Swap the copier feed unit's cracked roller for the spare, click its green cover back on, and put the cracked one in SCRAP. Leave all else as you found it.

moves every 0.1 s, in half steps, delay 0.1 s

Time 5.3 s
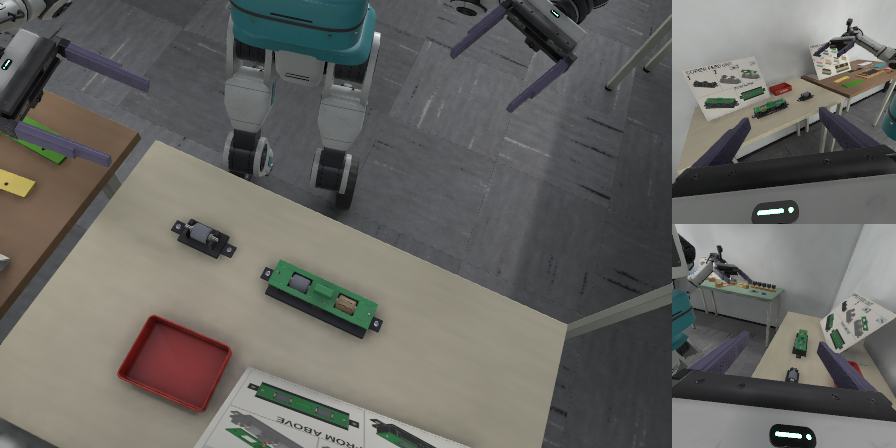C564 R441649356594527478477501403128e384665437 L580650390426529439435497576128e600679480

hold
B505500498
B518500494
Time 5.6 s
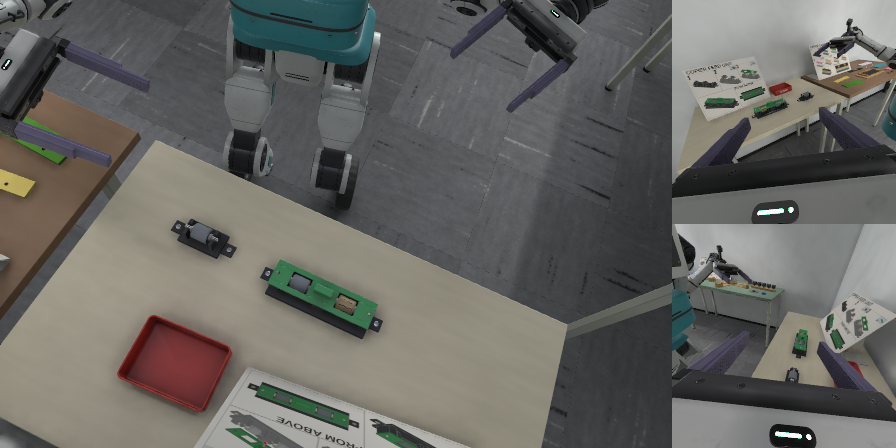C564 R441649356594527478477501403128e384665437 L580650389426529439435497576128e600679480

B534500489
B546499485
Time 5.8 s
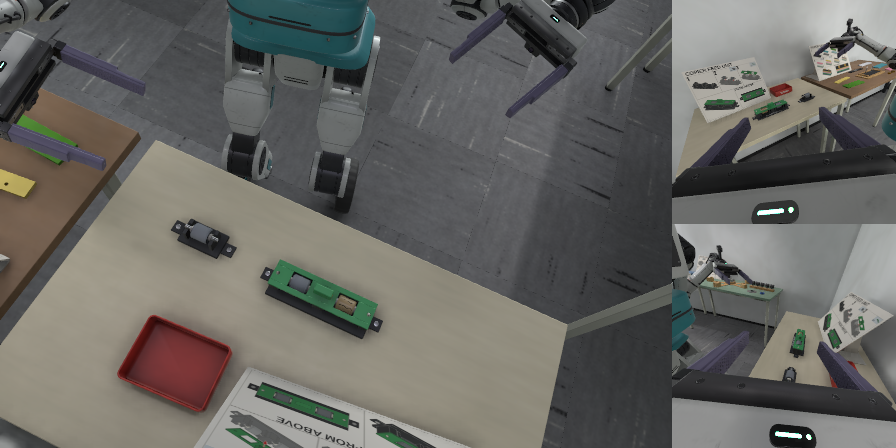C564 R439648352594527477476500403128e383665435 L579650384426528440436497577128e599679477

B551499483
B548499484
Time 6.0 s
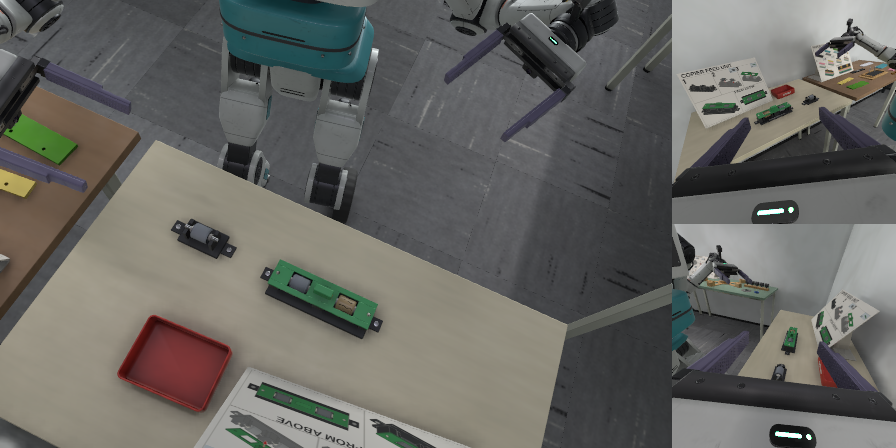C564 R434649342593527474473501404128e381665428 L575651371424529442438497579128e598679465

B539500487
B523500492
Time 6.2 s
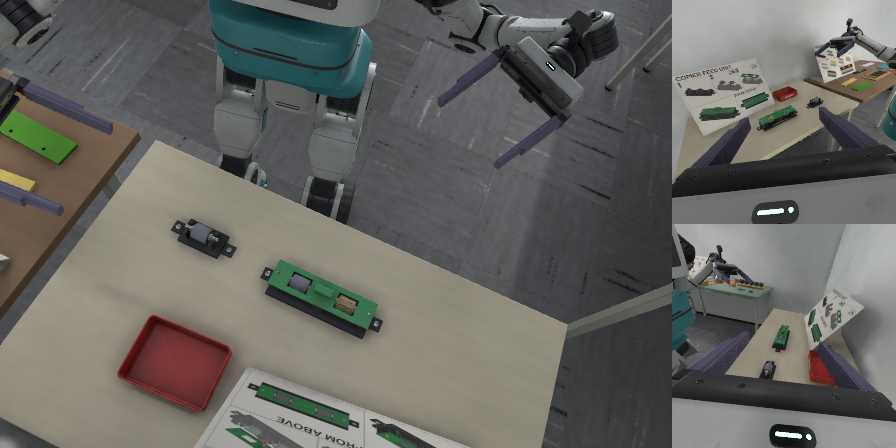C564 R429649334592527472471501404128e378665421 L570651359423529444440497580128e596679451

hold
hold
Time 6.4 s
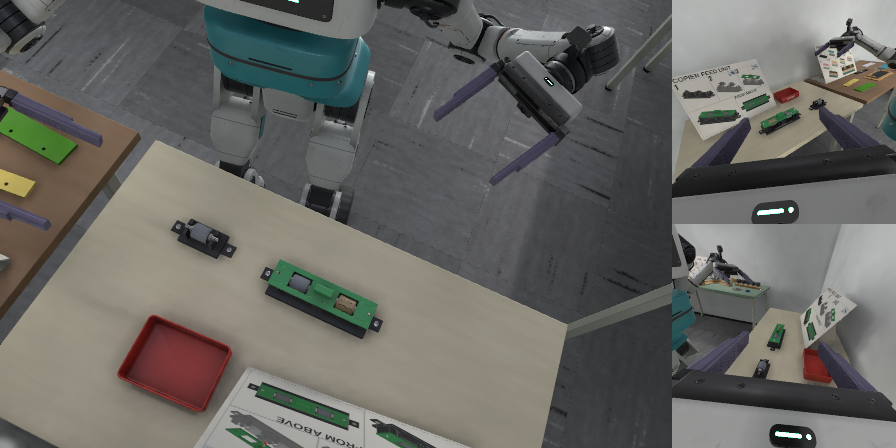C564 R427649330592527472470501405128e376665416 L569651354422529444441496581128e595679444

hold
hold
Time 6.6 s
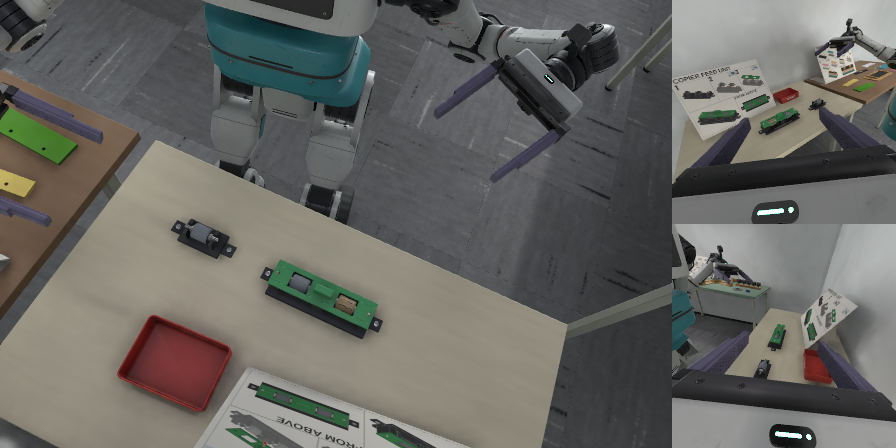C564 R428649332592526472470500404128e376665416 L569650356422529444441497581128e595679444

hold
hold
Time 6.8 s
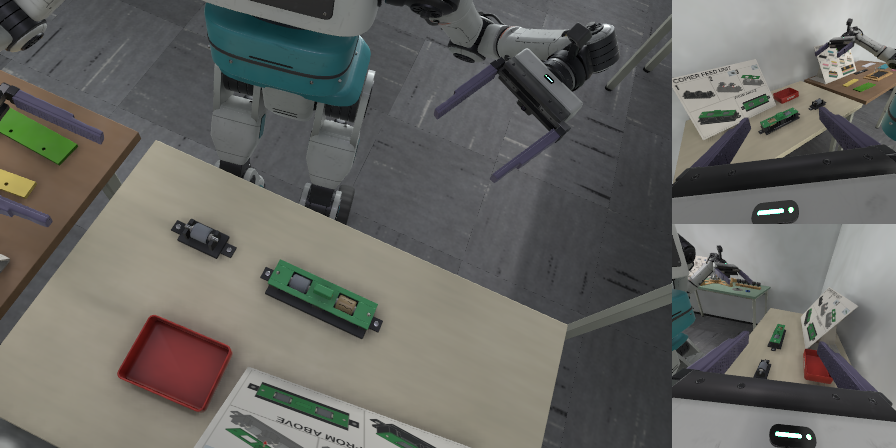C564 R428649331592527471470501405128e376665417 L569651355422529444441497581128e595679445

R515506496502500502460
R534516492501502504460
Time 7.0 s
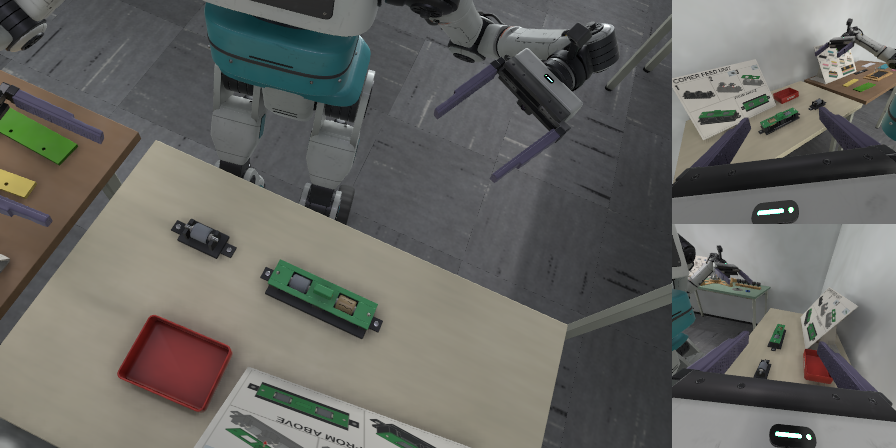C564 R428649331592527471470501405128e376665417 L569650355422529444441497581128e595679445

R561530486503502509460
R583540479504504511500
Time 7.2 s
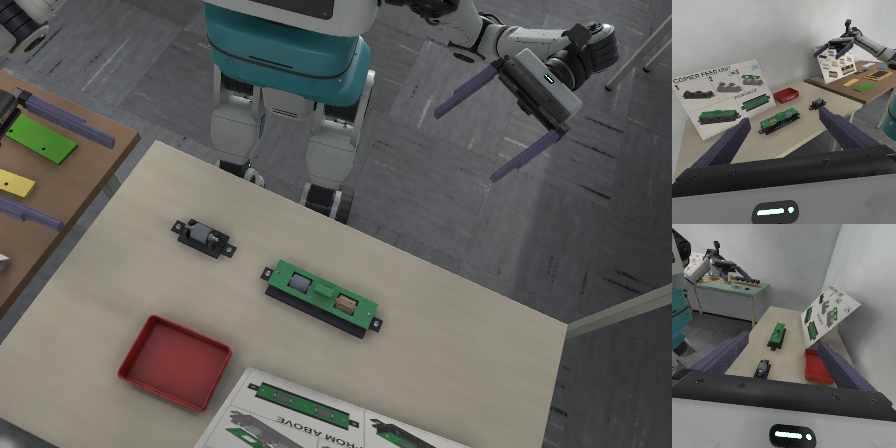C564 R433651330591529471469501405128e377665416 L569650355422529444441497581128e595679445

R593544477504504513500
R595544477504504515500
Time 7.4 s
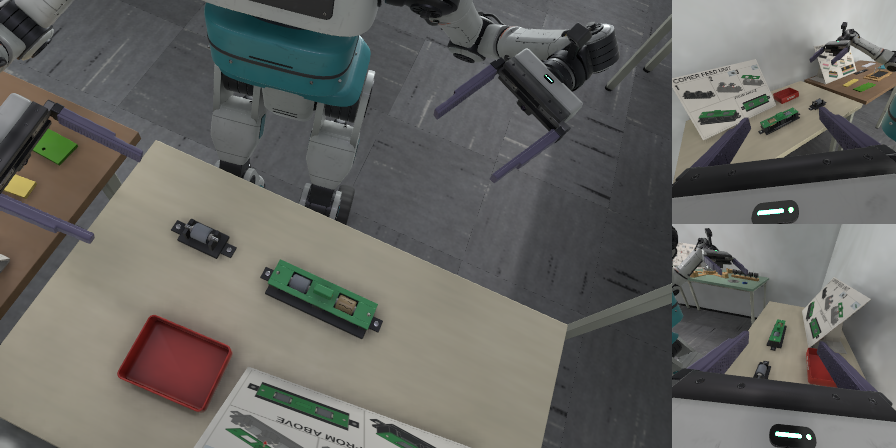C564 R443656328589534471468501405128e379667415 L569650355422529444441497581128e595679445

R595544476504504515500
R597546476506506513500
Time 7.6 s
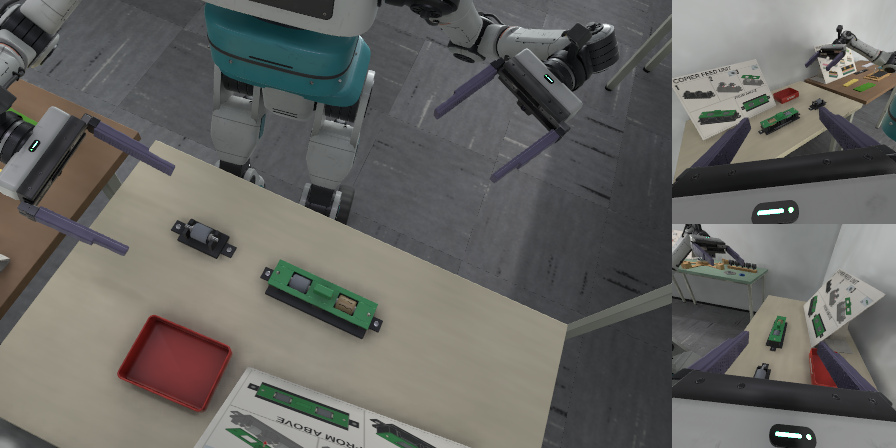C564 R453661325587539470467501406118e382669412 L569650355422529444441497581128e595679444

R597548476506506513469e541516460
R597548476504504515500e548514455
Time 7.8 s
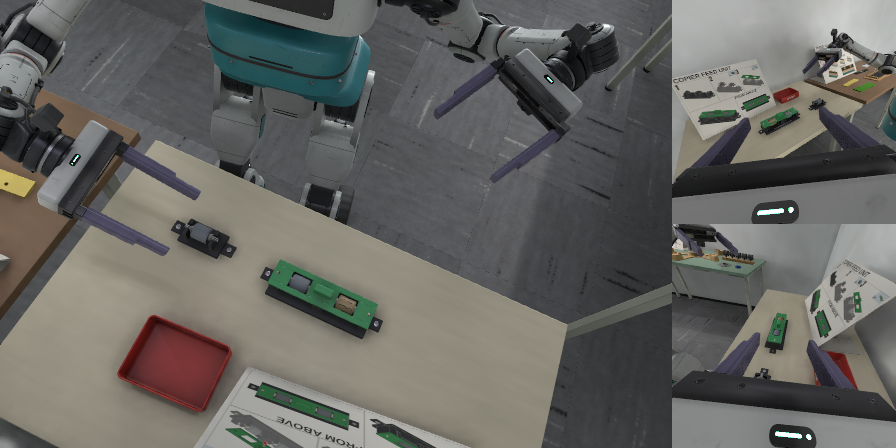C564 R464666322584544470465501406078e385670408 L569651355422529444441497581128e595679444

R597546476504504515500
R595546476506506515500
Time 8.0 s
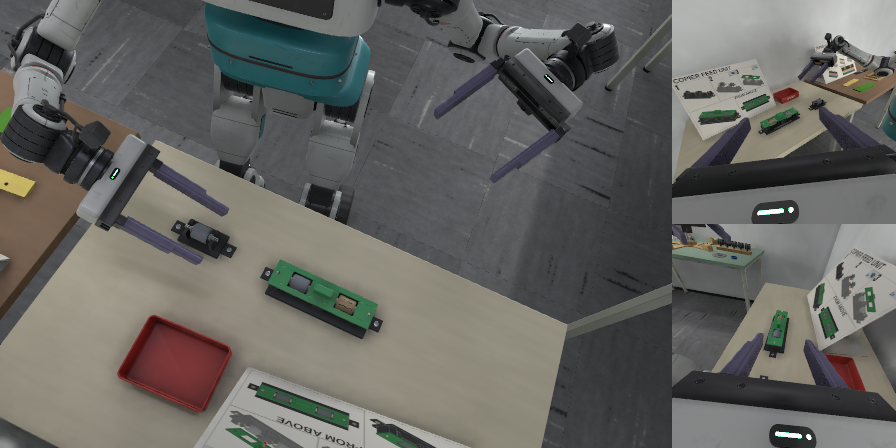C564 R475671320582549469464501407076e390671403 L569650355422529444441497581128e595679444

R595546476506506513500
R595546476504506513500
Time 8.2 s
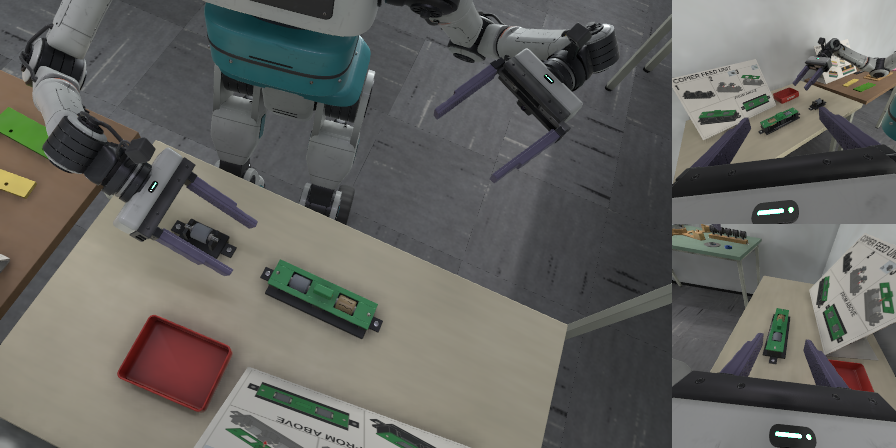C564 R486676317578554469463501407076e396672397 L569650355422529444441497581128e595679445

R593546477504504515500
R587542478504504513500
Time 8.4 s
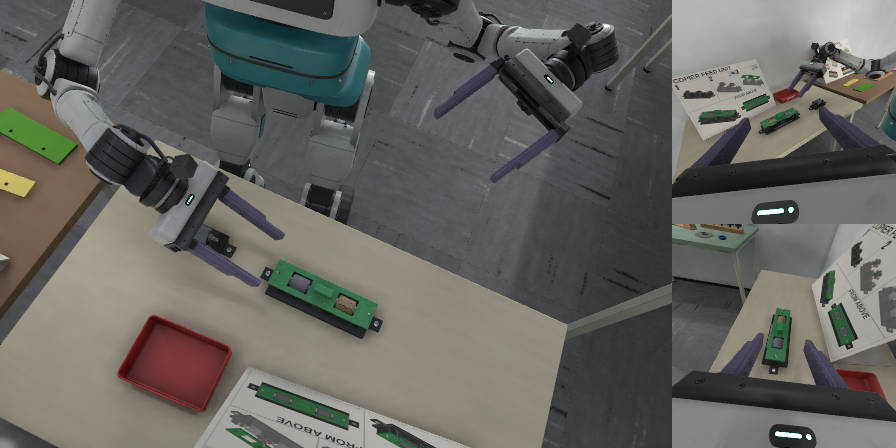C564 R496681315575558469461501408076e403672392 L569651355422529444441497581128e594679445

R566532483504504511500
R542520489
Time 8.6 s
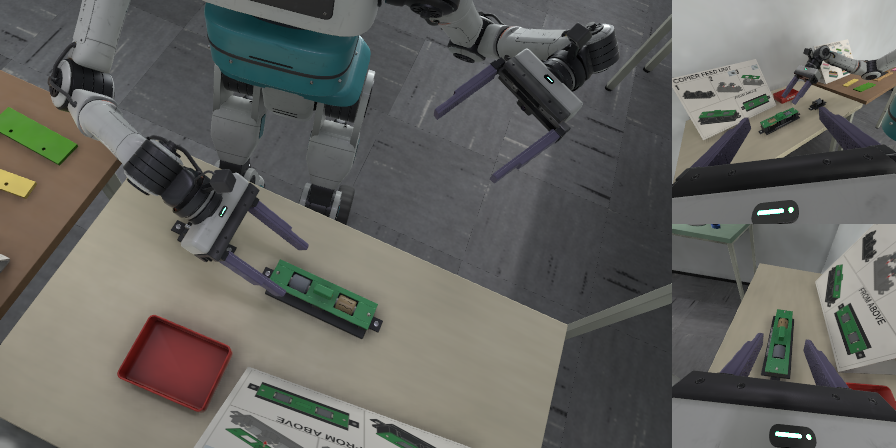C564 R504685313573561469461500408076e410671387 L569651355422529444441497581128e594679445

R519510495
R504504499500502502500
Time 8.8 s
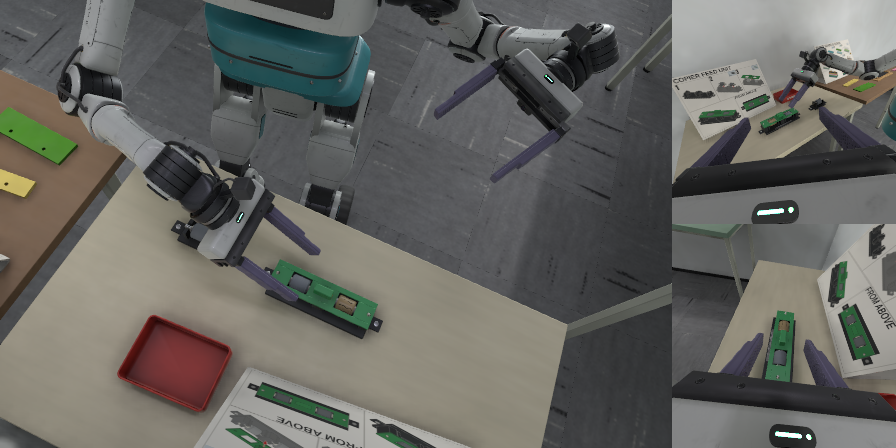C564 R509687311571564469460500408076e414671385 L569651355422529444441497581128e594679445

Re506506501
hold
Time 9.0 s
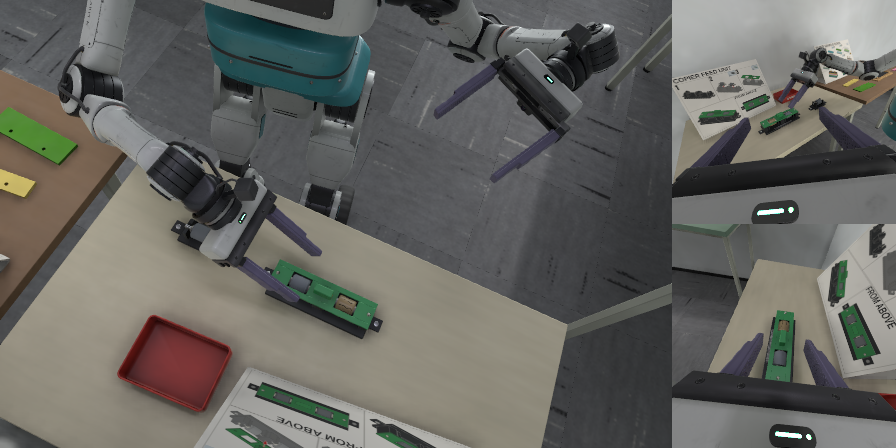C564 R509687311570564469459500409076e415671385 L569651355422529444441497581128e594679445

hold
R509506495500500500460
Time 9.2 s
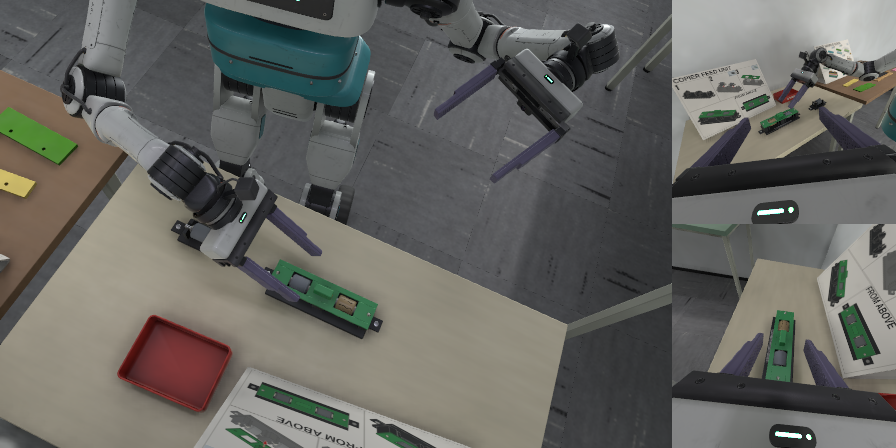C564 R509687311570564468459500409076e415672385 L569651355422529444441497581128e595679444

R520512491
R533522485
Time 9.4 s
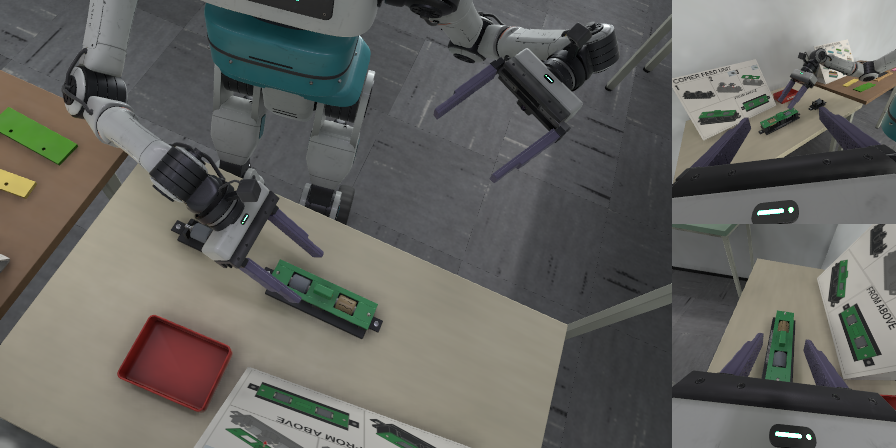C564 R511688311570564469459500409076e416672384 L569650355422529444441497581128e595679444

R541530483
R537534484
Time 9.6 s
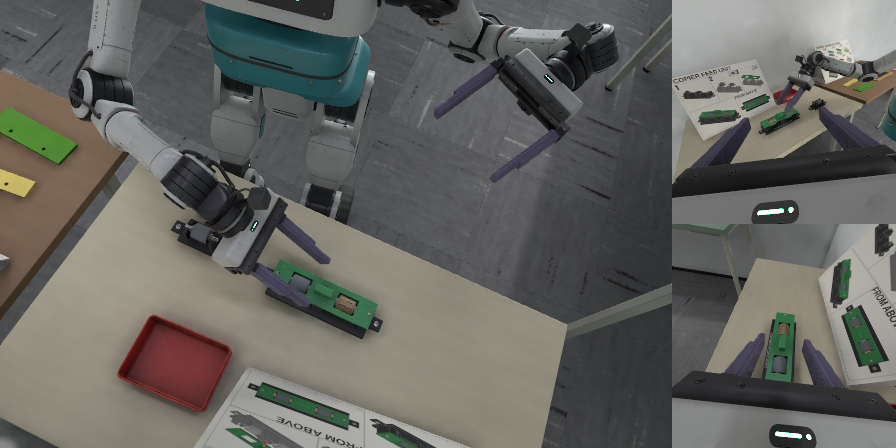C564 R513690310570564469459500409070e419671383 L569650355422529444441497581128e595679444

R524530490
R513526496
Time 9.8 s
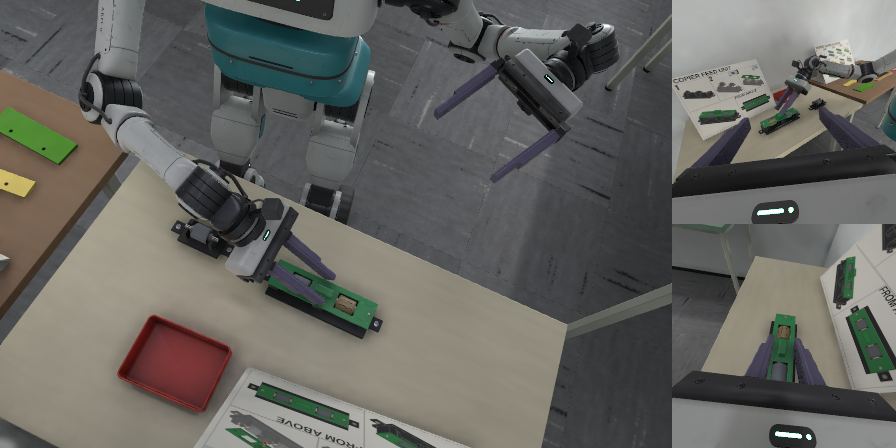C564 R518695307570564469459500409036e423672383 L569651355422529444441497581128e595679444

R507522497
R502512498
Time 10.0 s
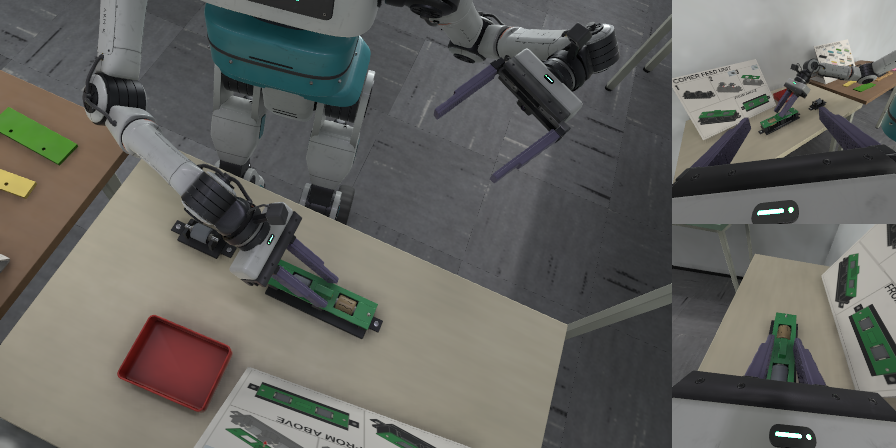C564 R519697307570564469459500409036e424672383 L569650355422529444441497581128e595679444

R500504500500498500500
hold
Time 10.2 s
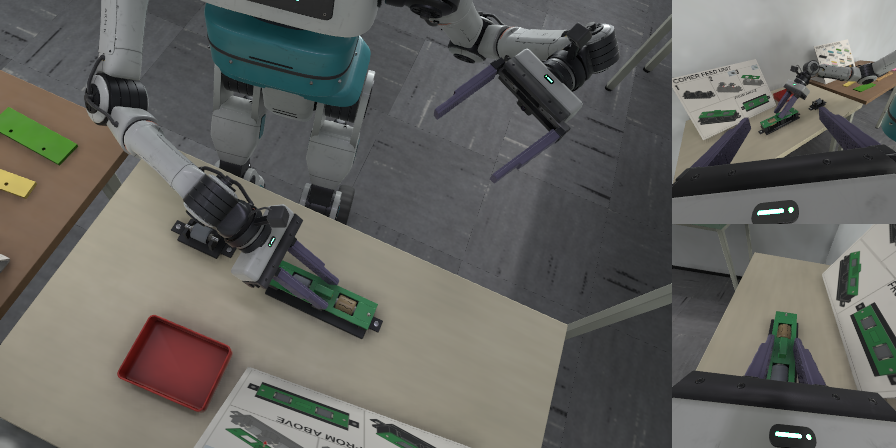C564 R520698307570564469459500409036e425673383 L569651355422529444441497581128e595679444

R500500500500500500464
hold
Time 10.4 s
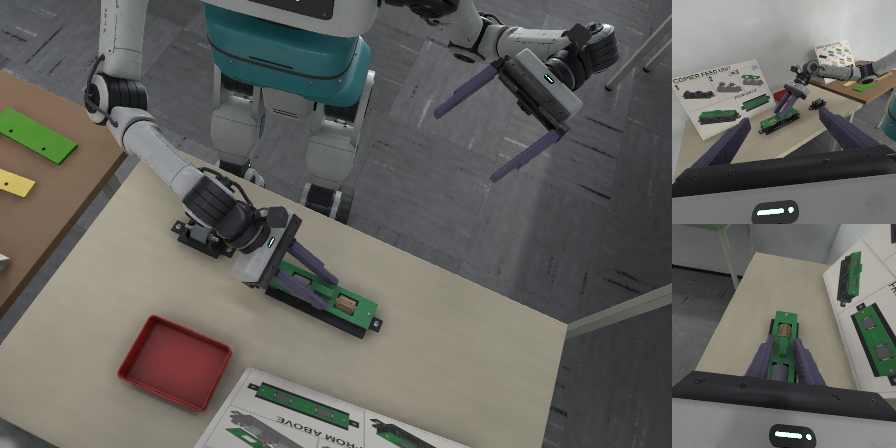C564 R520699307570564469460500408036e425673383 L569650355422529444441497581128e595679444

hold
hold
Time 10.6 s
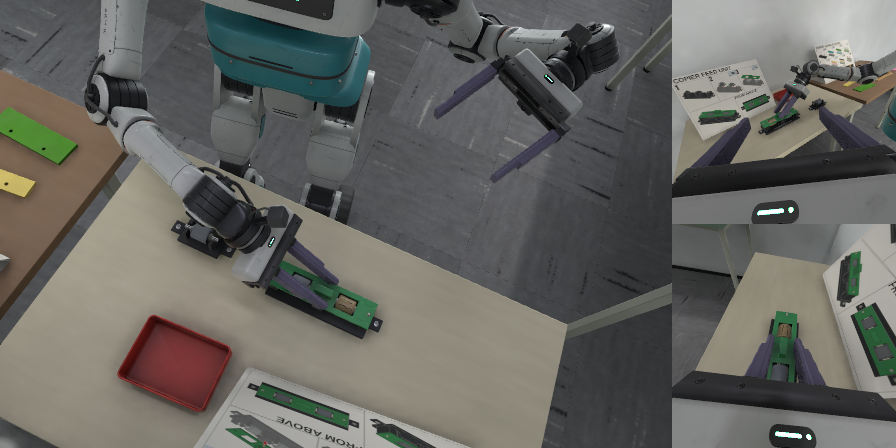C564 R520698307570564469460500408030e425673383 L569650355422529444441497581128e595679444

hold
hold
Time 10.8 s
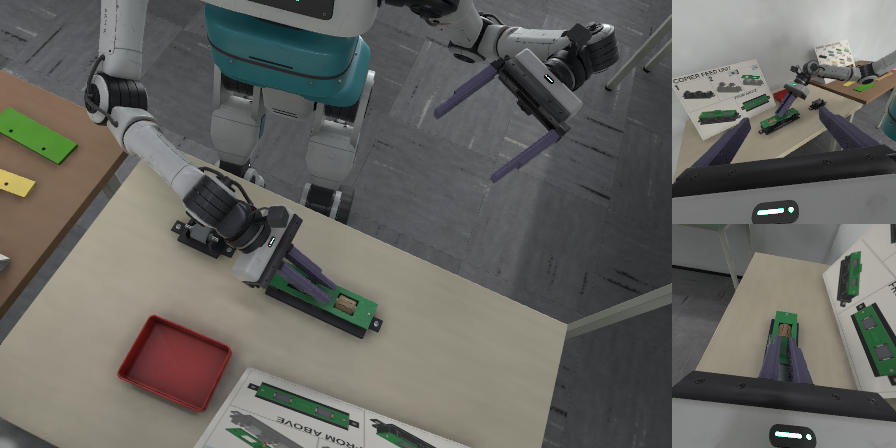C564 R520698307570564469460500408013e425673383 L569650355422529444441497581128e595679444

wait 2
R500492500
R500482500
R500466500
R501460504
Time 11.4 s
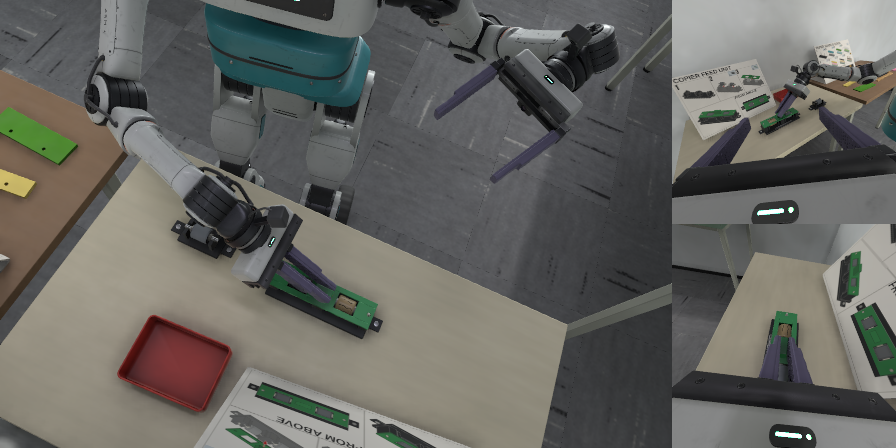C564 R520697307570564469460500409013e424672383 L569651355422529444441497581128e595679444

R509466518
R516474537
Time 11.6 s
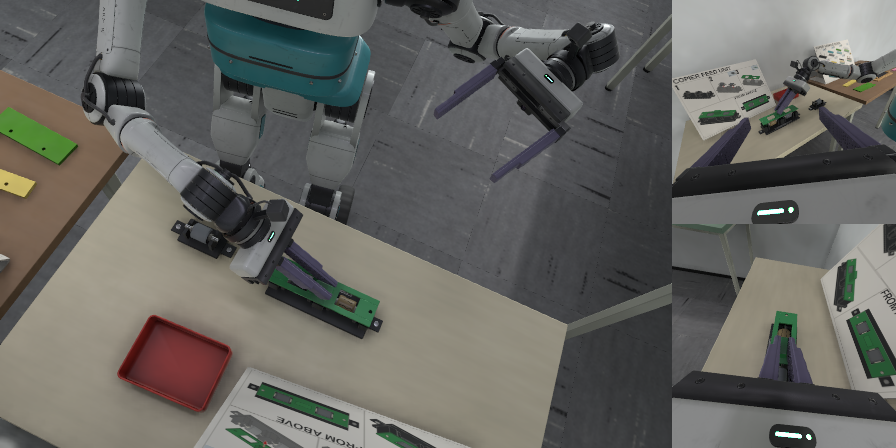C564 R520693307570564469460500409013e424671382 L569650355422529444441497581128e595679444

R525494559
R530520572e503536533
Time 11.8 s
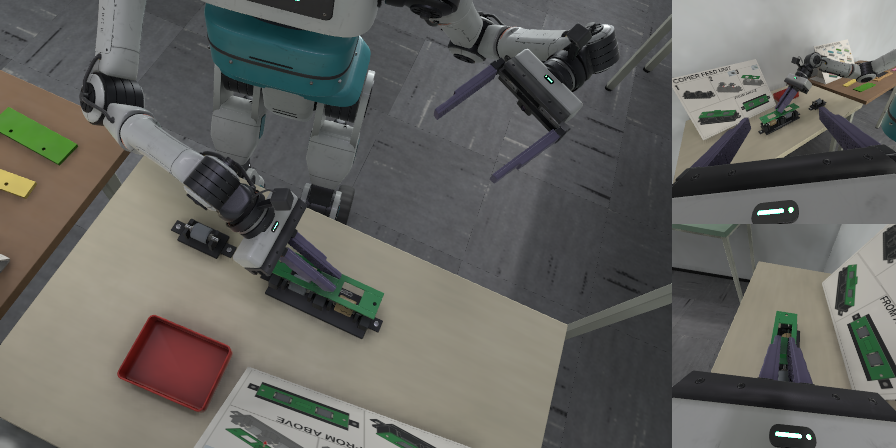C564 R521690310570564469460500409013e424671382 L569651355422529444441497581128e595679444

R527548559
R518568539
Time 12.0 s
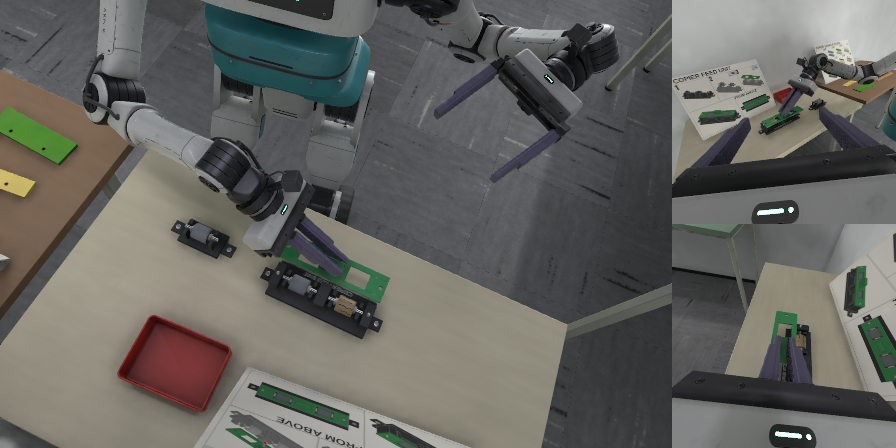C564 R524690317570564469459499409013e424675385 L569650355422529444441497581128e595679444

R509566520
R503550507
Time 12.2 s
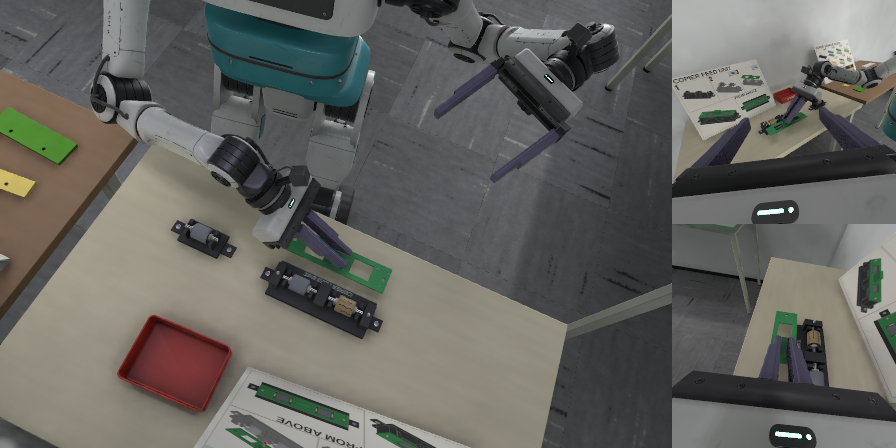C564 R527699324570564469460500409013e424679389 L569650355422529444441497581128e595679444

R500534500
R498522498500500500523
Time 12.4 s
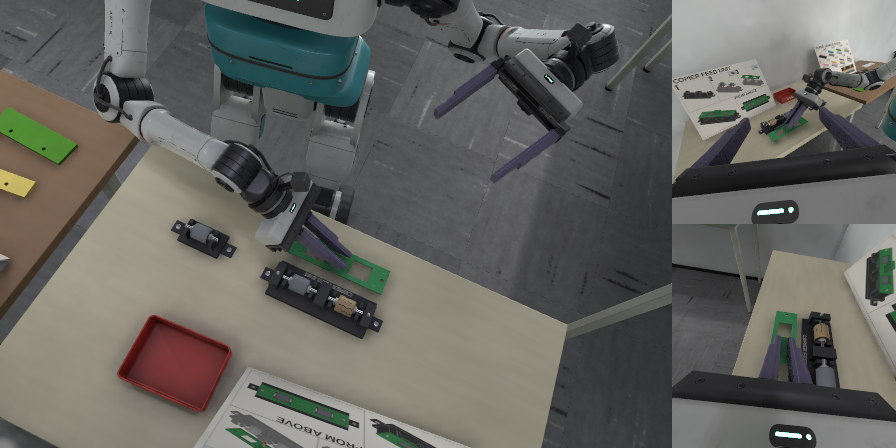C564 R527704324570564469460500408013e424680391 L569650355422529444441497581128e595679444

R500512500
hold
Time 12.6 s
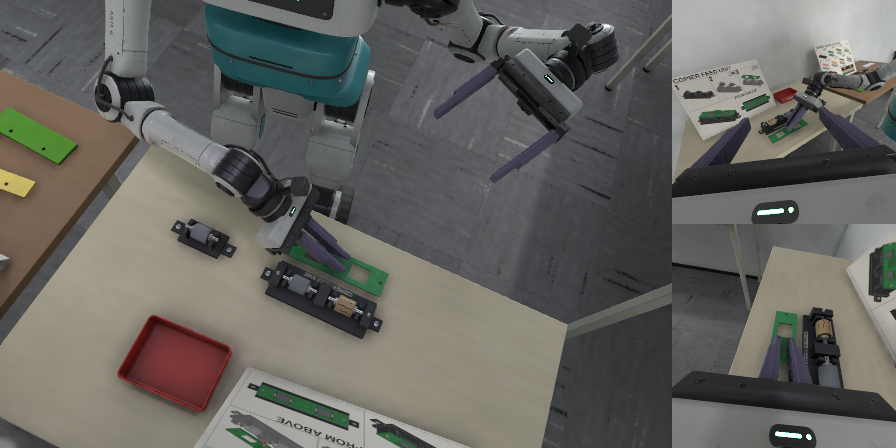C564 R527707324570564469460500408013e424681392 L569650355422529444441497581128e595679444

hold
hold
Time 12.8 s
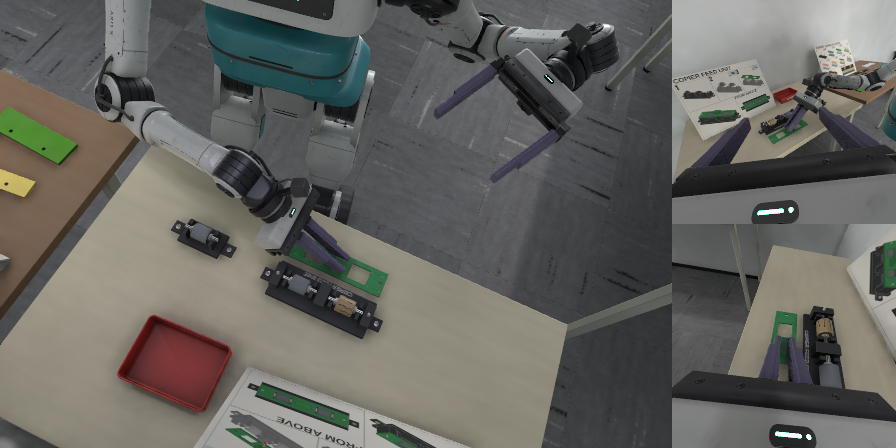C564 R527707324570564469460500409013e424681392 L569650355422529444441497581128e595679444

hold
hold
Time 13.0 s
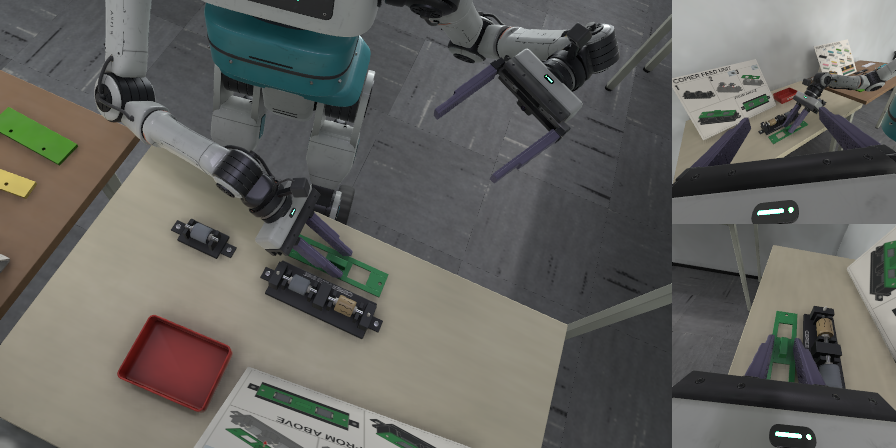C564 R527707324570564469460500408036e424681392 L569650355422529444441497581128e595679444

hold
R500482500
R498462498
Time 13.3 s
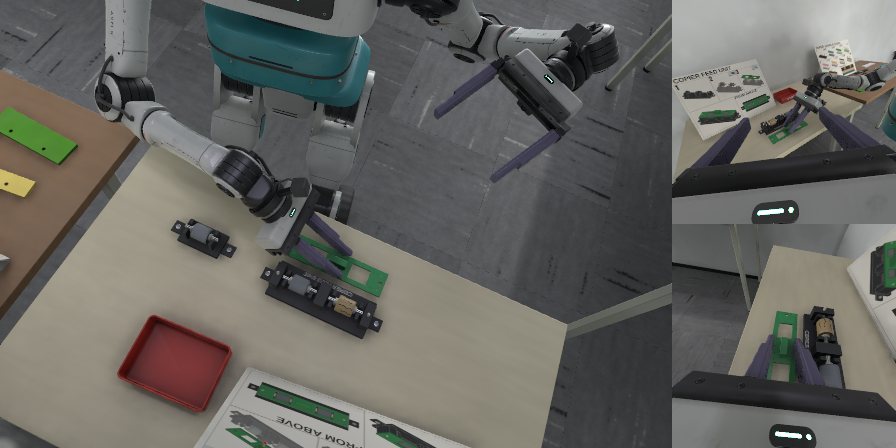C564 R527707324570564469460500408036e424681392 L569651355422529444441497581128e595679444

R496440487
R493432470500500500528
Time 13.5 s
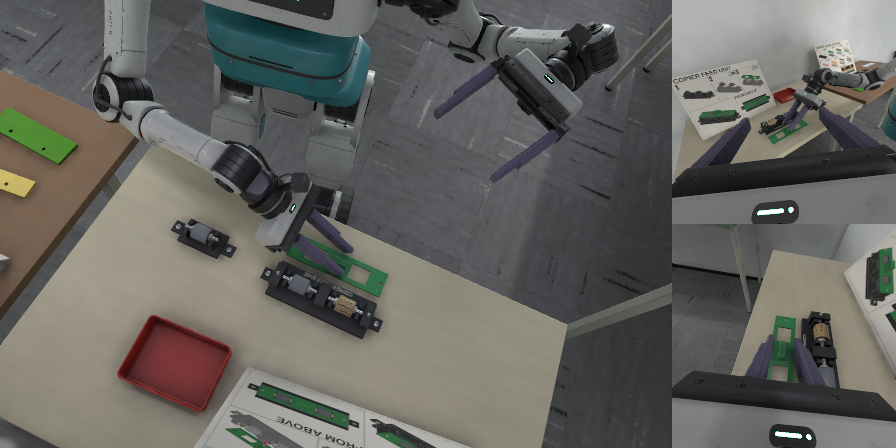C564 R527702324570564469460500409036e424680391 L569650355422529444441497581128e595679444

R488450441
R481476418500500498500
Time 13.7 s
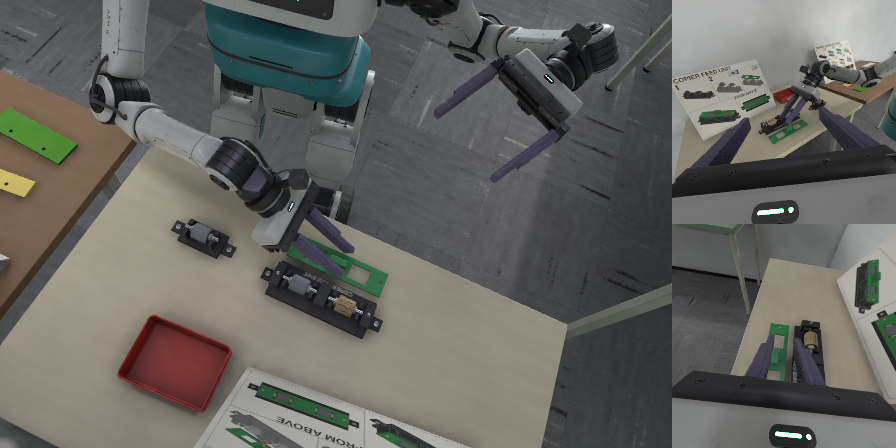C564 R526694320570564469460500408036e424677387 L569650355422529444441497581128e595679444

R484490426
R488494449
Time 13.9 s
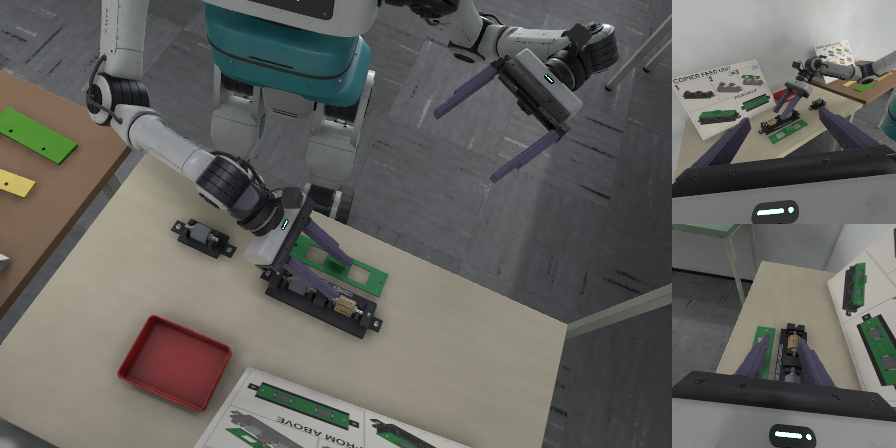C564 R524693310571564469460501408063e425672383 L569651355422529444441497581128e595679444

R494496475
hold
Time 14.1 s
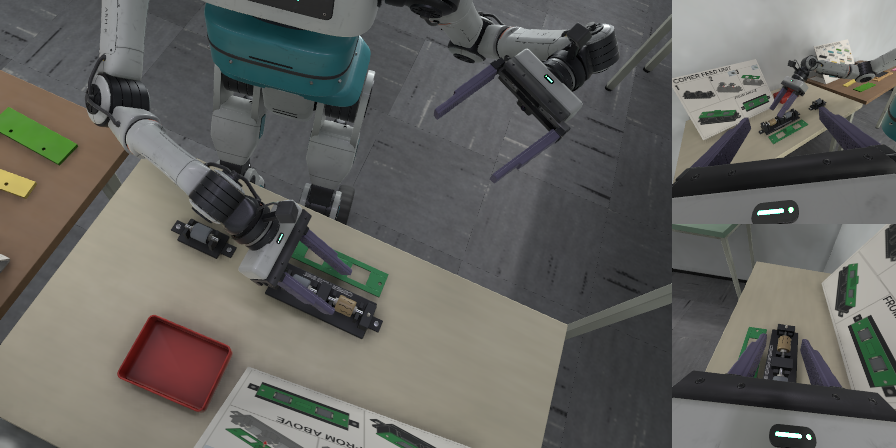C564 R523692306571564470460501408064e427670380 L569650355422529444441497581128e595679444

R498500498
hold
R502504498500500500484
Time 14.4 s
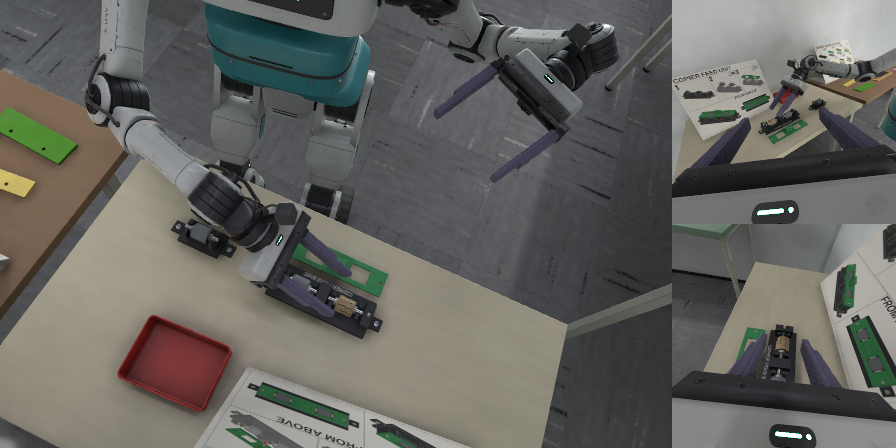C564 R523692305571564469460500408064e427669380 L569650355422529444441497581128e595679444

R513512496
R524522490
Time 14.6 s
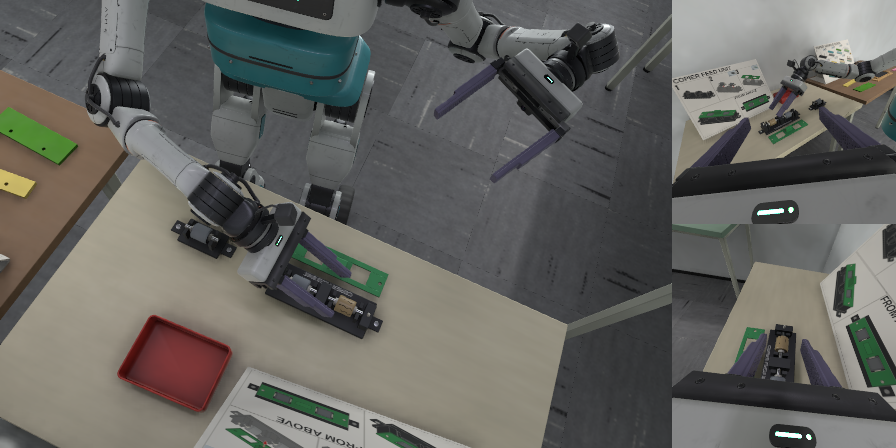C564 R523692305571564469460500408064e427669380 L569650355422529444441497581128e595679444

R531536487500502500500
R531544487
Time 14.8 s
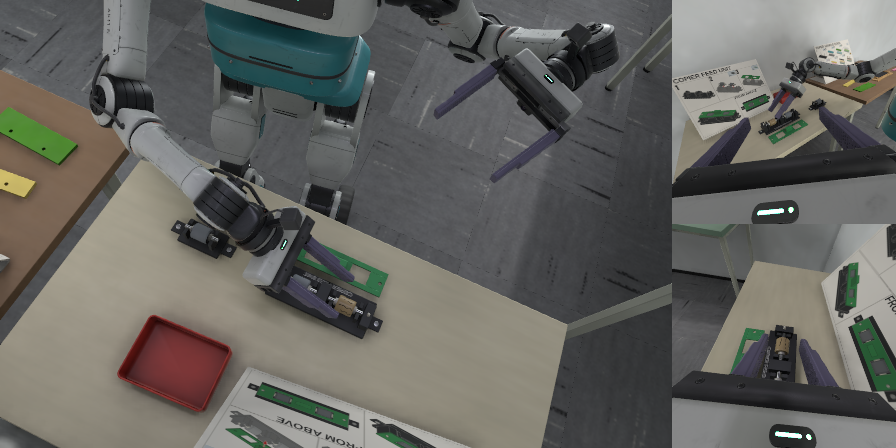C564 R526695304571564469460501408048e429669379 L569650355422529444441497581128e595679444

R520542491
R509532495e517512509
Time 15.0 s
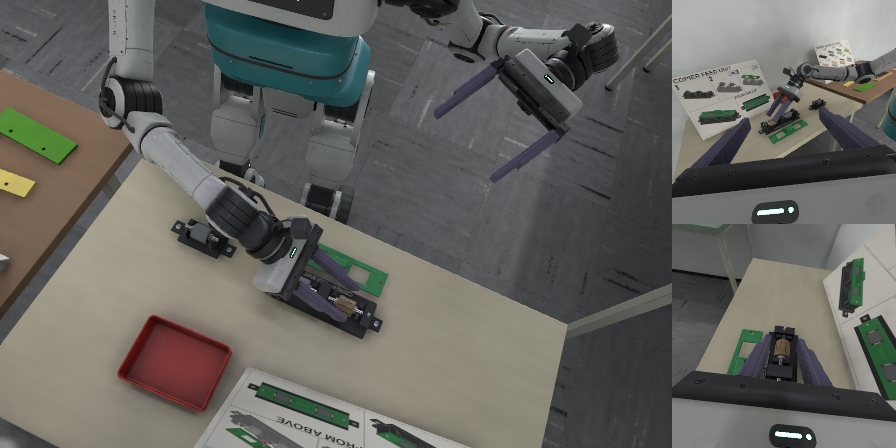C564 R529700303571564469459501409048e433670379 L569651355422529444441497581128e595679444

R502518500
R500506500
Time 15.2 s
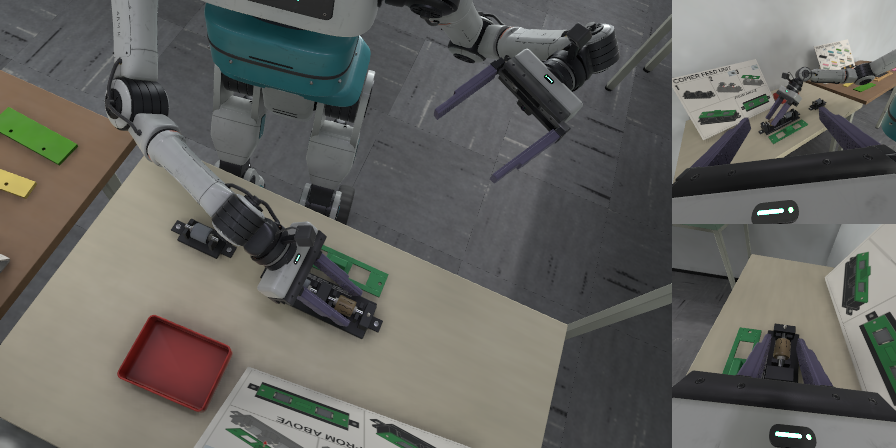C564 R530703302571564469459501409048e435671380 L569651355422529444441497581128e595679444

hold
R500502500500500502460
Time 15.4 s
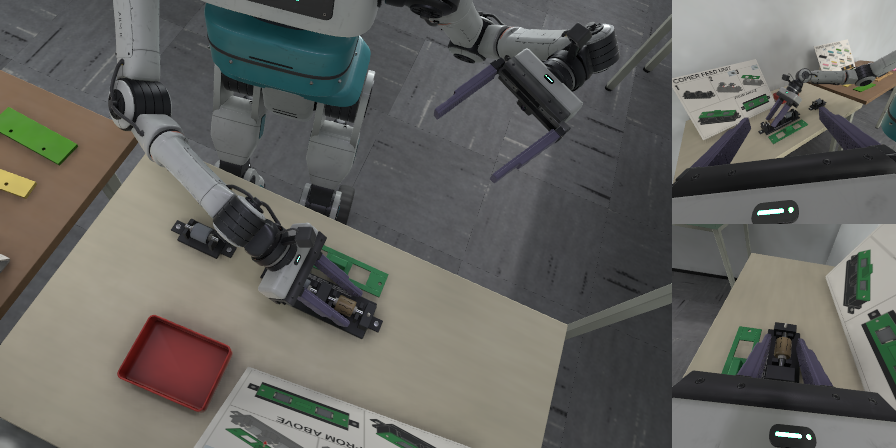C564 R530704302571563469459500409048e435671381 L569650355422529444441497581128e595679444

R500500500500500502460
R500500500500500500460
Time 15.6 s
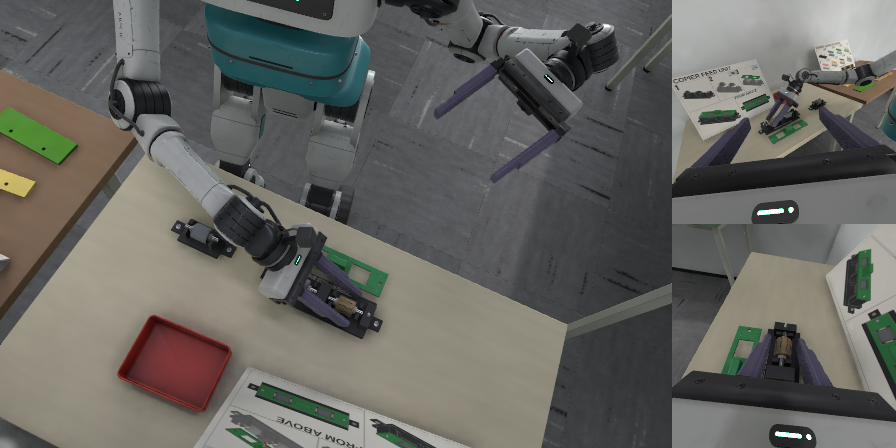C564 R530704302570564469459500409048e435671381 L569650355422529444441497581128e595679444

hold
R498500500500500500470
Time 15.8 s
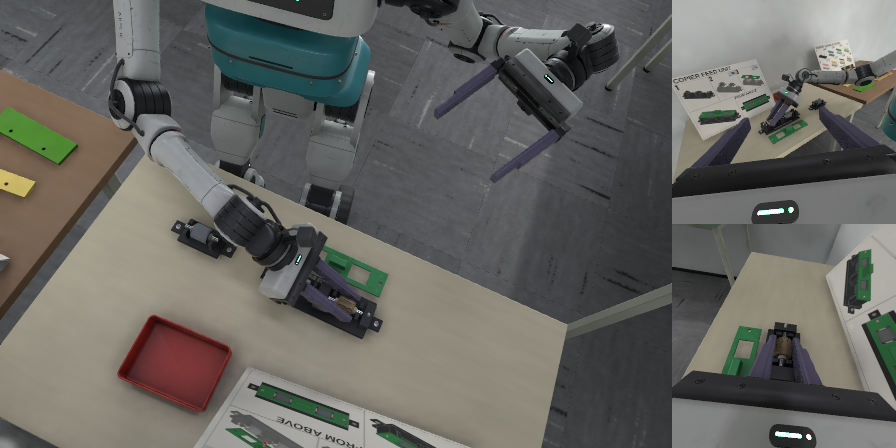C564 R530704302570564469459500409029e435671380 L569650355422529444441497581128e595679444

hold
hold
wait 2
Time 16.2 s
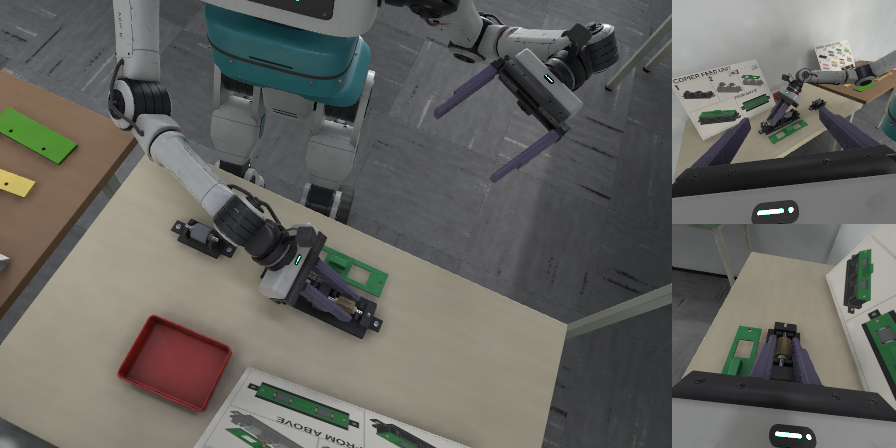C564 R530704302570564469459500409028e435671380 L569650355422529444441497581128e595679444

hold
R500488500 L484506497500504498460
R500472500 L465514492501510496460
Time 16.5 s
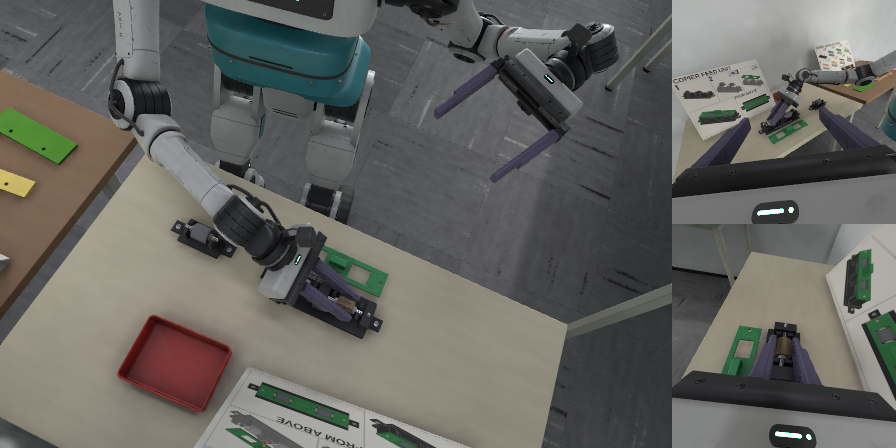C564 R530704302570564469459500409028e435671380 L569651355422529444441497581128e595679444

R496452499 L440524486499516492460
R488440496 L417532484500522488500
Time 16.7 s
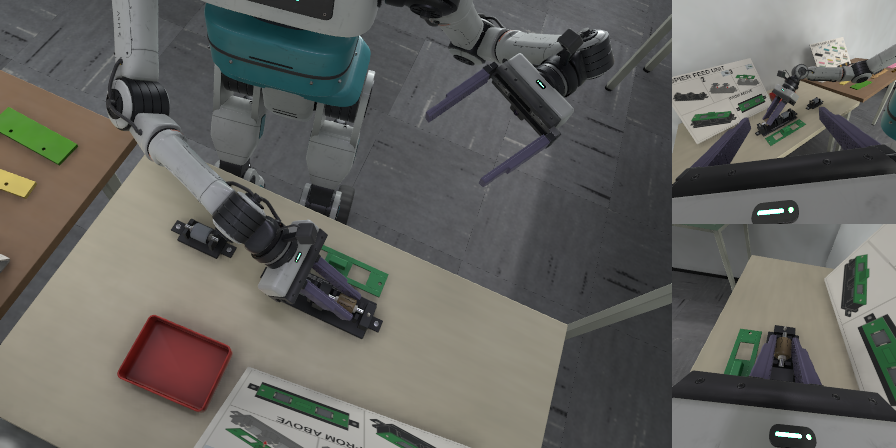C564 R530700302570564469459500409028e435670380 L564653354420530448445498584118e595679443

R465442492 L404536480500526486463
R438452485 L402538479500528486500
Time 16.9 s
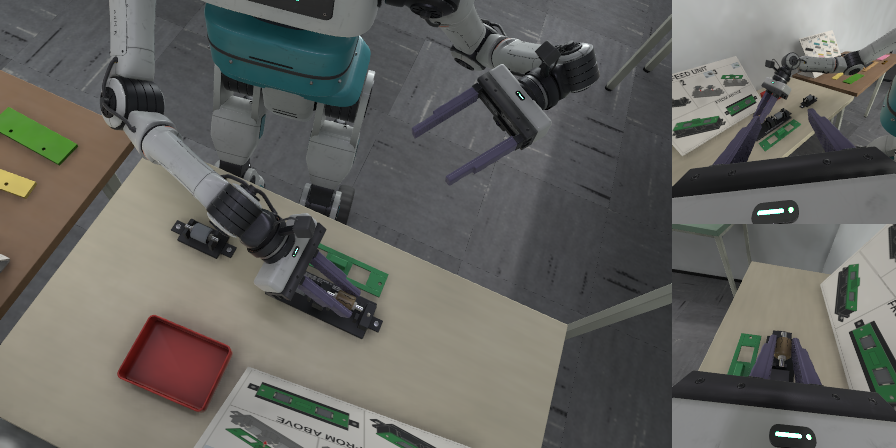C564 R528693302570564468459500409028e433668378 L554656352417534456453500588088e596680440

R414472479 L400540479500528486500
R402490477 L400540479500528486500
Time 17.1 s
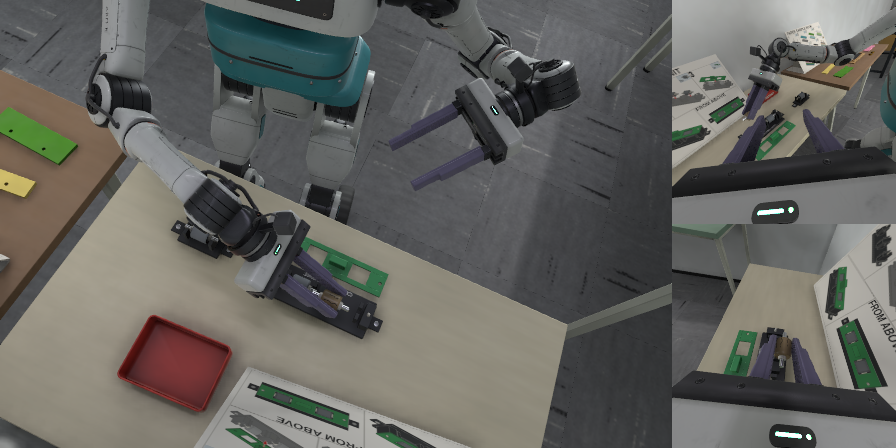C564 R520689300570564468459500409028e429666377 L543661350415539465463502593070e600680435

R397498474 L402540479500528486500
R397496474e453496512 L402538479500526486500
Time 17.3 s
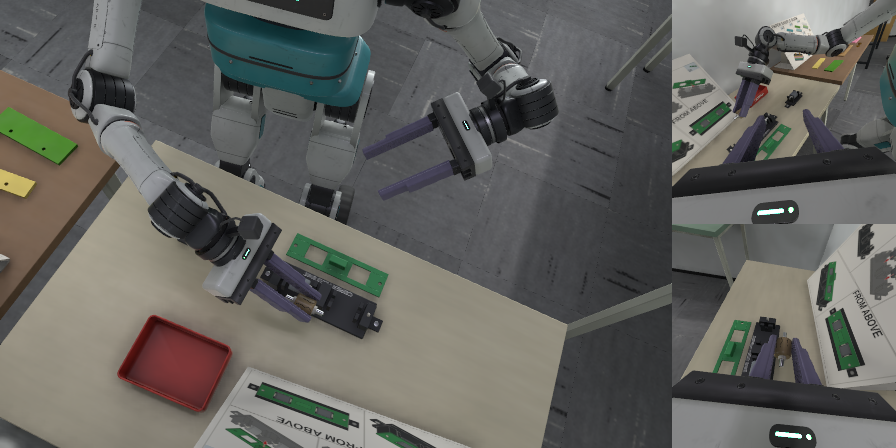C564 R509688297570564468459500409028e422666378 L531665347413543475474504597070e604679427

R397498474 L404538478500526486500
R397500474500500500500 L404540478500526486500
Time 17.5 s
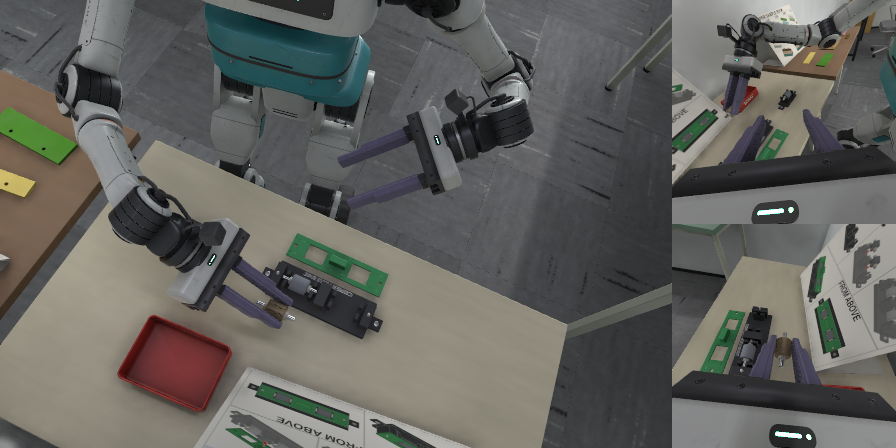C564 R497688294570564469459500409028e417665379 L521669345414548484485505599070e608676416

R397498474 L404542478500526486500e485492374
R396498476 L406540478500526488500e452508376
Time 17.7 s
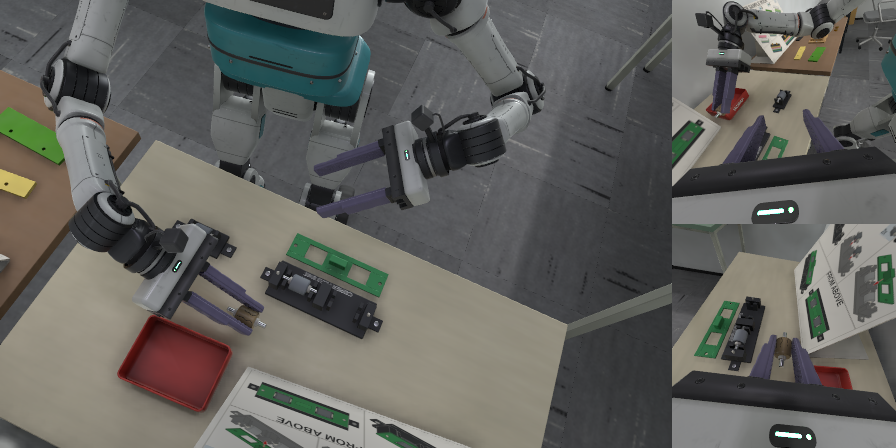C564 R486688292570564469459500409028e412664380 L510674343415553494495505600070e610674402

R397498474 L406538478500528488500e428516384
R397496474 L405538476500528486500e411516392
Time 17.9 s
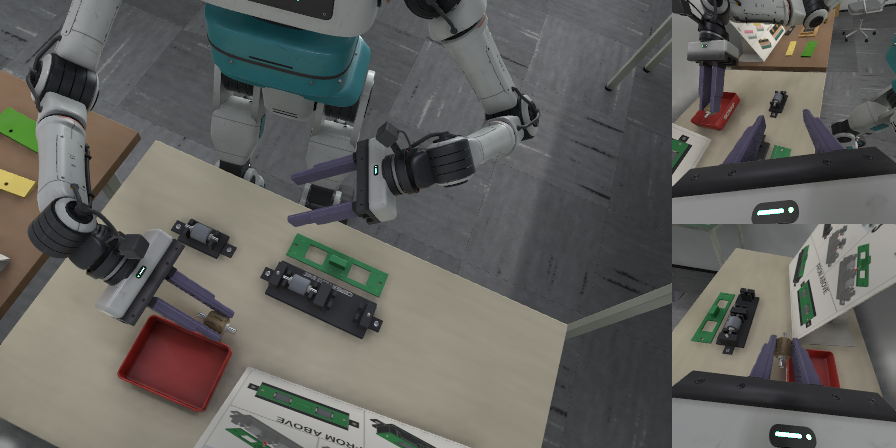C564 R474688289570564469459500409028e408662381 L500679341418557503506504600070e605674389

R399496475 L405538476500528486500e399510404
R406498478 L404538478500526486500e395504415
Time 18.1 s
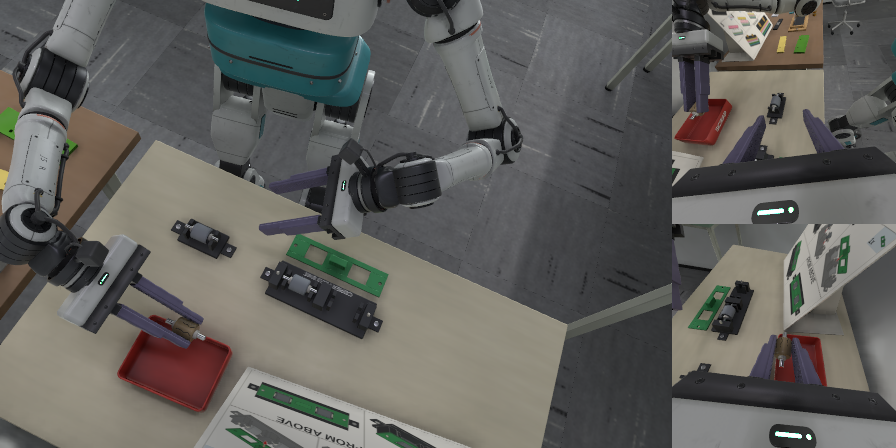C564 R463687286571564469459500409028e405659380 L489683338422561512518503598070e595676376

R428498484 L406538478498526488500
R455500488 L414536479498524488500
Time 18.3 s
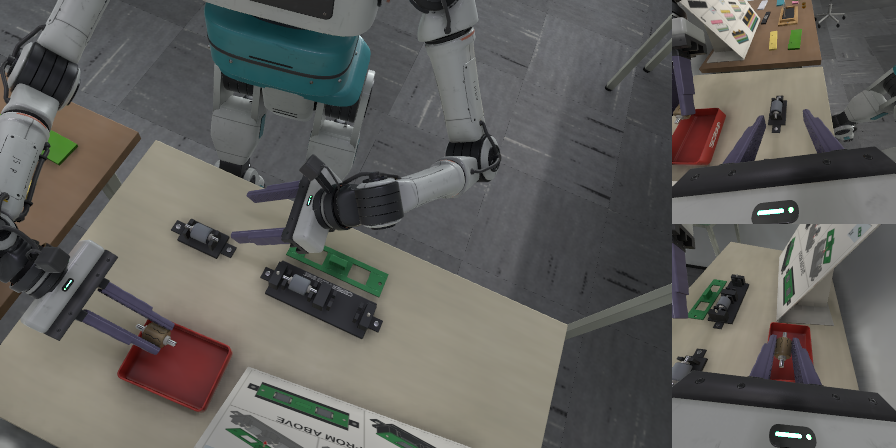C564 R453687284571564469459500409028e403656380 L479687336427565520528502596070e584677367

R481500493 L436526483500518490500
R496500499 L457516489499512494500
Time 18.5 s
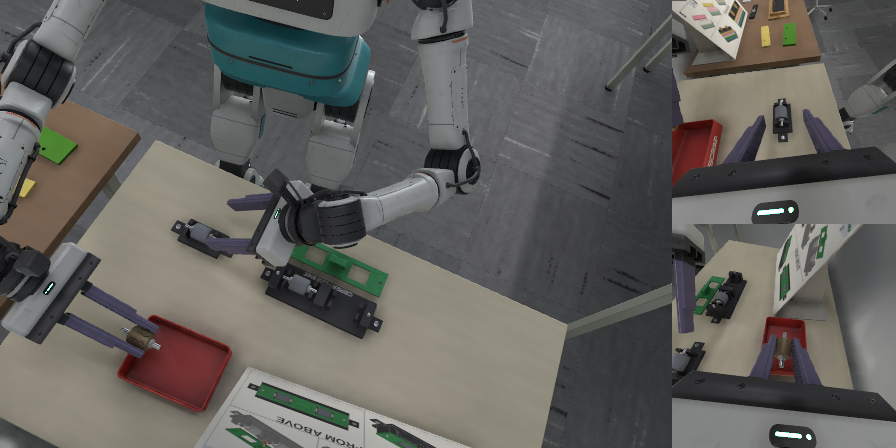C564 R449687283571564469459500409028e402654379 L470691334432568526537501593070e573675360

L481508495
L494500497
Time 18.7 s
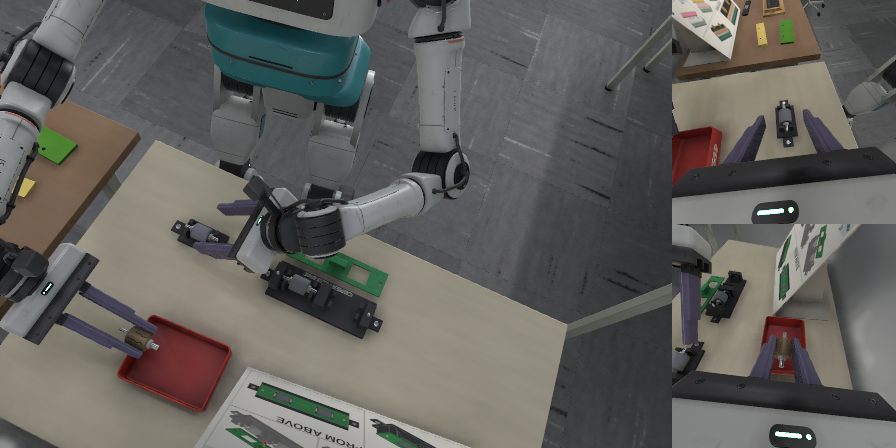C564 R449687283570564469459500409028e402654379 L467692333434569529540500592070e567674356

R500500500
hold
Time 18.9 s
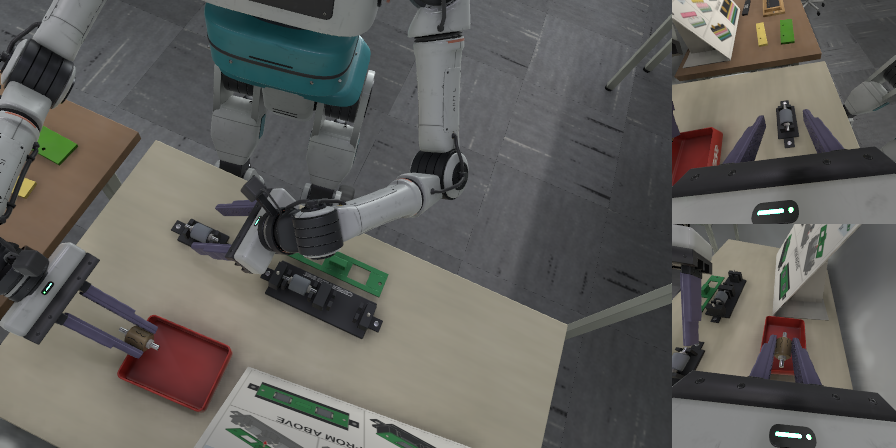C564 R449687283570564469459500409028e402654379 L466692333434569529540500592070e566674356

L498502502500500500478
L487512506
L476524512
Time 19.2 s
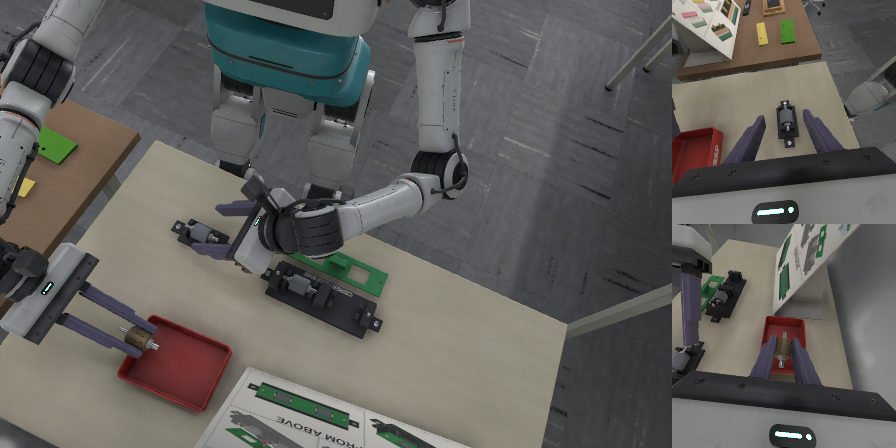C564 R449687283570564469459500409028e402654379 L466692333434569528540500592070e566674356

L469536515500502500500
L469544515
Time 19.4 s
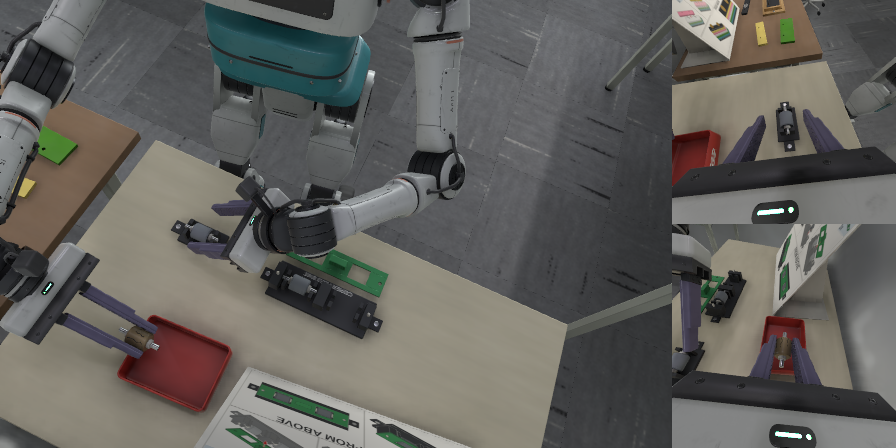C564 R449687283570564469459500409028e402654379 L464695334434569529540500592069e565675357

L480542511
L491534505
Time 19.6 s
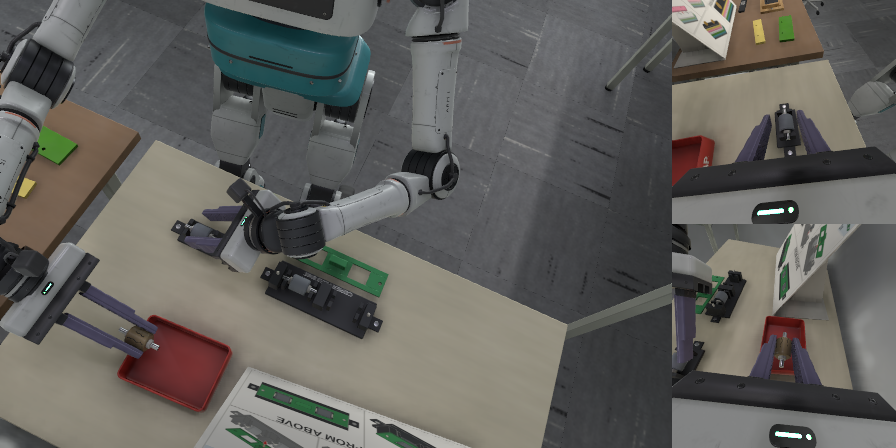C564 R449687283570564469459500409028e402654379 L460700336434569530541500591048e562676358

L498518502
hold
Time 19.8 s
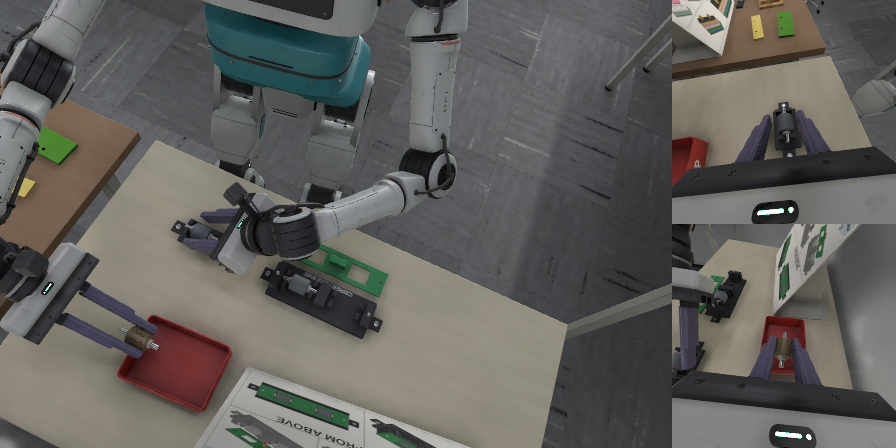C564 R449687283570564469459500409028e402654379 L459704337434569529541500591048e562677359

hold
L500500500500500500460
L500500500500500500460
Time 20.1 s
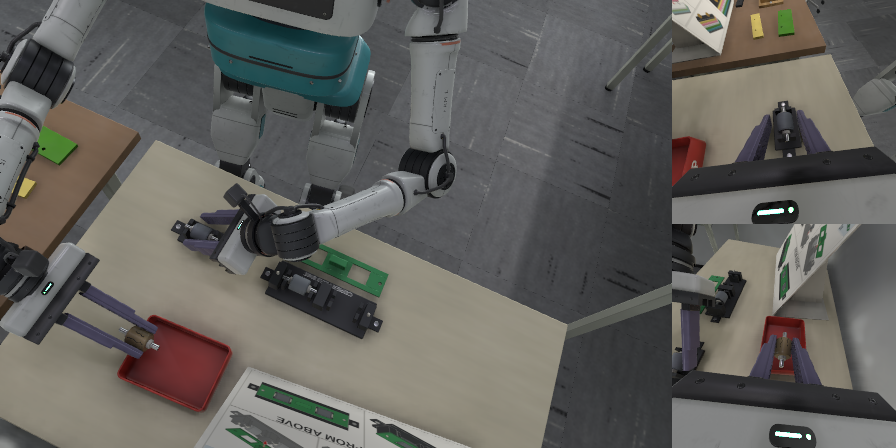C564 R449687283570564469459500409028e402654379 L459704337434569529541500591048e562678359

L500500500500500500460
hold
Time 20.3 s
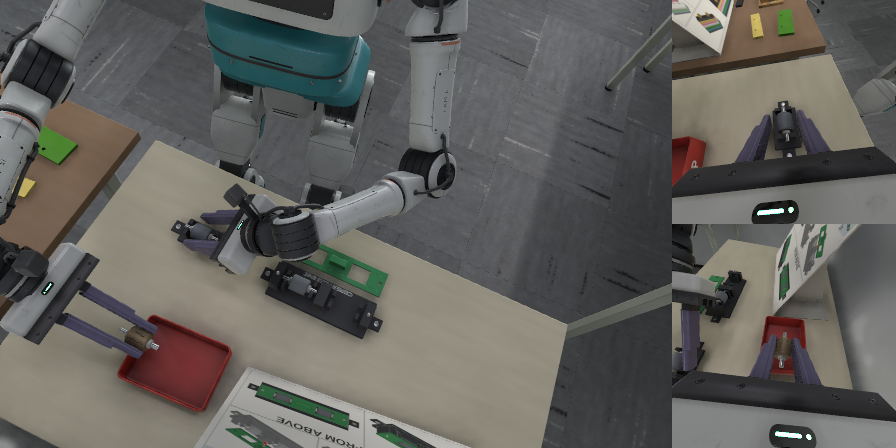C564 R449687283570564469459500409028e402654379 L459704337434569529541500591040e562678359

L500500500500500500471
hold
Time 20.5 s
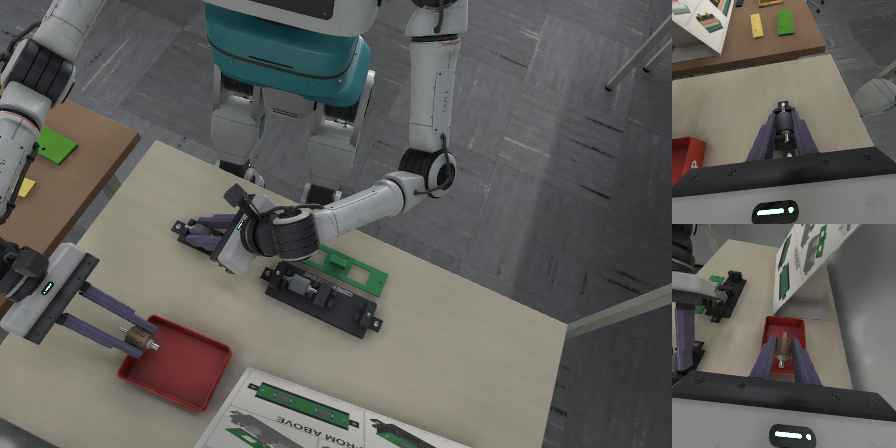C564 R449687283570564469459500409028e402654379 L459704337434569529541500591028e562678359

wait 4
L500488500
L500472500
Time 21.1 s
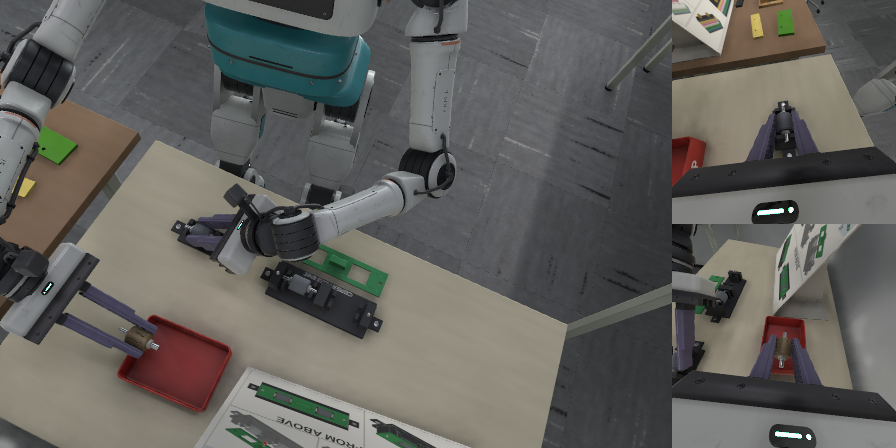C564 R449687283570564469459500409028e402654379 L459704337434569529541500591028e562678359

L502452498e494490489
L511440496
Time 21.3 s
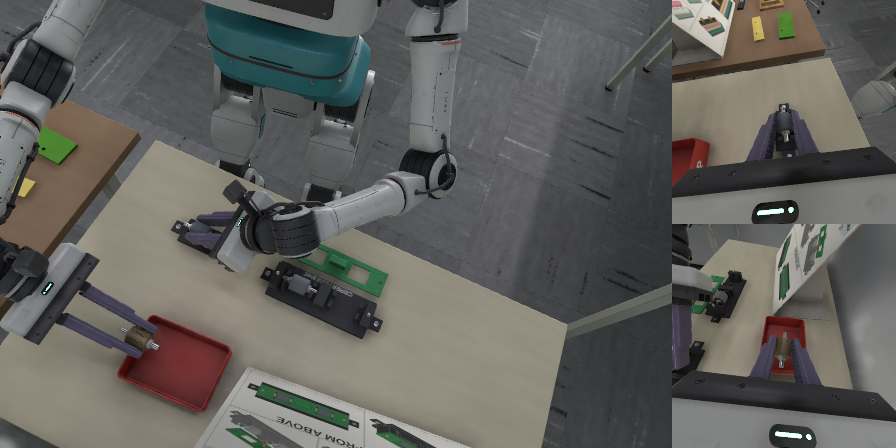C564 R449687283570564469459500409028e402654379 L459700337434569529541500591028e562677359

L533446485
L557460473
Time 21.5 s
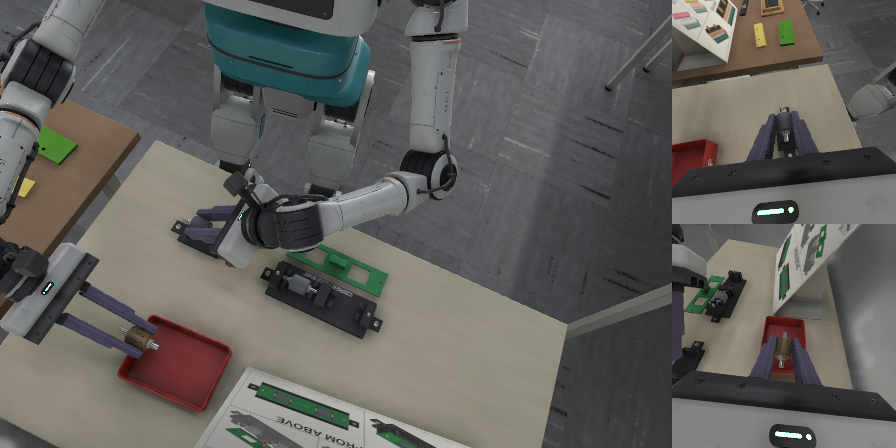C564 R449687283570564469459500409028e402654379 L461693336434569529541501591028e562675357

L577480462
L590494456
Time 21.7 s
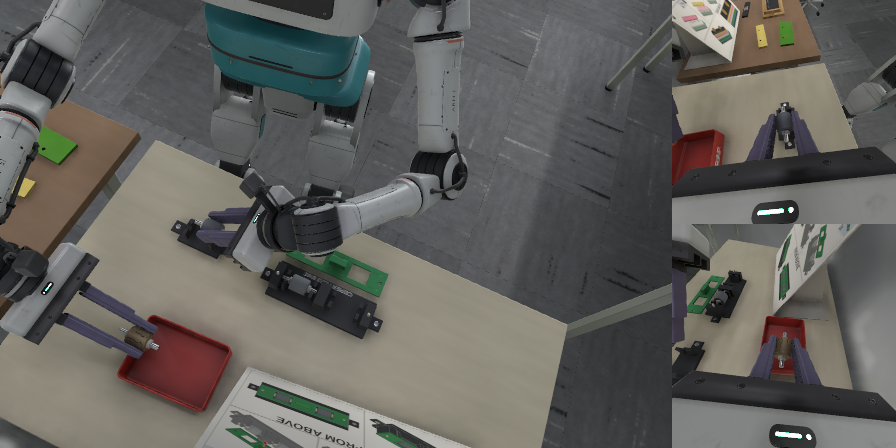C564 R449687283570564469459500409028e402654379 L468690332434569529541501591028e566673356

L595500453
L597502453e548486506
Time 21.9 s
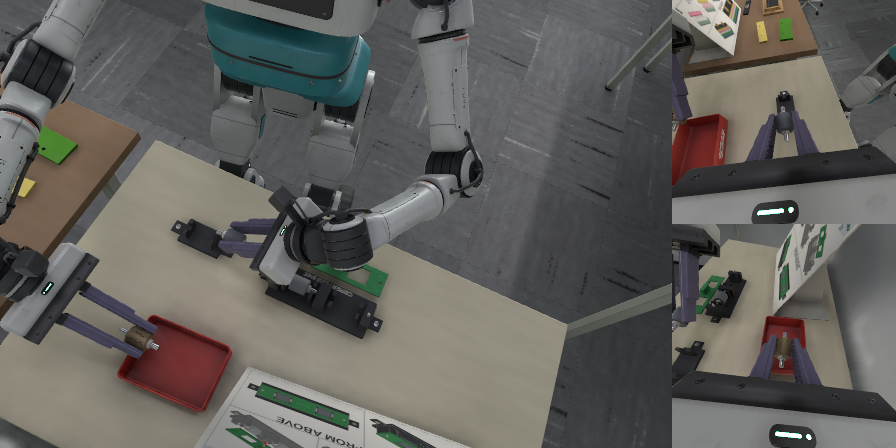C564 R449687283570564469459500409028e402654379 L479690327434569529541501591028e572671356

L597500455e542486505
L595500455
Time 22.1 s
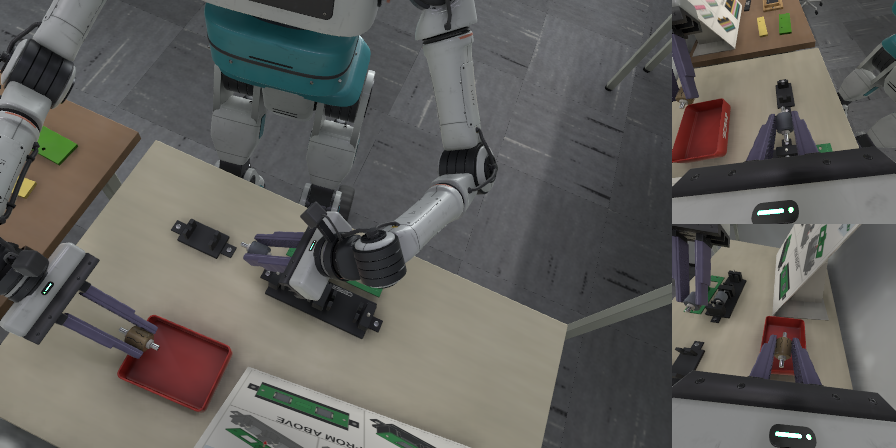C564 R449687283570564469459500409028e402654379 L489690322434569529541500591028e577670356

L595500453
L595500453
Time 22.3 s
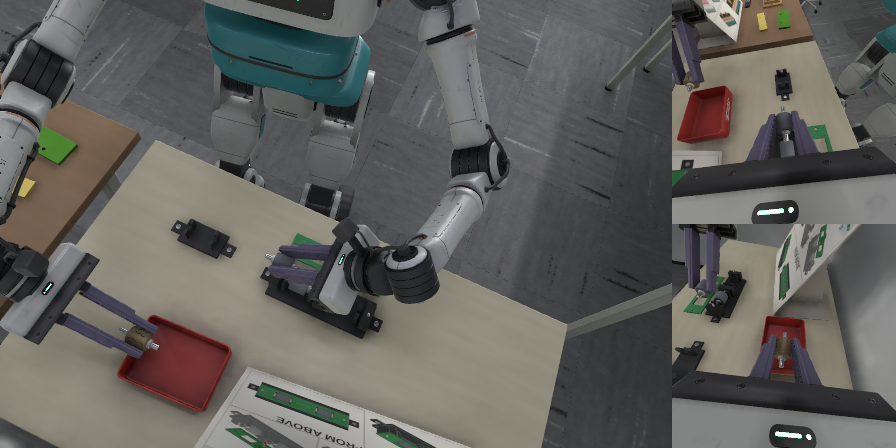C564 R449687283570564469459500409028e402654379 L500690317434569529541500591028e582668357

L595502453
L593504455
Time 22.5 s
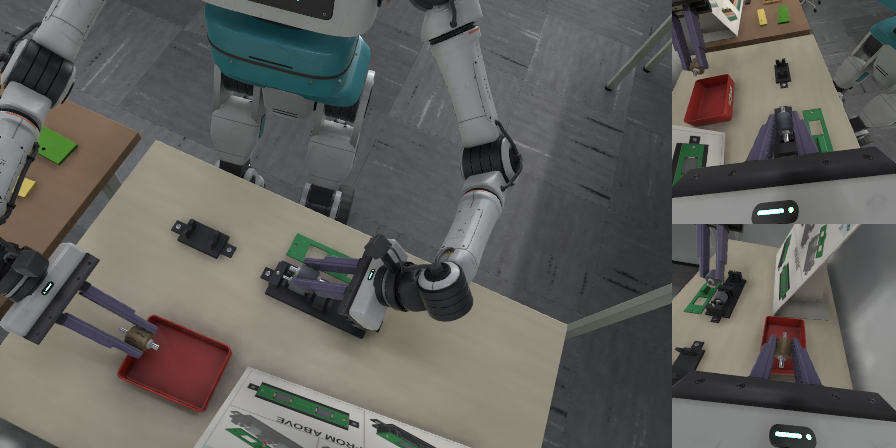C564 R449687283570564469459500409028e402654379 L510690312434569530541500591028e586665357

L575522464
L553540474
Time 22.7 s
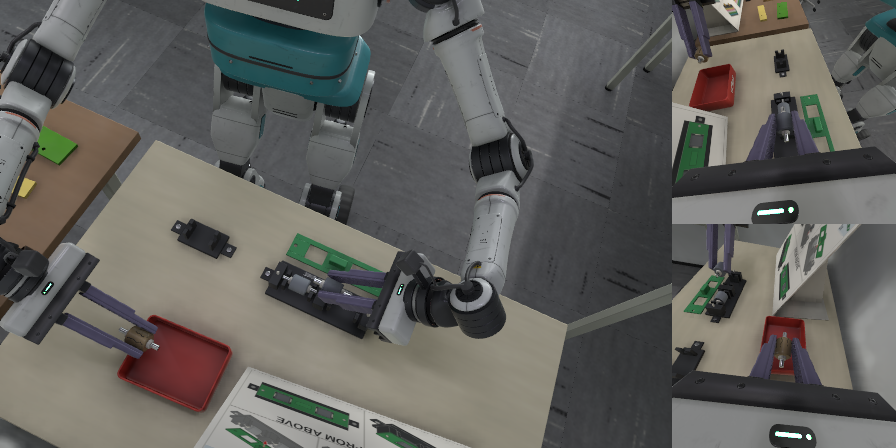C564 R449687283570564468459500409028e402654379 L520691307434569529541500591028e589662356

L527546486
L509538495
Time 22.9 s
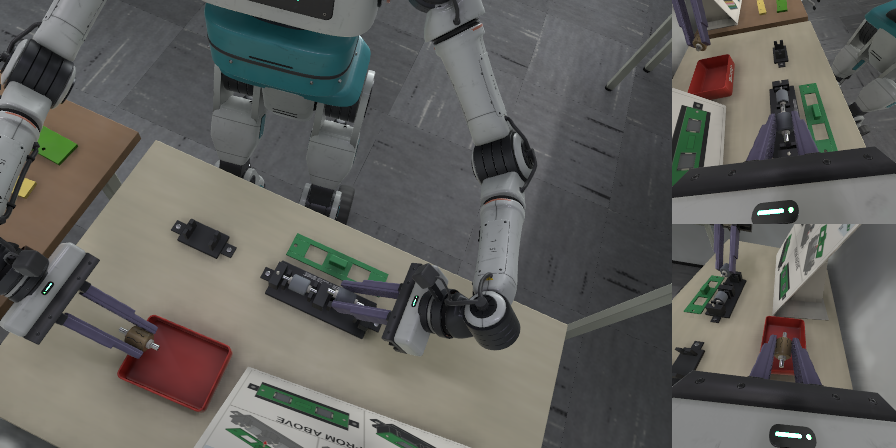C564 R449687283570564469459500409028e402654379 L525696305434569530541500591028e590661356

L500522500
L500508500
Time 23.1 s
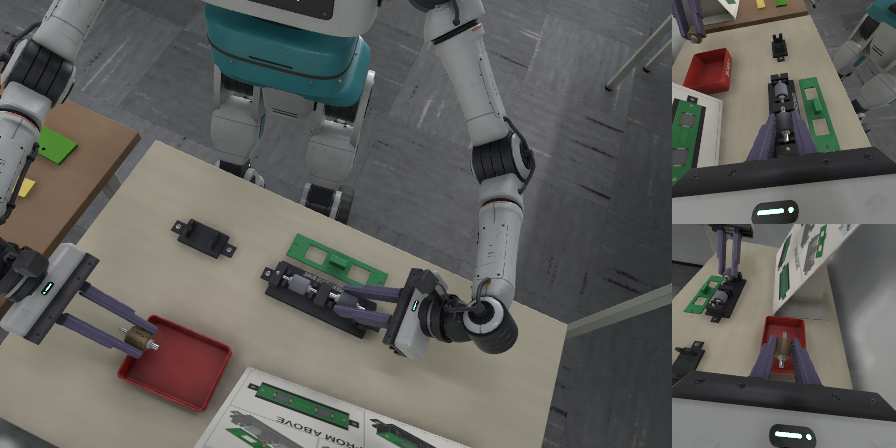C564 R449687283570564469459500409028e402654379 L526699305434569530541500591028e589662356

hold
hold
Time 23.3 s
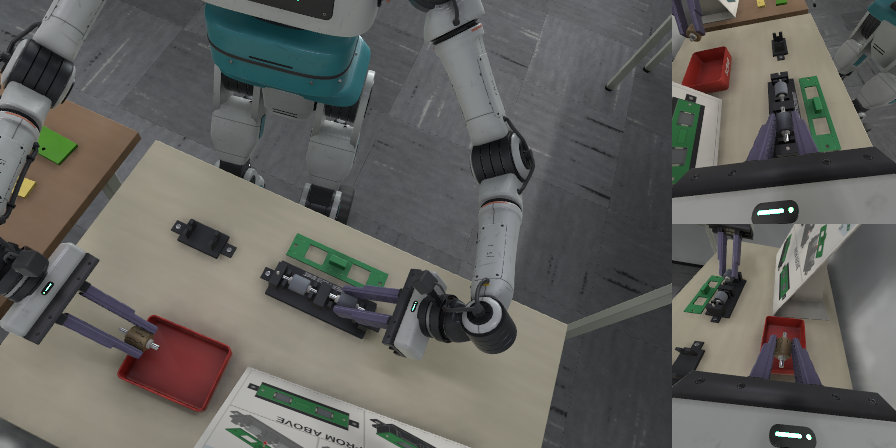C564 R449687283570564469459500409028e402654379 L526700304434569529541500591028e589662357

L498506500
L498512500
L498516500
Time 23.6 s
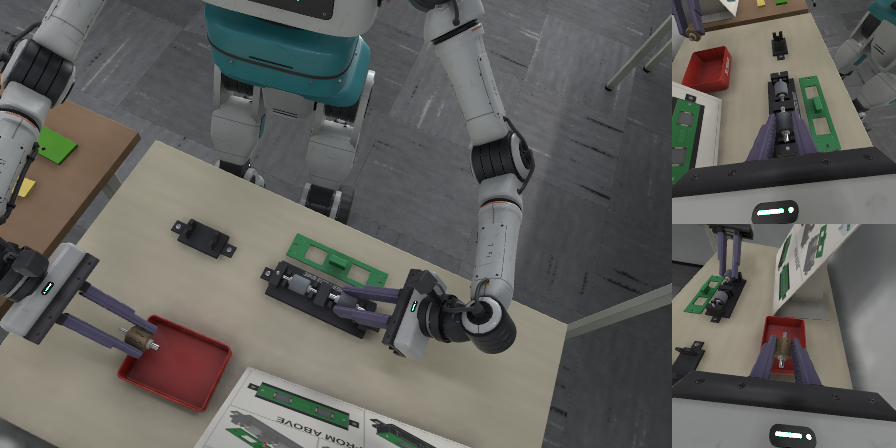C564 R449687283570564469459500409028e402654379 L525700304434569529541500591028e589662357

L500516500
L500514500
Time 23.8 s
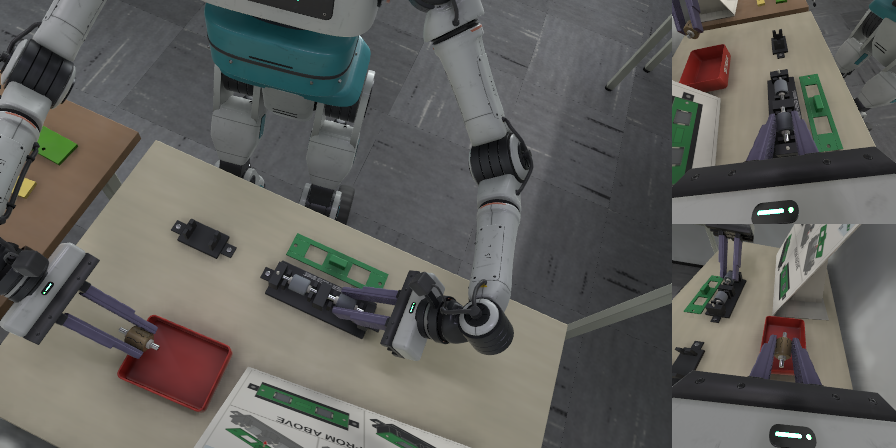C564 R449687283570564469459500409028e402654379 L525702304434569529541500591028e589663357

L500512500
L500508500
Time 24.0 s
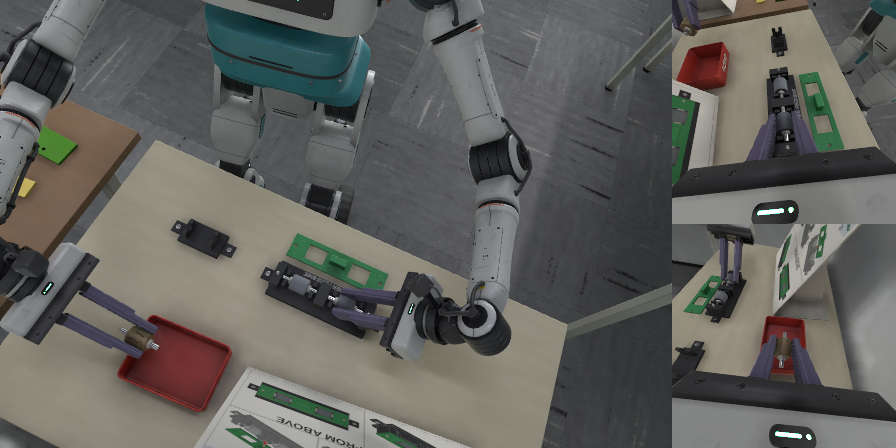C564 R449687283570564469459500409028e402654379 L525703304434569530541500591028e589663357

hold
hold
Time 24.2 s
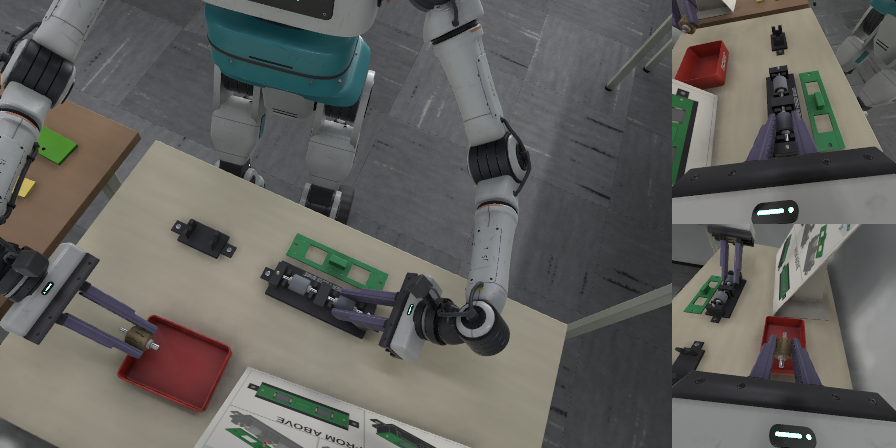C564 R449687283570564469459500409028e402654379 L525704304434569529541500591028e589663357

L500502500500500500520
hold
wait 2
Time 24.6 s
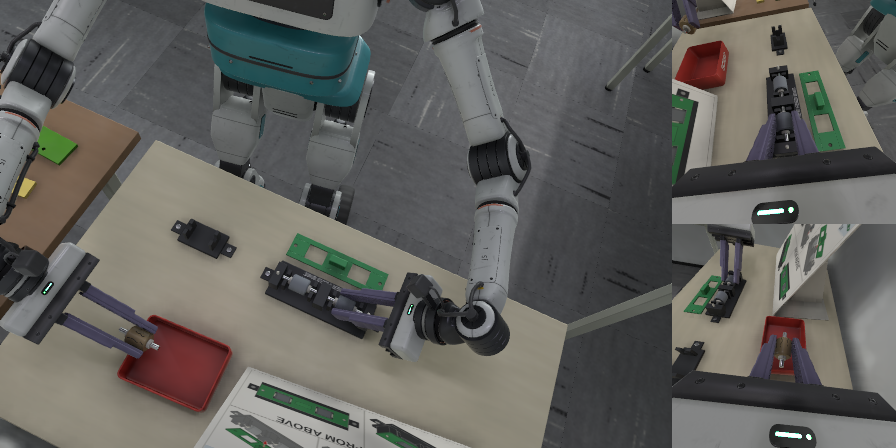C564 R449687283570564469459500409028e402654379 L525704304434569529541500591028e589663357

hold
hold
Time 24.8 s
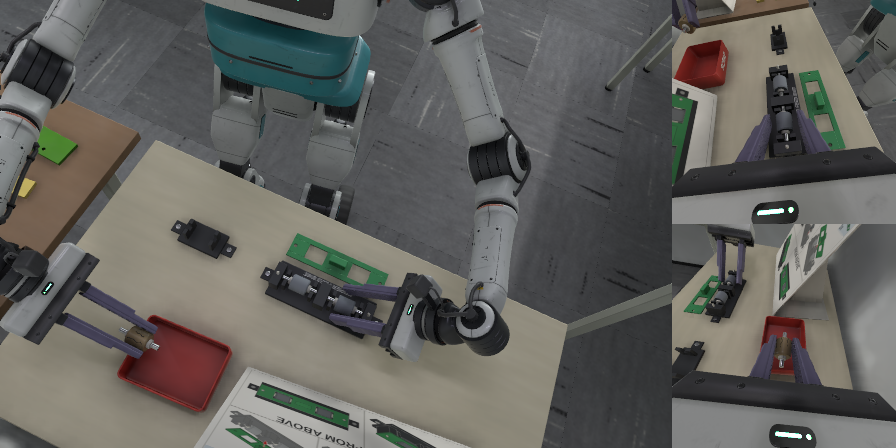C564 R449687283570564469459500409028e402654379 L525705304434569529541500591048e589663357

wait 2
L500480500
L502462500
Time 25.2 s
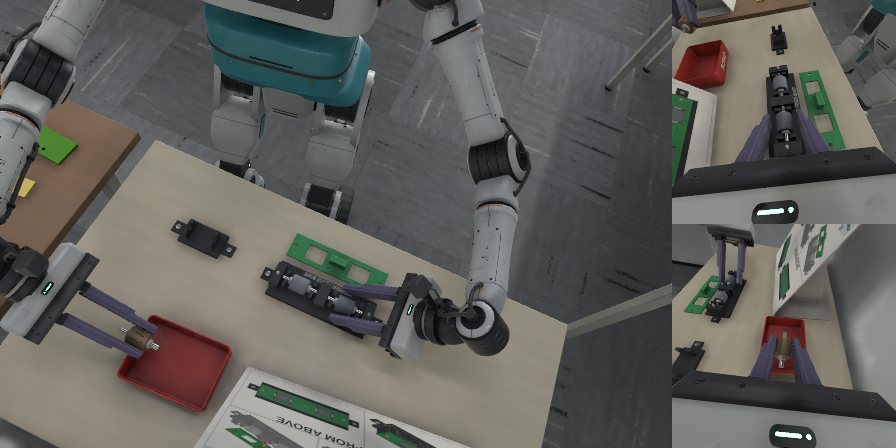C564 R449687283570564469459500409028e402654379 L525705304434569529541500591048e589663357

L507450509
L512450526502500500516
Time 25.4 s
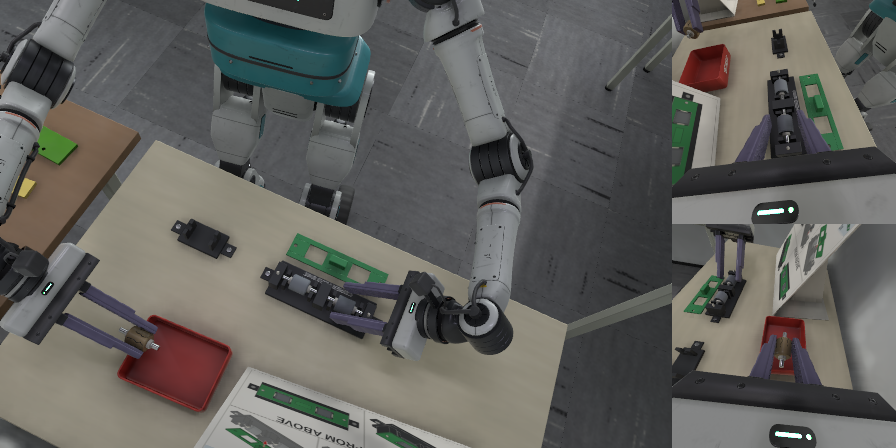C564 R449687283570564469459500409028e402654379 L525700304434569529541500591048e589662357

L523470555
L532494576500500500500
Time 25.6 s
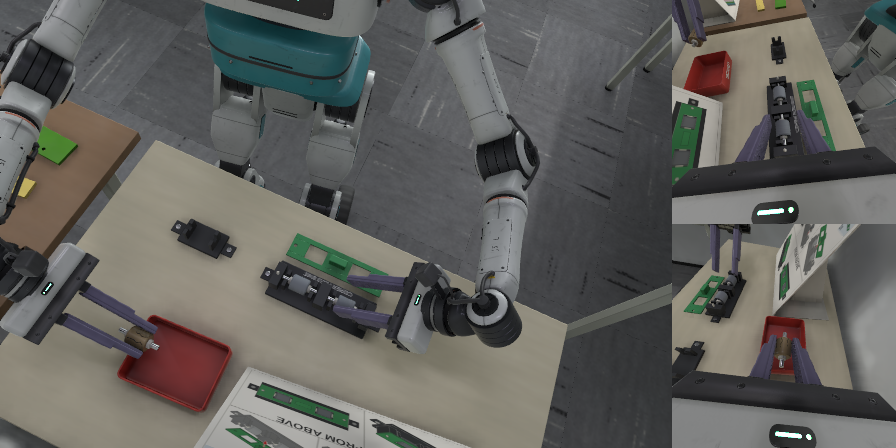C564 R449687283570564469459500409028e402654379 L527695307434569529541500591048e592661358

L531504570
L520504548
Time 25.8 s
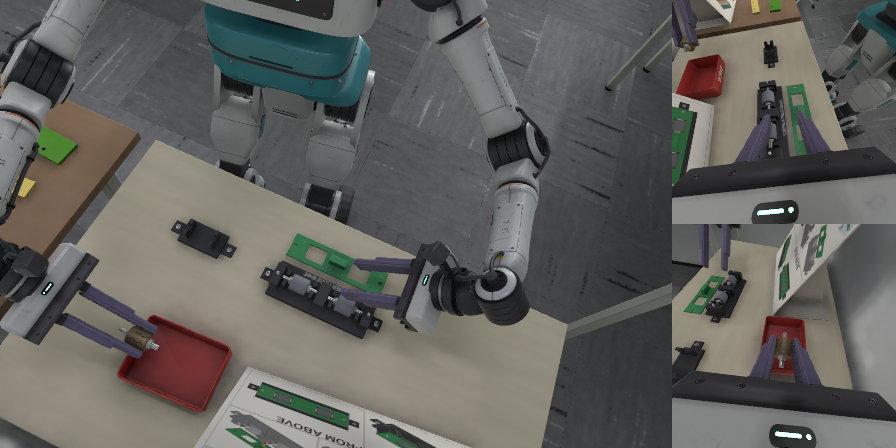C564 R449687283570564469459500409028e402654379 L529694313434570529541500591048e600662365

L510504524
hold
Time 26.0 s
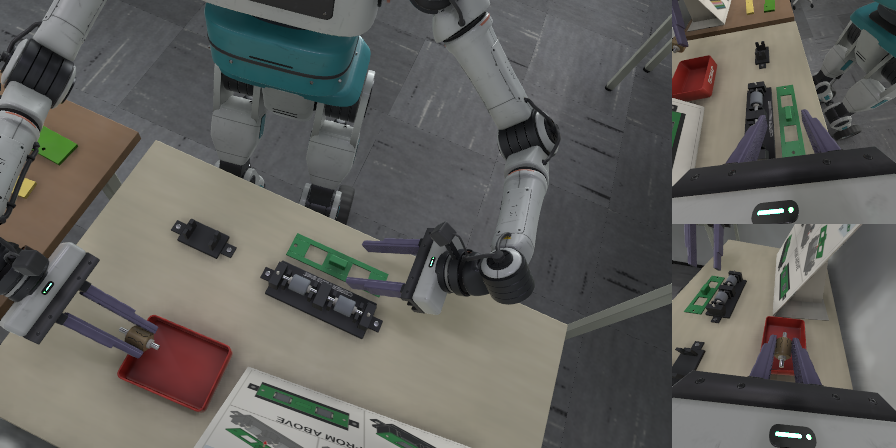C564 R449687283570564469459500409028e402654379 L532694321434570529541501591064e604662370

hold
hold
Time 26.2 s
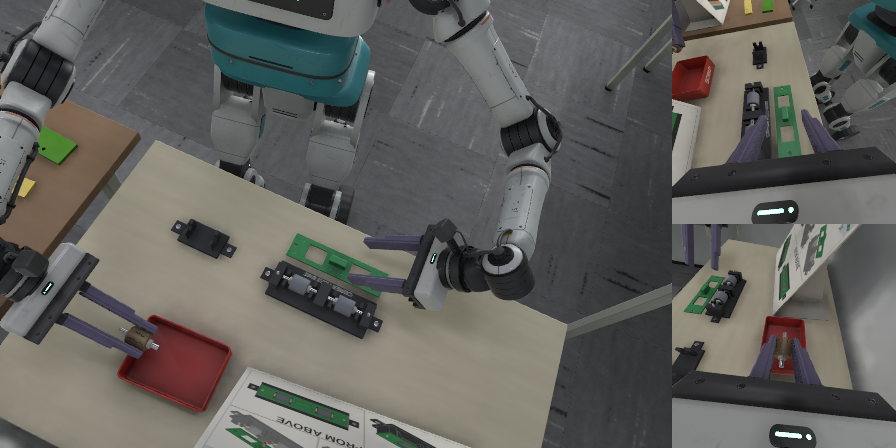C564 R449687283570564469459500409028e402654379 L533695322434570529541500591064e605662370

hold
hold
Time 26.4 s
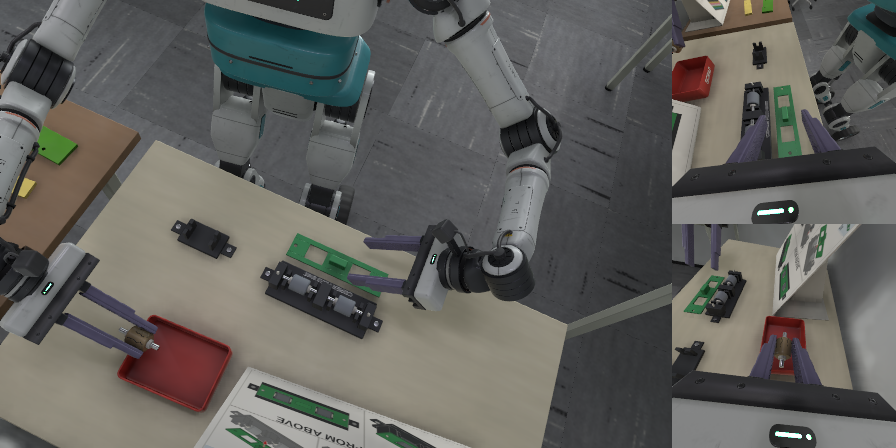C564 R449687283570564469459500409028e402654379 L533695322434569529541500591064e605662370

L491506505500500500472
L480516509
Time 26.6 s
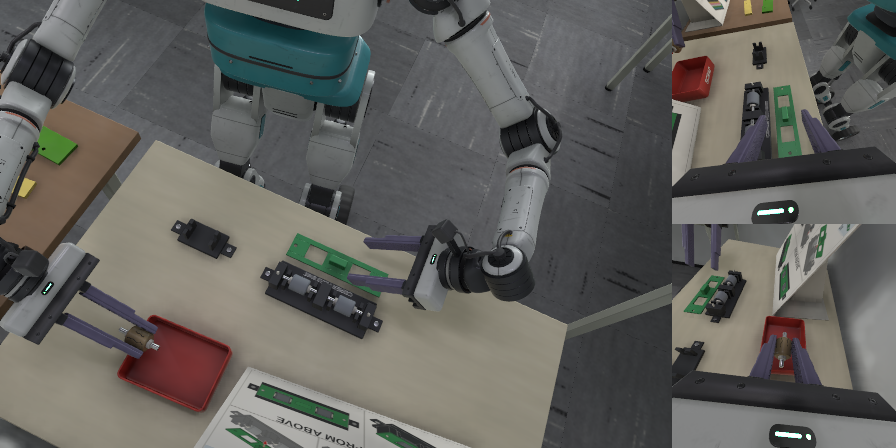C564 R449687283570564469459500409028e402654379 L533695322434569529541500591064e605662370

L467530515
L458540519
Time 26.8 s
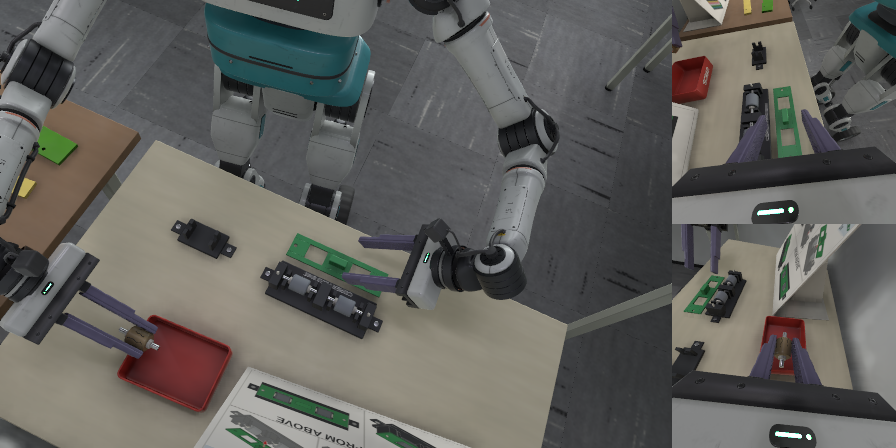C564 R449687283570564469459500409028e402654379 L530697323434569529541500591064e604663371

L463540516
L476534510
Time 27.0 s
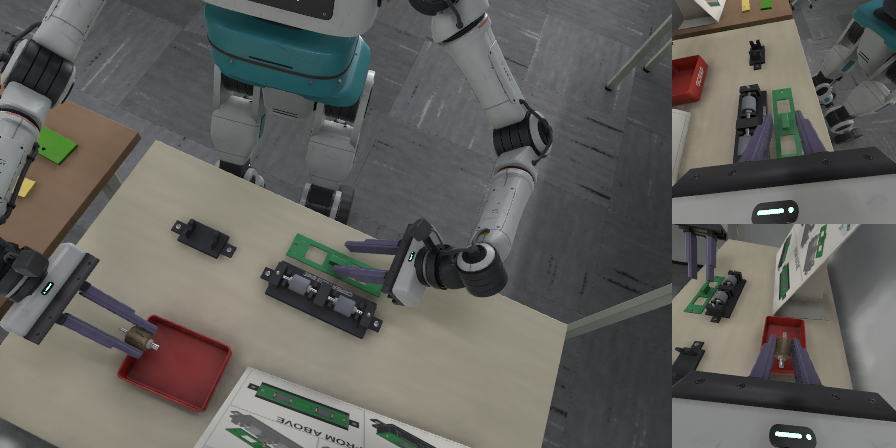C564 R449687283570564469459500409028e402654379 L525702325434569530541500591036e603665371

L487528506
L493522503
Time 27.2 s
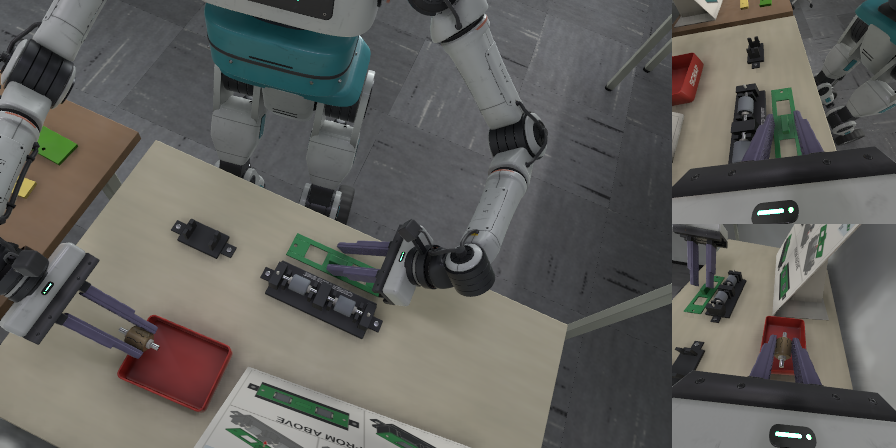C564 R449687283570564469459500409028e402654379 L523704326434569530541500591036e602667372

L498514502
hold
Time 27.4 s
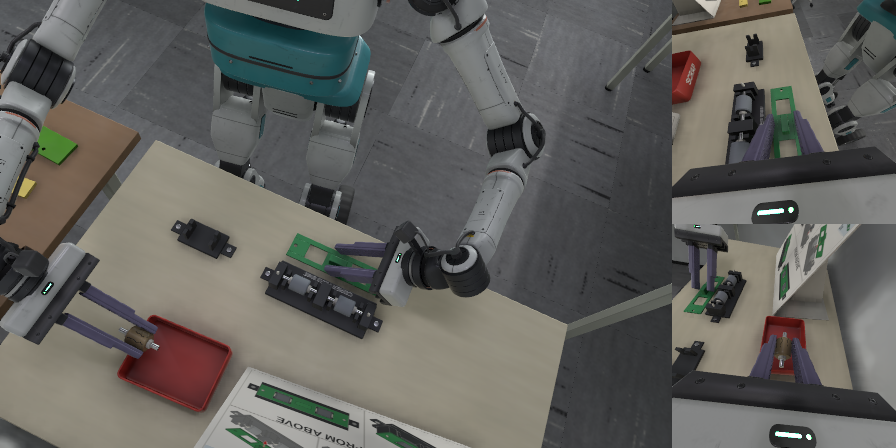C564 R449687283570564469459500409028e402654379 L523707326434569529541500591036e601668373

hold
L500500500500500500464
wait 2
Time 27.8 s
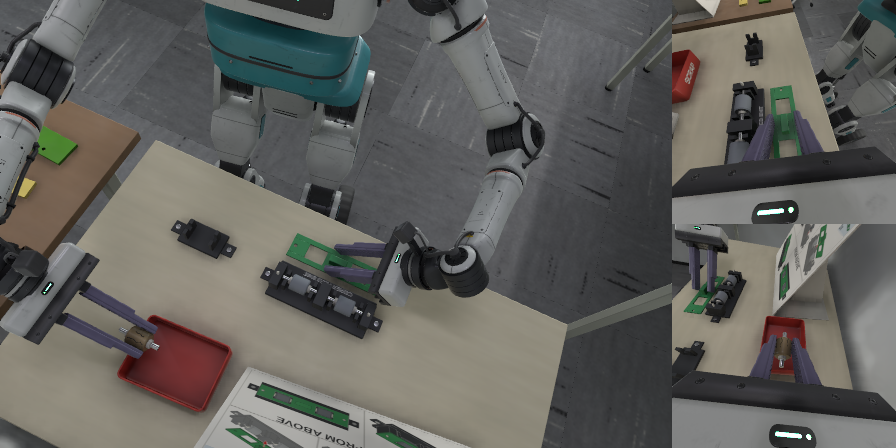C564 R449687283570564469459500409028e402654379 L522708326434569529541500591036e601668373

hold
hold
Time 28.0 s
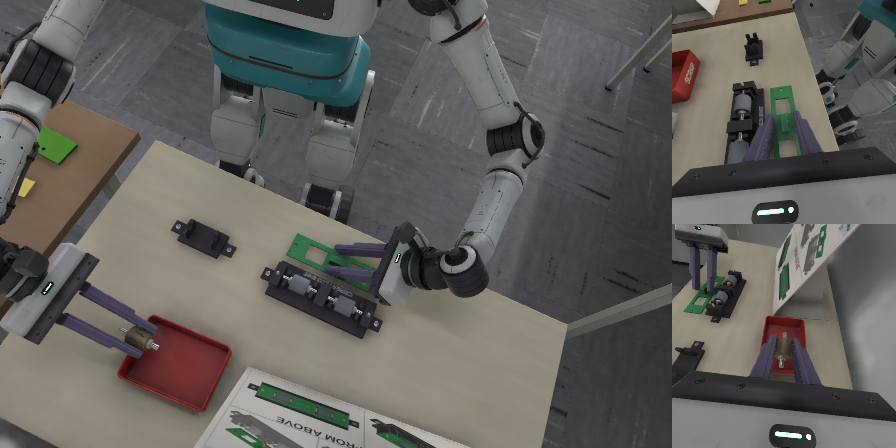C564 R449687283570564469459500409028e402654379 L522708326434569529541500591035e601668373

hold
hold
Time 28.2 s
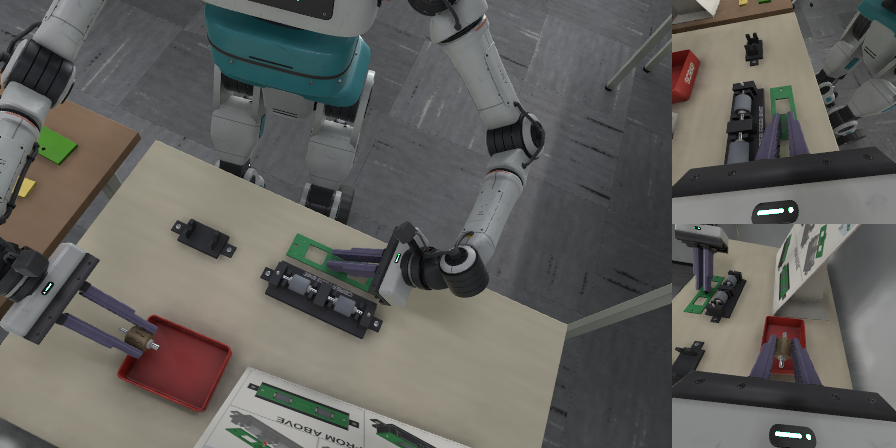C564 R449687283570564469459500409028e402654379 L522708326434569529541500591013e601668373

hold
L500484498
L500466498
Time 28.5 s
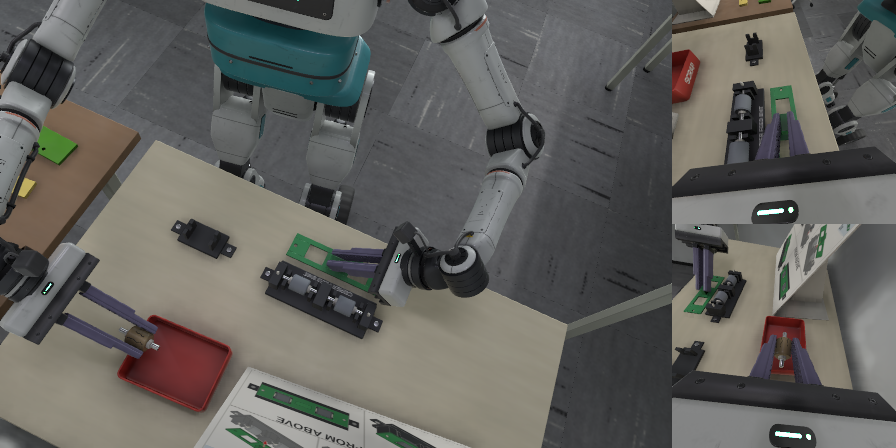C564 R449687283570564469459500409028e402654379 L522707326434569529541500591013e601668373

L500440498
L497422495
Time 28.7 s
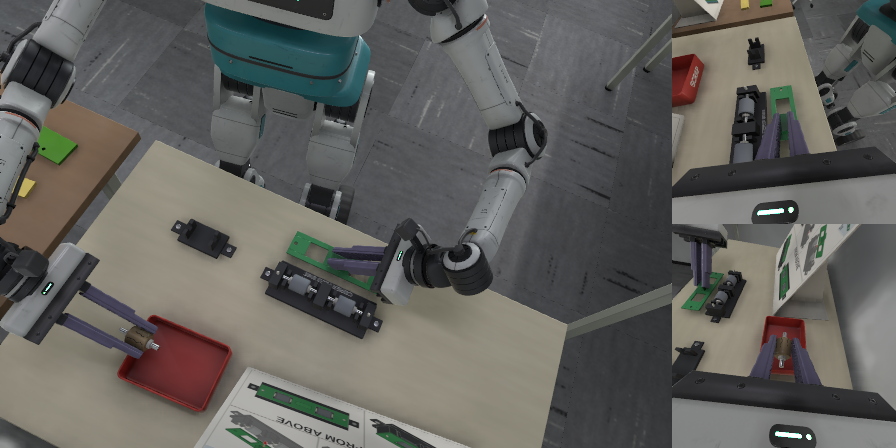C564 R449687283570564469459500409028e402654379 L522703326434569529541500591013e602667372

L488432476
L480456452
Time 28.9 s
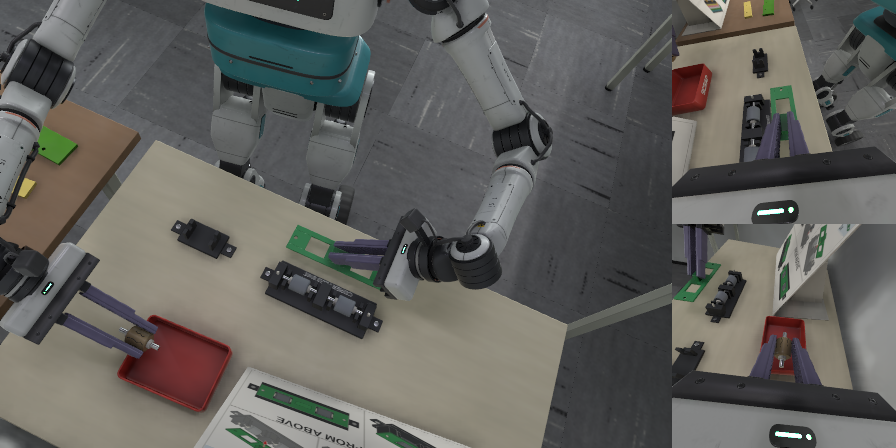C564 R449687283570564469459500409028e402654379 L522694325434570529541500591013e602665370

L471484432
L468504428
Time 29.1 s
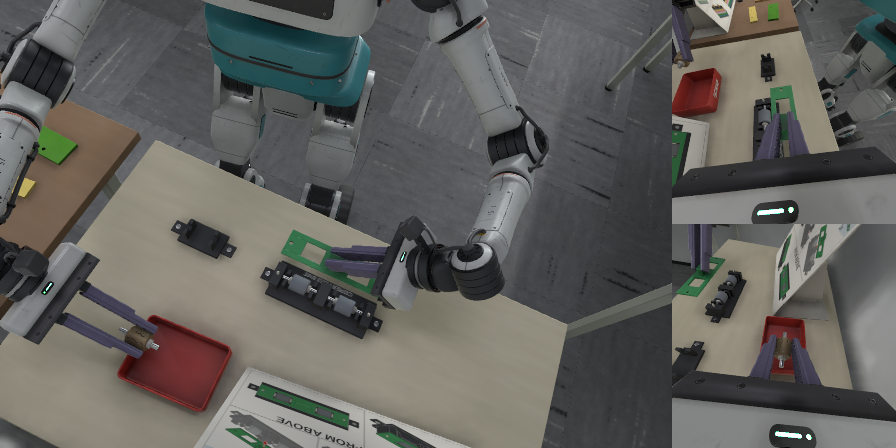C564 R449687283570564468459500409028e402654379 L519690319434569530541500591013e598663365

L476518449
L488524474
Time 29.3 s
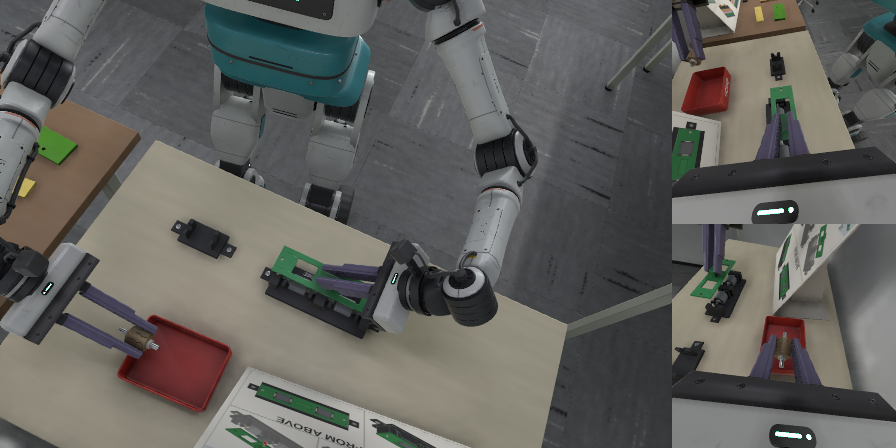C564 R449687283570564468459500409028e402654379 L517691313434569530541499591013e592662358

L497518491
L500508498
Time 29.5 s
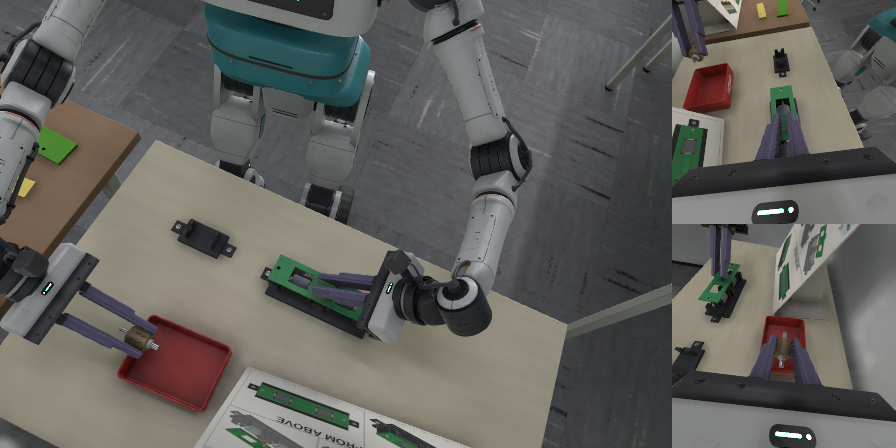C564 R449687283570564469459500409028e402654379 L515694309434569530541500591013e589662357

hold
hold
L498508500
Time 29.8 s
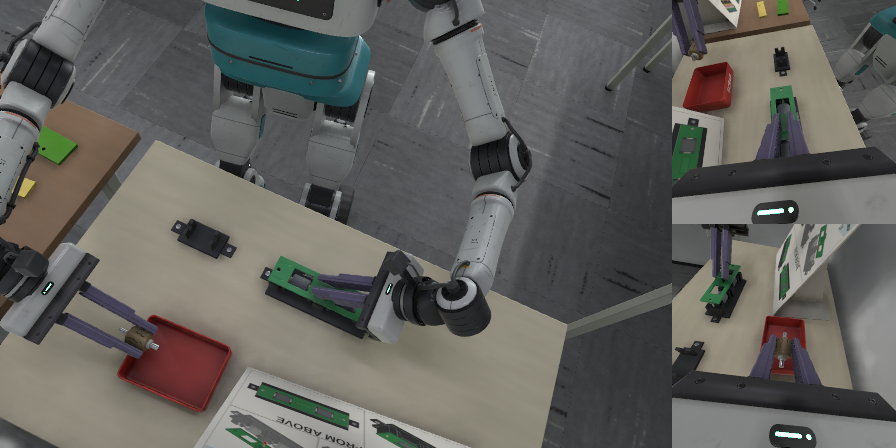C564 R449687283570564469459500409028e402654379 L515694309434569529541500591013e589663357

L498514500
L498516502
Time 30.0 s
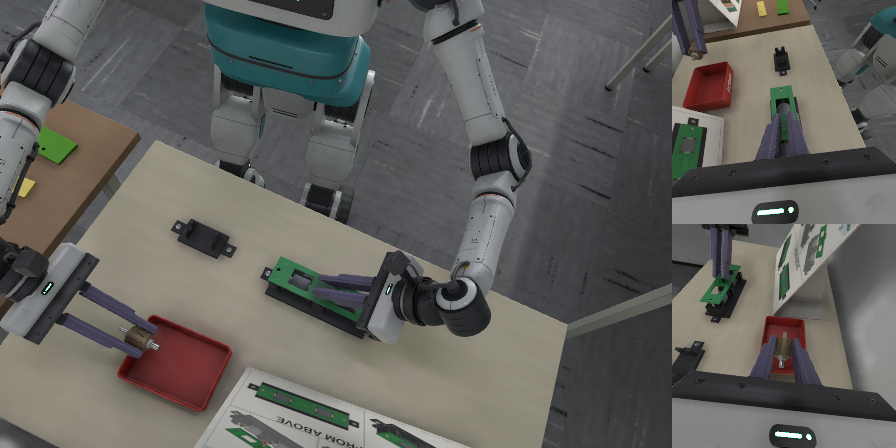C564 R449687283570564469459500409028e402654379 L515695309434569529541500591013e589663357

L500514500
L500512500
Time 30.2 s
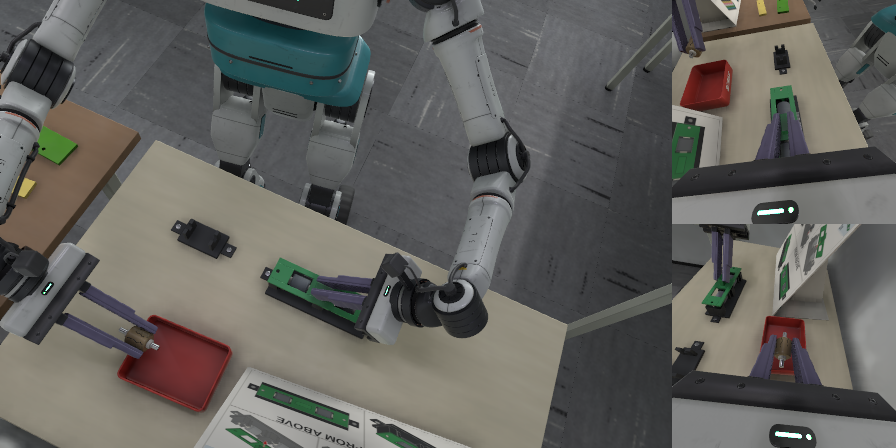C564 R449687283570564469459500409028e402654379 L515696309434569529541500591013e589663357

L500512500
hold
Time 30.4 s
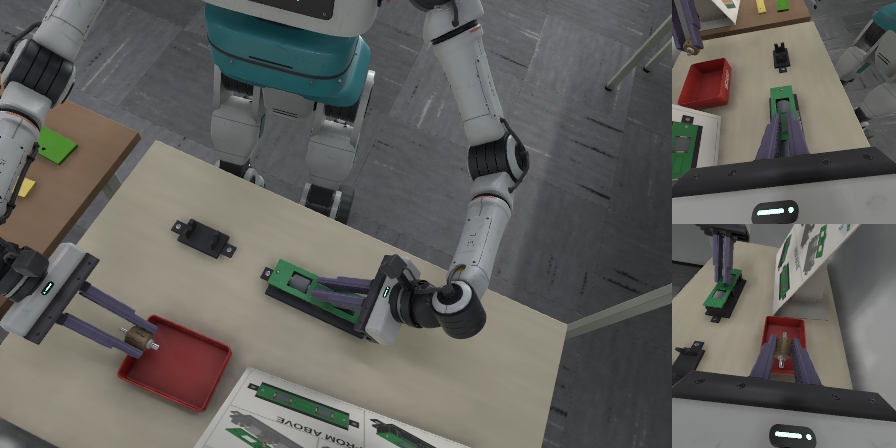C564 R449687283570564469459500409028e402654379 L515698309434569529541500591013e589664357

hold
hold
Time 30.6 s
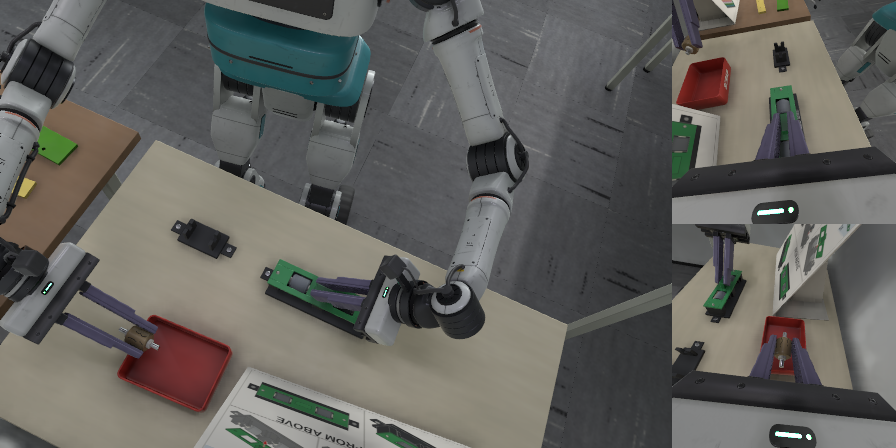C564 R449687283570564469459500409028e402654379 L515698309434569529541500591013e588664357

L500510500
L500516500
L500524500
L500532500
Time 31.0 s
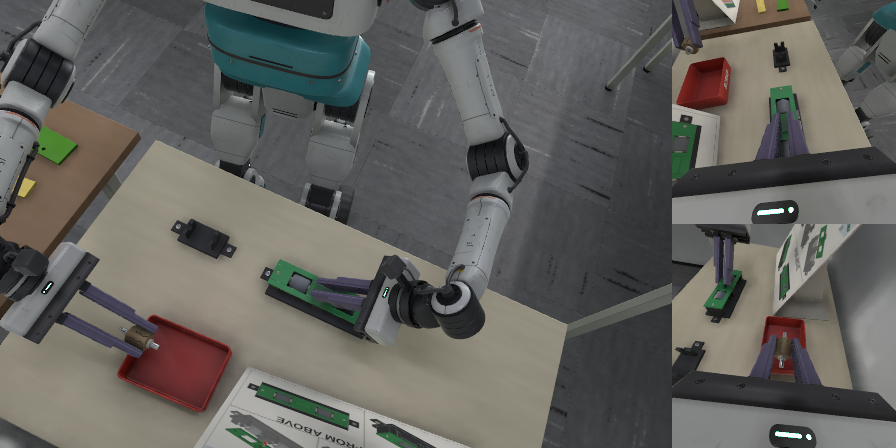C564 R449687283570564468459500409028e402654379 L515698309434569529541500591013e588664357

L500532500
L500530500
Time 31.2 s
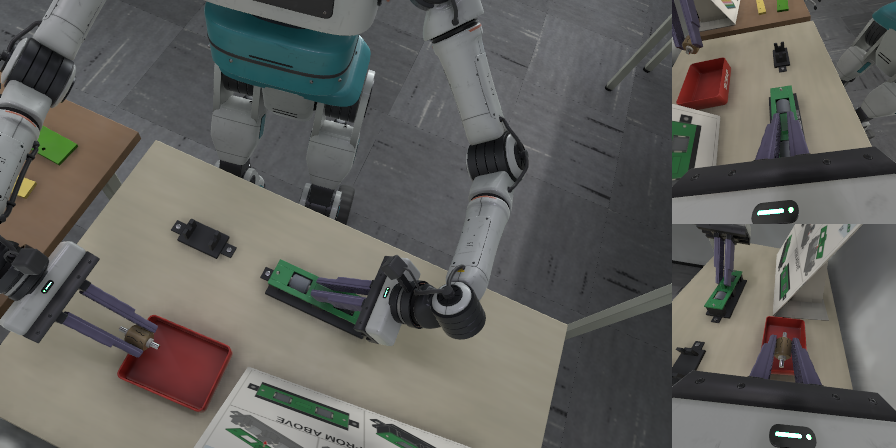C564 R449686283570564468459500409028e402654379 L515699309433569529541501591013e588664357

L500522500
L500512500
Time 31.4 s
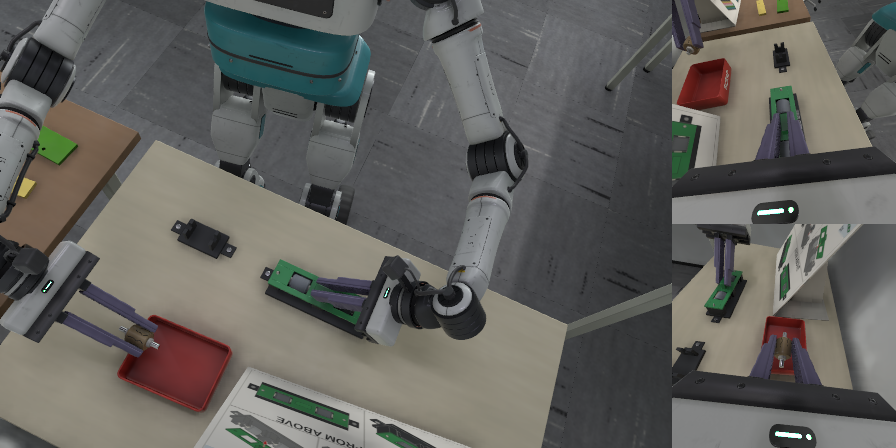C564 R449686283570564468459500409028e402654379 L515699309433568530541501591013e588664357

L500500500e498504502
L500492500
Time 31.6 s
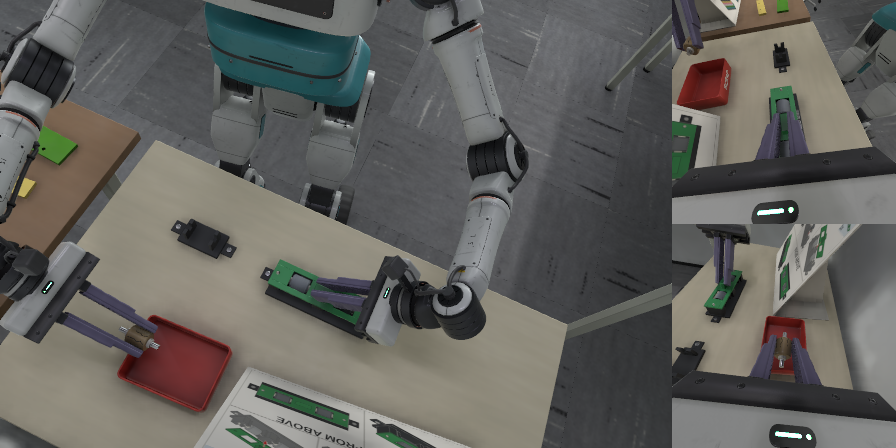C564 R449687283570564468459500409028e402654379 L515699309433568530541501591013e589664358

L500490500
hold
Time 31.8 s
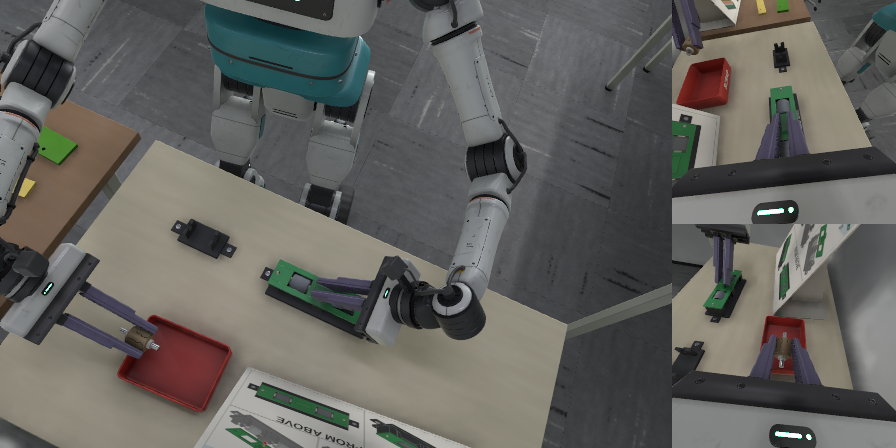C564 R449687283570564469459500409028e402654379 L515699309434569530541500591013e588665358

hold
L500494500
L500498500498500498523
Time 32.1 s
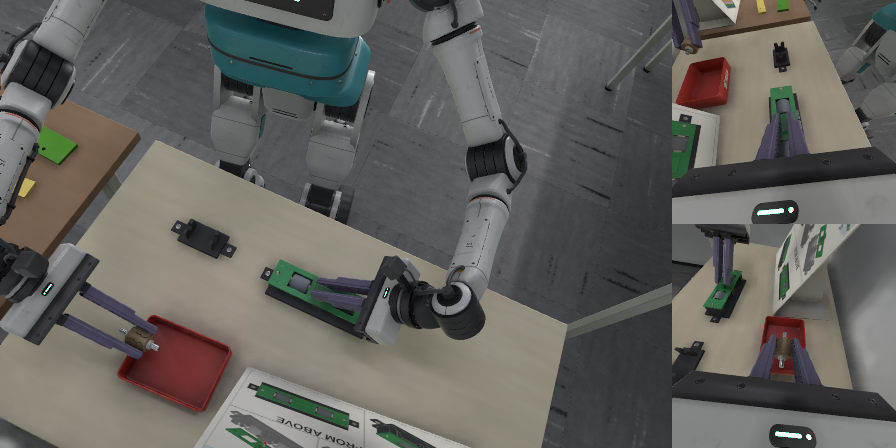C564 R449687283570564469459500409028e402654379 L515699309434569530541500591013e588665358

L500500500
hold
hold
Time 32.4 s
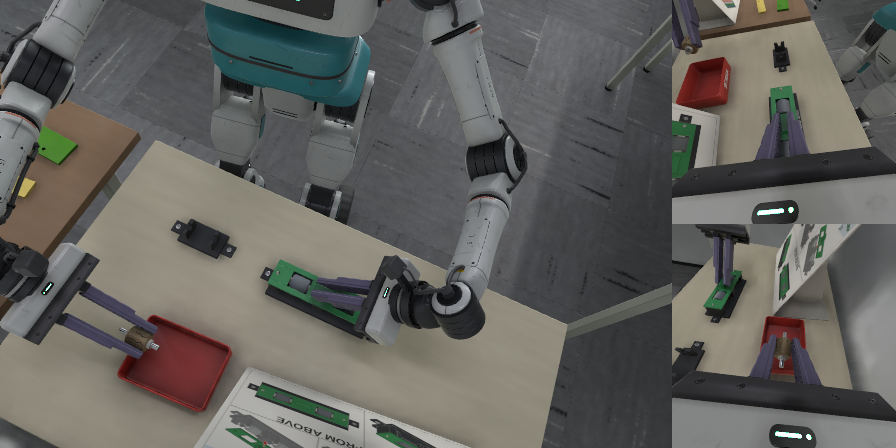C564 R449687283570564469459500409028e402654379 L515699309434569529541500591013e588664358

hold
hold
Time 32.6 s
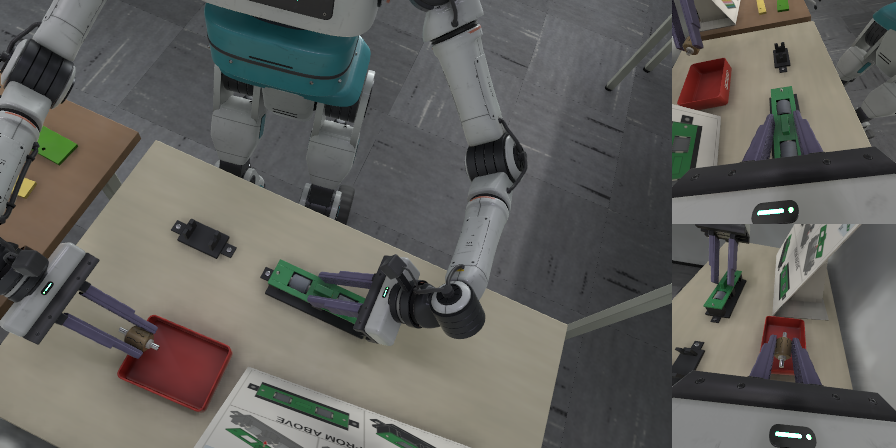C564 R449687283570564468459500409028e402654379 L515698309434569529541500591036e588664358

L504502501500500500540
L506490499500500500540
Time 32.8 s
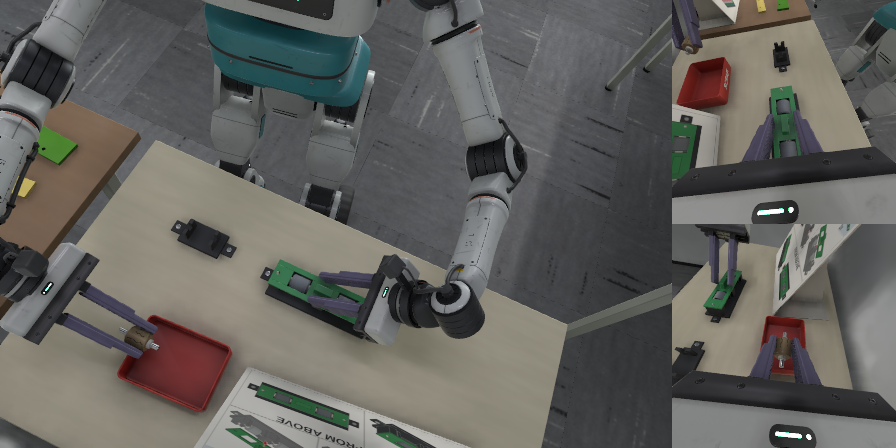C564 R449687283570564469459500409028e402654379 L515698309434570529541500591046e588664358

L511474496500500500533
L522452490
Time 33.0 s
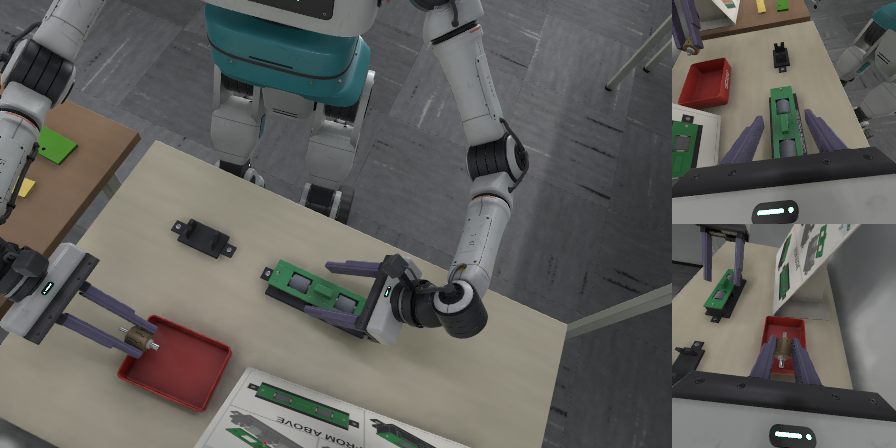C564 R449687283570564469459500409028e402654379 L515698309434569529541500591076e589664358

L537438484
L548436480e521454483
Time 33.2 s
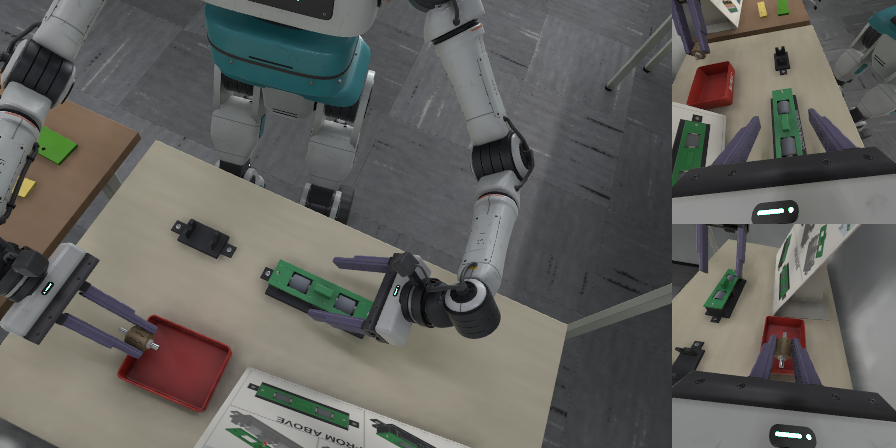C564 R449687283570564469459500409028e402654379 L519691308434569529541500591090e589662356

L553442476e525444484
L542456481e520452487
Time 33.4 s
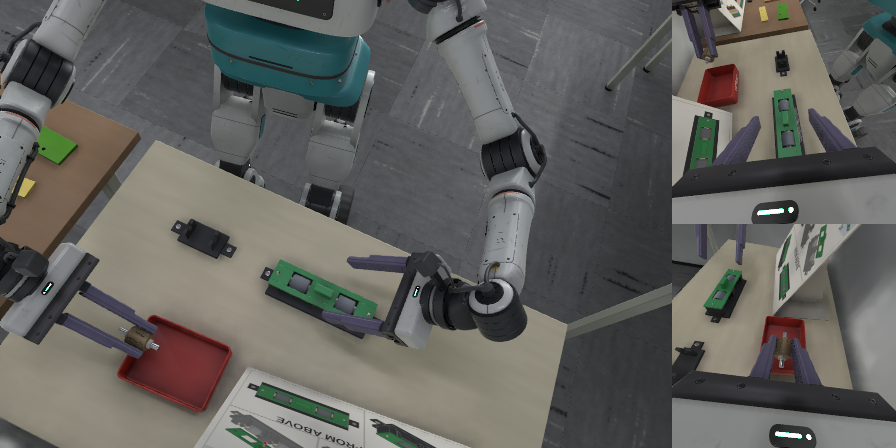C564 R449687283570564469459500409028e402654379 L524684305434569529541501591090e592657355

L526472490e512472492
L511488496
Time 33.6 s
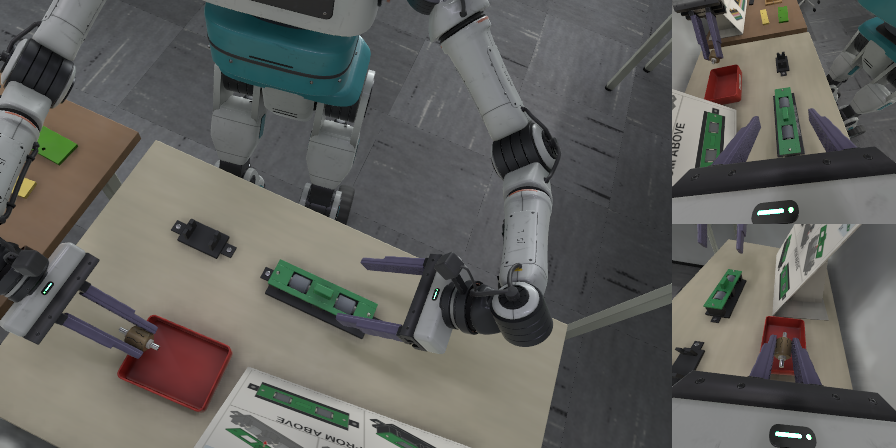C564 R449687283570564468459500409028e402654379 L528680303434569529541500591090e594651353

hold
hold
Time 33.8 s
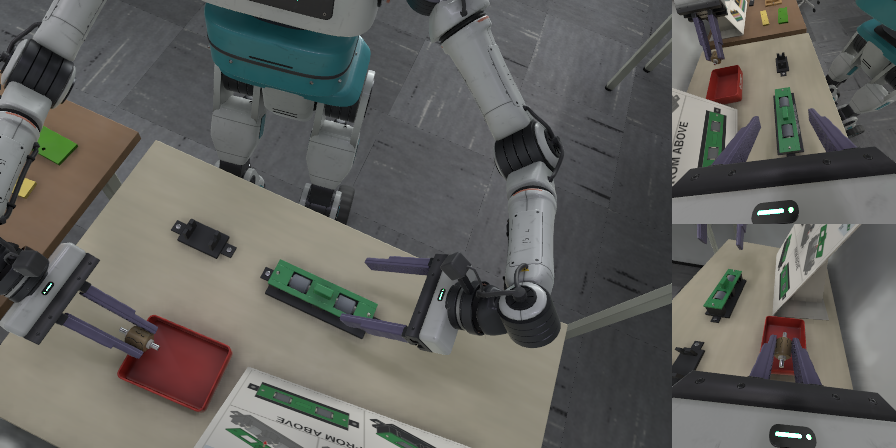C564 R449687283570564469459500409028e402654379 L529679303434569529541500591090e595650353

hold
R512508492
R527520484 L500500500
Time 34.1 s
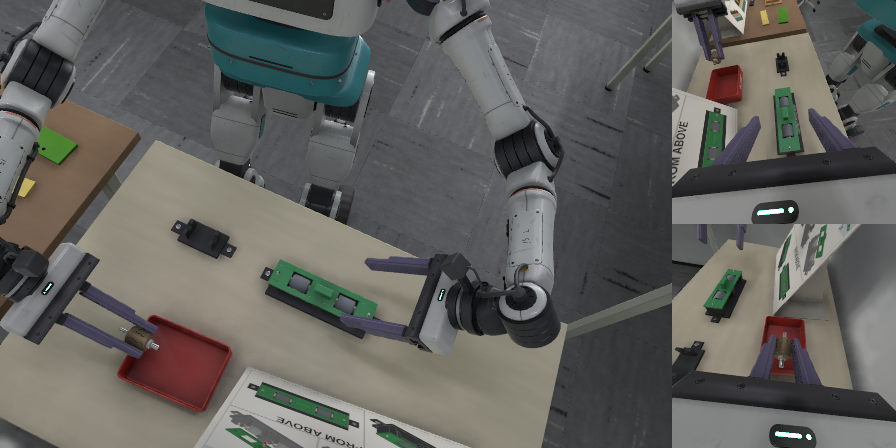C564 R449687283570564468459500409028e402654379 L529679303434569529541500591090e595650353

R545542475
R552560470
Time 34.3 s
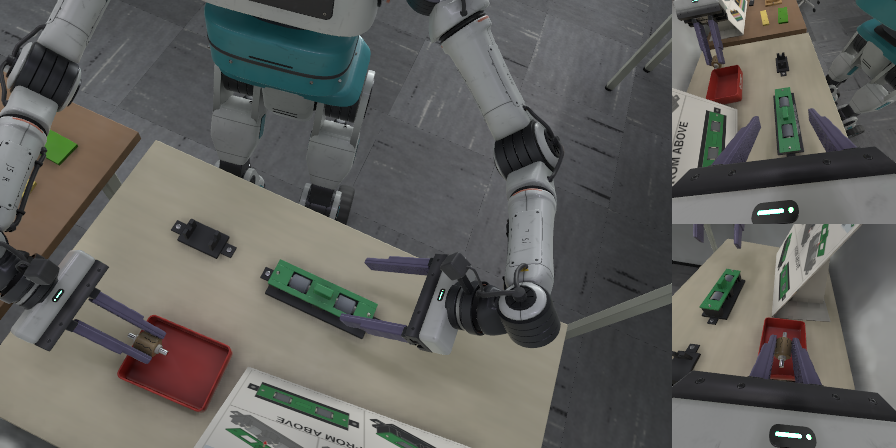C564 R452689281571564469460500409028e405653377 L529679303434569529541500591090e595650353

R538568480
R516564490
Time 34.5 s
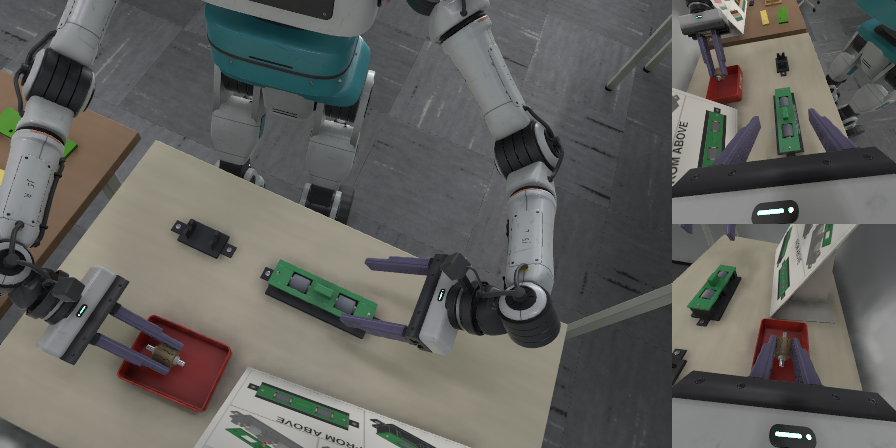C564 R459697278571564469460500408028e411653374 L529679303434569529541500591090e595650353

R502548498
R500528500
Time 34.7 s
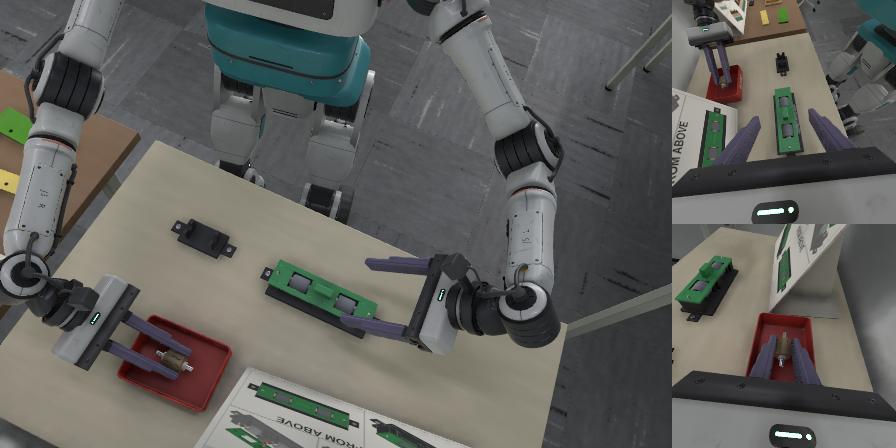C564 R460704277571564469459500409028e414653373 L529679303434569529541500591090e595650353

R498512500
hold
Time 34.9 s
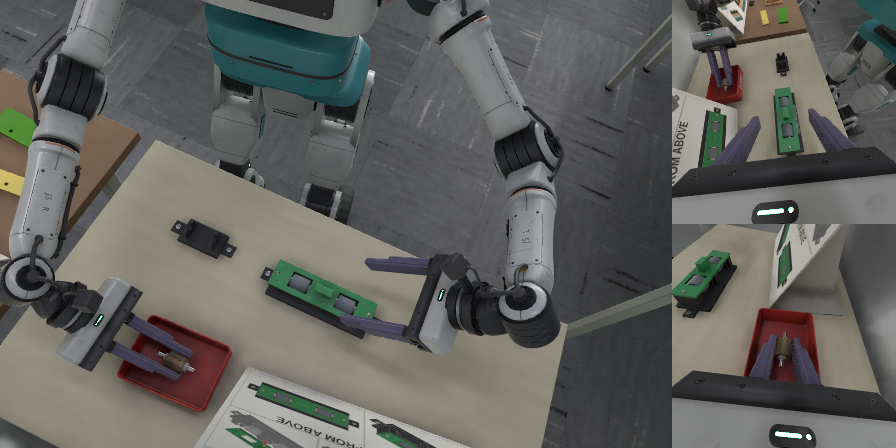C564 R460706277570564469459500409028e416654373 L529679303434569529541500591090e595650353

hold
hold
R500500500500500500512
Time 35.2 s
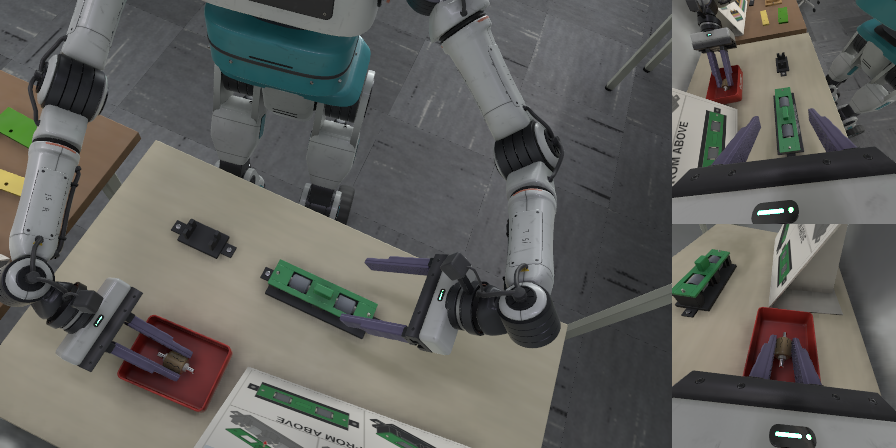C564 R460706277570564469459500409028e416654373 L529679303434569529541500591090e595650353

hold
hold
hold
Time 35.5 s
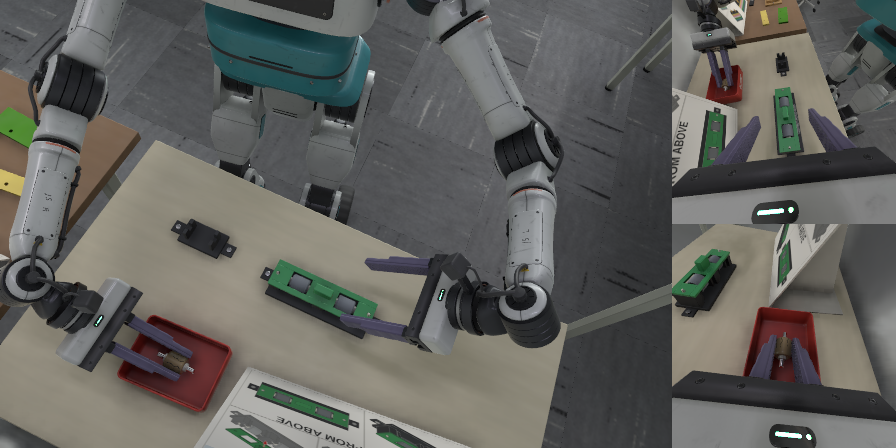C564 R460706277570564469459500409028e416654373 L529679303434569529541500591090e595650353

R500498500
R498486502
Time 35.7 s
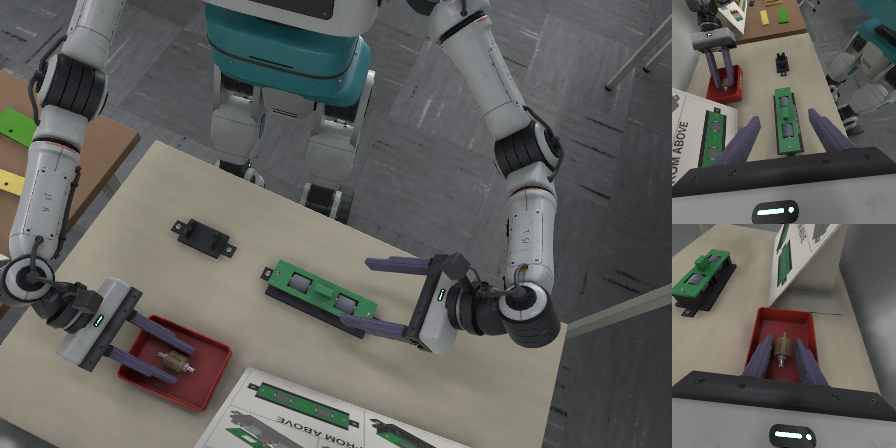C564 R460706277570564469459500409040e416653373 L529679303434569529541500591090e595650353

R491468505
R480444509
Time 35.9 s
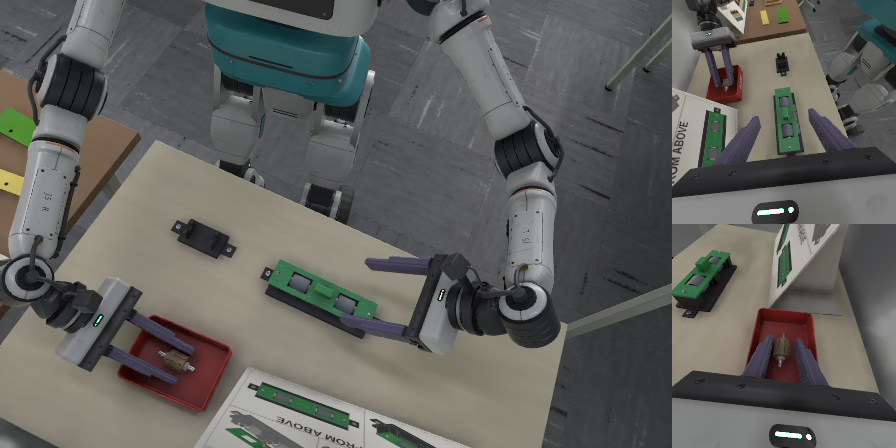C564 R460705277570564468459500409040e415654373 L529679303434569529541500591090e595650353

R469424513
R456420519
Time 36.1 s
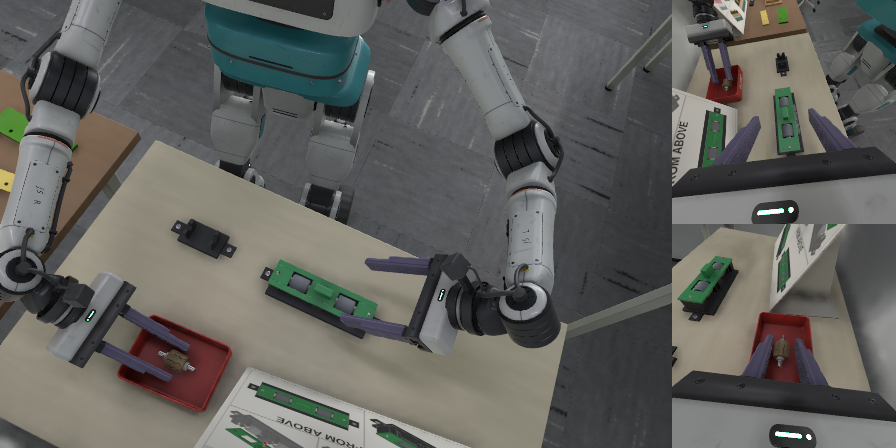C564 R458699278570564468459500409040e411654374 L529679303434569529541500591090e595650353

R447432524500500498530
R454454523
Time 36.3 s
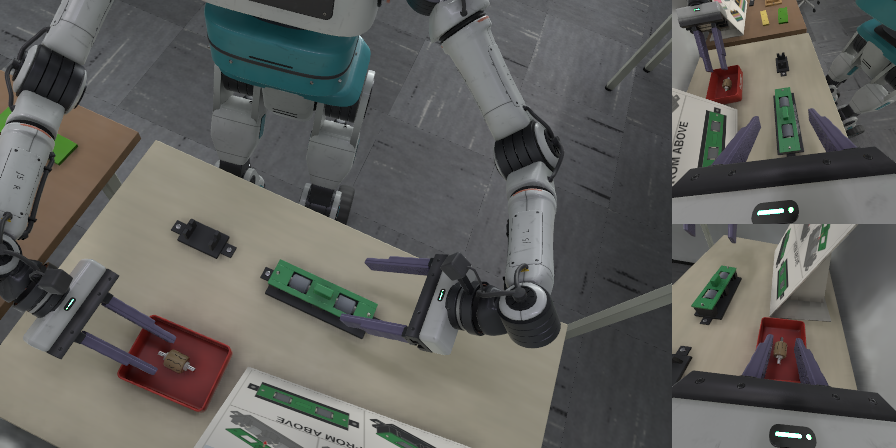C564 R453690280570564468459499409040e406653376 L529679303434569529541500591090e595650353

R469474515
R485488508500498500500
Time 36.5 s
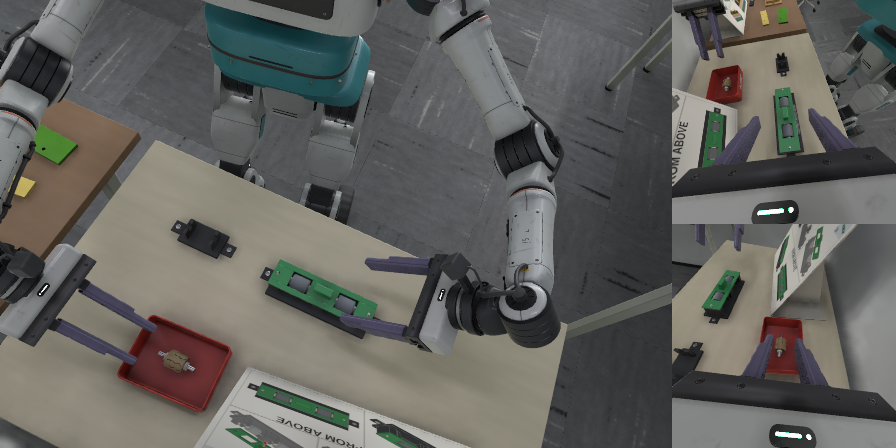C564 R448685282570564468459500409040e401652378 L529679303434569529541500591090e595650353

Re504502499
hold
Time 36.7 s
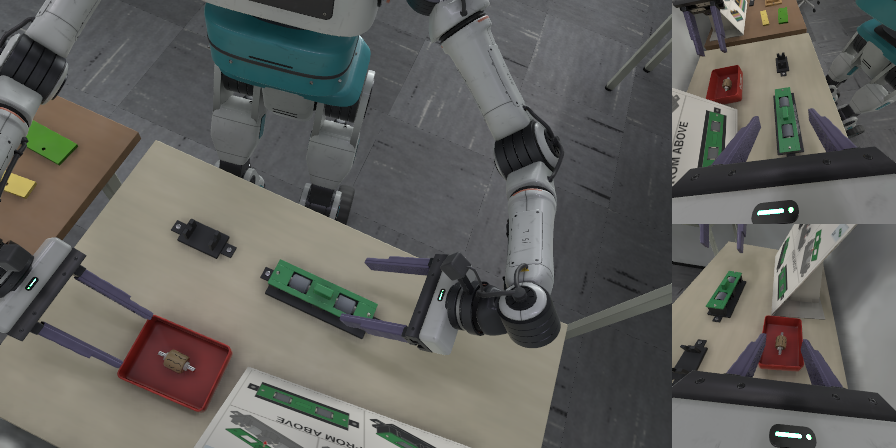C564 R446683283570564468459500409070e400652379 L529679303434569529541500591090e595650353

hold
hold
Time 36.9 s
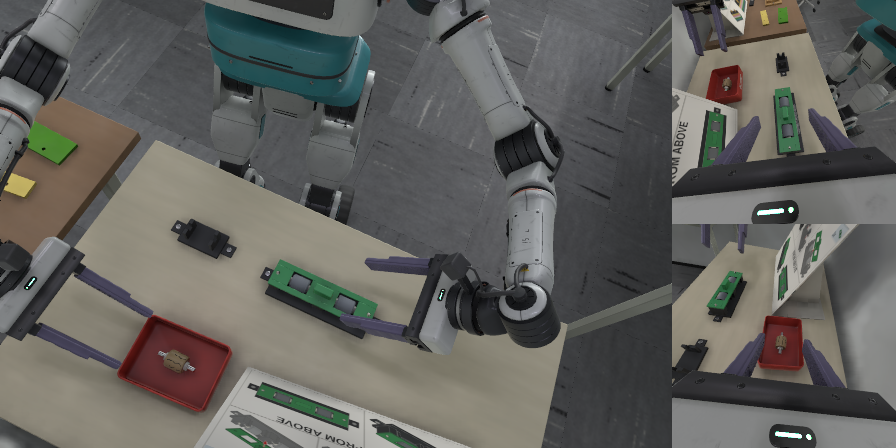C564 R446683283570564469459500409070e400652379 L529679303434569529541500591090e595650353

hold
hold
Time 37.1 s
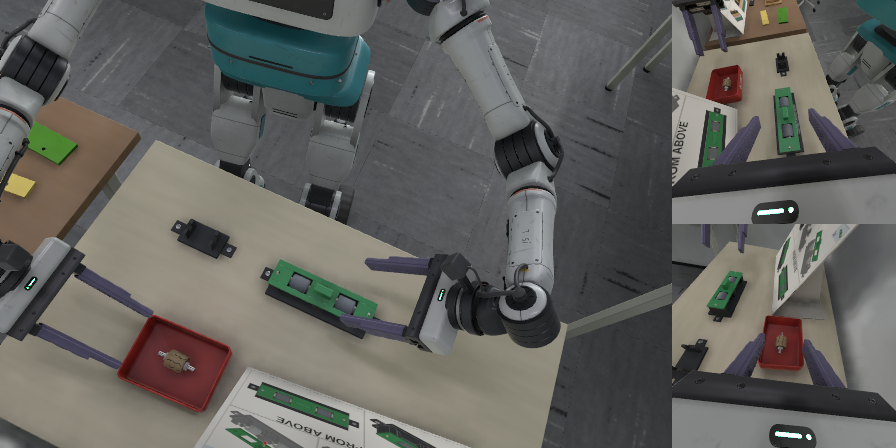C564 R446683283570564469459500409070e400652379 L529679303434569529541500591090e595650353

hold
hold
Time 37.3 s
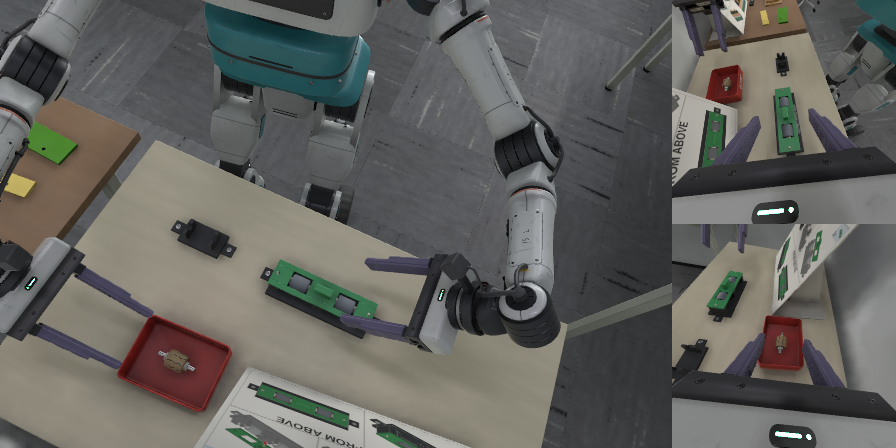C564 R446683283570564469459500409070e400652379 L529679303434569529541500591090e595650353

hold
hold
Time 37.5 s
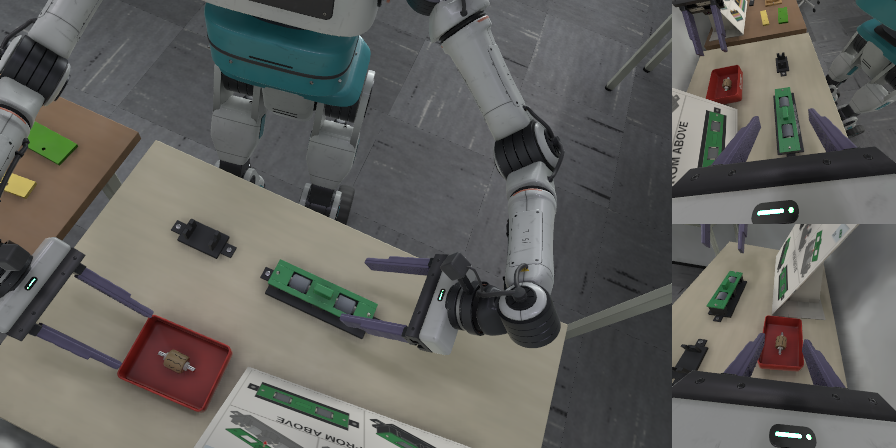C564 R446683283570564469459500409070e400652379 L529679303434569529541500591090e595650353

hold
hold
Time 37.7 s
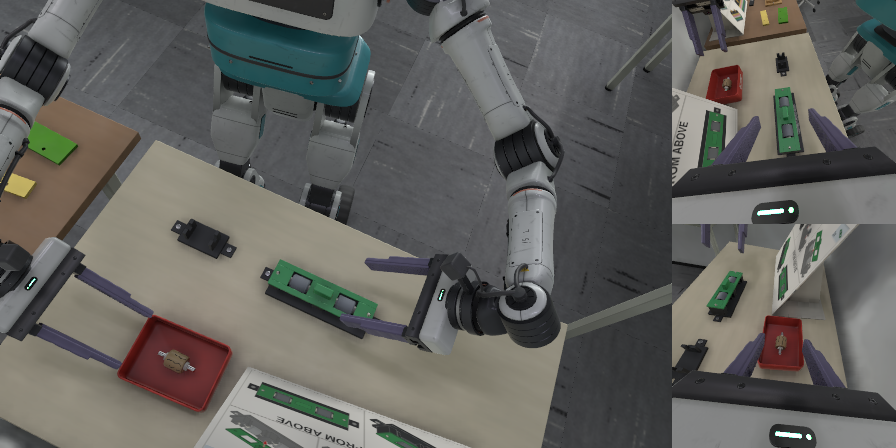C564 R446683283570564469459500409070e400652379 L529679303434569529541500591090e595650353

done
